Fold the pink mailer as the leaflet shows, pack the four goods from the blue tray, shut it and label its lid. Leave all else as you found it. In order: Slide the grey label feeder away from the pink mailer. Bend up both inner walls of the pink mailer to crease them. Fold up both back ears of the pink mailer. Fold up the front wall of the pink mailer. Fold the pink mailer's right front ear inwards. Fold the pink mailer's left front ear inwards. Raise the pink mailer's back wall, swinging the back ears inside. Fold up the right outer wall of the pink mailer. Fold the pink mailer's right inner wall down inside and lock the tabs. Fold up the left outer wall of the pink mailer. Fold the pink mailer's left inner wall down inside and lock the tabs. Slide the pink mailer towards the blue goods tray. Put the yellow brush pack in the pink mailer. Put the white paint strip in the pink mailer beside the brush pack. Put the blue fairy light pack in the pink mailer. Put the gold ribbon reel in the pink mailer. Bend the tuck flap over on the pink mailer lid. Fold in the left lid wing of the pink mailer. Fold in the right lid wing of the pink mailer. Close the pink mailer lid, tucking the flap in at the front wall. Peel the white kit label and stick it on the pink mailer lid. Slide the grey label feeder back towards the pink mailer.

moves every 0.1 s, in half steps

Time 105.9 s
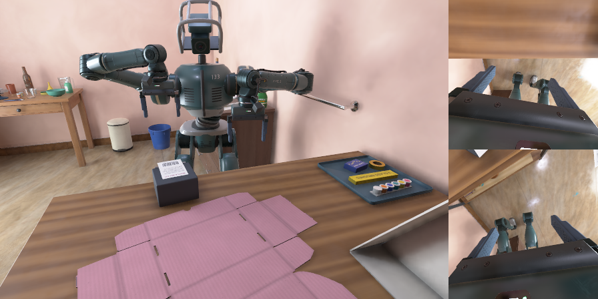C525 R440567472500600500400500494110e371525498 L519585456500600500400500494110e578542502

hold
hold
L500500496498502501500
L497500488494504502500
L497502481489508502500
L497502473485512502500e501494502
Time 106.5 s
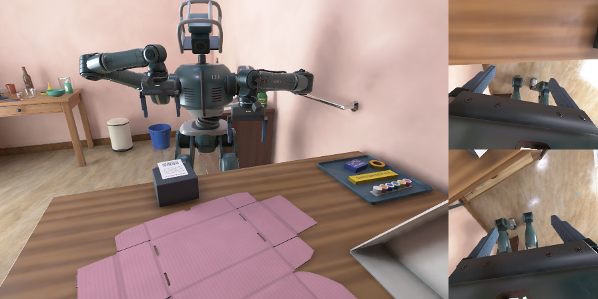C525 R440567472500600500400500494110e371525498 L518586453499600495400499499110e578542502

L496500464481514503500e502490503
L495496458478518502500e502490503
L495496451474522500500e502492503
L494492442467526500500e503490505
L494486438464532499500e503490505
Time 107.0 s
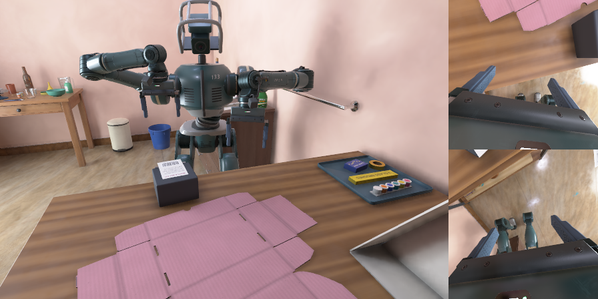C525 R440568472500600500400500494110e371525498 L517585441495596474401499517110e578540503

L493480433462536496500e503488505
L494474430457538492500e504486507
L491466430452542488500e509488511
L489458431449548483500e509488511
L487450435446552478500e505486508
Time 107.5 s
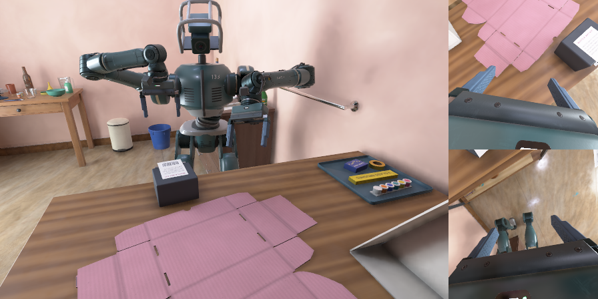C525 R440567472500600500400500494110e371525498 L514575421484576437419527552110e579536505

L483444440442554473500e506486510
L477438448438558466500e507486512
L473434460435560461500e507486512
L467432474434560456500e507486512
L462436489431562451500e507486512
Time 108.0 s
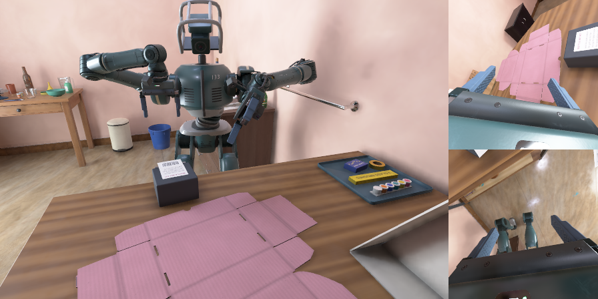C525 R440567472500600500400500494110e371525498 L506558409462540417472581552110e581532508

L457442503431564447500
L455450522430564445500
L452460537426566443500
L451472550423566438500
L449482561416570435500
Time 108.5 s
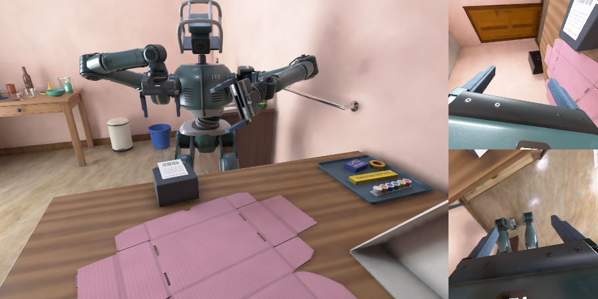C525 R440567472500600500400500494110e371525498 L495547417431517430532594491110e583528511

L449498565411570433500
L457512560412566435500
L468526551416562437500
L477538543419560440500
L490552537426558443500
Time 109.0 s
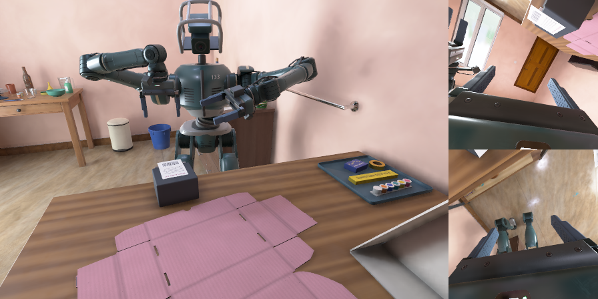C525 R440567472500600500400500494110e371525498 L485553433409527470535515408110e581530509

L505562530430556445500e489516483
L517570523434556445500e492524484
L530576517439554444500e492524484
L541576509446552444500e493518488
L552574503451550446500e490512488
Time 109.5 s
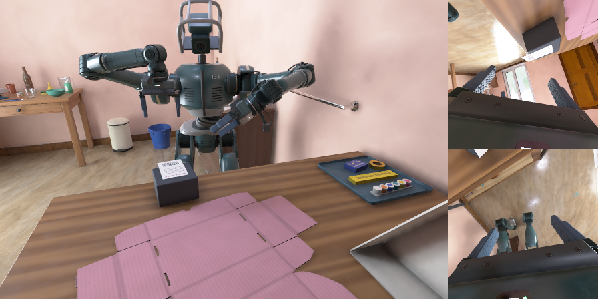C525 R440568472500600500400500494110e371525498 L492573437422562490476455414110e579535505

L559568496460548447500e491514489
L564564493465546449500e490514488
L571558488471544450500e491516489
L574552489477540453500e491514489
L572544487481536455500e492512491
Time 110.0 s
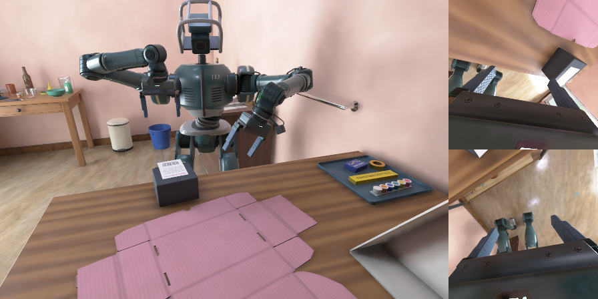C525 R440568472500600500400500494110e371525498 L511589435454589494425458449110e577539502

L571536488485534457500e492510491
L568528488490530461500e494512494
L564522488494526464500e491508494
L560518490496522467500e495510496
L552512493496518472500e498510497
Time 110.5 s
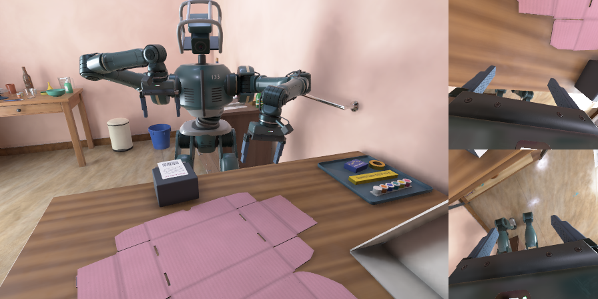C525 R440567472500600500400500494110e371525498 L528595432485599494405484474110e575542500

L546508494499514477500e495504496
L539506494500512481500e494502494
L530504495499510484500e499508498
L522502498500506488500
L513502499500504493500
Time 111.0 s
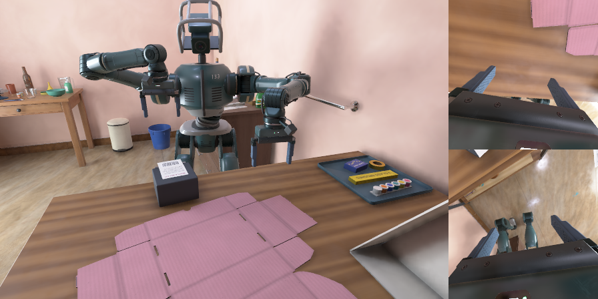C525 R440567472500600500400500494110e371524498 L537597430500600495401499483110e574544499

hold
hold
L500500500
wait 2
B502499502
B509494507
B518488514
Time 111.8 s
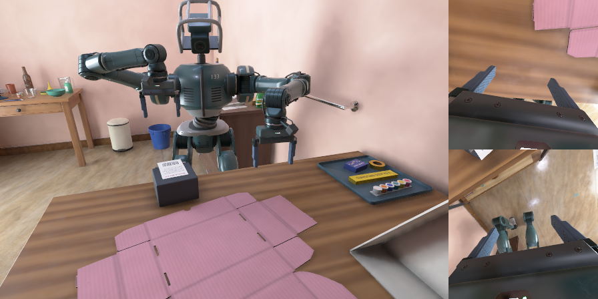C525 R440567469500600500400500493110e371524495 L538597429500600494402499483110e574544499

L499502498 B527482522
B535477529
B542473534
B548470538
B551468540
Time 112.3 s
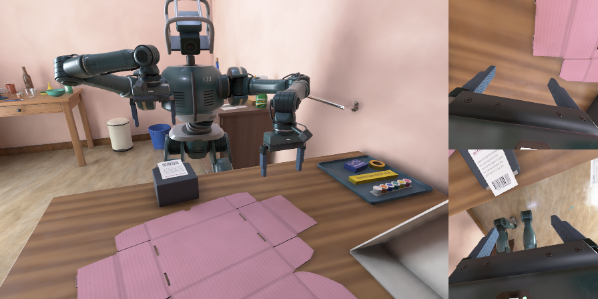C525 R441567443500600500402500481110e369524464 L543597415501600495404500471110e571544490

B552467542
B552468542
B549470540
B545472537
B539475532
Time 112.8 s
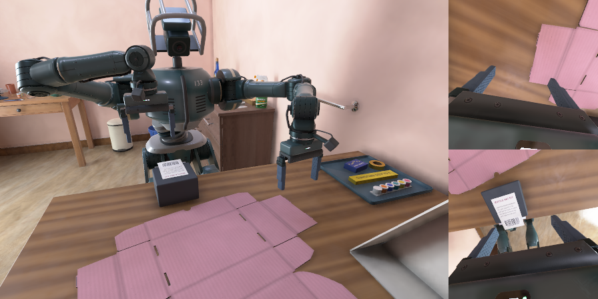C525 R447568411500600500406500466110e373524420 L552597399502600495410500456110e568544477

B532479526
B524484520
B515490513
B506496505
hold
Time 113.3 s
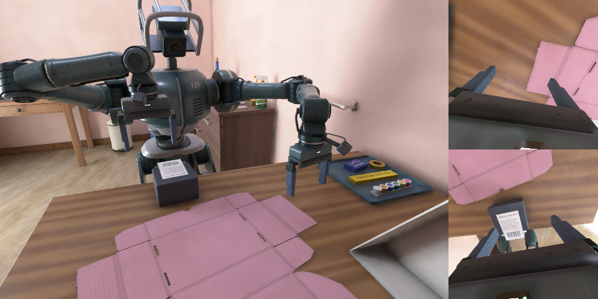C525 R450568400500600500408500461110e376524401 L555597394502600495412500452110e567544471

hold
hold
hold
R532522517490544504460 L500500500500500500460
R566544537482588509460 L500500500500500500460
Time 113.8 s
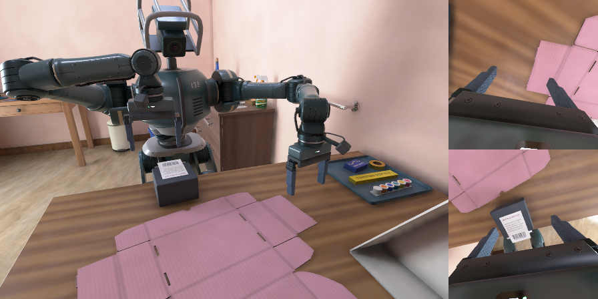C525 R453569402499600497404498474110e379523401 L555597394502600495412500452105e567544471

R578554545480602510460e609462497 L503502501500500500460
R575554545479604508500 L500500500500500500460
R574550546478604507500 L498500501500500500460
R575550547478604507460 L500500500500500500460
R576552549478606507464 L502500499500500500460
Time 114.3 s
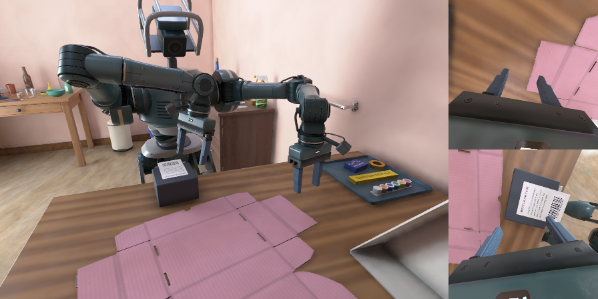C525 R476585415478597487432495573086e413516403 L555597394502600495412500452055e567544471

R571550545479598508500e620502540 L500500500500500500460
R541530528488560503500 L500500500500500500460
R514508510 L500500500500500500460
R499498498499502498500 L497498499500500500467
hold
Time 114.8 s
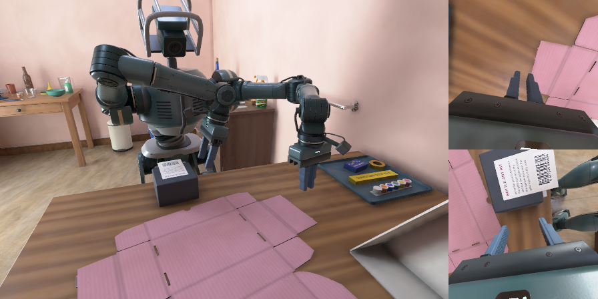C525 R483590420471595488463500593064e429516409 L555597394502600495412500452010e567544471

hold
R500500500
hold
hold
R494534499
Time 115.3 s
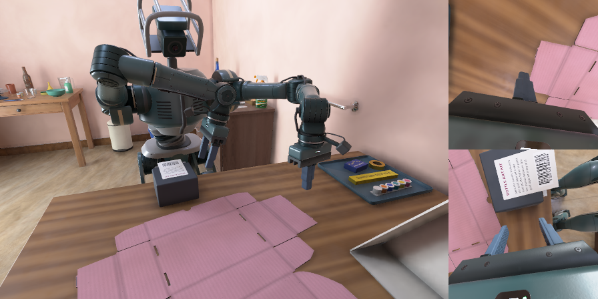C525 R483590420472595488462500593064e429516409 L555597394502600495412500452000e567544471

R487568499
R482578495
R477566491
R475542490
R475518490
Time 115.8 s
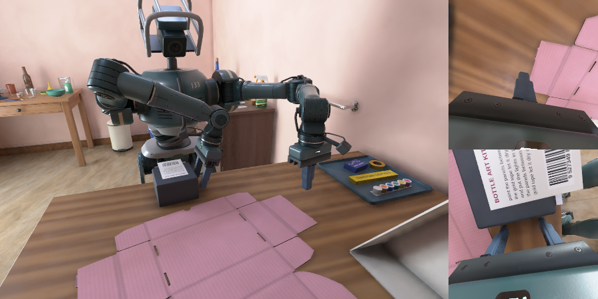C525 R478607419471595488462500593064e428524405 L555597394502600495412500452000e567544471

R474504488
R471500488500502500500
R458500482
R443502474499504506500
R431502470
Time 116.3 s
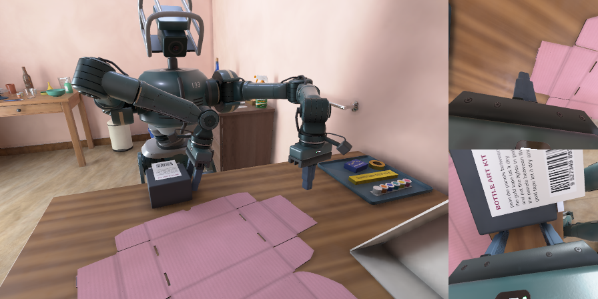C525 R470607415474596490463500593064e420523402 L555597394502600495412499452000e567544471

R429502469497504507500e447488491
R429502469e448490493
R427502470500504507500e446492494
R424504470500506507500 L499500498
R425504472
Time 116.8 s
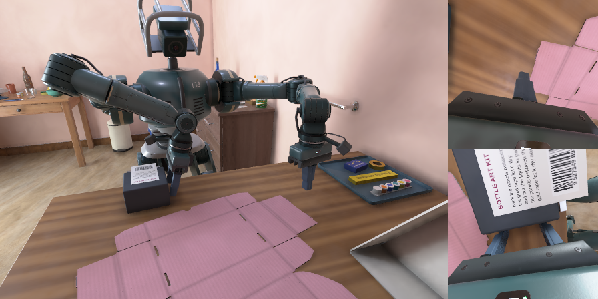C525 R456607409474596490466500594064e406521400 L555597394502600495412499452000e567544471

R426502473497504507500
R425502472498504508500
R426502473500504507500
R426502473
R426502473497504507500
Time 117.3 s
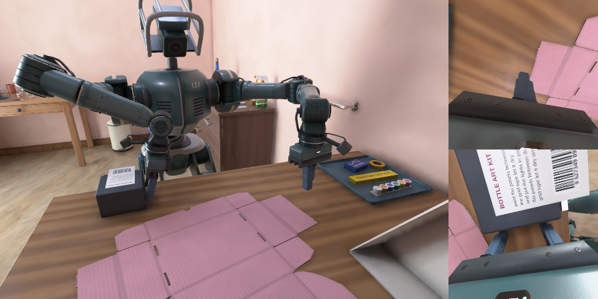C525 R440607403473596491468500595064e389521400 L555597394502600495412499452000e567544471

R427504475
R426504476500504507500e434518508
R428502477500504507500e434524508
R438502480e447520510
R453502485499502506500e460518508
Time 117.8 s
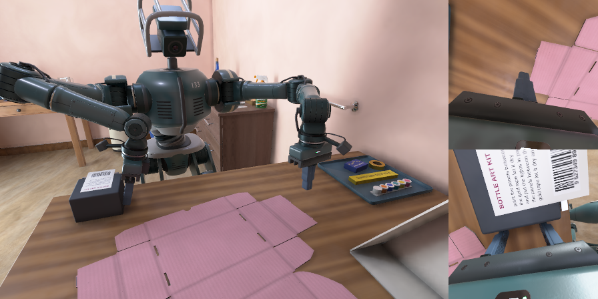C525 R427607399473596492471500596064e373525403 L555597394502600495412500452000e567543471

R468502490e477514505
R480502494e493508500
R501494502e515504493
R520488506499502506500e529498489
R522490505
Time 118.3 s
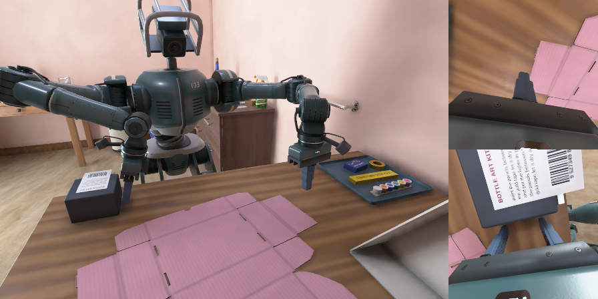C525 R426606399471595492472500596064e372527402 L555597394502600495412500452000e567544471

hold
hold
hold
R515468479500480500460
R529440453500458500460
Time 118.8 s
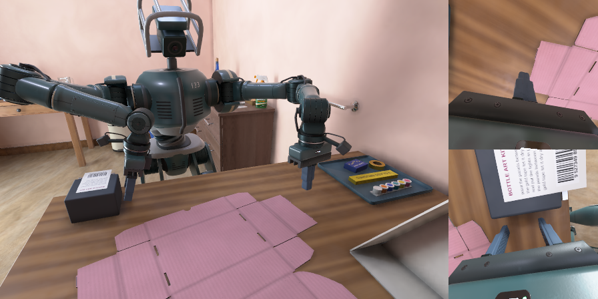C525 R429603397471595490466500594061e374526402 L555597394502600495412500452000e567544471

R532438423500432500460
R526450399500414500460
R514464387499412498460e478502507
R503478385499414498466e474510507
R490494383500420500500e470520505
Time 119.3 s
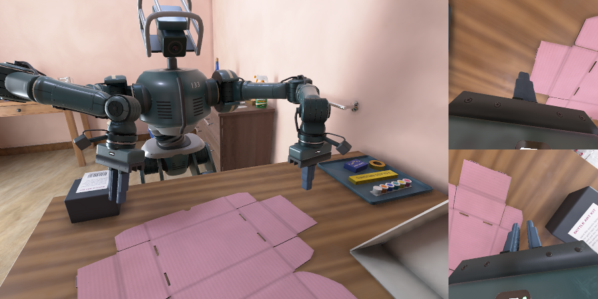C525 R434590367488595473408500540012e371525404 L555597394502600495412500452000e567544471

R481506384500426500500e472530501
R476510383499428498500e480530498
R476510383499430498500e491526496
R477510385497430499500 L502504499
R478514386497432499500 L502510496
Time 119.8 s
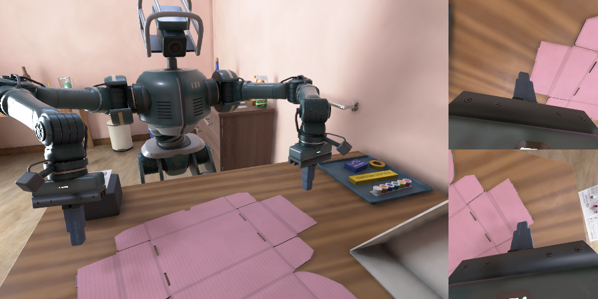C525 R427593336507596471403500475000e367533402 L555597394502600495412500452000e567544471

R485528405499444498500 L502512496499500498500
R492540427499458498500 L502512496
R498528459497478499500
R500512486
hold
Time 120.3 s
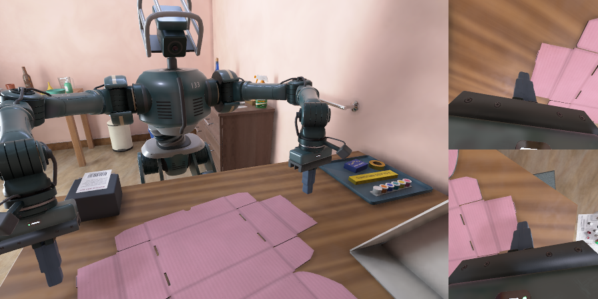C525 R425599322515595474413500451000e374540398 L556599393503600495412500452000e567545471

hold
hold
hold
R498528494497500499500 L500526500
R497556488496500498500 L499552498
R497564488496500498500 L499554498
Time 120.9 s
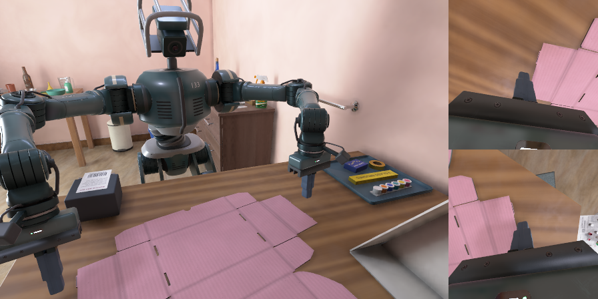C525 R425605321515595472413500451000e374543398 L556605393503600495412500452000e567547471

R500550493 L499540498
R502540499 L497532499
R503534501 L498528497499500498500
R503526501 L499518498
L499516498500500500500
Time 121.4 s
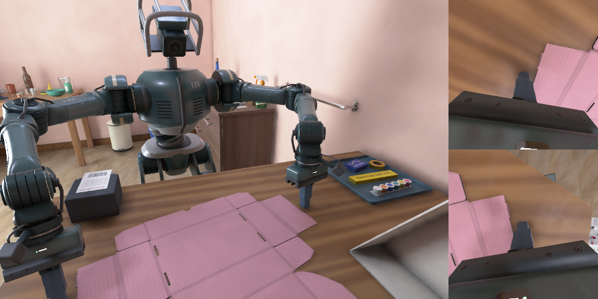C525 R425612321516594470412500452000e375546397 L555611393504600493412500452000e566550470

hold
hold
R508516505502500499500 L494510494
R514506508 L487504491500500500500
R523504514 L480502487
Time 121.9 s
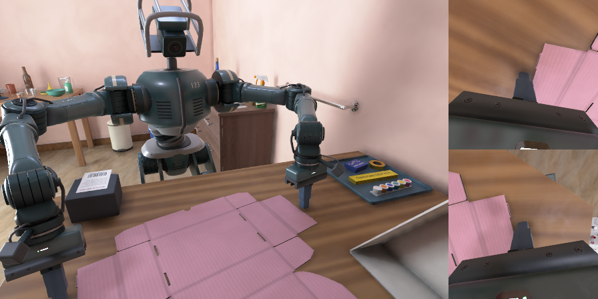C525 R426612321516594470412500452000e374546397 L554611392504600493412500452000e566550470

R528502515 L477502486
R518502510 L485502491
hold
hold
R506502517507500503500 L500502507504502502500
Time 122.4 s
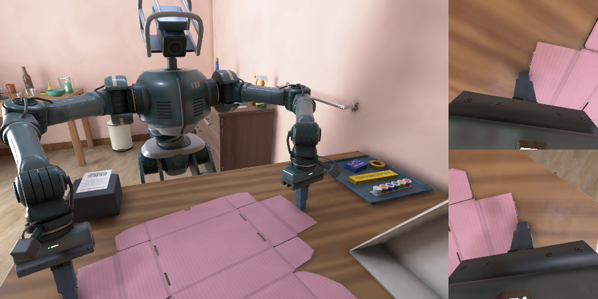C525 R428612323516594470412500452000e375546397 L552611391504600494413500452000e565550468

R508502535516502506500 L502502518508504505500
R510504550521502510500e513482499 L505502527509504506500
R513504558524504511500 L509502532509504506500
R513504565525504510500 L510502539505506504500
R513504570528504511500 L510502541502506503500
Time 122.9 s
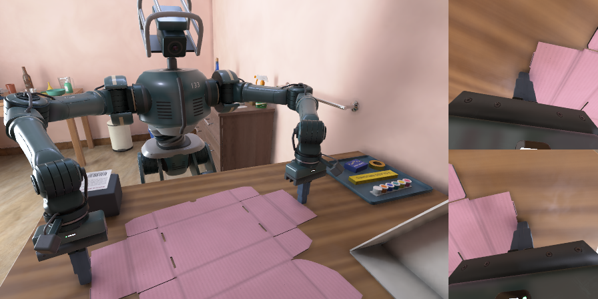C525 R429613336505599488410499456000e377542397 L555611399501600500411501455000e568550472

R512504575527504509500 L512502542501506502500
R514504574521504508500 L512502542499506503500
R512504571514504503500 L510502541499506503500
R512502568507504500500 L509500537501506502500
R510502557504504500500 L508500531
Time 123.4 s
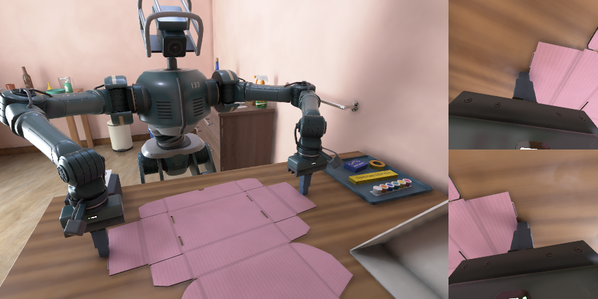C525 R431613353499600499409499460000e374540398 L559612410501600500409501459000e574550483

R510502546 L503502524499504503500
R509502530503502498500
L496500505
hold
hold
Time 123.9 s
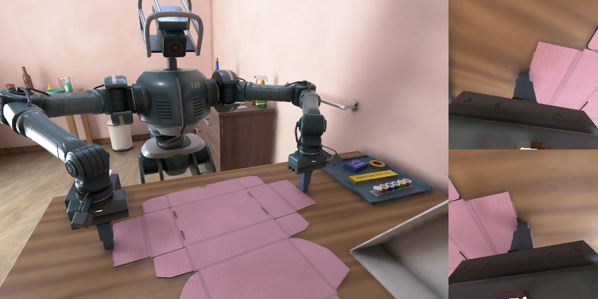C525 R431613357499600499408499461000e372540399 L560612412501600500408500460000e576550486

R508500505 L494500494
R508498502 L493496493
R508492502 L491490494
R509482504 L490482495
R510472505 L490472495
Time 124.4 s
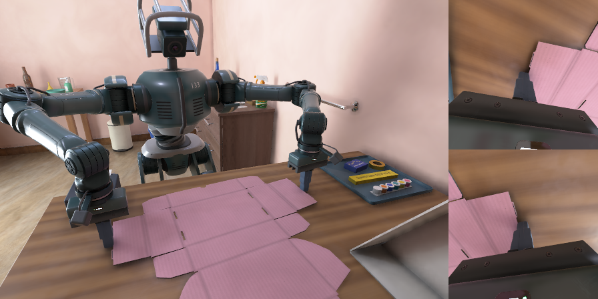C525 R431611356499600499408498461000e372539399 L560609412501600500408501460000e575550486

R514466508 L486464492
R520460509 L479460490e496480493
R526458512 L472458489e494474490
R533462515 L467462485e491482482
R538466516 L460468482e489488479
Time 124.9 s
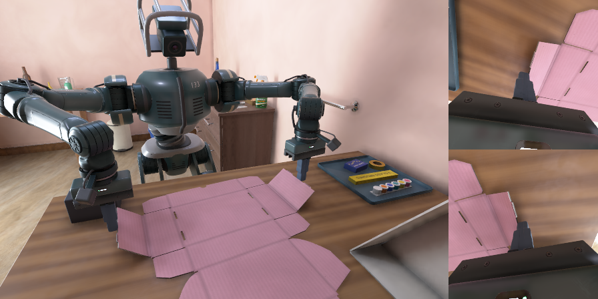C525 R436600359499600499408499461000e374535399 L555598410501600500408501460000e574544483

R540478518 L460480482
R537490517 L463490483
R526500512 L475500487
R507500503 L493500497
R480498491e489494505 L521498510
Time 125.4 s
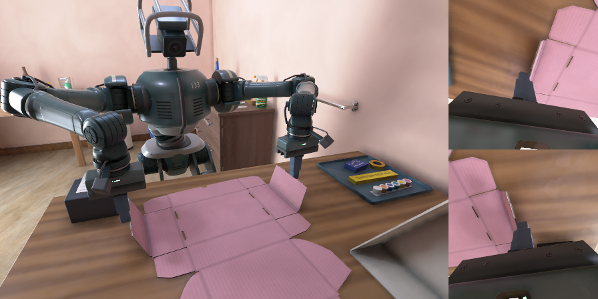C525 R441597361500600500408500461000e377533399 L550596407500600500408500461000e572543480

R455498481 L546498521
R445498476 L558498525
R447500477 L553500523
R467500485 L530500514
hold
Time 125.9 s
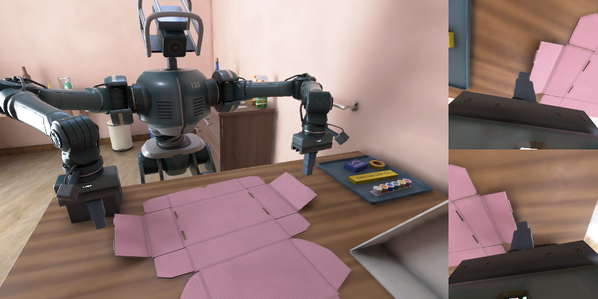C525 R430597356500600500408500461000e370534401 L561596412500600500408500461000e575544487

hold
L500500500
R506500494 L502500492499500498500
R533502463493500497500 L508504452493500497500
R562506430487500494500 L512508410487500494500
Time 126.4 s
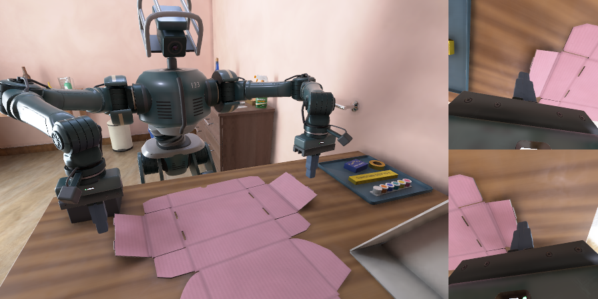C525 R434597350501600497408500461000e373534400 L563596405501600496408500460000e574544484

R575510417484500494500 L513510390484500494500
R577512423483500492500 L509512390484500494500
R578532455e579516486 L481530410490500495500
R580552488494500499500 L455552432
R560558502497500499500 L459560457
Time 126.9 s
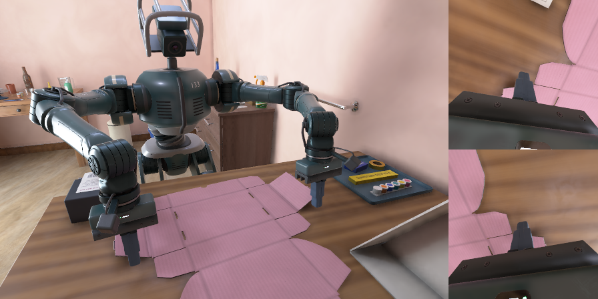C525 R453605338505599488408500461000e396539394 L559603382505599488408500461000e562548465

R534552505 L473552479499500498500
R517534504 L485534491
R510518505 L490518495
R514506508 L487508494
R520502509 L481502493
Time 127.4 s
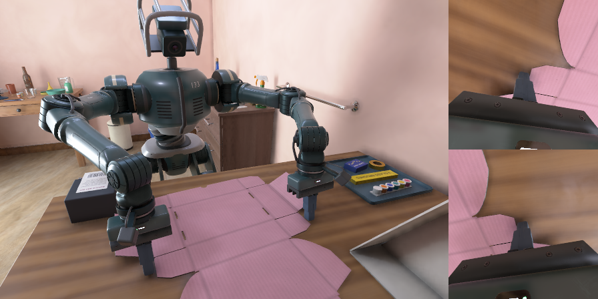C525 R459613339505599487408500461000e400543394 L554611379506599487408500460000e559552461

R516502506 L485502495
hold
hold
R508494502 L493494497
R508484502 L493484497
R508474502 L491474496
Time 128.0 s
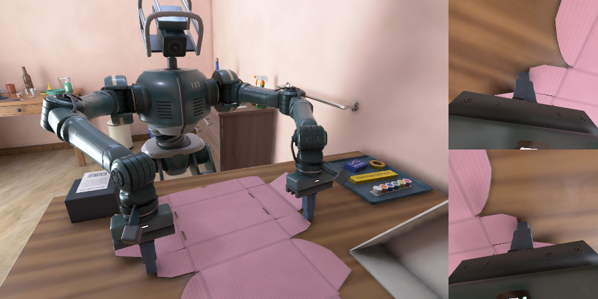C525 R460612339504599487408499461000e402543394 L553610379507599488408501460000e558551461

R508470505 L488470496
R511466507 L484466494
R517464508 L481462493
R523462509 L477462491
R526466512 L474466488
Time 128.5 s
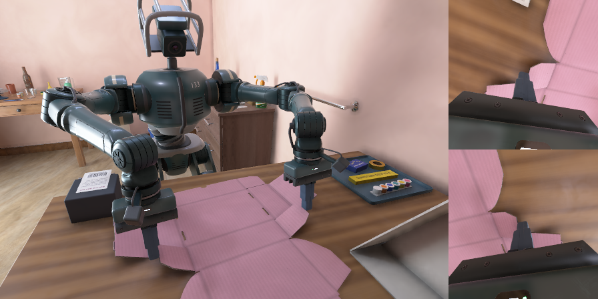C525 R463603340505599487408499461000e403539395 L551602378506599488408501460000e557547459

R527470513 L470470486
R531474516 L467474485
R534482516 L466482484
R536490515 L464490485
R537498514 L463496483
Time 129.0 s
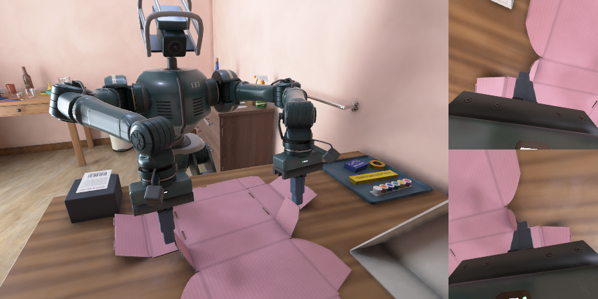C525 R471596344505599487408500461000e408536396 L542595374506599488408500461000e552544455

R542504518 L459504481
R547516522 L454516479
R549526521 L451526479
R548540519 L451540479
R545552519 L457554480
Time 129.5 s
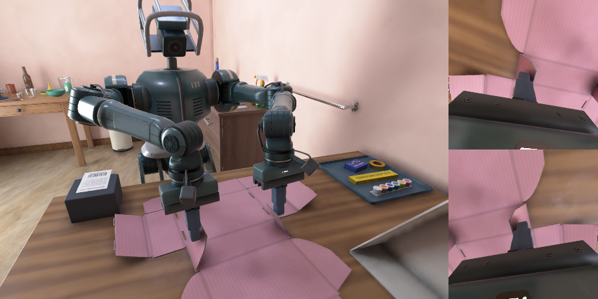C525 R484601349506599487408500461000e418539397 L529600369506599488408500461000e543547449

R530556514 L473556487
R516546506 L486546492
R506526501 L493526497
hold
hold
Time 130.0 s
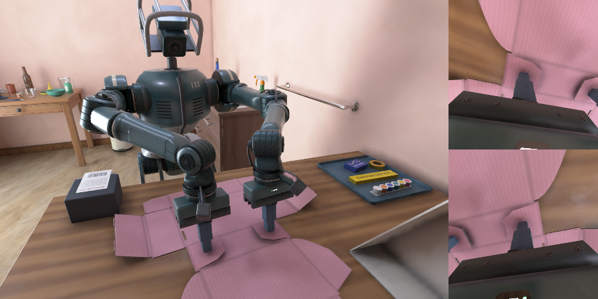C525 R488610351506599487408500461000e422544397 L525609367506599487408500460000e540551447

R495474508 L499480506
R488446519503500501500e478456499 L498458511
R478444547507500503500 L494452528501500502500e526468515
R466466574513504506500 L483466544505500504500e533470522
R458486591512524504500 L477478550508500509500e535482525
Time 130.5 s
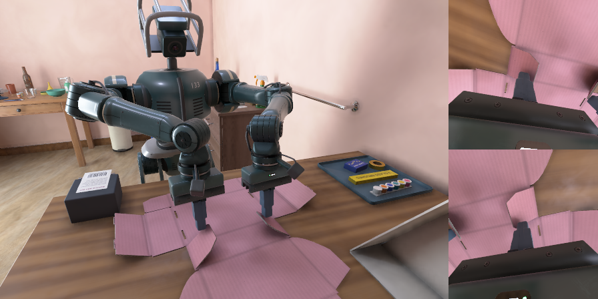C525 R484601361503600492408500462000e415535397 L523601373504599489408500461000e545545450

R455496597509546504500 L472488549505500516500e538496526
R454500600508558502500 L469496536498502527500e544512532
R456502603510562501500 L466504524493502538500e545526533
R459504604508568502500 L464506518491502541500e542534533
R466506604506574501500e482480505 L460506516490502540500e537538533
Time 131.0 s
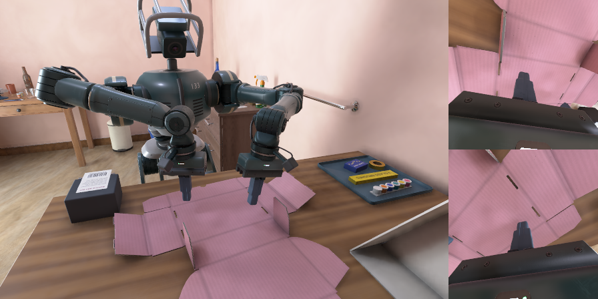C525 R472601389500600498401500514000e400527398 L514600382477597487411474463000e556549459

R482510603504584500500e491472508 L459512514491500531500
R491514602503596501500e510466512 L455520512494500525500
R496518602503600501500e524466516 L458528508497500514500
R497516596500596500500 L466532503
R497522570500572500500 L477534501
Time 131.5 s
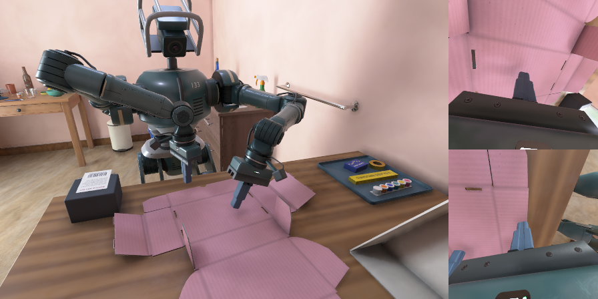C525 R470604414500600500439500579000e403518401 L504605385460590483417456464000e559557462

R499532536503536501500 L493532500
R500540512503514501500 L500530500
R499542503 L500528500
R500528500 L501526502
R501514497
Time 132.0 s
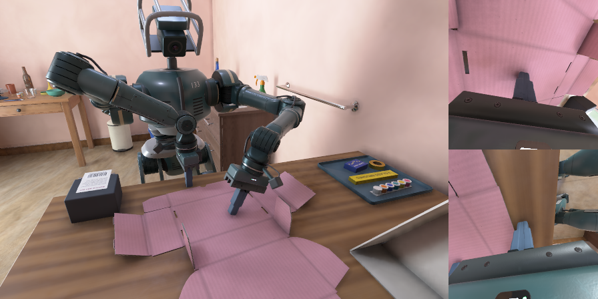C525 R470612422500600500461500592000e408520401 L502610385460590482418456465000e559560462

hold
hold
R501506490 L500524500
R503502482500498500500
R508502471
R511502472
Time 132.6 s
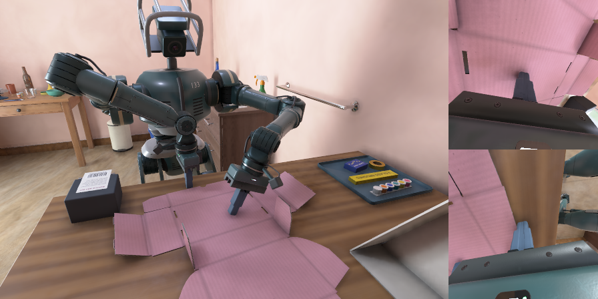C525 R470613419500600500460500592000e408521400 L502610385459590482418456465000e559560462

R509500480
R507496481
R508486483
R509476485
R512470481
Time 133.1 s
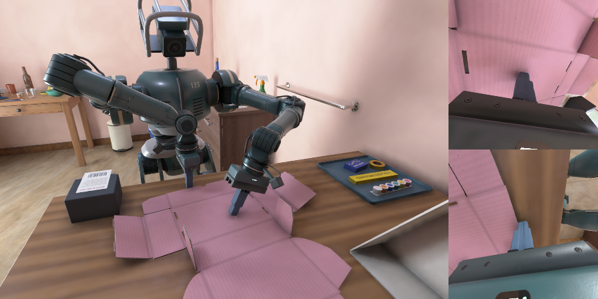C525 R470610417499600501460498592000e407521400 L503610384460590481418456465000e559560462

R512468478e493482507
R515466474496500490500e481480507
R518466472495500482500 L495526508
R521466463494502468500
R524468456495502458500
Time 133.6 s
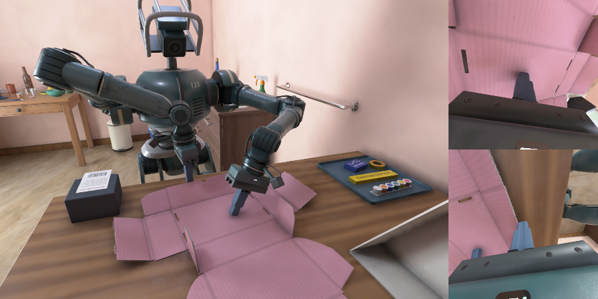C525 R472603414506600500460502592000e399518401 L503610384460590480418456465000e559560462

R530474446494504454500
R531484438496506456500
R533498432496506460500
R530516431496506467500
R525516439496506472500
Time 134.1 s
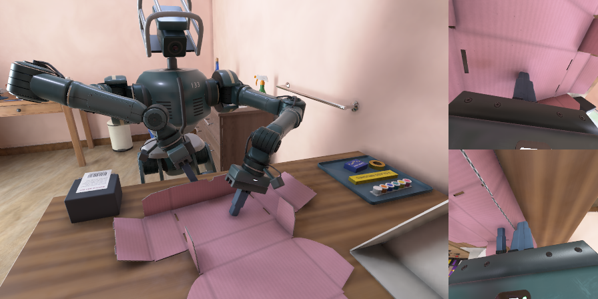C525 R479598399544590497469519593000e383525399 L503610384460590480418456465000e559560462

R522524446498506478500e490530492
R517536456500504486500
R512542466
R506542480
R501540487
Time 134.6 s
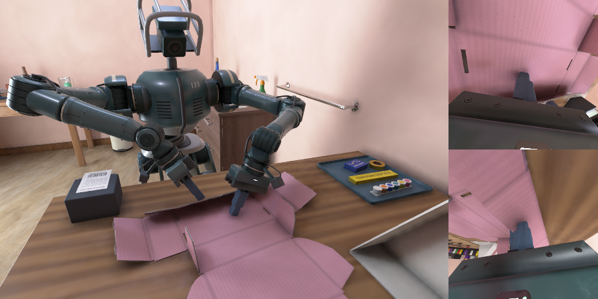C525 R483604390555583495473523593000e382532397 L503610384460590480418456465000e559560462

R501538490501502502500
hold
hold
hold
hold
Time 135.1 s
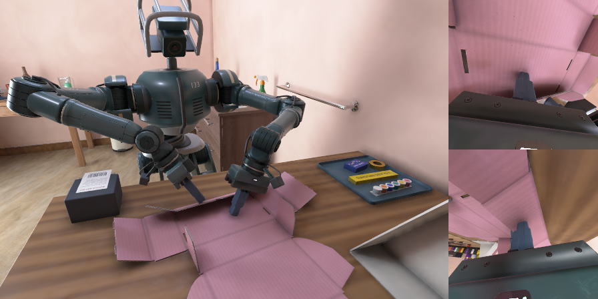C525 R483605390557582494474525593000e382533397 L503610384460590480418456465000e559560462

hold
R498528497
hold
hold
hold
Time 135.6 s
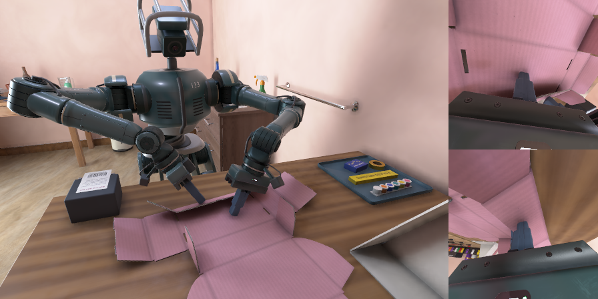C525 R483605389556582494474525593000e383533397 L503610384460590480418456465000e559560462

hold
hold
hold
hold
hold
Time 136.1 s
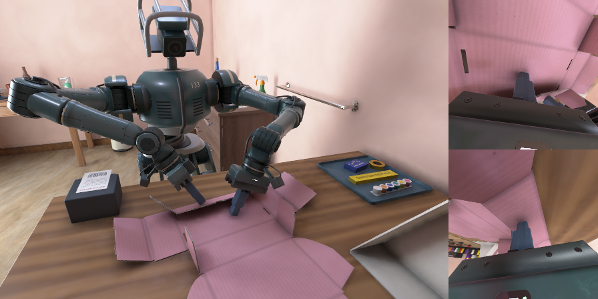C525 R484606389556582494474525593000e383533397 L503610384460590480418456465000e559560462

hold
hold
hold
hold
hold
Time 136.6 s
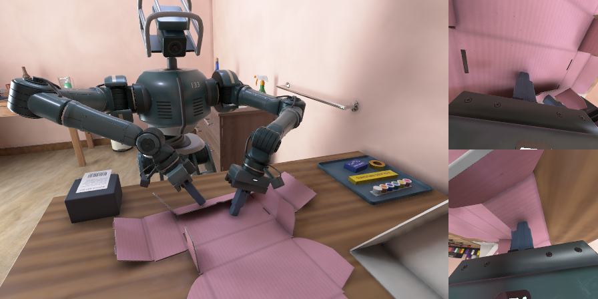C525 R484606389556582494474525593000e383534397 L503610384460590480418456465000e559560462

hold
R490484511505496508500
R483450522507492512500
R473432529509490514500
R460432530509488514540 L494520509
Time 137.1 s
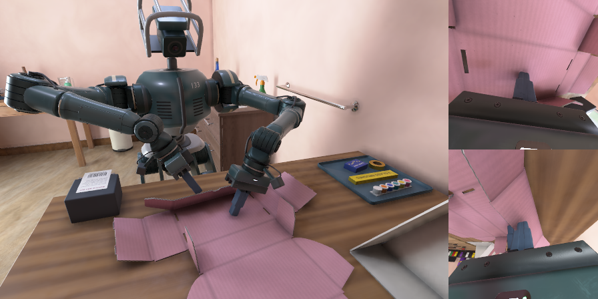C525 R481599392552585499470520593000e380530399 L503610384460590480418456465000e559560462

R434442534513488518540e455474522 L495500508506498501500
R411454542515488519540e442478527 L498480515504496500500
R398478545510492520540 L502476548502496499500
R396500545506494517540 L506486581
R396514545503496517540 L507502590
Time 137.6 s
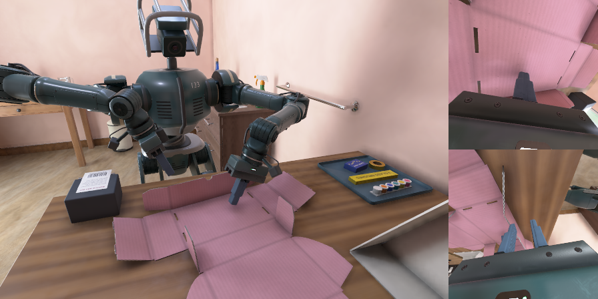C525 R460588402537592511460505592030e364527406 L503607391461590481418457462000e565557469

R398520541501496516538 L506510577
R424538526497498514500 L503522546
R458560508492500514500 L501532513
R482576495490500514500e516504488 L501526502
R495576489489500512500
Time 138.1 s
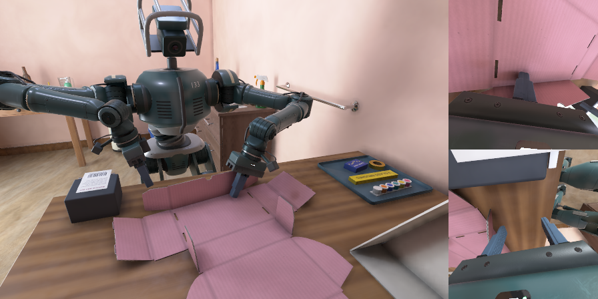C525 R441601409524597507458503591072e355531410 L504610405460590481419456462000e570559477

R499550491
hold
hold
hold
R515504474493502497500
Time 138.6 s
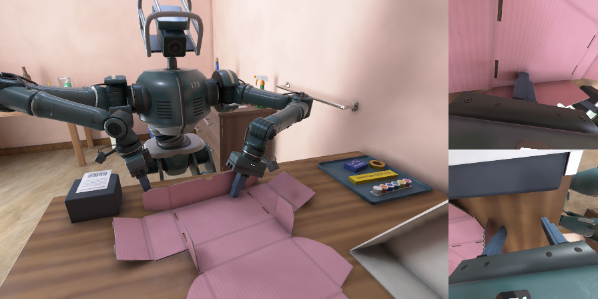C525 R440607408521598505458505591072e357532408 L504610405460590481419456462000e570559477

R526508448490502495500
R525508435490502495500
R521504432491502496500
R530502436e534494483
R547502447
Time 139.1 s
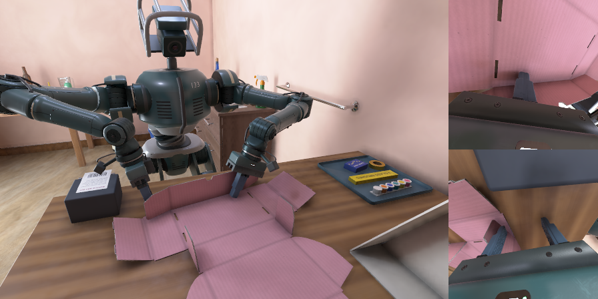C525 R447609392524597496460513591072e363532404 L504610405460590481419456462000e570559477

R560500464503500501500
R568498483507498503500
R567498505508498505500
R563496522507498503500
R561488537508498497500e553490490
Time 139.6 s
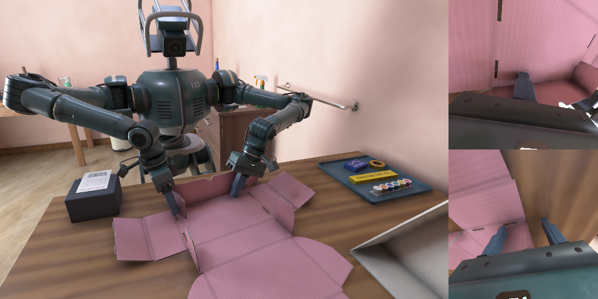C525 R464608390522598502459507591072e382531398 L504610404460590481419456462000e570559477

R557482542508498495500
R537486529
hold
hold
R499502498500500500460
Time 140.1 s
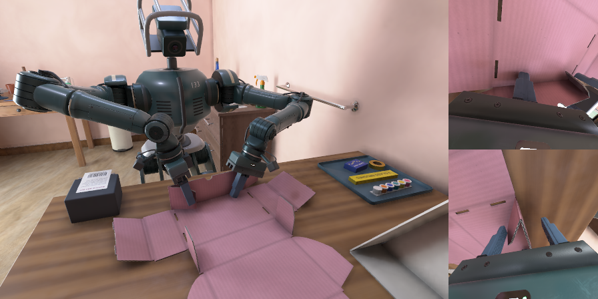C525 R472605395524597506458505591072e388530397 L504610404460590480419456462000e570559477

R499502498500500500460
R500502500500500500460
R500502500500500500460
R500500500500500500460
R501500497500500500466
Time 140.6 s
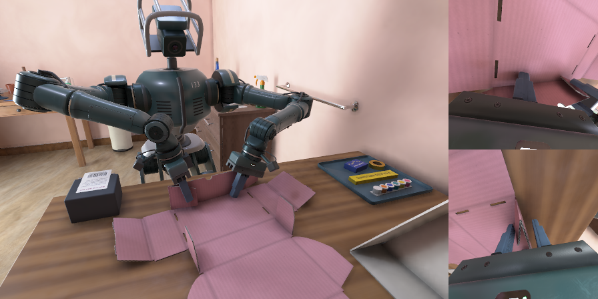C525 R472605396524597505458505591032e387530397 L504610404460590480419456462000e570559477

hold
R500502500
hold
hold
R499502503503500501500
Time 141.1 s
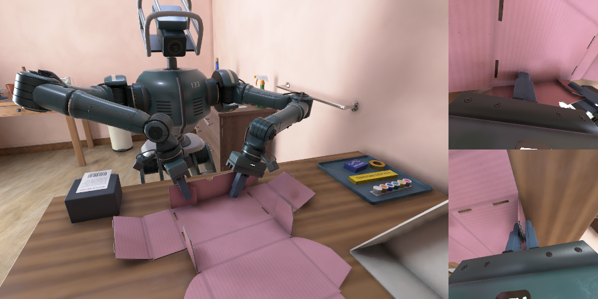C525 R472605395524597505459506591010e387530397 L504610405460590481419456462000e570559477

hold
hold
L513480506
L526444515
L537422521501502497500
L544420532502502496500
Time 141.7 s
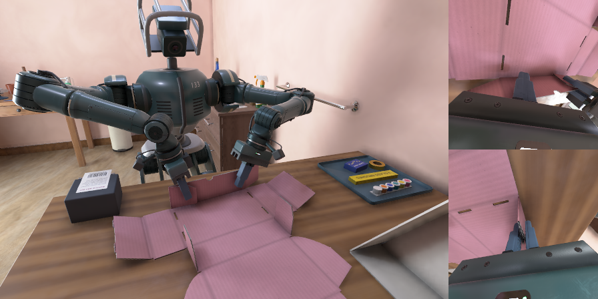C525 R472605395524597505459505591010e387530397 L508602407461590481418457462000e573555480

Re500500500 L551424543505500492500e522456545
L555432557504500491500
L537462581503500493500
L516498596
L502532582
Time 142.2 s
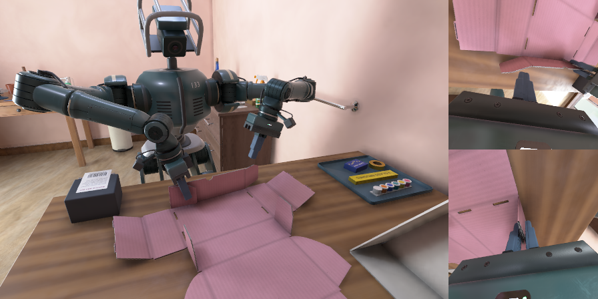C525 R472605395524597506459505591010e387530397 L520587426466593484416463461000e579548498

L495556553
L491576527
L492580510
L505556473
L519526441e492504458
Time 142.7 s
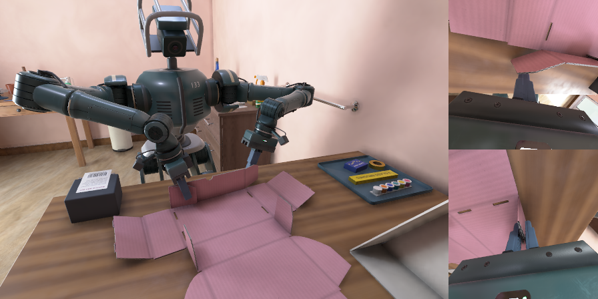C525 R472605395524597506459505591010e387530397 L519604431466593484416462461000e580555503

L534508431
L541500434
L526500429500500500500
L504500424
L482500431
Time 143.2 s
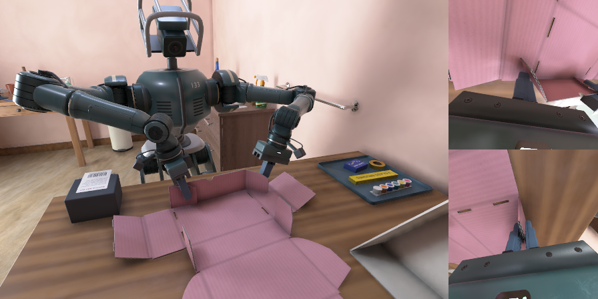C525 R472605395524597505459505591010e387530397 L525605412466593485416462461000e577555489

L464500443
L450500458
L443500474
L431496489e479492463
L423494501e484486470
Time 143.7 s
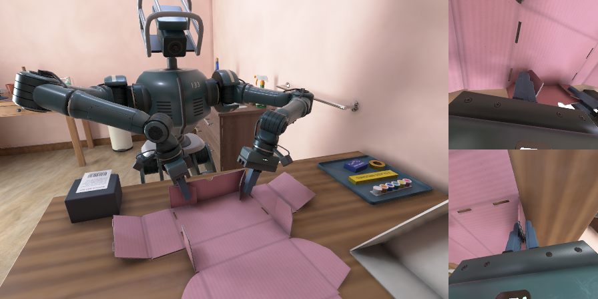C525 R472605395524597505459505591010e387530397 L511605402466593485416463461000e570555475

Re500500500 L446496515e493494485
L473500524
L492500517
L498502508
hold
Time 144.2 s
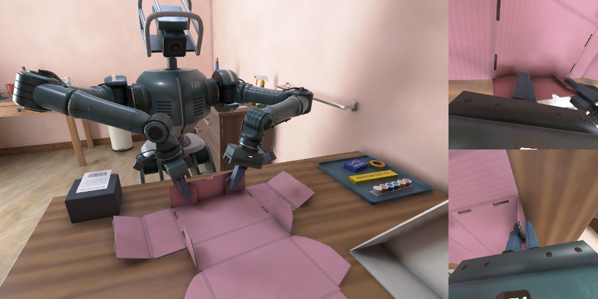C525 R472605396524597506459505591010e387529397 L504604406466593484416463461000e569554474

L500500500
L498498494502500499500
L491488470505500490500
L486474447507498481536
L506446439504498476500
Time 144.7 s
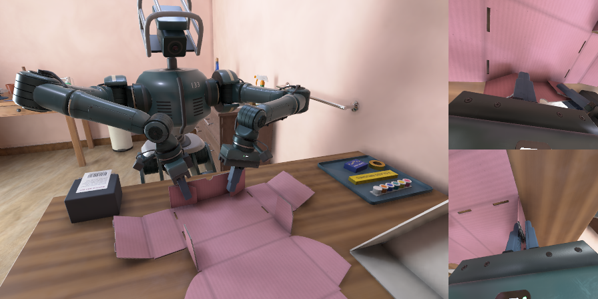C525 R472605396524597506459505591010e387529397 L502602400473595487414470460000e564551467

L539424445501498476500
L565426445498498475500
L578446444498498475500
L590466441498498475500
L597482436499498477500
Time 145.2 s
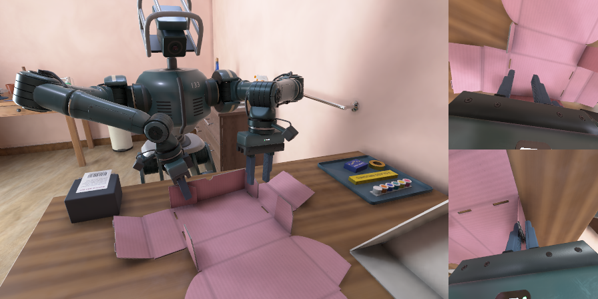C525 R472605396524597506459505591010e387530397 L522585382498599486410493458036e555540459

L588504430501498483500
L576526426502500489500
L548552446
L522570472500500496500
L511576484
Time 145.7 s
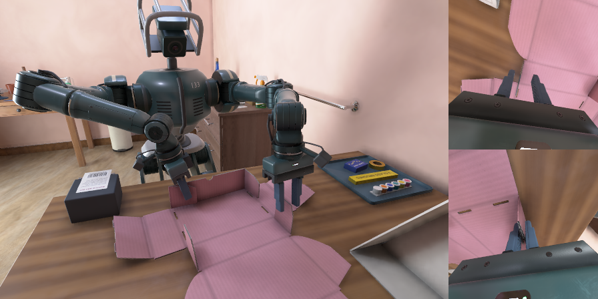C525 R472605395524597506459505591010e387529397 L536596369506599488409500457036e545544450

L504574488499500498464
L503550493
hold
hold
hold
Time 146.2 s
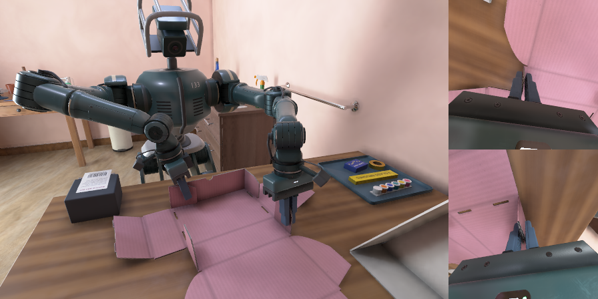C525 R472605395524597506459505591010e387530397 L536604367506599487410500457003e543549449

hold
hold
hold
L497494502490500495500
L495486508477500491506
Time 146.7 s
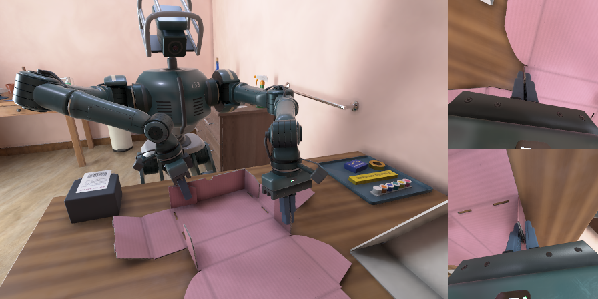C525 R472605395524597506459505591010e387529397 L536603368510598482410501457002e546549450

L494482513468500487500
L492480517464500485500
L488482522464502485500e549474547
L483484525467502485500e538476542
L477490531476502489500e530492533
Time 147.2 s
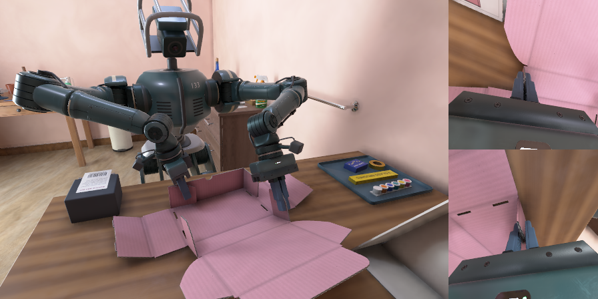C525 R472605396524597507458504591010e387530397 L535598373524585452410501456003e560543463

L473496536488504496500e523498526
L470504538e513494518
L466510540502506503506e512500516
L468514539
L469520536502506503500
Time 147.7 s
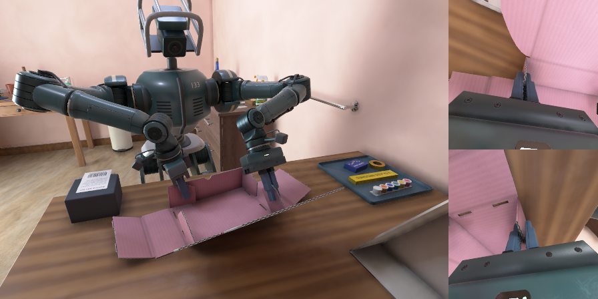C525 R471605396523597507458503591010e387530397 L530598383526581448410500456003e564542468

L473526532493504497500
L477530527482504490500
L480534520470506486500
L484534515467506485500
L488528507480506491500
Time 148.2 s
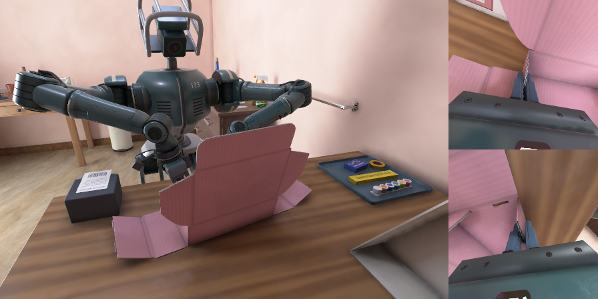C525 R471605396523597507458504591010e387530397 L527602389535562430410500456003e567547470

hold
L494512499503504501500
hold
L494512499
L492520503512504504500
L491526508521504510500
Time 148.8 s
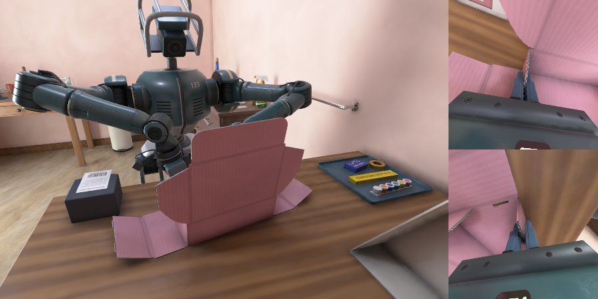C525 R471605396523597507458504591010e387530397 L527603389534563430410500456003e567548471

L488532510525504513500
L488532510526504512500
L489526509519504507500
L490518504509504504500
hold
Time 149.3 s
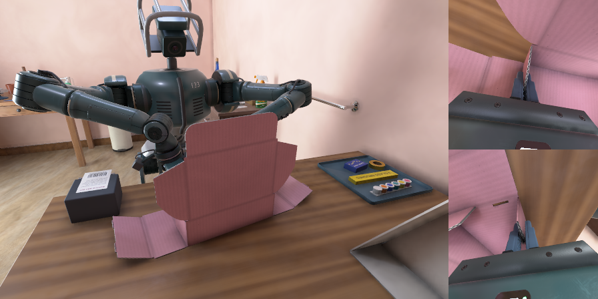C525 R471605396523597507458504591010e387530397 L526606391529575440410500456003e567547471

hold
R507500496499500498526 L494514502503502501490
hold
L494514502503504501500
hold
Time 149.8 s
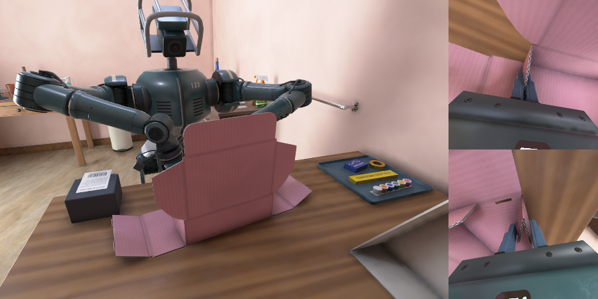C525 R472605395524597506458504591033e388530397 L525606391528575440410499457002e567547471

hold
hold
R496494498499500498500
R479458497501500490500
R462422493503498482500
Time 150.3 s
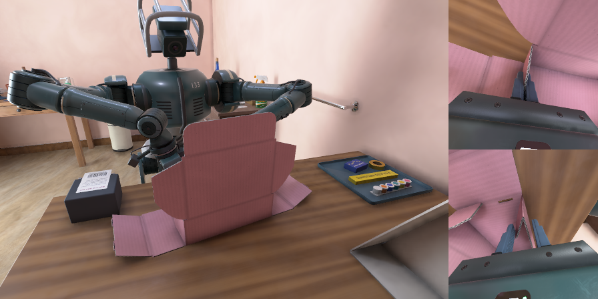C525 R469599395529596506458506591036e383529398 L525606391528575440410499457002e567547471

R449416483502486480500
R443430470495470482500
R435458449483446485500
R427480430474424485500e443530519
R425494422471414488500e459530514
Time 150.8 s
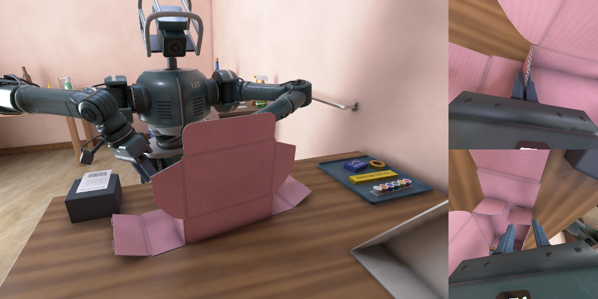C525 R451586382539591511424525560036e362534405 L525606391528575440409499457002e567547471

R429502422471416488464e477524508
R436518417474426488500
R443534413478436488500
R446542411480440487500
R451544419480444487500
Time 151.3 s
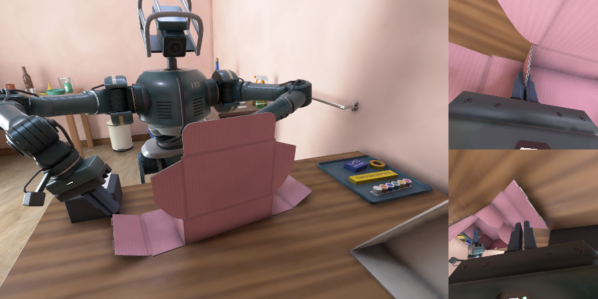C525 R434593359541589518409542497001e360542404 L525606391528575440409499457002e567547471

R463554441485458491500
R479564463492476495500
R491572482
R498570494497498499500
R499544498
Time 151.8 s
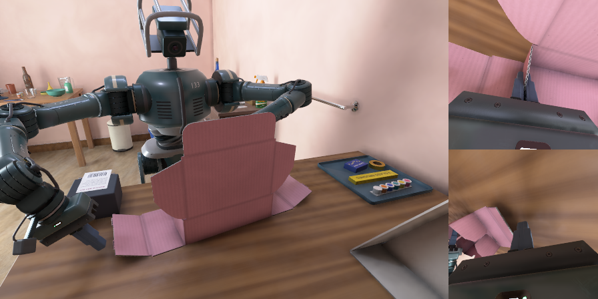C525 R429610353541589520413545480000e363550402 L525606391528575440409499457002e567547471

hold
hold
hold
R524502520500496496500e498496501
R549502540499490487500e493498504
R563500543499486479500
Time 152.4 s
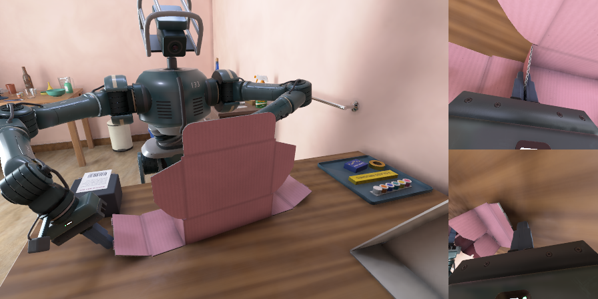C525 R435611357544587521416549477000e363550402 L525606391528575440410499457002e567546471

R567500535498484475500
R571500533500484474500
R571506533504486476500
R553498523508492476500
R527470509510498470500
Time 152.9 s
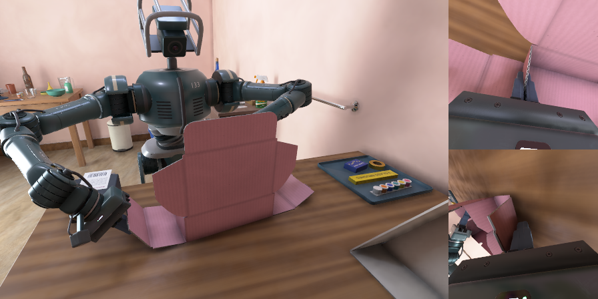C525 R449609364560575528432567469000e364556401 L526606392529575440410500456002e567547471

R531464511508502471500
R539468513506506475500
R545476514500508481500
R544482513495512489500
R537484510490516495500e489484505
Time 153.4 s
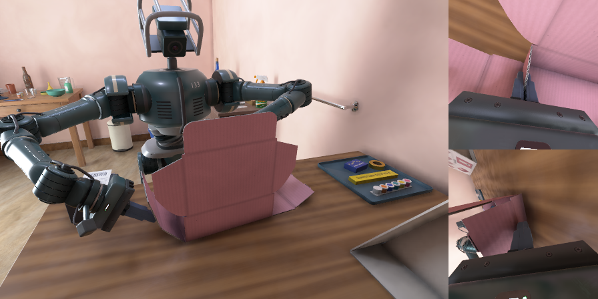C525 R458600367576560525445579474000e361558403 L526606391529575440410500456002e567547471

R535492506486518500540
R519490497484520501540
R502488492485520498540
R496484493491514494540
R498482497499504491540
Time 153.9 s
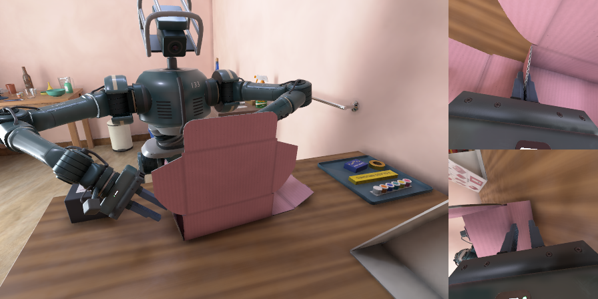C525 R462597368579561505442577473028e356554406 L525606391527575440410498457002e567547471

R504482500501500494540
R508486502502500499500
R513488506
R517490508
R520492509499500503500
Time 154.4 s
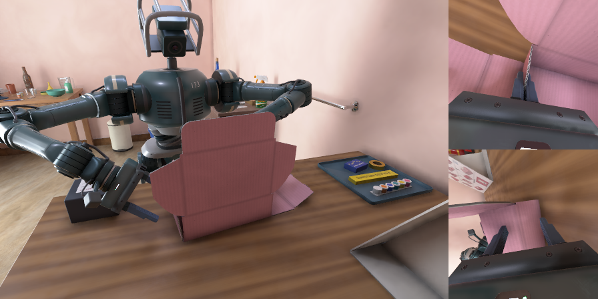C525 R464593369581559505444579474067e357553405 L525606391528575440410499457002e567547471

R520494509497500507500
R513496506
hold
hold
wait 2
R502502499
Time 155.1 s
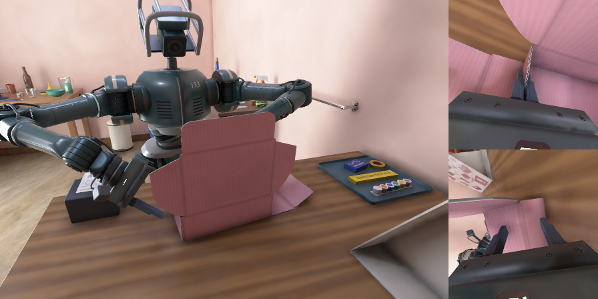C525 R467592370579561504442577473068e359551404 L525606391528575440410499457002e567547471

hold
hold
hold
R516508518494506516500
R529512534486512530500
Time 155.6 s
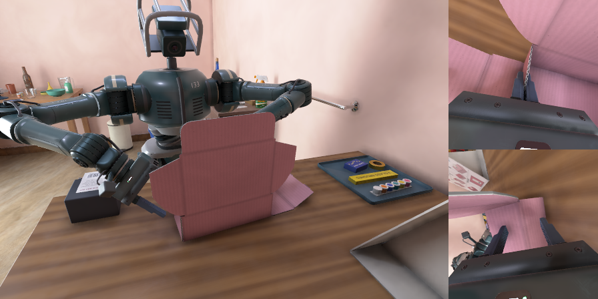C525 R469593372574567500435571472067e360549404 L525606391528575440409499457002e567547471

R531514530481508538500
R525518517480502543500e569434478
R515526502474504545500
R507530493464508544496
R499530487461510539500
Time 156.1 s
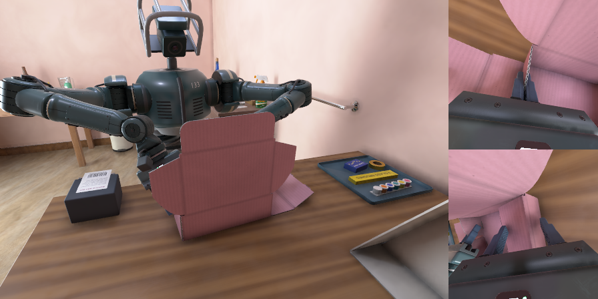C525 R474598375543587475413533464064e376533399 L525606391528575440409499458002e567547471

R494528483463508535490
R488524481467504530500
R489522483474502526495
R491520486481502519500
R494516490488502515500
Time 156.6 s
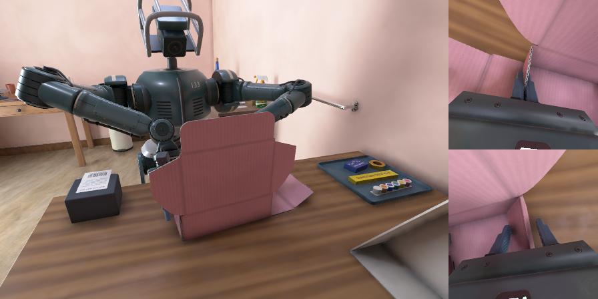C525 R472603371523585453408504462053e390527398 L525606391528575439409499458002e567547471

R495514496491500513500
R496514498494500513460
R496514498495500515460
R495510496496500512465
R491510494499502503500
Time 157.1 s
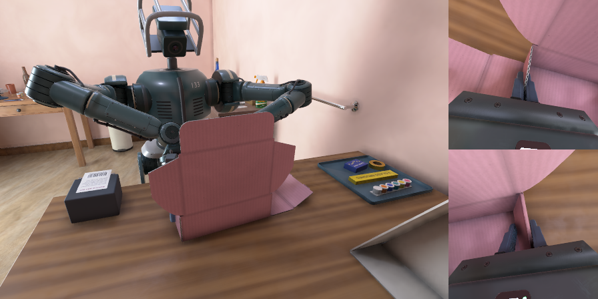C525 R471606371514584448408492462025e396527397 L525606391527575439409499458002e567547471

R489508493503502493500
R492504495508500486500
R496502498508500483500
R496500498505502490500
hold
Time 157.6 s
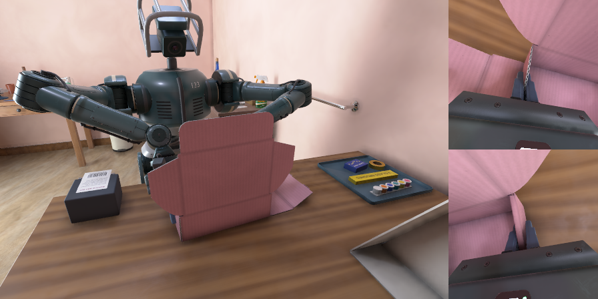C525 R470606370524585453408505462012e388530397 L524606391527575439409499458002e567547471

R499504498497500507497
R499508498494500513497
R499510498496500512500
R499512498498500508500
hold
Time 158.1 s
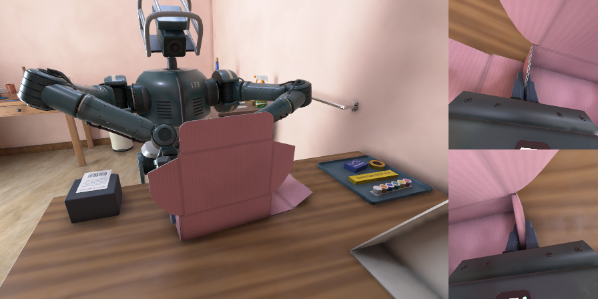C525 R470606370518584450408497462010e392529397 L524606391527575439409499458002e567547471

hold
hold
hold
hold
R502512499
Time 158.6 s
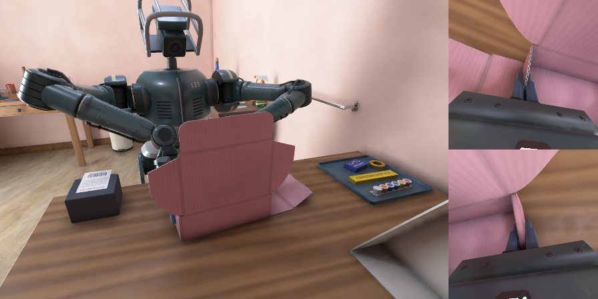C525 R470607370518584450408497462010e392529397 L524606391527575439409499458002e567547471

hold
hold
R498516501502502499500
R495522503504502495500
R495526503
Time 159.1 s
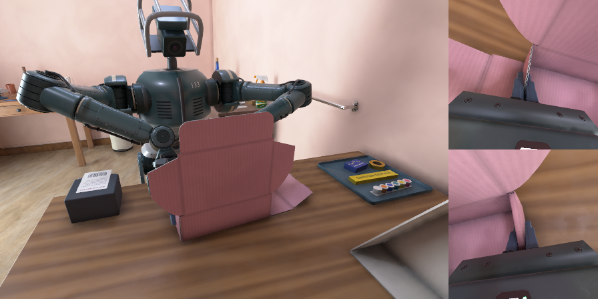C525 R470608370521584450407501462010e390530397 L524606391527575439409499458002e567547471

R495530503
R496536500500502504500
R496542500500502507500
R496544500500500507500e523514495
R496548500497500507500e523514495
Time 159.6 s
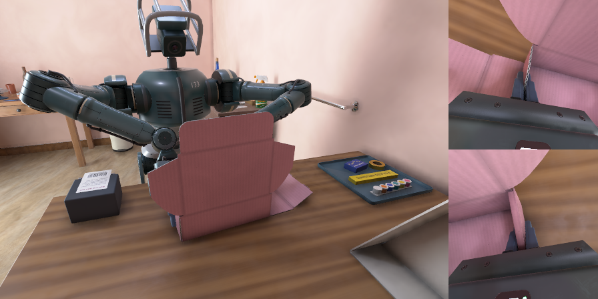C525 R470609370518585451408498462010e392530397 L524606391527575439409499458002e567547471

R496548500
R496548500496502505500
hold
hold
hold
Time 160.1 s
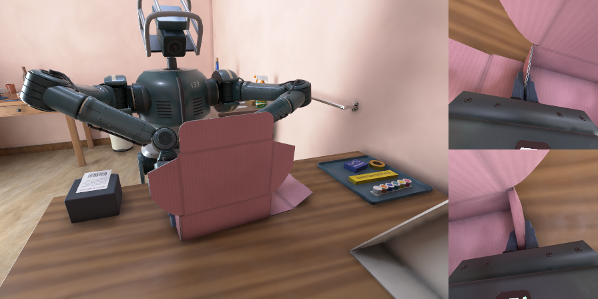C525 R469609370517586452408497462010e393529397 L524606391527575439409499458002e567547471

R496534498494502502500 L504512500504498500522
R497524499496502500500 L504510500507498500500
R498522497 L502492503526498507500
R498520497 L498464508543500515500
L495426510540506518500
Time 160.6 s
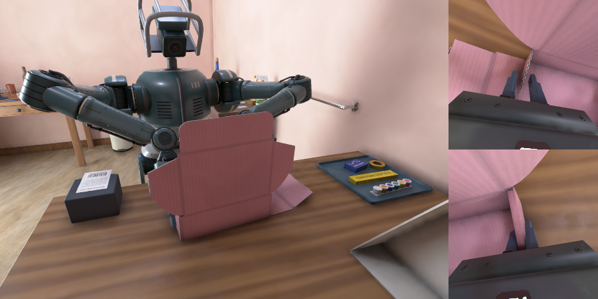C525 R469610371517586453408498462010e392529397 L524601393521588456409501458024e566543470

L496408517528510518500
L521426529520508525500
L549456540518506536500
L570480548518504543500
L579496550517500546476
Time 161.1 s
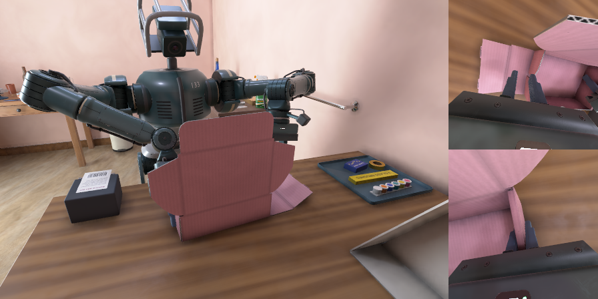C525 R469610371517586453408498462010e392529397 L533586402494596471408484463024e573539483

L584516544515494543500
L587532537514488536500
L589540536514486534500
L583542535515488531500
L563552524512490523500e505520518
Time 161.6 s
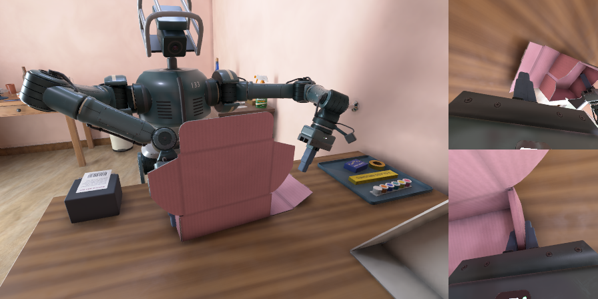C525 R469609371517586453408498462010e392529397 L559595413461590482424457450000e579549498

L536562513506494513500
L515572505
L506570501
L502546499
hold
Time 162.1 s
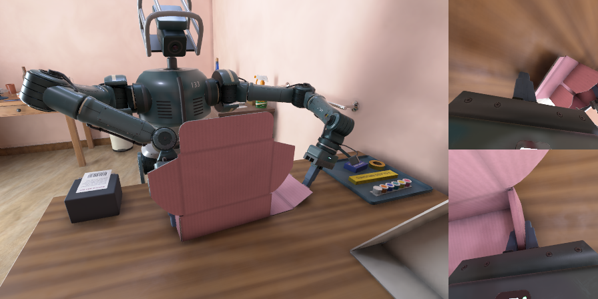C525 R469609371517586453408498462010e392529397 L562609414458589483427455449000e580554499

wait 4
L501502497
hold
L501504497
hold
hold
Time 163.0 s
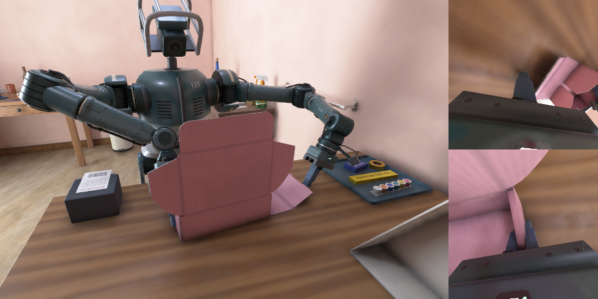C525 R469609371517586453408498462010e392529397 L562610414458589483427455449000e579555499

L473502487496506505500
L443502474489512509500
L429502467484518512500
L429500467481518515500
L422508466483518518500e493514478
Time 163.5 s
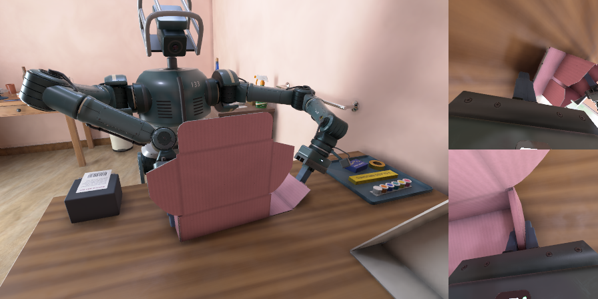C525 R469609370517586452407497463010e392529397 L551607409449583477427444462000e579557497

L420518470486516519500
L457486477483506522500
R502522499 L474468488487502527500
L473468487487498525500
L470470483487494520500
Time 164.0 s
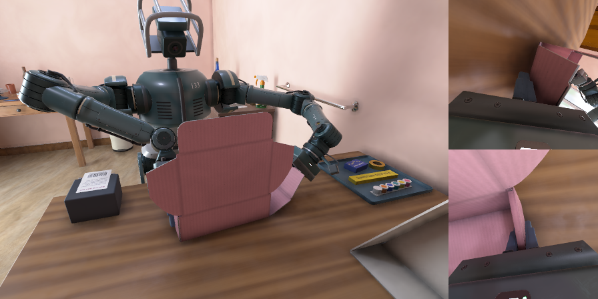C525 R469609370517586452407498462010e392530397 L537604404431567471438426475000e578561495

L468474480487490513500
L469478477486488504500
L469484477488484496500
L473488477491482489540
L488490484490480488540
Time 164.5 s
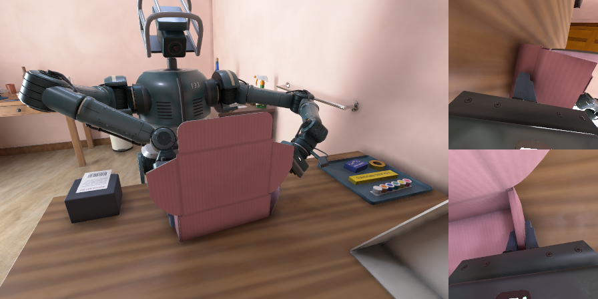C525 R469609370517586452407498462010e392530397 L529598399435562455442422477003e579561498

L504488491486480490540
L508486497489488498540
L503484498494496506540
L498486497499500506539
L494490494
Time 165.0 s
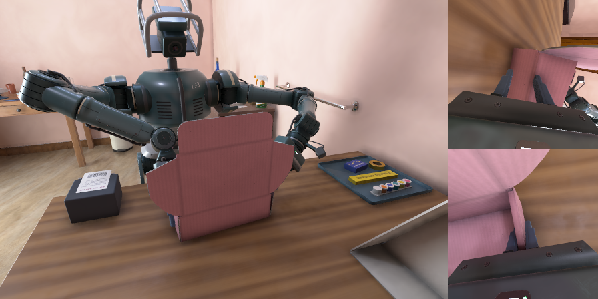C525 R469609370517586452407498462010e392530397 L529594398441559445443421477048e580559502

L487488491500500500500
L485490491
L482492490501500497500
L482494490503500493500
L486496492
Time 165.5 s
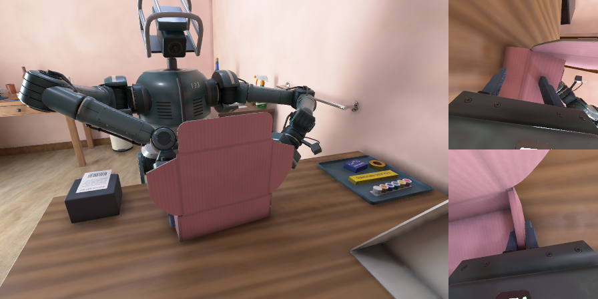C525 R469609370517586452407498462010e392530397 L525591396443561445441423477068e579557498

hold
hold
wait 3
L502506499
hold
hold
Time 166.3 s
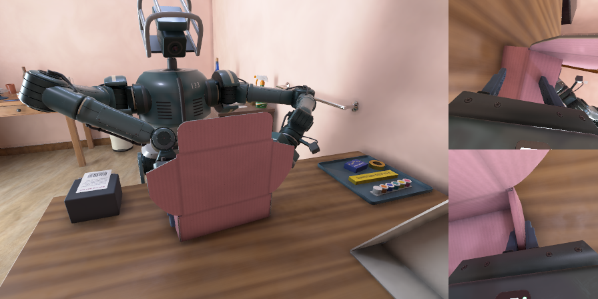C525 R469609370517586452407498462010e392530397 L524591396443561445441423476069e579557498

hold
L482508490506500484500e493476471
L465512482511498469500e487458446
L461512480515500460500e478452431
L473518484516500454500e471452428
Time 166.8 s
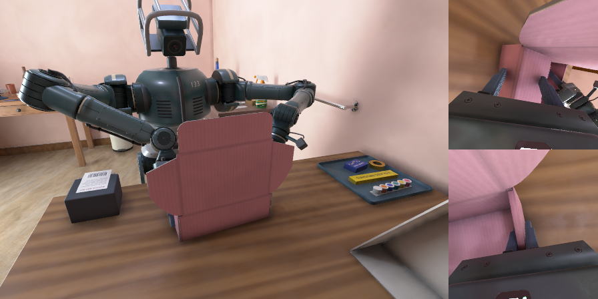C525 R469609370517586452407498462010e392529397 L519593394456574450427438472068e577550489

L489524486511494450500e470454438
L501528487504490446494e469454447
L511528488499492446500e470464453
L518526491498494449492e469474455
L519524493498494456500e470478460
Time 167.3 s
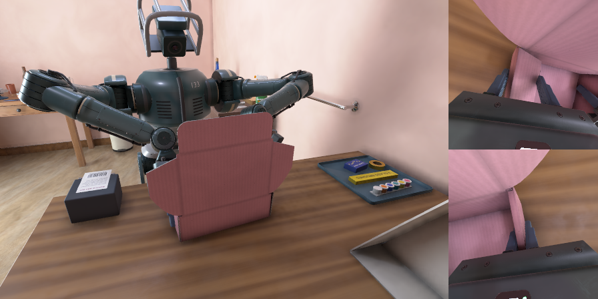C525 R469609370517586452407498462010e392529397 L519600391503587451408483464058e568539475

L517522494498496463494e474486467
L514518496499500472500
L513518499502500480500
L506514498505500485500
L504514500506498487460
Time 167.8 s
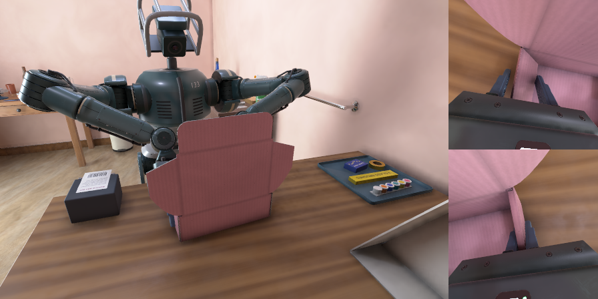C525 R469609370517586452407498462010e392529397 L522604391522585451407503464048e563537468

L504514500506500487460
L507512500505500490465
L510510501502500499500
L507510500498500508500
L502510499496500517500
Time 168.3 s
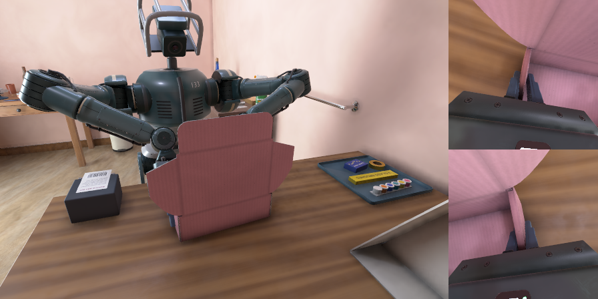C525 R469609370517586452407498462010e392529397 L524604392523584451407505463015e563537468

L498510497493500519500
L498508497498500511500
hold
L498510497504500495500
L496514498506500487500
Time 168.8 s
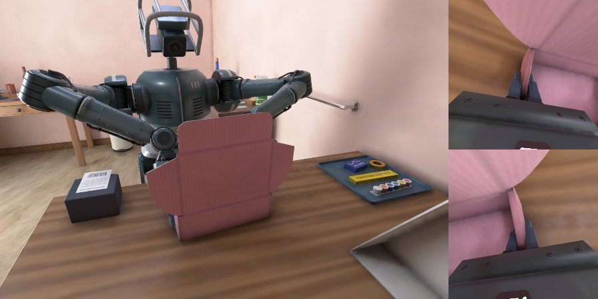C525 R469609370517586452407498462010e392529397 L524605392519585450407499463011e566539471

L496518498505500490500
L495520496505500492500
hold
hold
hold
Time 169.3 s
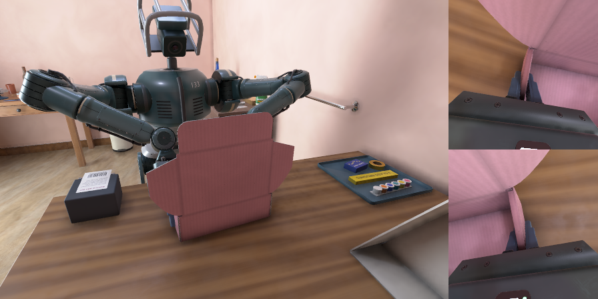C525 R469609370517586452407498462010e392529397 L524605392522584451407503463012e564538469

hold
hold
hold
hold
hold
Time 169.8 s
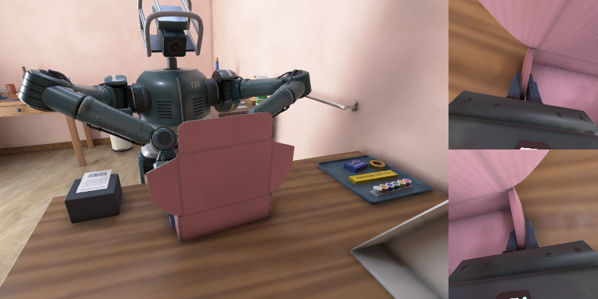C525 R469609370517586452407498462010e392529397 L524605392523584451407503463011e564538469

hold
L492524495502502503500
L492528495500502507500
L493532497500500504500
L493532497503500501496
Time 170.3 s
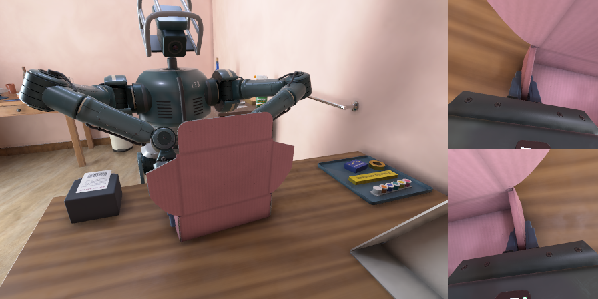C525 R469609370517586452407498462010e392529397 L524607391520584450407500463010e565540470

L493536497503500498508
L493542497504502495500
L493548497505502492500
L493550497502500492508
L492548495500500493500
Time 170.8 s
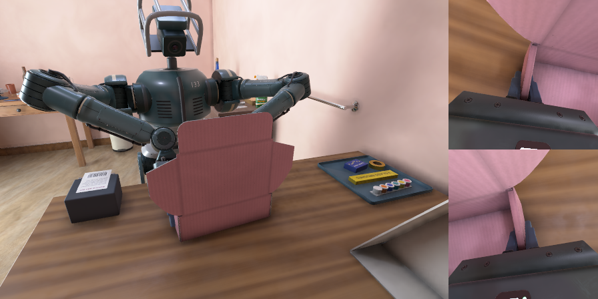C525 R469609370517586452407498462010e392529397 L524609392521586453407502463012e564540468

L494546494
L494546494
hold
hold
hold
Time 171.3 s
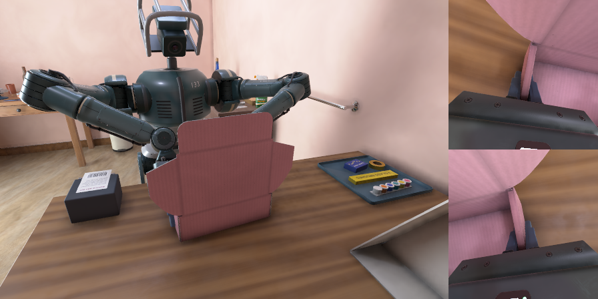C525 R469609370517586452407498462010e392530397 L524609392521586453407503464011e564540468

R499514498 L494526494497500495507
R499508498 L494508494
R496500498 L493498493494500494500
R498492497 L493490493
R502492499
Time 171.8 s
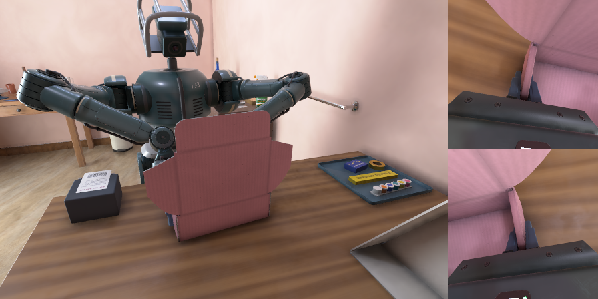C525 R468608370517586451407497463010e391529397 L523608391521585452407503464011e564540468

R503496501496502500500
hold
L497500499502498499500
R504500502498500501500 L497500499502498499507
hold
R507500503 L501500502
R518500510499502498500 L513500506499500503500
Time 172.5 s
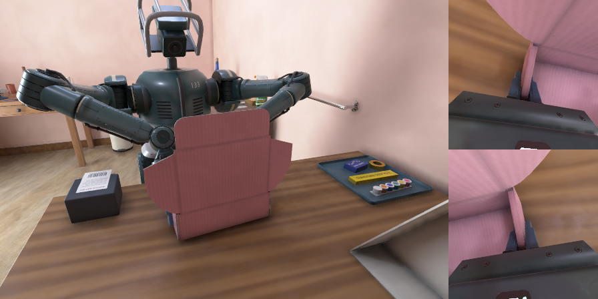C525 R468608370518585450407497463010e391529397 L524607391521585451407503463010e564539469

R532500520501504494500 L527502513499502506500
R543500534501504497500 L541502524499504503500
R550500542500504500500 L551502532500504500500
R558500546500504500500 L557502537500504500500
R560500550499504498500 L561502540500504500500e533500567
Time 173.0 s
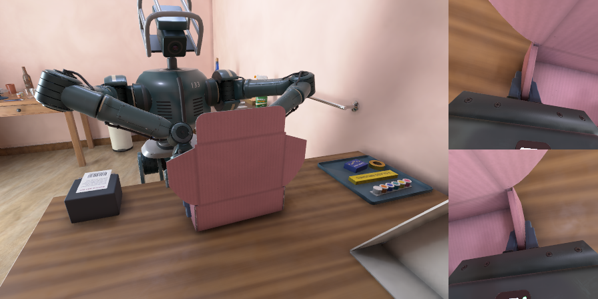C525 R478608378517585451406499466010e403529397 L534607397518585450406500466010e573540482

R561500551499504498500 L562502541500504500500e529502569
R561500551500504500500 L562502541500504500500e526504571
R558500546500504500500 L558502539500504500500e520508565
R553502542499504498500 L553502535500504500500e517506565
R544504536 L544506529
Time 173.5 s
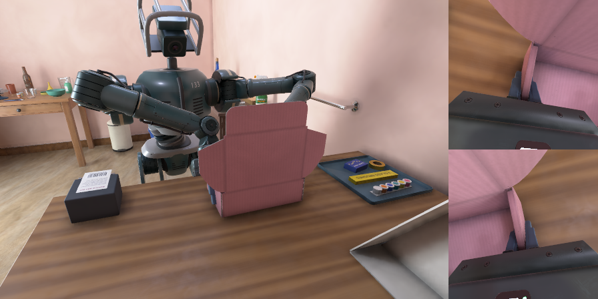C525 R494608391515585450404500471010e422530400 L551607408515585449404500471010e579541501

R535508530499502498500 L537508524500502500500
R522508517 L520508513
R509506506 L508508505
hold
hold
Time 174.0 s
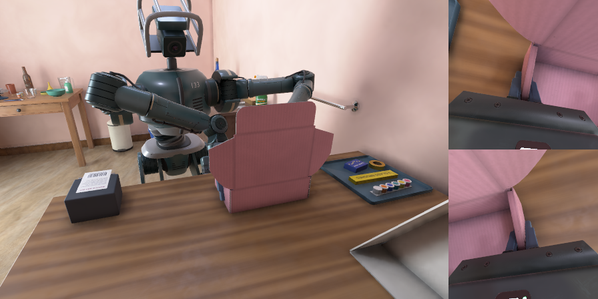C525 R500609396515586450404500472010e427531402 L557608412514585450404500472010e580542506

R502504499497500499524 L500506500497500499525
hold
R499504498
hold
L502504499
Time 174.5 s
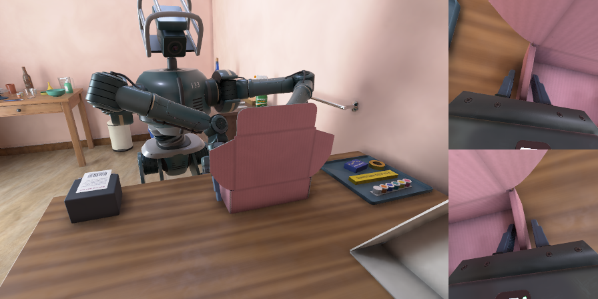C525 R501608396515585450404500472034e427531402 L557608412515585449404500472034e580543506

hold
R497488502503500501500 L499484503506500501500
R494460509509500504500 L496448512514500503500
R492436514515500505500 L493418519519500507500
R494430516518500505500e480462506 L494412525523498509500
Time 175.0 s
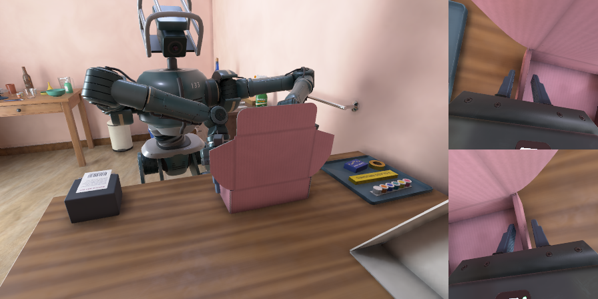C525 R500601398513589456404500472034e425528402 L556598414512589457404500472035e580539507

R485436514518502503500 L518426536523490514500
R467444511520508502500 L555444553523478521500
R445454511522514498500 L580458563522470527500
R428464510525520494500 L584464563520464528500e502504541
R417470507525524491500 L578476548518450522525e499496522
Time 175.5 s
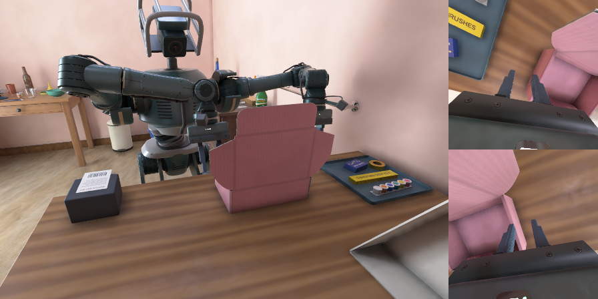C525 R488586402511596473402506482034e410522400 L571582428500597478414488451035e580537516

R413470505527524490500 L568492526516430514500e498492501
R418468497524524489506 L563502510514416508500
R421468484518522487500 L561504506513412506500
R425468474514520484500 L558506506512412504500
R424466470514520484500 L558506506512412504500
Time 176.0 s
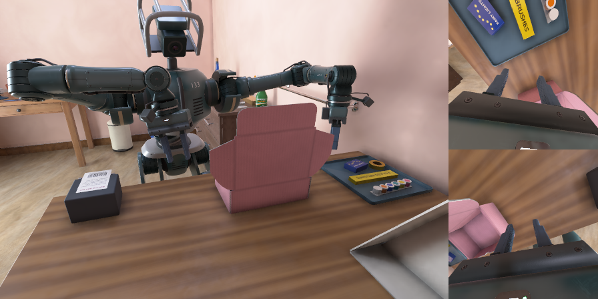C525 R466577399520597489402520506040e380524401 L589581432501600491473491404060e580535512

R424466470514520484500 L558504506512412504500e495488473
R424466470511520484500 L558504506512410504500e492484469
R443474477509514487500 L543500504509432504500
R474488488 L521502503504468502500
hold
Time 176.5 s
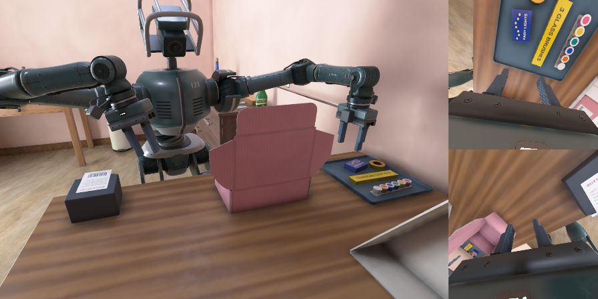C525 R450570393530595494407531522040e360530407 L601582433500600500536500407060e578533505

hold
R500500500500502500500
hold
R500500500
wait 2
L498498501
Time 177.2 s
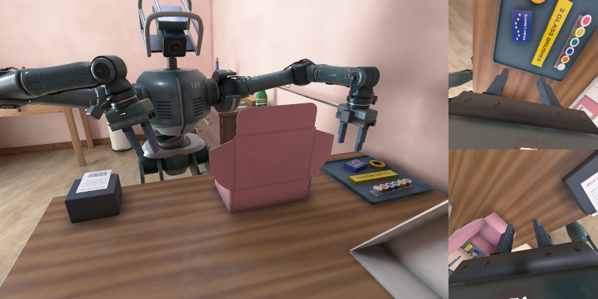C525 R450570393530595494408531522040e360530407 L601582434500600500536500407060e578533506

L498496501
hold
hold
hold
B500502499
B499507497
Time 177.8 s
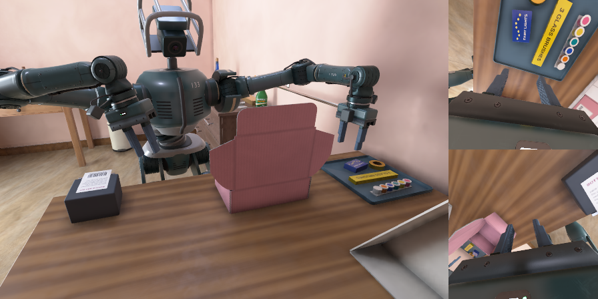C525 R450570393530595494408531523040e360530407 L601582434500600500536500407060e579533506

B499514493
B499520490
B499526487
B499530485
B499532483
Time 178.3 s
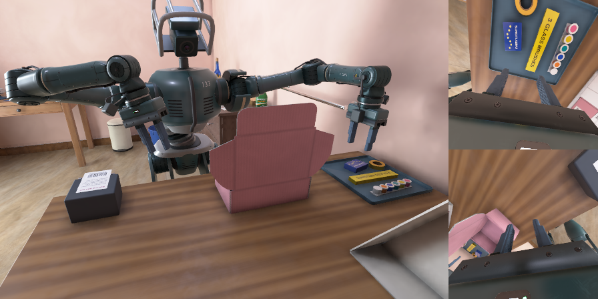C525 R457570399530595493409531527040e367530416 L610582432500600500532500405060e589533505

B499533483
B499532484
B499530485
B499526487
B500521489
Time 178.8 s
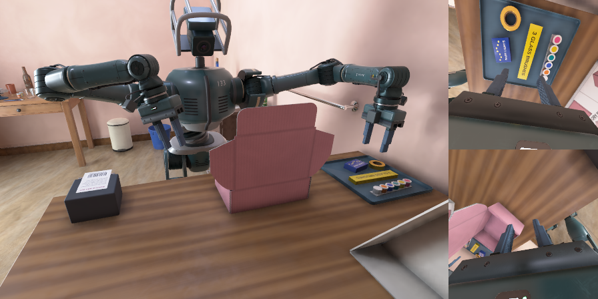C525 R466570405529595491410531532040e377530428 L620582430500600500526500404060e604533504

B500514492
B500507496
hold
hold
hold
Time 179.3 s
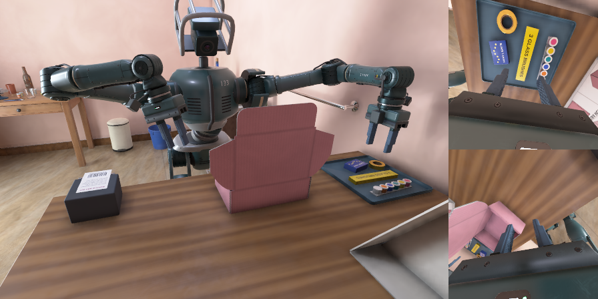C525 R467570406529595491411531533040e380530430 L622582429500600500525500403060e608533503

hold
hold
L507532500500500500497
L513564501
L515578502
L514572500
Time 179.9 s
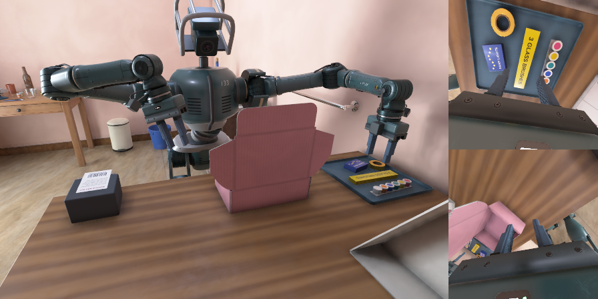C525 R467570406529595491411531533040e380530430 L623591429500600500525500403057e609537503

L510570501
L504566500500498500500
L502554499
L500536500
L500518500
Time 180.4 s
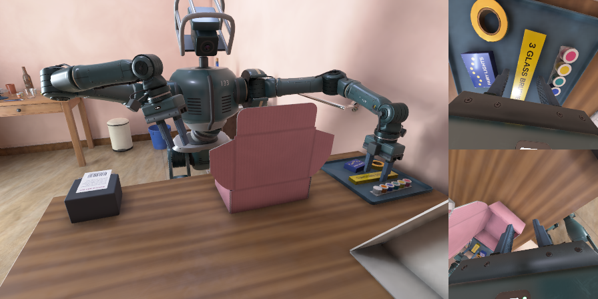C525 R467570406529595491411531533040e380530430 L625609429499600500526500404057e609542502

hold
L500500500
L500500500499500498474
hold
hold
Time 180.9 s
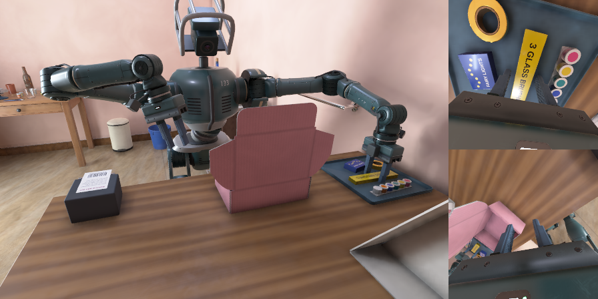C525 R467570406529595491411531533040e380530430 L625609429500600500526500404046e609542502

hold
hold
hold
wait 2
L500458500
L500418500e496466505
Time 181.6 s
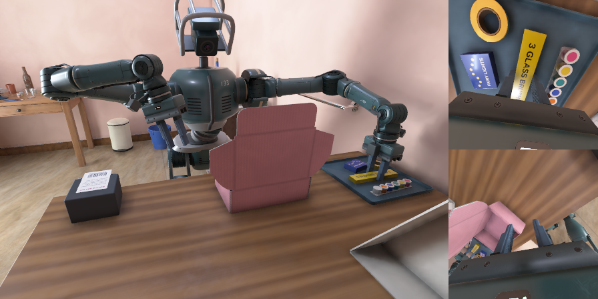C525 R467570406529595491411531533040e380530430 L625606429500600500526500404033e609541502

L497402499
L493410500
L461432501501500502500
L422454504
L393472506
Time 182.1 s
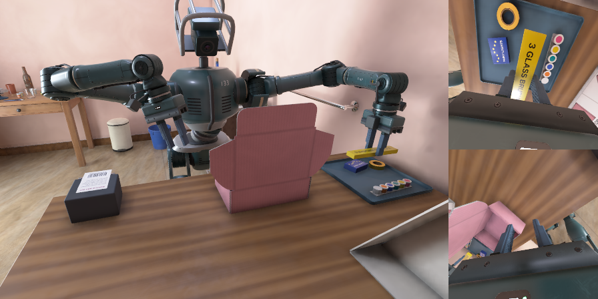C525 R467570406529595491411531533040e380530430 L617585429500600500526500403033e609534505

L378480509500498500500
L373484509e496482500
L371486506e491476489
L370490500e486474474
L371494494501498502500
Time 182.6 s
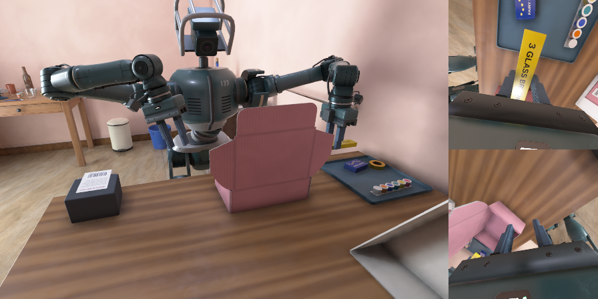C525 R467570406529595491411531533040e380530430 L582581432500600500527500404033e607529503

L372496484
L372502477
L371504472498500501500e455470425
L373506471e444468422
L373504471e435472420
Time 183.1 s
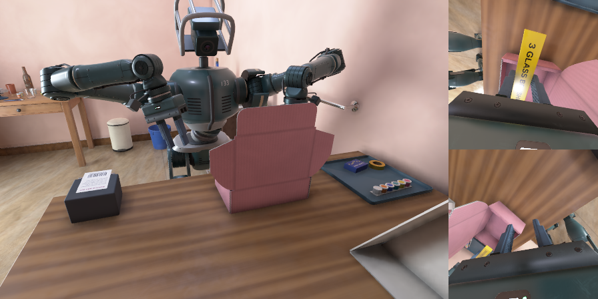C525 R467570406529595491411531533040e380530430 L547581426501600500528500404033e595521484

L380508472e432482422
L402526472e437496431
L431542473
L466532484
L490512495
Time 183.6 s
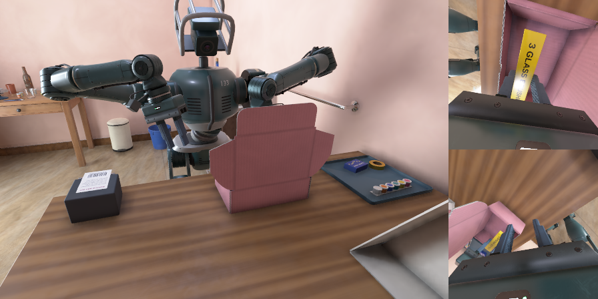C525 R467570406529595491411531533040e380530430 L525588420500600500528500404033e581520468

hold
hold
hold
L500500500500498500500
L501520502
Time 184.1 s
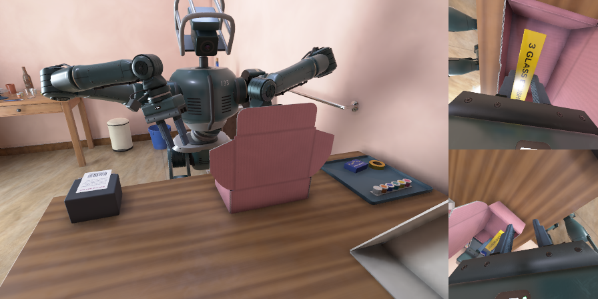C525 R467570406529595491411531533040e380530430 L524588420500600500529500404033e581520468

L505556504
L507578507
L505576508
L502562506
L501546502
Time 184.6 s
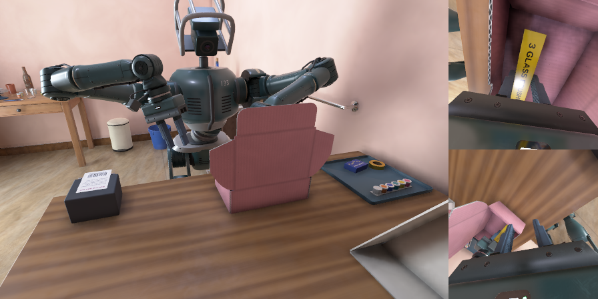C525 R467570406529595491411531533040e380530430 L525605421500600500529500404033e583528465

L500530500500500500509
hold
hold
hold
hold
hold
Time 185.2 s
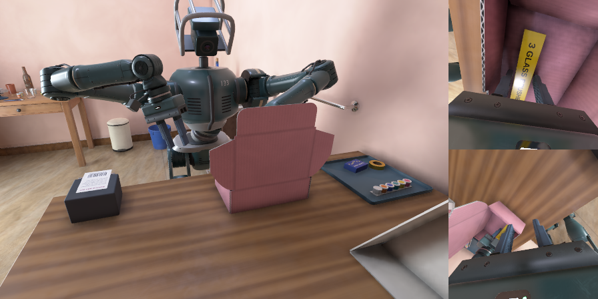C525 R467570406529595491411531533040e380530430 L525609421500600500529500404042e583530464

L502456503e501472513
L503412508
L506386517
L518386524500500500497
L564424526
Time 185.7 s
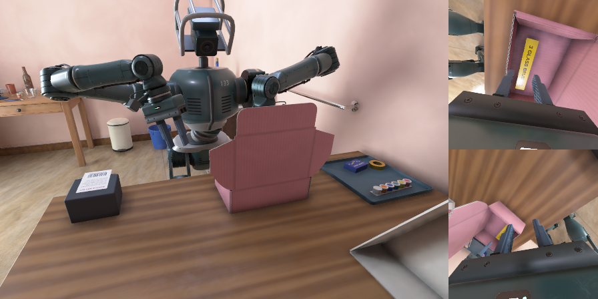C525 R467570406529595491411531533040e380530430 L529585426500600499529499404039e586520472

L611470527e566504579
L636492525e570518588
L638492524502498499500e563526588
L638490524502498499500e552530583
L639492521502498499500e542528578
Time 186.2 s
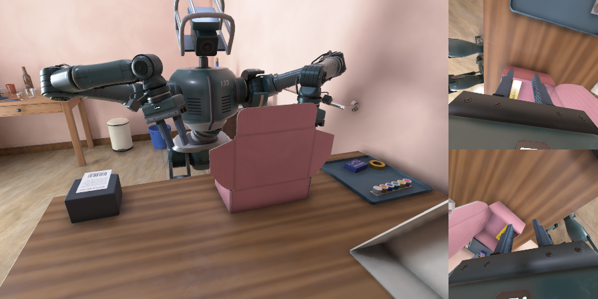C525 R467570406529595491411531533040e380530430 L566581432499600500530500405039e603524495

L637498508
L633502489502498499500
L630508470
L631514453
L631516446501498497500
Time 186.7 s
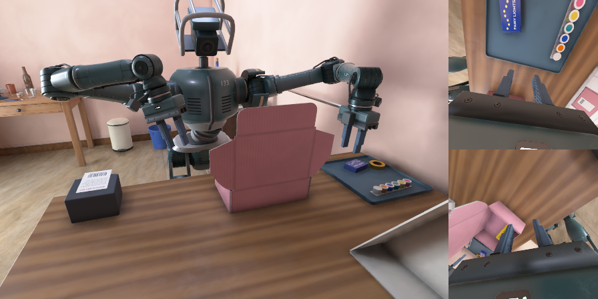C525 R467570406529595491411531533040e380530430 L601582425499600500531501405039e607531501

L624516445e483504442
L613514450499498498500e477502437
L598512457499498498500e473512432
L582518462
L554544473
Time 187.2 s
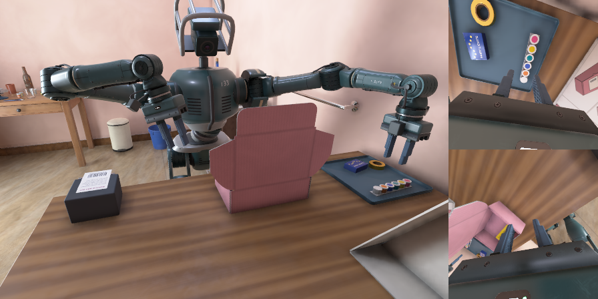C525 R467570406529595491411531533040e380530430 L627586414499600500533501405039e601534485

L528562485
L512546493
hold
hold
hold
hold
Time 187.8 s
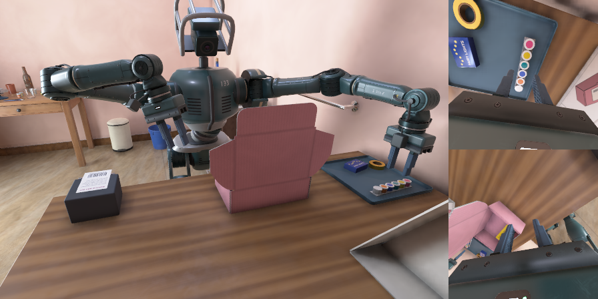C525 R467570406529595491411531533040e380530430 L630594412500600500532500405039e600539481

L500506500
L499540498500498500500
L498572497500496500500
L499572498
L499550498
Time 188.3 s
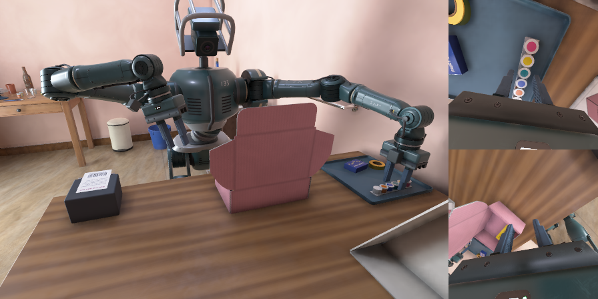C525 R467570406529595491411531533040e380530430 L630607412500600500534500406039e600544481

L499524498
hold
L500500500
L500498500500500500482
hold
L500500500
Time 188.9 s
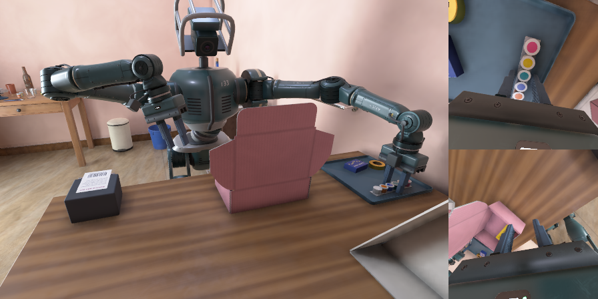C525 R467570406529595491411531533040e380530430 L630609412500600500534500406034e600545480

hold
hold
hold
L500458500
L500414500
L500396500
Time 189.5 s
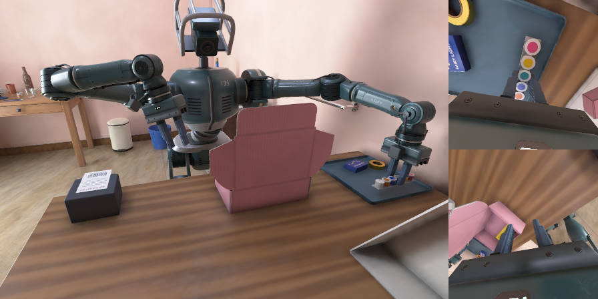C525 R467570406529595491411531533040e380530430 L630600412500600500534500406023e600541481

L494404502
L468436513
L439468524499502498500e524466561
L424482534497502499500
L405486541497502499500
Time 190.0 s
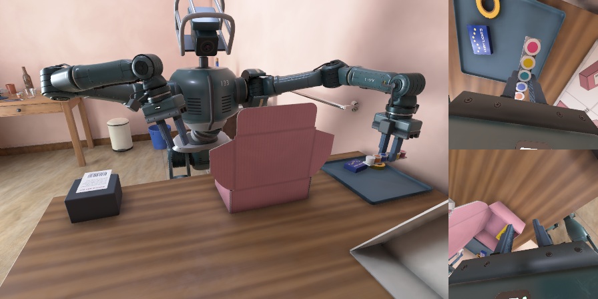C525 R467570406529595491411531533040e380530430 L619584416501600499533498406023e604532491

L386488548497502499500
L377486552496502500500
L375486553496502500500e510490550
L373488547497502499500
L371490532498502501500
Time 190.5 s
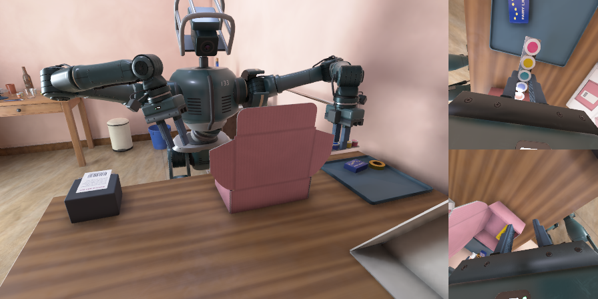C525 R467570406529595491411531533040e380530430 L587581430503600495531494405023e608529506

L374496495498502501500
L372502458498502501500e463466419
L373506441498502501500e448462403
L374504440498502501500e438468402
L373504441497502502500e429474403
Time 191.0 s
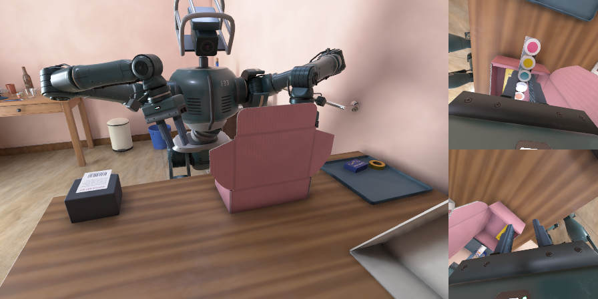C525 R467570406529595491411531533040e380530430 L552581422503600493529493405023e597521486

L378508442496502500500
L398526451
L425544464
L459534481
L486512492
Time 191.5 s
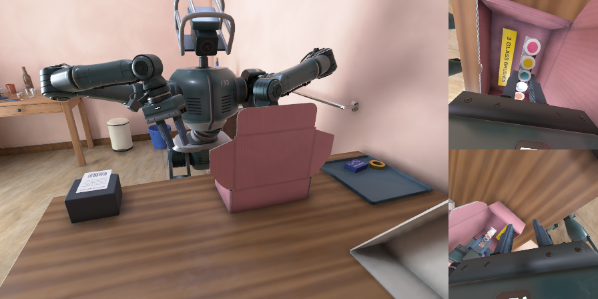C525 R467570406529595491411531533040e380530430 L529588411503600492528491405023e581521467

hold
hold
L500538500
L500574500
L502582499e498530485
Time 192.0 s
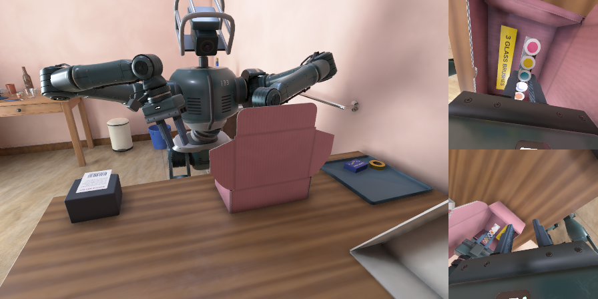C525 R467570406529595491411531533040e380530430 L528596411502600492529491405023e582525466

L500570500
L501552502
L501540502
L496522509
L495506518500500500508
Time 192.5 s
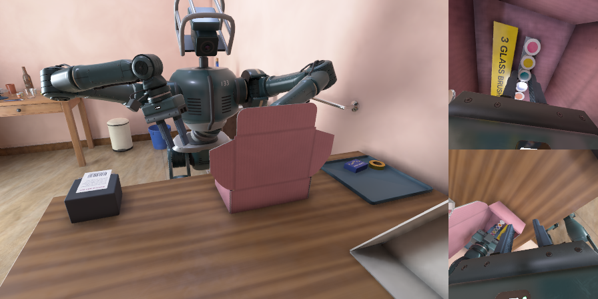C525 R467570406529595491411531533040e380530430 L529609411502600492529491405023e581530463

hold
L499500503
hold
hold
hold
R500496500e500494500 L500494500e500492500
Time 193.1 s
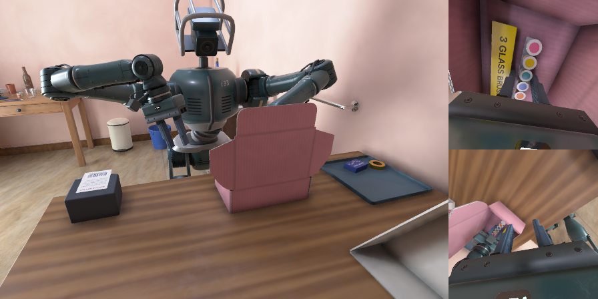C525 R467570406529595491411531533040e380530430 L528609413502600492529491405031e582530464

R500482500e500480500 L500482500e500480500
R500468500e500466500 L500468500e500466500
R500460500e500460500 L500460500e500460500
R500466500e500466500 L500466500e500464500
R500480500e500480500 L500482500e500480500
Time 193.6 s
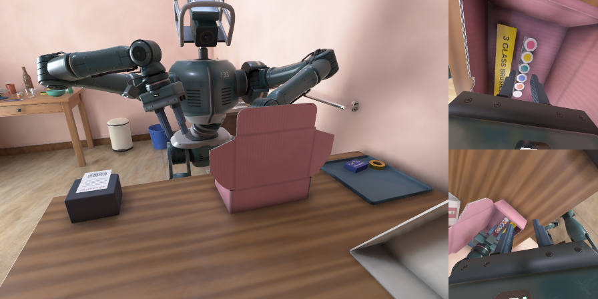C525 R467562406529595491411531533040e380522430 L528601413502600491529491405031e581521464

R500494500 L500494500
hold
hold
hold
L501492502
L507456503
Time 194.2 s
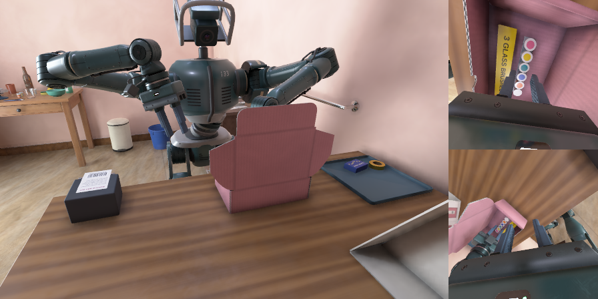C525 R467561406529595491411531533040e380521430 L528599414502600492528491405031e582520464

L515420509500502500540
L538420519501510497540
L563442529501520494540
L593466538500530493537
L613482547500538493500e566504586
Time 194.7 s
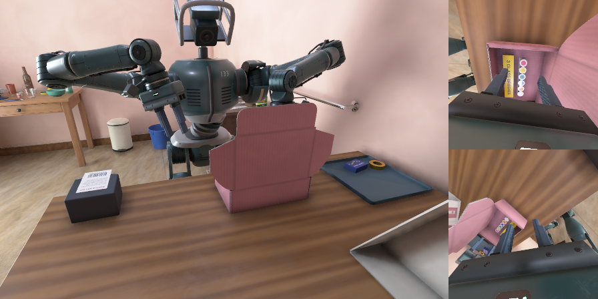C525 R467561406529595491411531533040e380521430 L545583421505599490510490401067e592515477

L621490549501540490500
L620492547501540490500
L620492547501542490500
L621492549501542490500
L621500546500548488500e531536598
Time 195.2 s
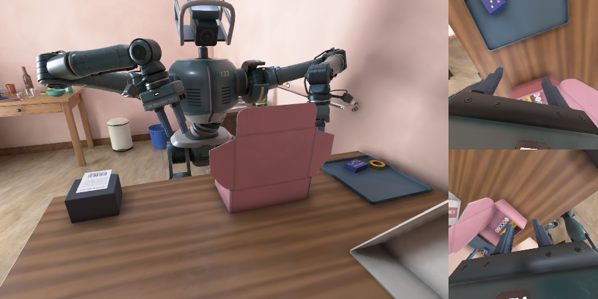C525 R467561406529595491411531533040e380521430 L578580434509599487470490405081e608522505

L623508541500558486500
L624512540502562485500
L622516539502564485500
L624516540499566484500
L613520537500560486500
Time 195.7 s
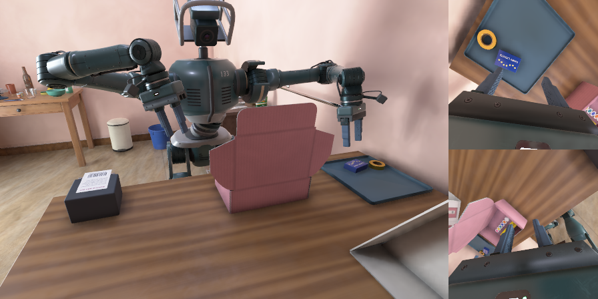C525 R467561406529595491411531533040e380521430 L612584444513597479421497438081e612536529

L574544524501540490500
L531562509500516496500
L508544502501504497500
L500516500
hold
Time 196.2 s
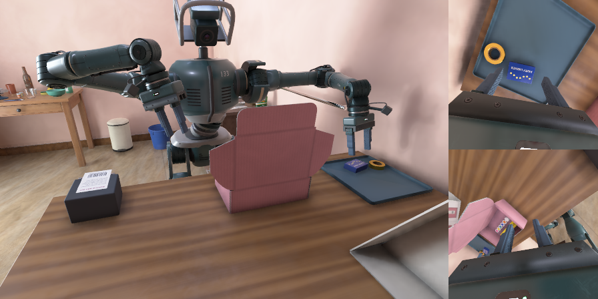C525 R467561406529595491411531533040e380521430 L619593446513597478414500449081e611540534

hold
hold
hold
L503538505
L504574510
L503572508
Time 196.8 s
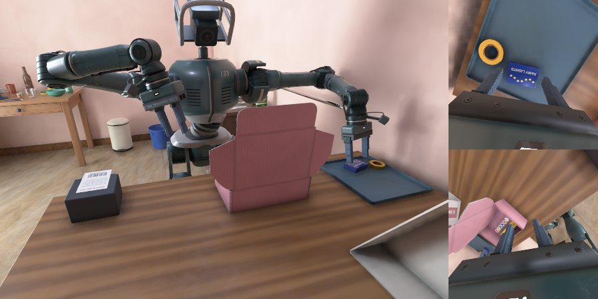C525 R467561406529595491411531533040e380521430 L619604448513597478414500449081e611542535

L502550503
L500524500
L500508500
hold
L500500500500500500485
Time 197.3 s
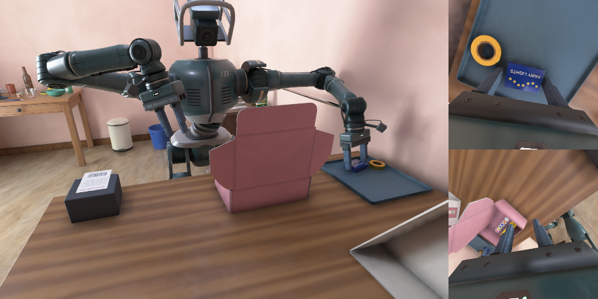C525 R467561406529595491411531533040e380521430 L620609448513597478414500449081e612542534

hold
hold
hold
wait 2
L500456500
L500414500
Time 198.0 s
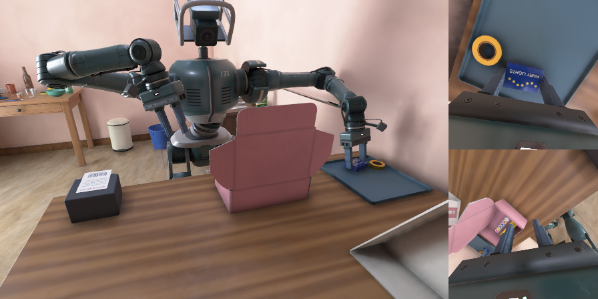C525 R467561406529595491411531533040e380521430 L620605448513597478414500449069e611542535

L500400500
L492406495500502500500
L456432483500506500500
L414458469500510500500
L387476460500512500500
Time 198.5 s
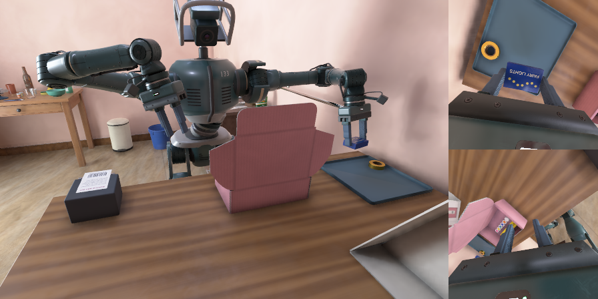C525 R467561406529595491411531533040e380521430 L610584444512597477412500452069e612539532

L374482454500514500500e502458435
L371486454500516500500e497452424
L375486451500514500500e490450414
L377492443498510501500
L382498433498508501500
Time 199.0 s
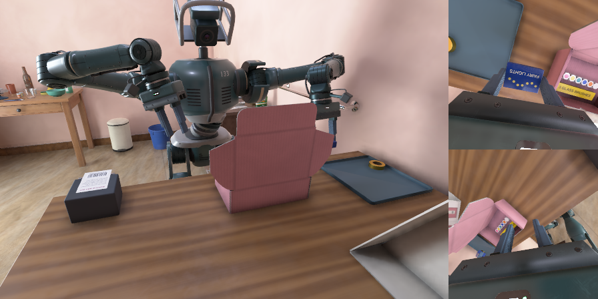C525 R467561406529595491411531533040e380521430 L575580431510596476407501463069e610526509

L386502428501506502500
L385502426501506502500e443464380
L385502426498506501500e434470388
L386502428498506501500e427480395
L385502426498506501500e417488399
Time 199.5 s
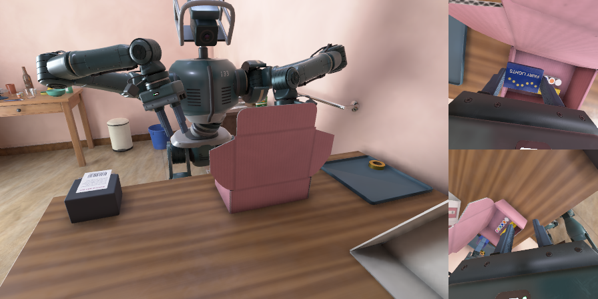C525 R467561406529595491411531533040e380521430 L543581412508597476405501469069e593518477

L390504430498506501500e413496411
L406524446
L434542463
L467532481
L491510494
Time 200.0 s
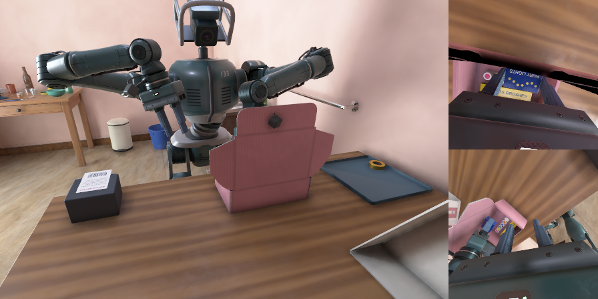C525 R467561406529595491411531533040e380521430 L521588400508597476404500471069e576520460

hold
hold
L502500499
hold
hold
L501500497
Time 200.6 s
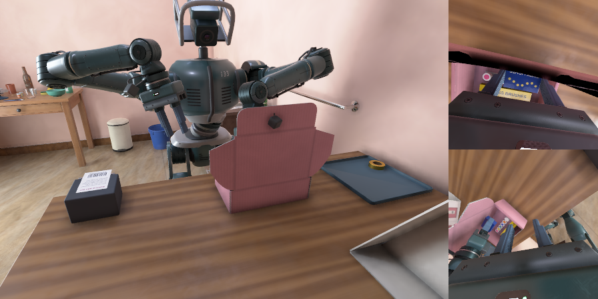C525 R467561406529595491411531533040e380521430 L521587400507597475404500471069e576520460

hold
L500500500
hold
hold
L500538500
L500574500
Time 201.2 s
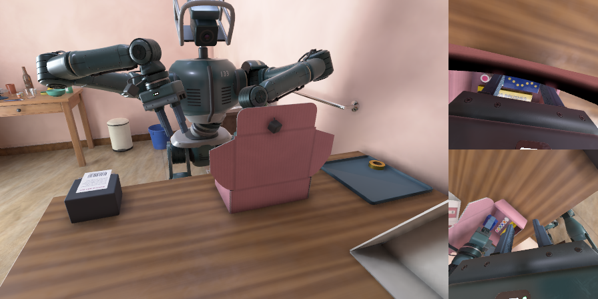C525 R467561406529595491411531533040e380521430 L522593400507597476404500471069e576522459

L500584500
L500568500
L501554502
L501540502500500500509
L500520500
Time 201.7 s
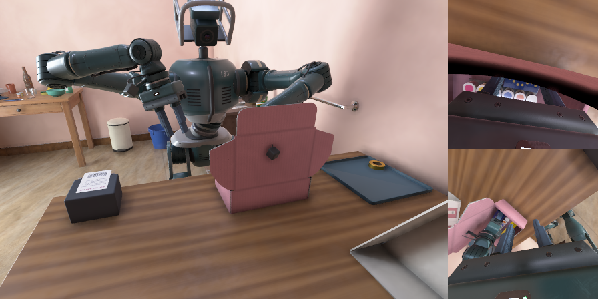C525 R467561406529595491411531533040e380521430 L522609400507597476404500471075e575531456

hold
L500500500
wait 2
L500456504
L503412508e509448518
L505386516e513432527
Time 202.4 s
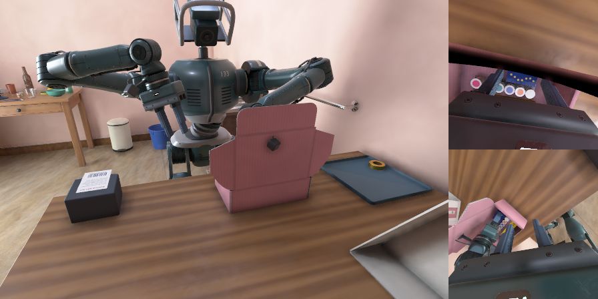C525 R467561406529595491411531533040e380521430 L522599401507597475404500471078e576525458

L515388528500498500500e522440536
L557424545500484500500
L601470559500470500500
L624492566500464500500
L625494567502464499500
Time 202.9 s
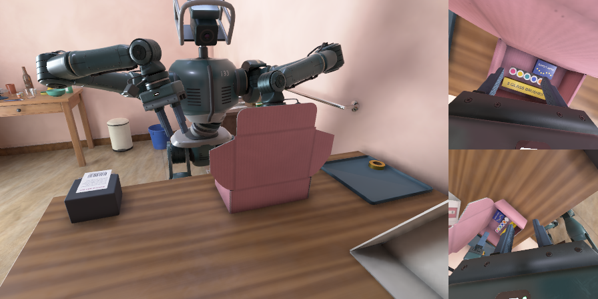C525 R467561406529595491411531533040e380521430 L541582413512596476411500454078e591517475

L624494568502462499500e567506599
L624496568502462499500e561512604
L624494568502462499500e555524605
L624496566500462500500e544532603
L631502557502458499500e534532599
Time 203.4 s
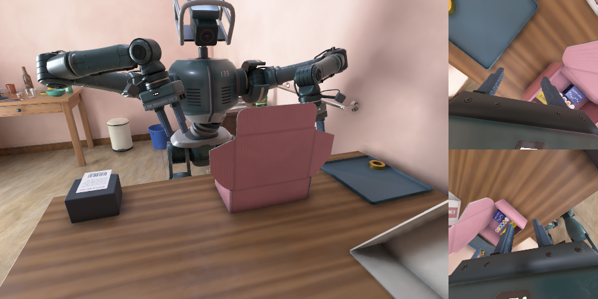C525 R467561406529595491411531533040e380521430 L575580431519597482433499426078e608522504

L633508546502456499500
L635510538502454499500
L637512537502452499500
L637512537502452499500
L638512536501452497500
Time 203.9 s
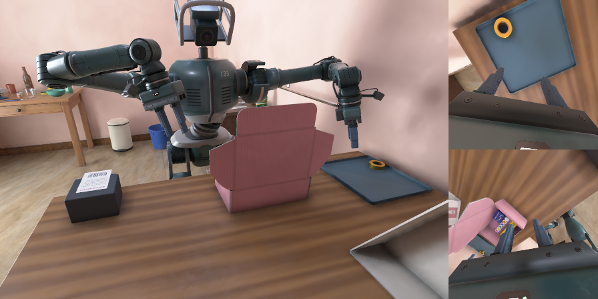C525 R467561406529595491411531533040e380521430 L612583442524597492470500405078e612532521

L636512535501454497500e501506516
L628516535502456499500
L588540523501470497500
L542564511501486497500
L514546503
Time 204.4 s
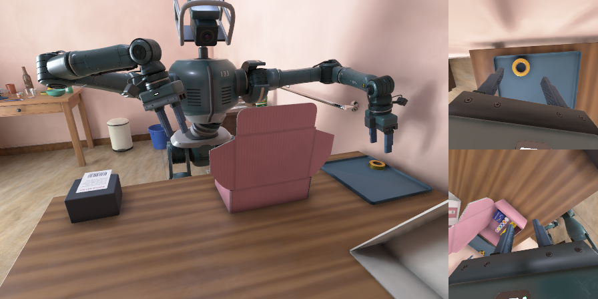C525 R467561406529595491411531533040e380521430 L638592449525597501501500400078e612535523

L506514501499498498500
hold
hold
L507538503500480500500
L511574507500462500500
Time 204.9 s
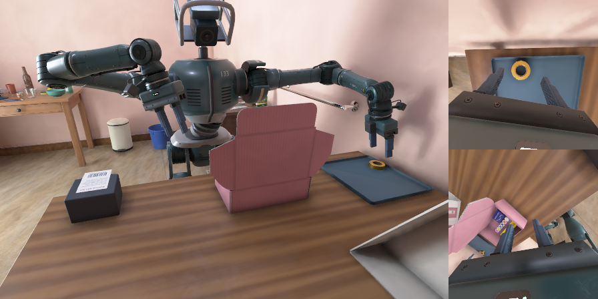C525 R467561406529595491411531533040e380521430 L640596449526597502508500400078e612535522

L509574506502470499500
L501550502500490500470
L500524500
L500508500
hold
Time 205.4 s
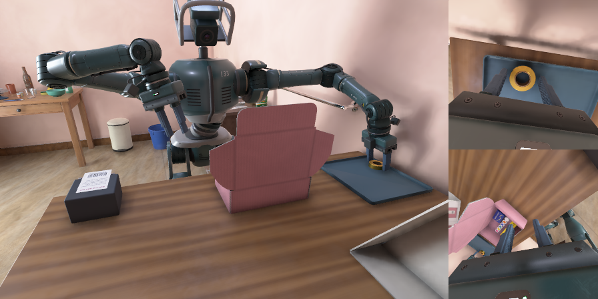C525 R467561406529595491411531533040e380521430 L641609450525597505521500402060e612537519

hold
hold
hold
hold
L500458500
L499416498
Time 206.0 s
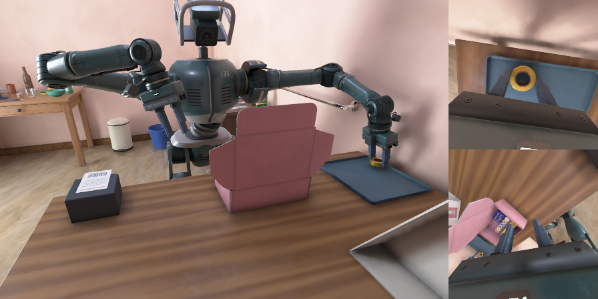C525 R467561406529595491411531533040e380521430 L641602450525597505521500402050e612537520

L499398498
L492406498500502500500
L456434487500516500500
L416462475502532499500
L389480466502542499500
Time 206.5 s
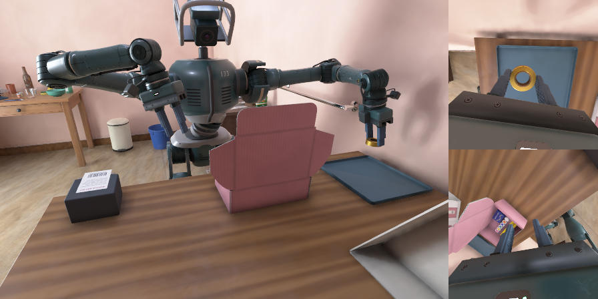C525 R467561406529595491411531533040e380521430 L628584447526596501505500400050e612534522

L375486463500548500500
L370490464501550502500
L369492465501550502500e494476461
L368492463499550503500e491470451
L371492461499548503500e488470444
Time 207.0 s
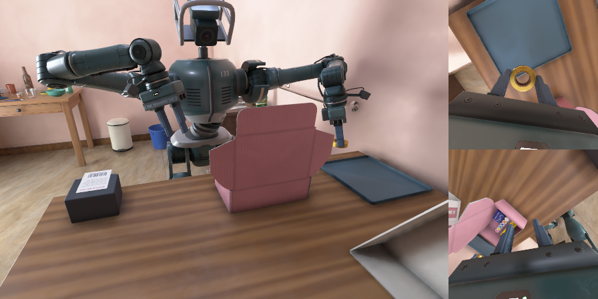C525 R467561406529595491411531533040e380521430 L596581438525596491463501407050e611528513

L376494450499548503500e480468427
L379498437500548500500
L388500424500546500500
L393502414499544503500
L396504410499544503500
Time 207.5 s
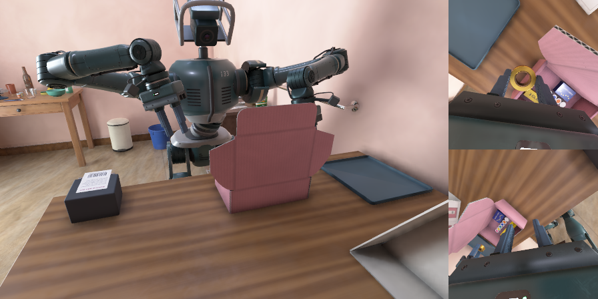C525 R467561406529595491411531533040e380521430 L561581418517597481424501435050e602521489

L398508413498540501500e440492405
L413526434498526501500e444498422
L436542458
L467532481
L490512495
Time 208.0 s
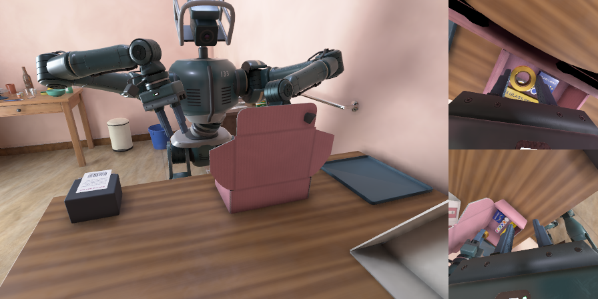C525 R467561406529595491411531533040e380521430 L543587406514597478415500448050e589522470

hold
L502500499
L502504499
L502536499
L500572500
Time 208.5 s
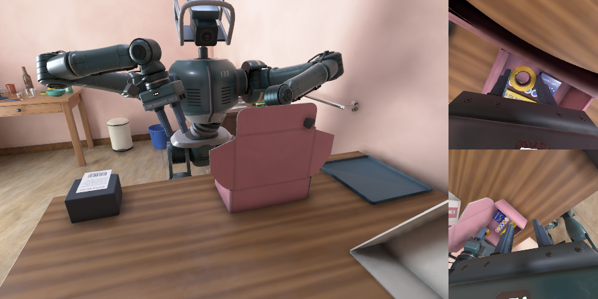C525 R467561406529595491411531533040e380521430 L543593406514597478415500448050e589523470

L500580500
L500570500
L500554500
L501540502500500500510
L500520500
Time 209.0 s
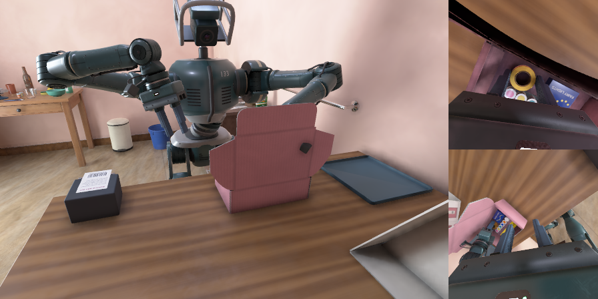C525 R467561406529595491411531533040e380521430 L543608406513597478415500448056e589532467

hold
L500500500
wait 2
L498460508
L495418515e506454517
L493400519e508446523
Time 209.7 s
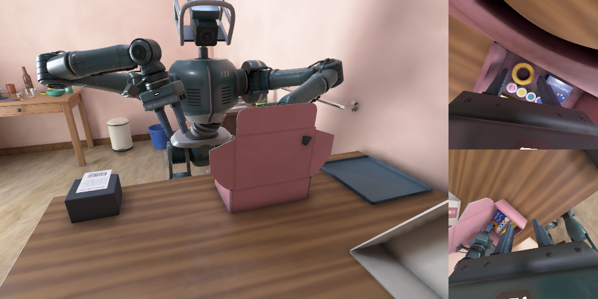C525 R467561406529595491411531533040e380521430 L543603407513597478415500448060e590527469

L494406520501498502480e509456525
L505414530501486513500e524468542
L517420541501472528500e542480563
L527426554500460540500
L530436555500454545500
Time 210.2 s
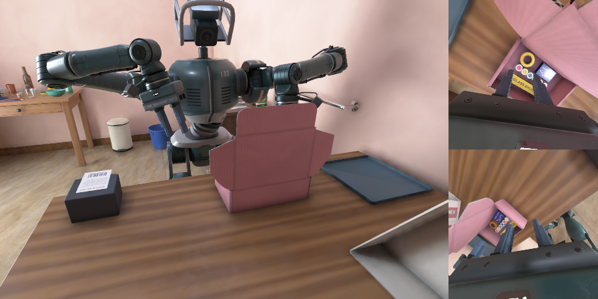C525 R467561406529595491411531533040e380521430 L545578416503598479424488436040e599520484

L520462535500470531500
L506488510500490512500
L499500498501498502500
hold
B499500500
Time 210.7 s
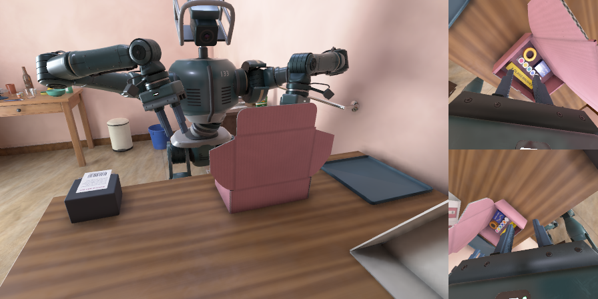C525 R467561406529595491411531533040e380521430 L548571422489597478441476423040e603522492

B492504500
B479511501
L500498504 B466518502
B459522502
B459522501
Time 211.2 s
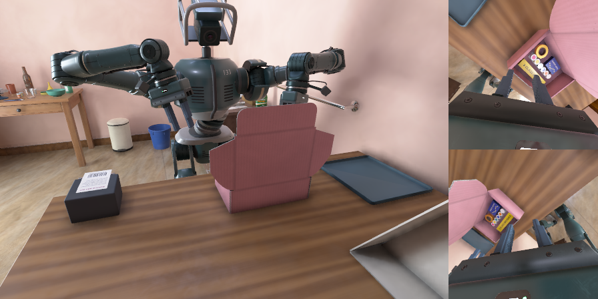C525 R470561420529595491411531533040e383521444 L551571437489597478441476423040e606522506

B468517501
B482509501
hold
hold
hold
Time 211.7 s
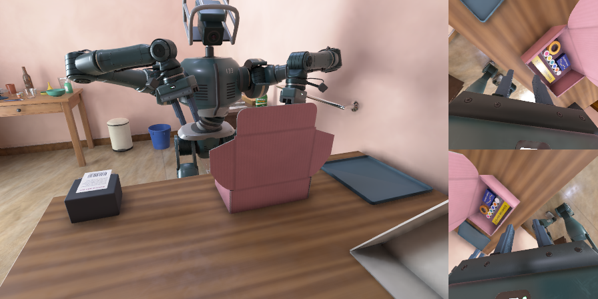C525 R473561430529595491411531532040e385521454 L553571447489597478441476423040e608522517

hold
hold
hold
R512480455508512486500 L533484474502484511500
R522458408516524473500 L567468448506468520500
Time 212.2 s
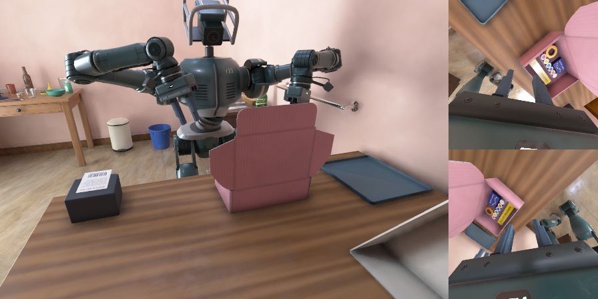C525 R474558423536593493415536539040e385522453 L558569443485596478449474418040e608522517

R527450389520528468500 L578464436507464526500
R528450390520530468500 L576464438507464526500
R527448393522530467500e541502474 L572462438506462525500
R530450398524530466500e548500472 L563464434508460523500
R551458420541532467500e567502467 L534470426512456526500
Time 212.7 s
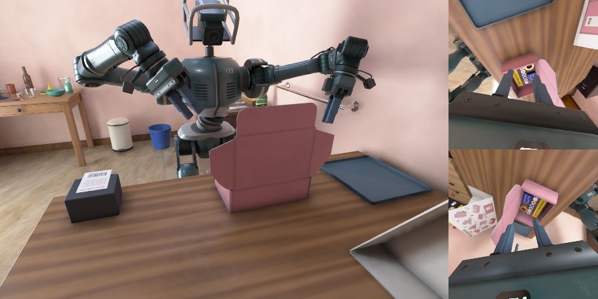C525 R482545395561579499443544569040e396523446 L577559425470593478488473404040e606523512

R573468447560534467500 L503474422514452529500
R584470457570534465500 L489476419516448530500
R578470458567532467500 L489478422515452528500
R547480473539520480500 L493486452508470516500
R515492490512508493500 L499496484
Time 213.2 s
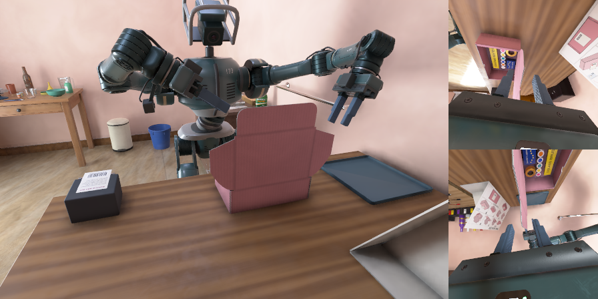C525 R499539385580557517471512595040e418527438 L575554408458588476528487405040e594523495

hold
hold
L502502499500500500500
L501500502
hold
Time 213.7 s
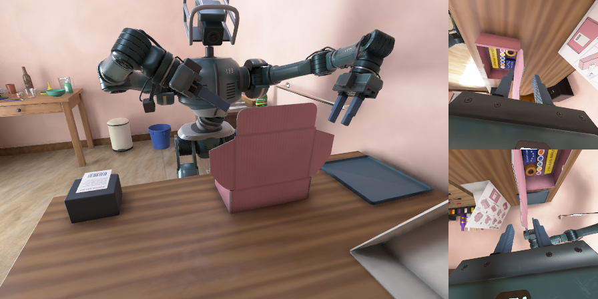C525 R499538385581557516472513595040e417527438 L575554408458588475529487405040e594523495

R499500498
hold
hold
R500498500
hold
R512508504503500501500 L493514497503500501500
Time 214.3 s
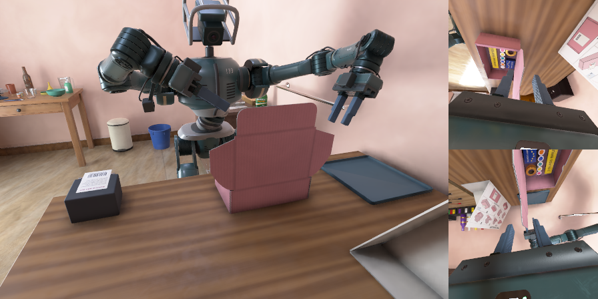C525 R499538385581557516472513595040e418527438 L575553408459588475529487405040e594523495

R534524512508500502500 L482538495508500502500
R547536515511500502500 L473556491511500502500
R547536515509500504500 L471560492512500504500
R542530514509500504500 L473552495509500504500
R535526511508500502500 L479542497507500503500e491512486
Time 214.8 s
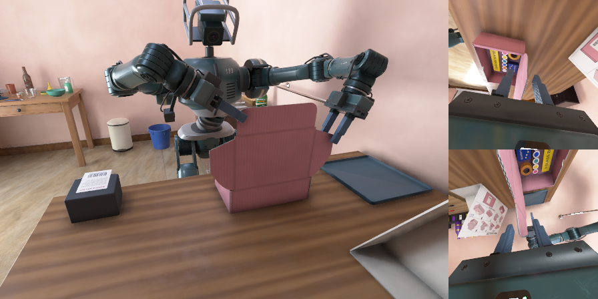C525 R510546389579557521472504596040e424530437 L568566406456588483529496404040e592528490

R523518507506500501500 L486528497506500501500
R509508504
hold
hold
R500500500500500500460 L500500500500500500460
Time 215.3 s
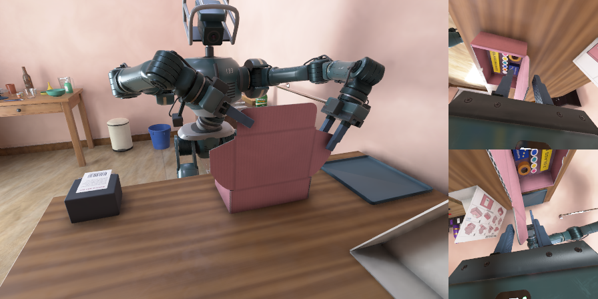C525 R513548390579557522472502596040e426531437 L566570406456588485529498404040e590529489

hold
hold
hold
hold
hold
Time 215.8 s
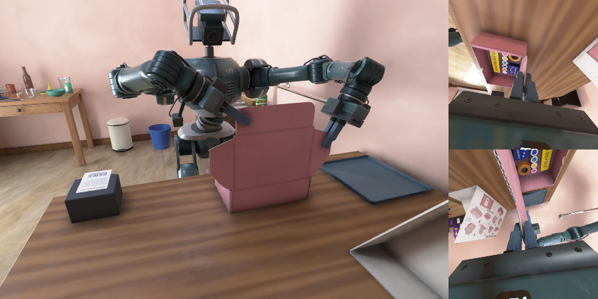C525 R513548390579557522472502596008e426531437 L566570406456588485529498404005e590529489

hold
L500500500
hold
hold
R499502506474500493500
R497502514447498484500
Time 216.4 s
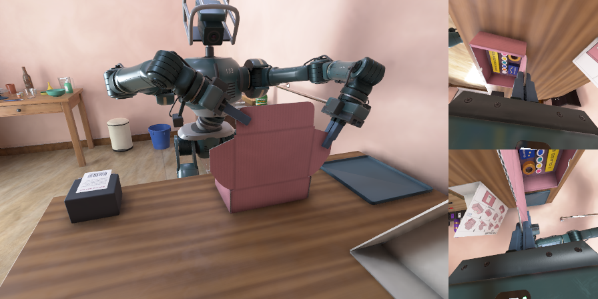C525 R513548390580557518472510595002e422531437 L567570406456588485529498404002e590529489

R495506518433498481500e404514516
R495510518427498478500e408516523
R494512516421500476500e418528524
R495514515420500475500e430542523
R495516510420500475500e446548520
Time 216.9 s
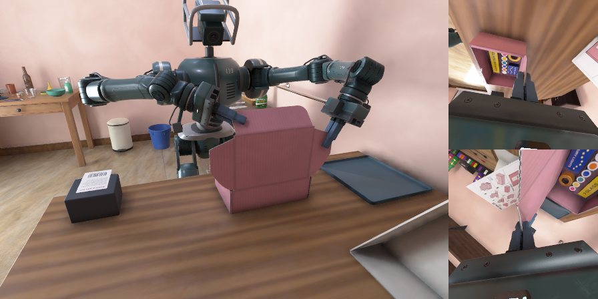C525 R512550395591539483480574565002e398538443 L567570406456589485529498404002e590529489

R496518509423500475500e460558518 Le498500497
R498516504428500477500e476572515
R498514501438500480500e491586513
R501512502446500482500e502600515
R503510501449500483500e518620522
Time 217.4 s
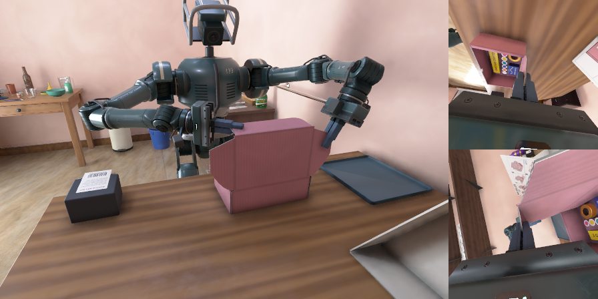C525 R511555397595505470497600508002e392559447 L566570406456589485529498404002e590529489

R503506498449500483500
R503508498449502483500
R501508497456502483500
R501504497475502487500
R501498497491502494500
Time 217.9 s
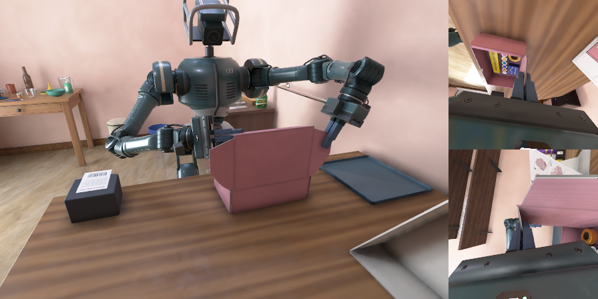C525 R511558396595483473508595470002e404589456 L566570405456589485529498404002e590529489

hold
R500496500
R500494500506502498533
R501490502525502506500
R500486504540500510500
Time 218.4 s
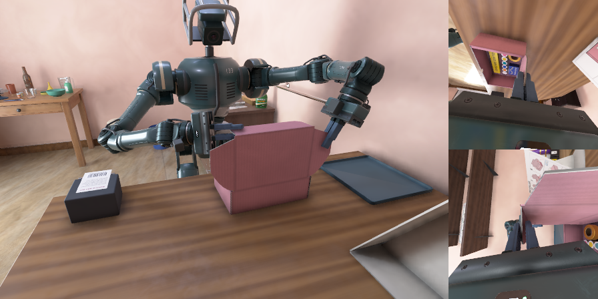C525 R511556396595490471505598481016e400582453 L566570406456589485529498404002e590529489

R499492506549500514500
R489488502556500517500e456364471
R472484497561500518500e468388487
R465482496565500520500e479414497
R452478488573500525500e487428499
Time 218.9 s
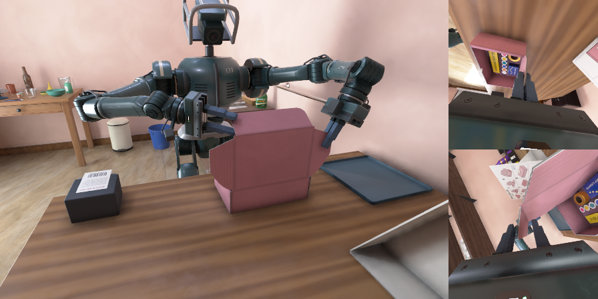C525 R505552396594522474489593536035e389551448 L566570406456589485529498404002e590528489

R434472478582500529500
R438482469581508539500
R462508462566516553500
R477528460556520562500
R477532460551522565500
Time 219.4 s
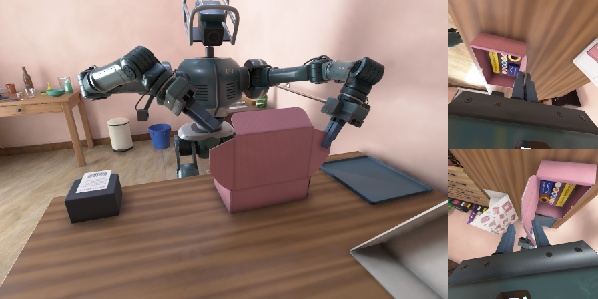C525 R493551387574567490470546584035e400533443 L566570406456589485529498404002e590529489

R482534468544520555500
R497540481536514541500
R512552493527508528500
R524560504517502515500
R527560509511500507500
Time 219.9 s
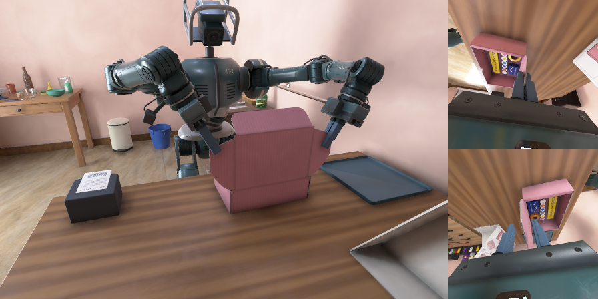C525 R494565383546588509470506595035e423528437 L566570406456589485529498404002e590529489

R524550508509500504500
R519534507506500501465
R508516505503500501500
hold
hold
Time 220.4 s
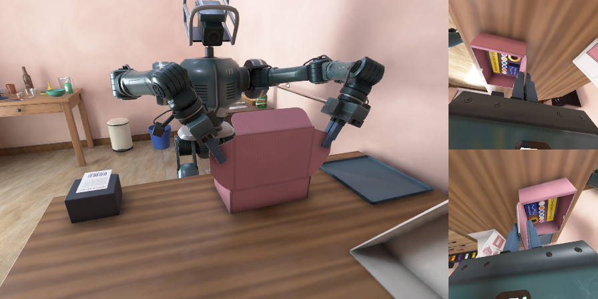C525 R497571384545588513470501596011e426532437 L566570406456589485529498404002e590529489

hold
hold
hold
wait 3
R500500507500532500500 L496500509498468501500
R498500515500564500500e420478512 L493500519498436501500
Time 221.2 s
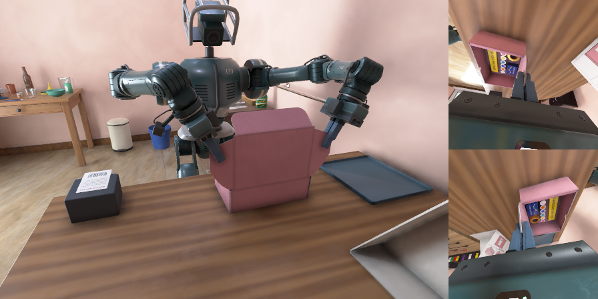C525 R497571384545588511474501596002e423531437 L566570406457589484532498405002e593528492

R499500522500576500500 L488500522498424501500
R501502521502582499500 L485500517499418503500
R504502521503584501500 L482500513499416503500e511446540
R507502522503584501500 L481498512499416503500e491434523
R509502518504584500500 L483498506501416502500
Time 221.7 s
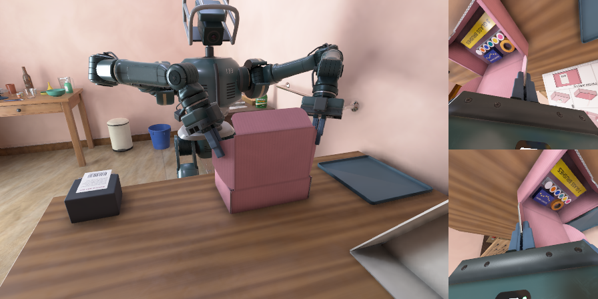C525 R498571391541587473552502585002e410521442 L562570411481588456591499459002e600516506

R511504514504584500500 L482498502500416500500
R513504513503584501500 L482498502498416501500
R511506517496582498500 L482500505491416501500
R506510520489576493500 L483504511482422497500
R494520525471550488500 L490512521465450494500e471470495
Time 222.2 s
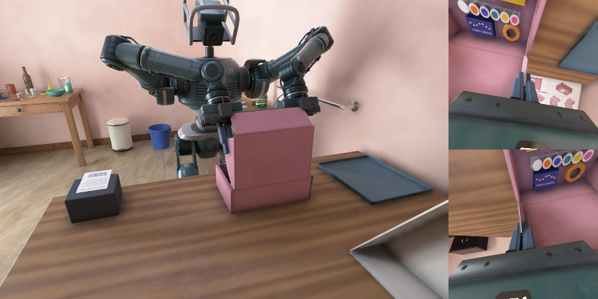C525 R502571395518585450594500534002e422509444 L556571412513585449597500525002e587502501

R481528531457522485500 L494520532451478486500e497488507
R475534532451510486500 L497528537447492484500e506506501
R477538527450508484500 L499532536446492482500
R480540524451506486500 L501530532449494483500
R481528515465496496500 L507520522466506484500e516546480
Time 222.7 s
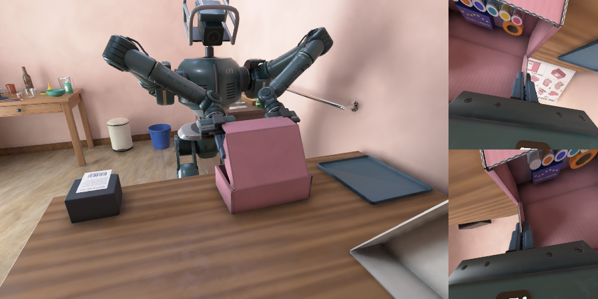C525 R500578405524547415597495525002e424512442 L552578422529549417594504535002e588506498

R481516503482486509500 L512510511485514484513e528534503
R485508498492492510500 L512502504495510489500e524520511
R492506498498500504500
hold
L500498504500496500510
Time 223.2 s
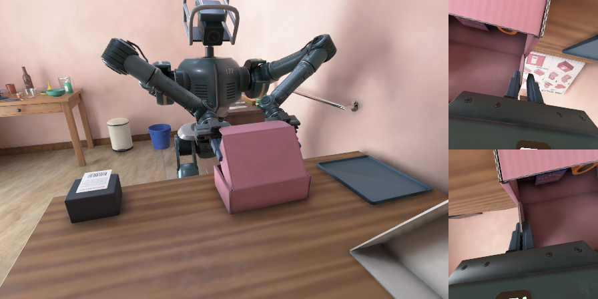C525 R498580406529540413595501533002e423513442 L553580423525541412596498526016e592510499

L493496530499494503500e515518505
L481492557500496504500e525522513
L481492571509502504500e536518531
L482490568517508504500e543516546
L491494541512508504500e530512536
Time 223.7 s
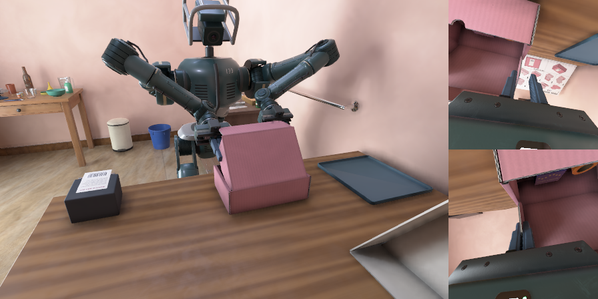C525 R498580406529540413595501532002e423513442 L549577438523547415597500526026e599515505

L497498514
hold
hold
hold
hold
L522494501508510502500e539520554
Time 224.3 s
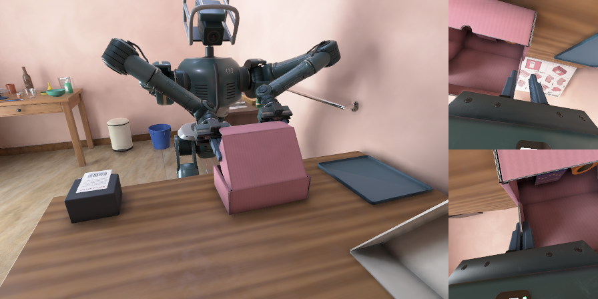C525 R498580406529540413595502532002e423513442 L549577440521549415597500524026e601515507

L546488502517520501500e567534607
L563476505521522503500e563538626
L564464500524516504500e540526605
L552452474528512503500
L537446443533510503500
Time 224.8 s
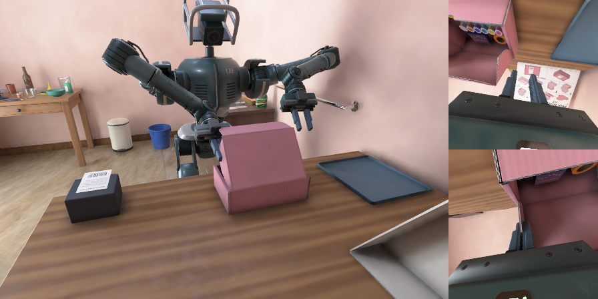C525 R498580406529540413595502532002e423513442 L565567436506568427600500508026e613520532

L510458418533502503500
L488476406533494503540
L471498405530490502540
L461510409525490503540e424476387
L453522414523488502540
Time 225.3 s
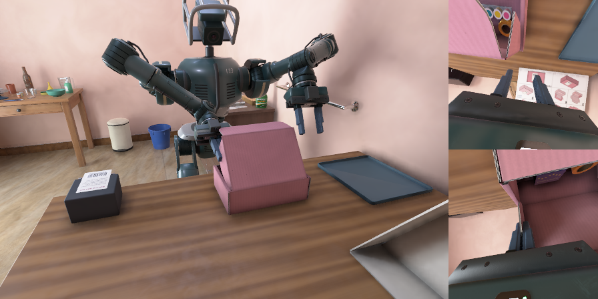C525 R498580406529540413595502532002e423513442 L559564411507585448599500514048e597509506

L448532417521488503540
L440546424518488503538
L439556434513488501500
L438566440510488501500
L441570445508488502500
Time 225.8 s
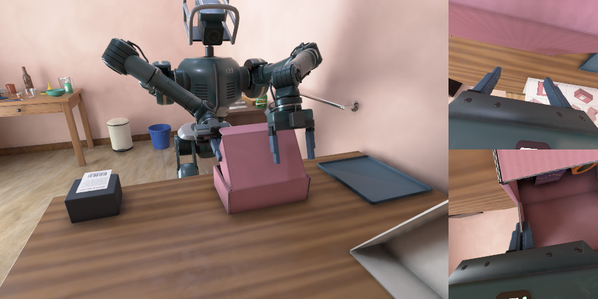C525 R498580406529540413595502532002e423513442 L542577392509592462597500524091e573517481

L451570460510492501500
L467568478511494502500
L486566492514496503500
L495560503515498505500
L496540517517500504500
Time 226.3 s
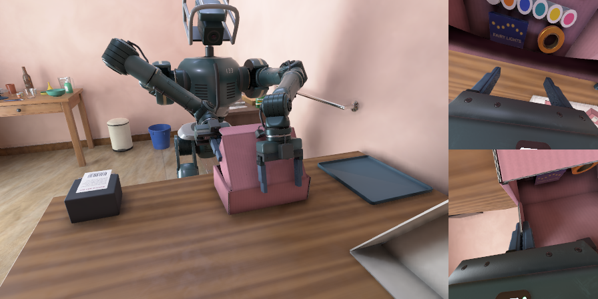C525 R498580406529540413595502532002e423513442 L536594388508596474596500528091e559530472

L493520523517500504500
L496508517509500504500
L499504506
hold
hold
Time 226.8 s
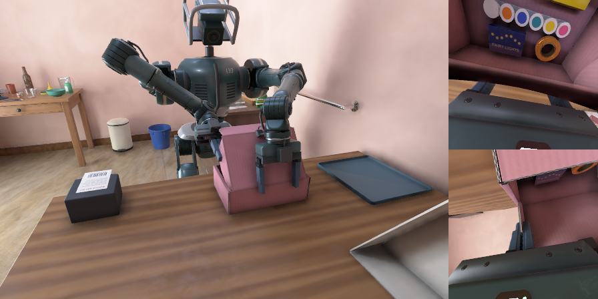C525 R498580406529540413595502532002e423513442 L535596391506598480596500528091e559532472

R499504498503500501514
hold
hold
hold
R491496513499504498510
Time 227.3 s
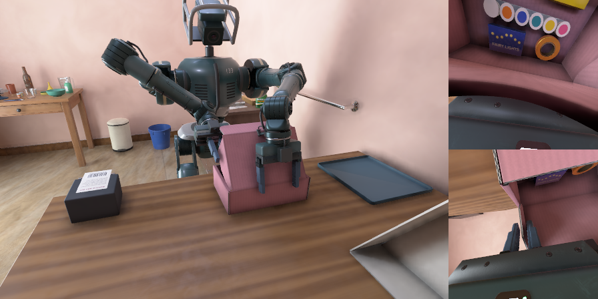C525 R498581405528541413595502532016e423513442 L535595391506598480596500528091e559532472

R473492536501506497500
R465490557506502498500e476484511
R466488569514494503500e465472520
R477492557515492505500e468474518
R491496527
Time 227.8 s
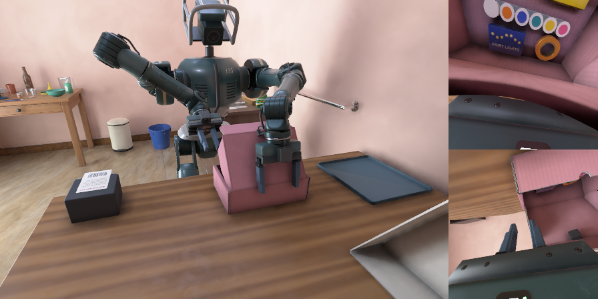C525 R490578420529548417594500533026e416508445 L535595391506598480596500528091e559532472

hold
hold
hold
R481484500510490505474e442490520
R467464504523484509500e392492540 L502500499499500498500
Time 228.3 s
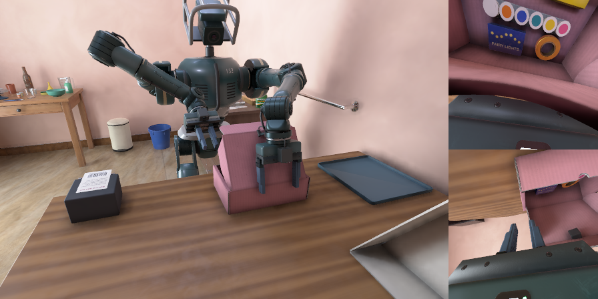C525 R489577420530551420593501536025e411507447 L535596391505598480596500528091e559532472

R481438522531488511500e409494539 L499498498490500495500
R507422538535496514500e460492523 L501498497480500494500
R548442546526498512500e529490493 L503498498474500493500
R584484546 L503498498474500493500
R604512545 L501500497473500491500e519468514
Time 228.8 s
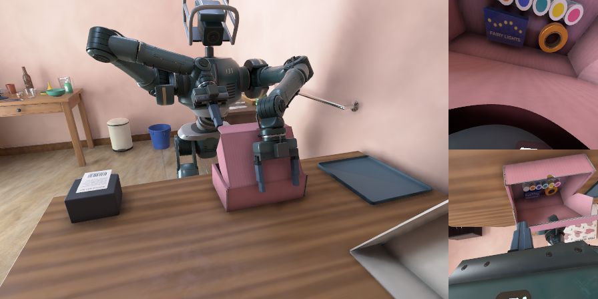C525 R499563430529571435591500541000e409504449 L535594391511592462596500528091e565527475

R610516547 L501500497473500491500
R578510534500500500500 L501500497480502494500
R530506514
hold
R499500498
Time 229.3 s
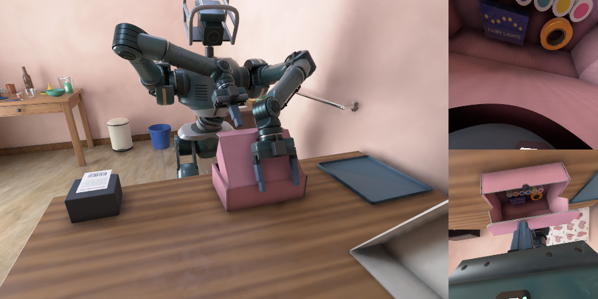C525 R512565436529571435591500541000e429503447 L535594390514587453596500528091e567523476

hold
R505508490 L500502500
R510518479497500499500
R512536481492500495500 L498502501
R506554487487500494500e525524487 L495502503
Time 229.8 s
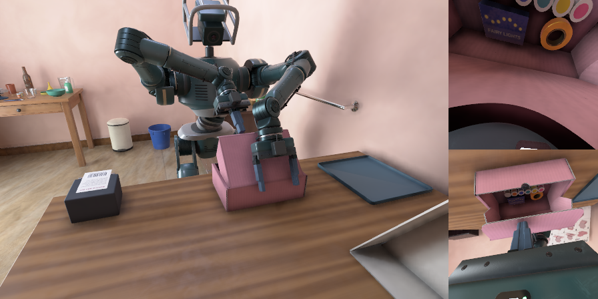C525 R513569433530569434591500541000e431506445 L535594391514587453596500528091e567523477

R505558485484500494500e529528486 L492502505
R504550481483500492500e526532486 L492500505
R506540480486500492500 L493500507
R504532481490500495500 L494500506
R505520485493500497500
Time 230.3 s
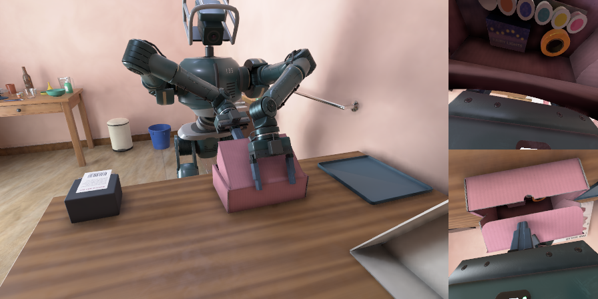C525 R515582429534556425591500541000e437513442 L533594393514587452596500528091e567522477

R502510492 L498500501
hold
hold
R502510492498498501500 L501500497491498496500
R501522487497498499500 L503498493480498494500
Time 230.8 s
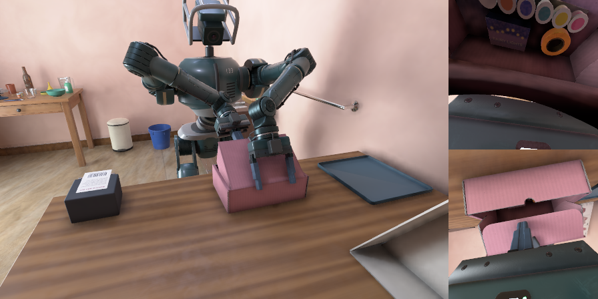C525 R515584428535555424591500542000e438515441 L533594392516584448596500529091e567521477

R499524491 L501500494477498493500
R499522498 L501500497477500493500e501494502
R499518506 L501500497476500492500e508504502
R496514509 L502500499475500490500
R496508505 L500500500482500495500
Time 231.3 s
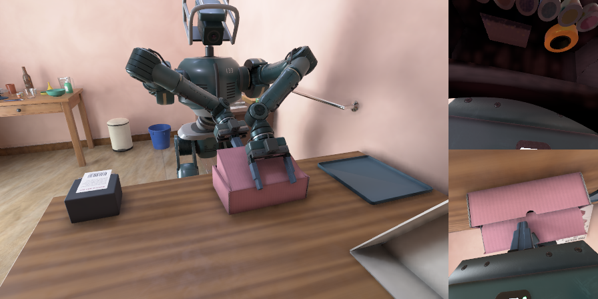C525 R515589429536555424591500542000e440519440 L534593392521572433596500530091e568520478

L500502500
hold
L502502499499500498500
R493496497501500502500
R458476498510502505500e450468508
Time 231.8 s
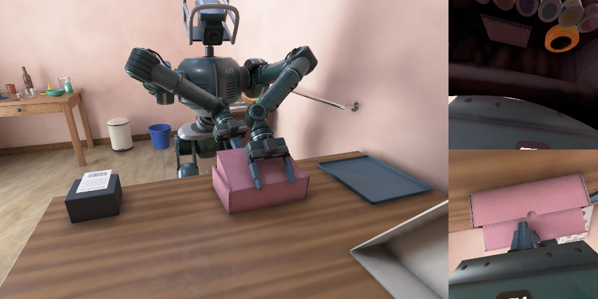C525 R513589429535556425591500542000e439519440 L534593392521570432596500530091e568520478

R420456496517504513530e407444518
R398462484509494532500e399438528
R394480470495480553500e415444535 L502502499496500498500
R392488460490472566500e420458534 L504500495487498494500e505516497
R391492458491468567500e407496525 L505500492476494492500e508530495
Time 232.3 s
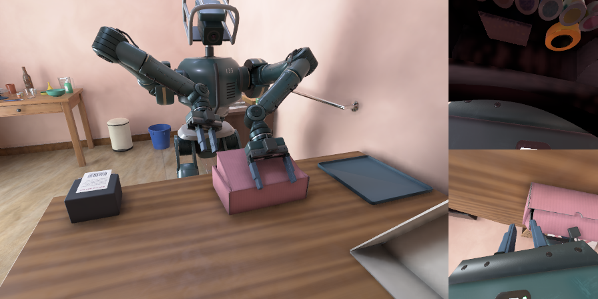C525 R485582423518567428576537554030e415505447 L534592391523565428595500530091e569521478

R389498466500468559500e381530525 L505500492469496489500e505530492
R387502479513472546500e366552535 L502498496466498488500e498522494
R388504491518472536500e361566550 L501498497469500489500
R390504494519472530500e369578562 L499498498472500489500
R385506494518470529500e383582576 L500498500476500492500
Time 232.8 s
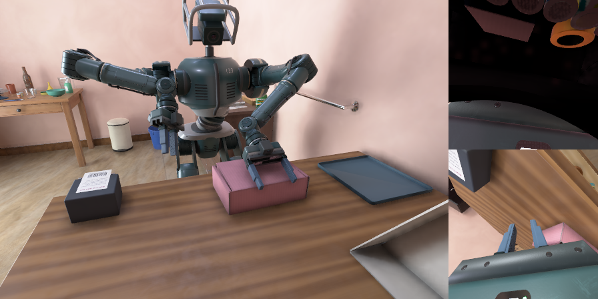C525 R454582418508581441541551576030e380519459 L534591391529542414595500531091e569526476

R385508494513470527500e398580586 L500500500481500493500
R388506495503468524500e415584594 L502500499488500496500
R387506493495468522500
R387506493490470521500
R387506493485470521500e460596620 L502504499
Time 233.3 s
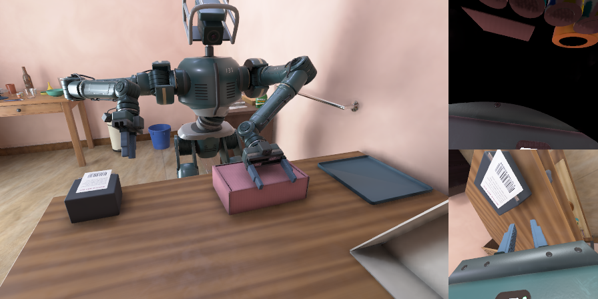C525 R422584417507582443506557582030e357543487 L534591391529536411595500531091e568528475

R387506493474470523500e474604635
R394510494463472521500
R425522493451482512500
R458532493444492505500e527572625
R485524498462496500500e525550574
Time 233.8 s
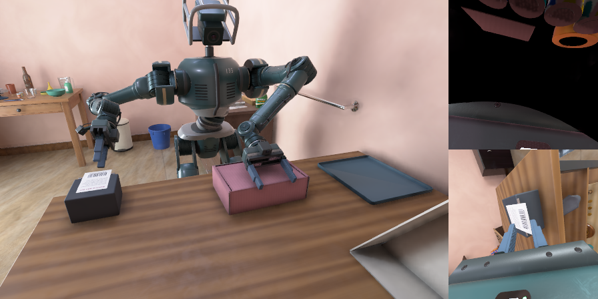C525 R402590416510555417485583553030e357567523 L534591391529536411595500531091e568528476

hold
hold
hold
R504510488 L508486490526498507500
R507518477 L511468484556498517460e522462519
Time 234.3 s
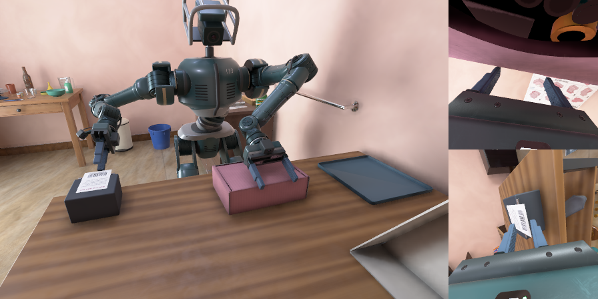C525 R402591414511553416485585551030e358569525 L535589389529549418595499532091e569526476

R506518475 L502456499564500523460e522464519
R503512479498500501470 L491466523567500524460e506474510
R500504488 L486468530567500524460
R500496496500500500500 L485470536567500524460
R501488497 L484468538567500524467
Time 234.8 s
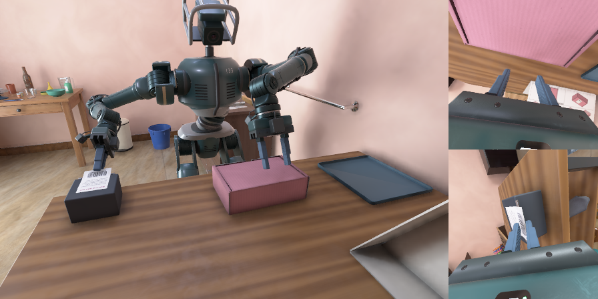C525 R403593411510552415485585551008e357569521 L533579396513592463595500532049e569520478

R501484494 L485468536564502523500
R501490494 L488482522540502515500
L495494508515502505500
L500500500503500501500
hold
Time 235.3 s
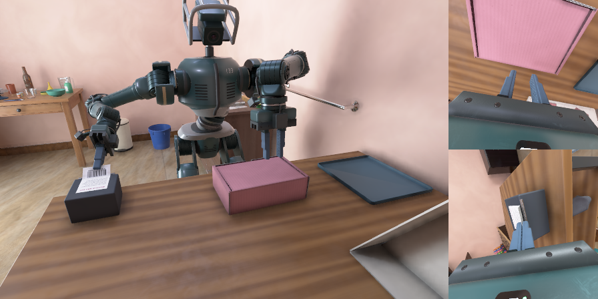C525 R403591410510552415485585551000e357568520 L531575399504599487595500531030e562523475

hold
hold
R501482497
R503460493
R504442491497500499500e495494484
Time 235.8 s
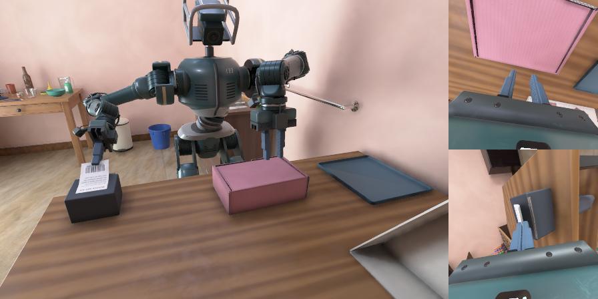C525 R403585409510552415485585550000e356566518 L531575399504599487595500531030e561523475

R507432489492500498500e498498482
R522438491489500498500e497496476
R543454494493500497500e494486461
R568478492513500499500e492446413
R590496488533498503500
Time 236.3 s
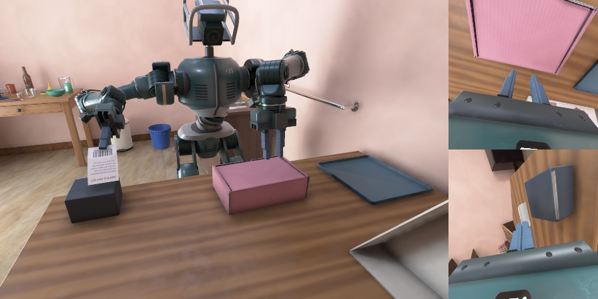C525 R413573407512551415487586549000e355561506 L531575399504599487595500531030e561523475

R601506484524500504500
R606506480506500501500
R605508486494500499500e545420388
R604508493493498497500
R606508504493498497500
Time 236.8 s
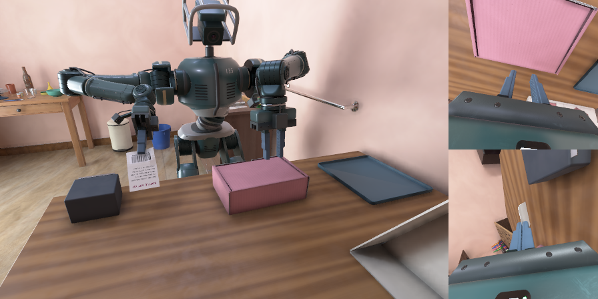C525 R444575403512556418486582555000e364535473 L531575399504599487595500531030e561523475

R601502510492500498500
R596504517493500497500
R591506525493498497500e588472426
R590506533493498497500e595474433
R588506539492500498500e609486436
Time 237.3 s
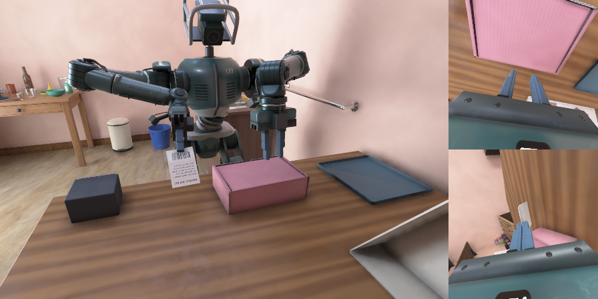C525 R467576408513551415487586549000e388526450 L531575399504599487595500531030e561523475

R587506537482500497500e621492440
R589506532468498494500e635504448
R595506523465498494500e647508459
R598506516470500493500e656494477
R597504512478500495500e651472499
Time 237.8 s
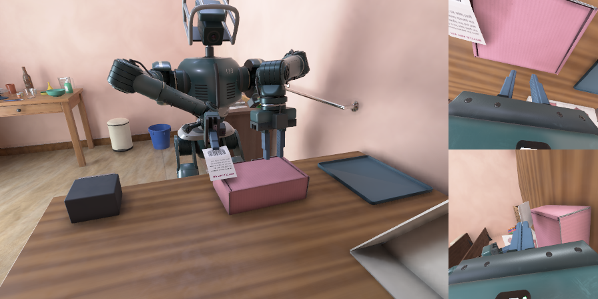C525 R495578416516525405492597524000e426526438 L531575399504599487595500531030e561523475

R599504511486498497500e639460518
R599504511492498498500e629466532
R593504512494498499500e611480537
R560504509e565492525
R521502503500500500500
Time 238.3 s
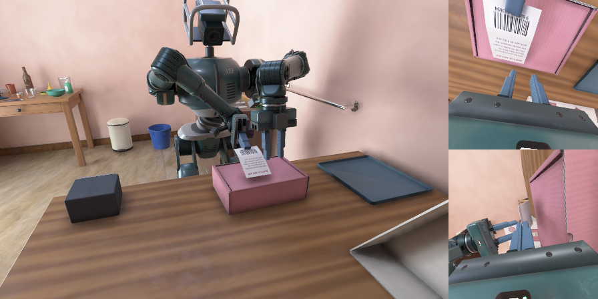C525 R517578419517519403494598518000e457519444 L531575399504599487595500531030e561523475

hold
hold
R505516504500498500500 L472534508
R509532506 L446568515
R504538507500498500500 L454574513
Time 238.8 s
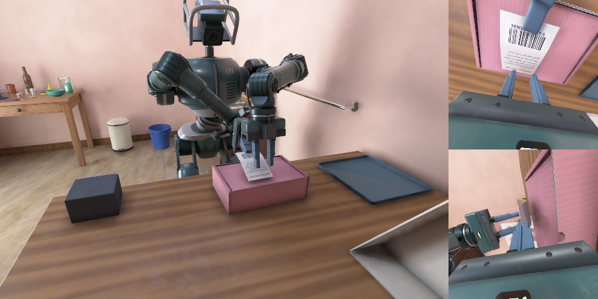C525 R518582419518519403494598518000e459522445 L525583401504599487595500531030e560525474

R500534507 L478560507
R498532508 L495546503
R498530508 L498536501
R498516504 L500518500
R498506501 L500514500
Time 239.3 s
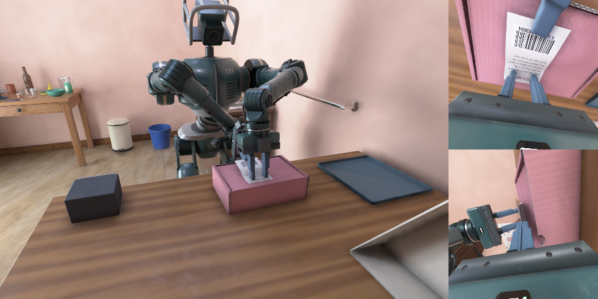C525 R518589421518518403494598518000e462528444 L522593402504599486595501532030e560530473

hold
hold
R498498501500500500510
R498494501500500500509
hold
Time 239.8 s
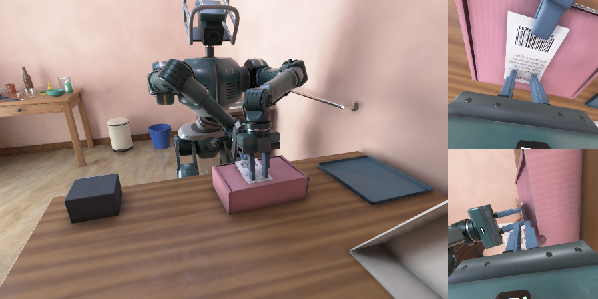C525 R518589421518518403494598518008e462527444 L522593402504599487595501532030e560530473

R499498506
R493498519e514486510
R485498533e522476517
R476492534504502500500e509476511
R467486526512506497500e493470507 L500510500
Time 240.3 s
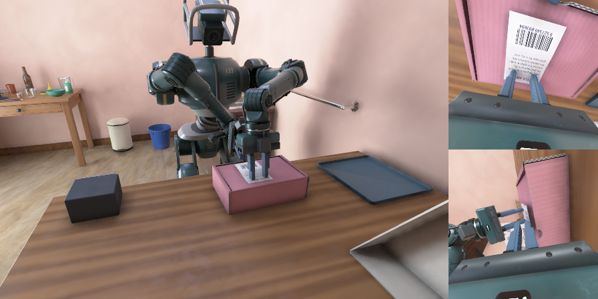C525 R514588428518520404494598519008e464523446 L522593402504599486595501532030e560530473

R444474512526514496500e453446497 L498496501
R422464500536520494500e405440484 L498482508
R413458493542522492500e373444483 L488480534
R419460495540522492500 L480492558
R450474496525514494500 L486514545
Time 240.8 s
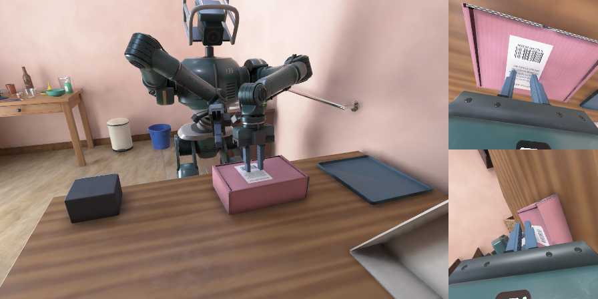C525 R493578428504550414507586551008e439509444 L519590410504599487595500531030e565526475

R483492499 L495528518
L499522503
L499506503
L499494503
L496480509
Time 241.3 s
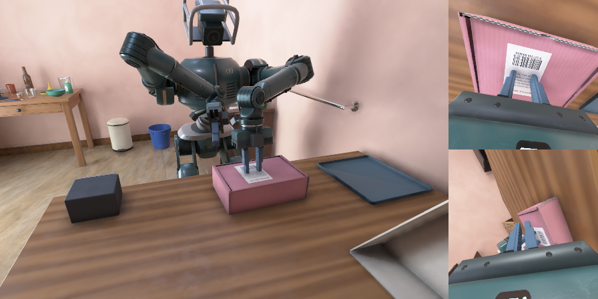C525 R493577428503552415508585552008e436509444 L519592412504599487595500532030e566526475

L489480531
L482494554
L485516543
L495528518
L498522504
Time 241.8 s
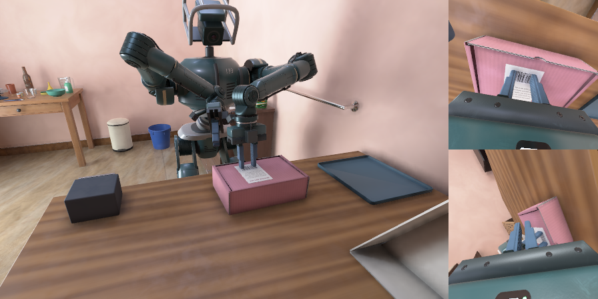C525 R493577428503552414508585552008e436509444 L516593420504599487595500532030e569524477

hold
hold
R458502479515496502540 L500482500e498484504
R414504462529490505540 L506456506499502498540
R395504457534488505540 L534436524494510494540
R402504460534488505540 L569434546487520491540
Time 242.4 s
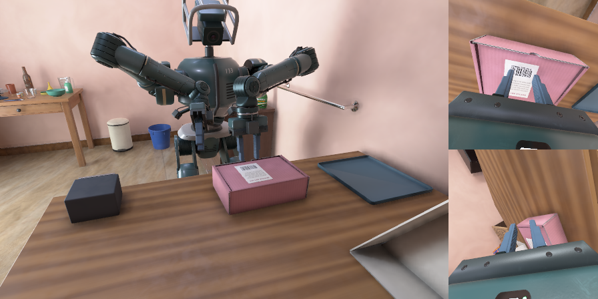C525 R477578422506566425502575566031e409509447 L519585423506599485596499528044e573519480

R407502462534488505532 L586434554485524491536
R403502459534486502500e362548566 L589436555485528488500
R401502459533486503500e387556564 L594444552488532484500
R401502459534488505500 L602454549487536480500
R402500460535488506500 L608458548487540480500
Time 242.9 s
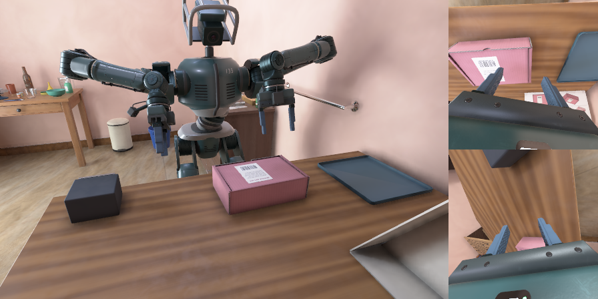C525 R450579411511587451491550586063e375521463 L545569437512594468599488501080e596511504

R402498460532486506500e460540530 L599462544488538481500e567510602
R399500460532486506500 L562476527491522486500
R399502460532488506500
R399500460532488506500 L502502499502500499500
R400500461532486506500
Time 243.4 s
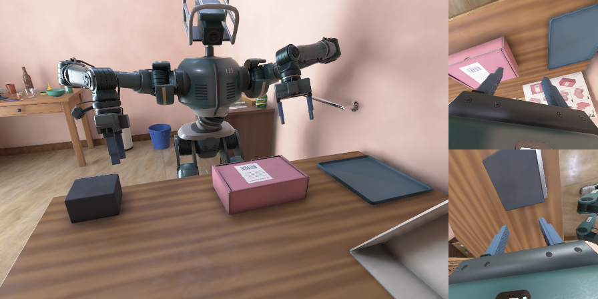C525 R423579400511598482479520596063e369528468 L558564443514591460596479484080e605513518

R402500460531486504500
R402506460529488501500 L499500498500500500500
R404522464520494490500
R407536469512498481500e510514486
R411542471507500477500
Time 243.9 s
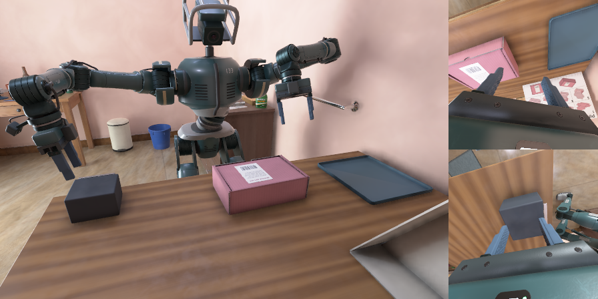C525 R396583391519598506471499596063e374529461 L558564443514591460596479484080e605513518

R418540471505500478500
R445528480503500486500
R479510492500500496500
hold
hold
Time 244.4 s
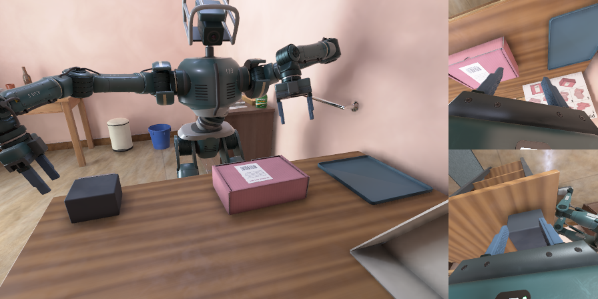C525 R384589387530595509471500596063e378533457 L558564443514591460596479485080e605513518

R502538499
R506574501
R515582505
R523570507
R527542509
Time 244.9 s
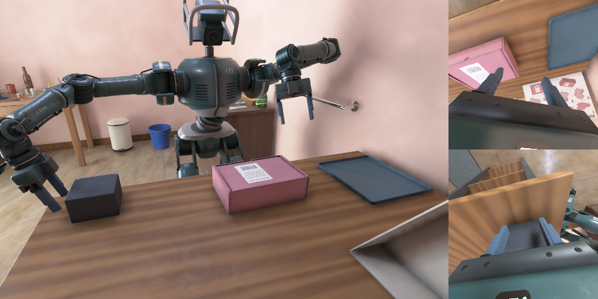C525 R387604388529595509471500596063e377539457 L558564443514591460596479484080e605513518

R527518509
R529504508
R531500509
R545498512
R561496514502498496500e499488506
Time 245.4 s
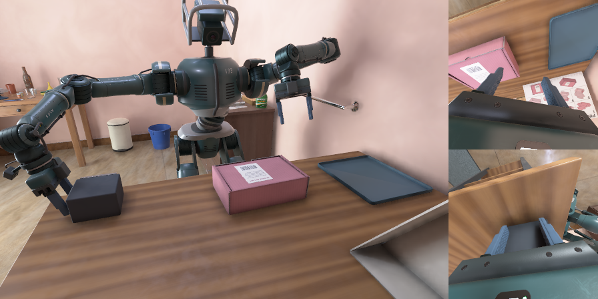C525 R392608390527596508472500596063e374539459 L558564443514591460596478484080e605513518

R574494517 L504502502
R577496520
R575496521
R576496523
R578496522
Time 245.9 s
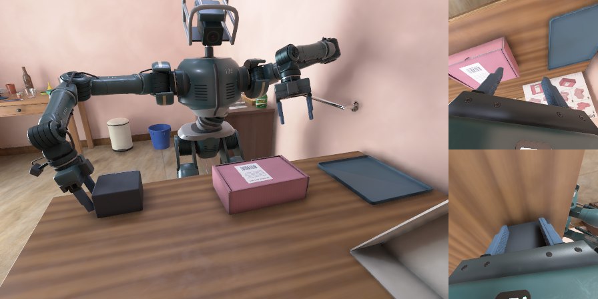C525 R407608394527596508471500596063e374537460 L558564443514591460596478484080e605513518

R578496522503496493500
R578496522
R579498524
R576498523e511490491
R576496523
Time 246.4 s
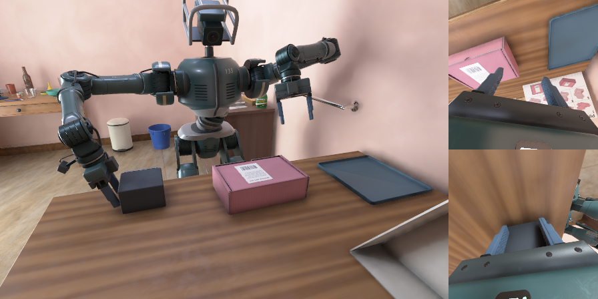C525 R421608398527596508471500596063e375535459 L558564443514591460596478484080e605513518

R576496523
R574496524
R575496526501496494500
R575496526
R563496522
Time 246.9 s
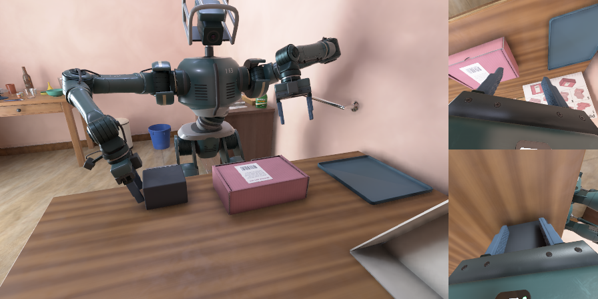C525 R437608403528596508470500595064e379534456 L558564443514591460596479485080e605513518

R550498516
R536496513
R524496508
R503488501
R484484494
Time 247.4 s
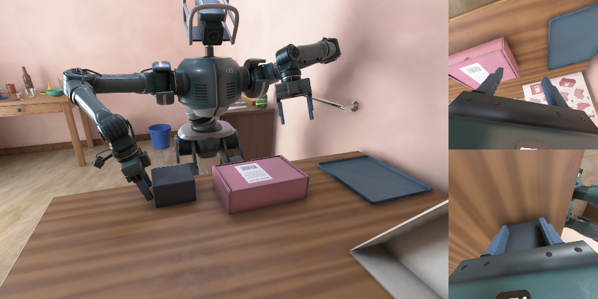C525 R442607405529595509469500595063e380534455 L559564443514591460596479485080e605513518

R480488491e496492505
Re499492503
hold
R498500501
R497494499501500502516
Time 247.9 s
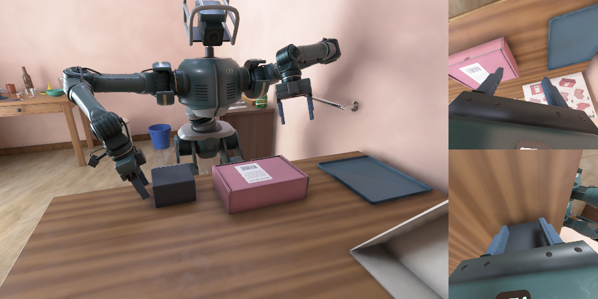C525 R439606404530595509469500595063e379533456 L559564443514591460596479485080e605513518

R491464496
R485430495 L500500500
R477412498
R472412504499498503500
R463414516496498509500
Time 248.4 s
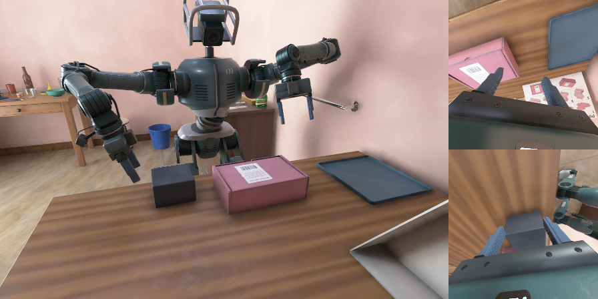C525 R434588403528595509469500595079e376529459 L558564443514591460596479484080e605513518

R454416532495500515500
R449416539495500515500e471480540
R452424537495500515500
R472454523
R490484506500500504500
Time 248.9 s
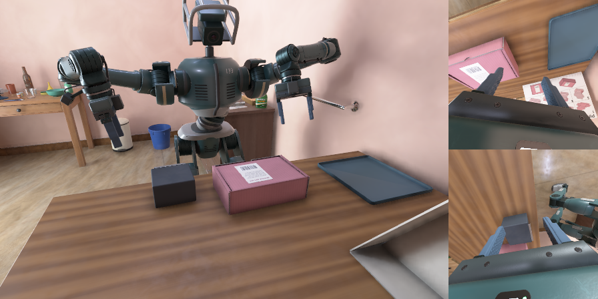C525 R423568412517598505469501595079e369525468 L558564443514591460596479484080e605513518

hold
R500502500
hold
hold
hold
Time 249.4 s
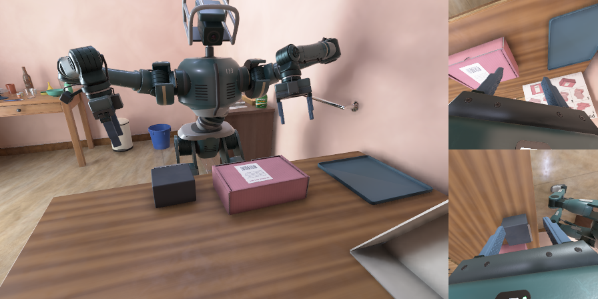C525 R423568412516599505469500595079e370525468 L558564443514591460596479485080e605513518

hold
hold
hold
hold
hold
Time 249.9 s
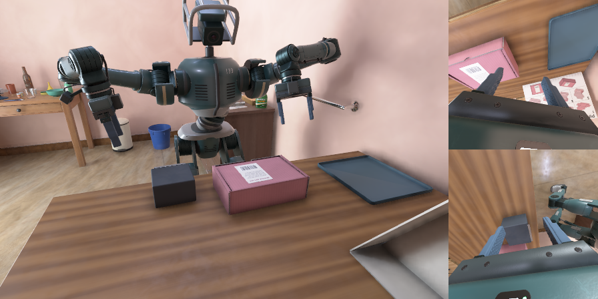C525 R423568412516599505469500595079e370525468 L558564443514591460596479485080e605513518

done
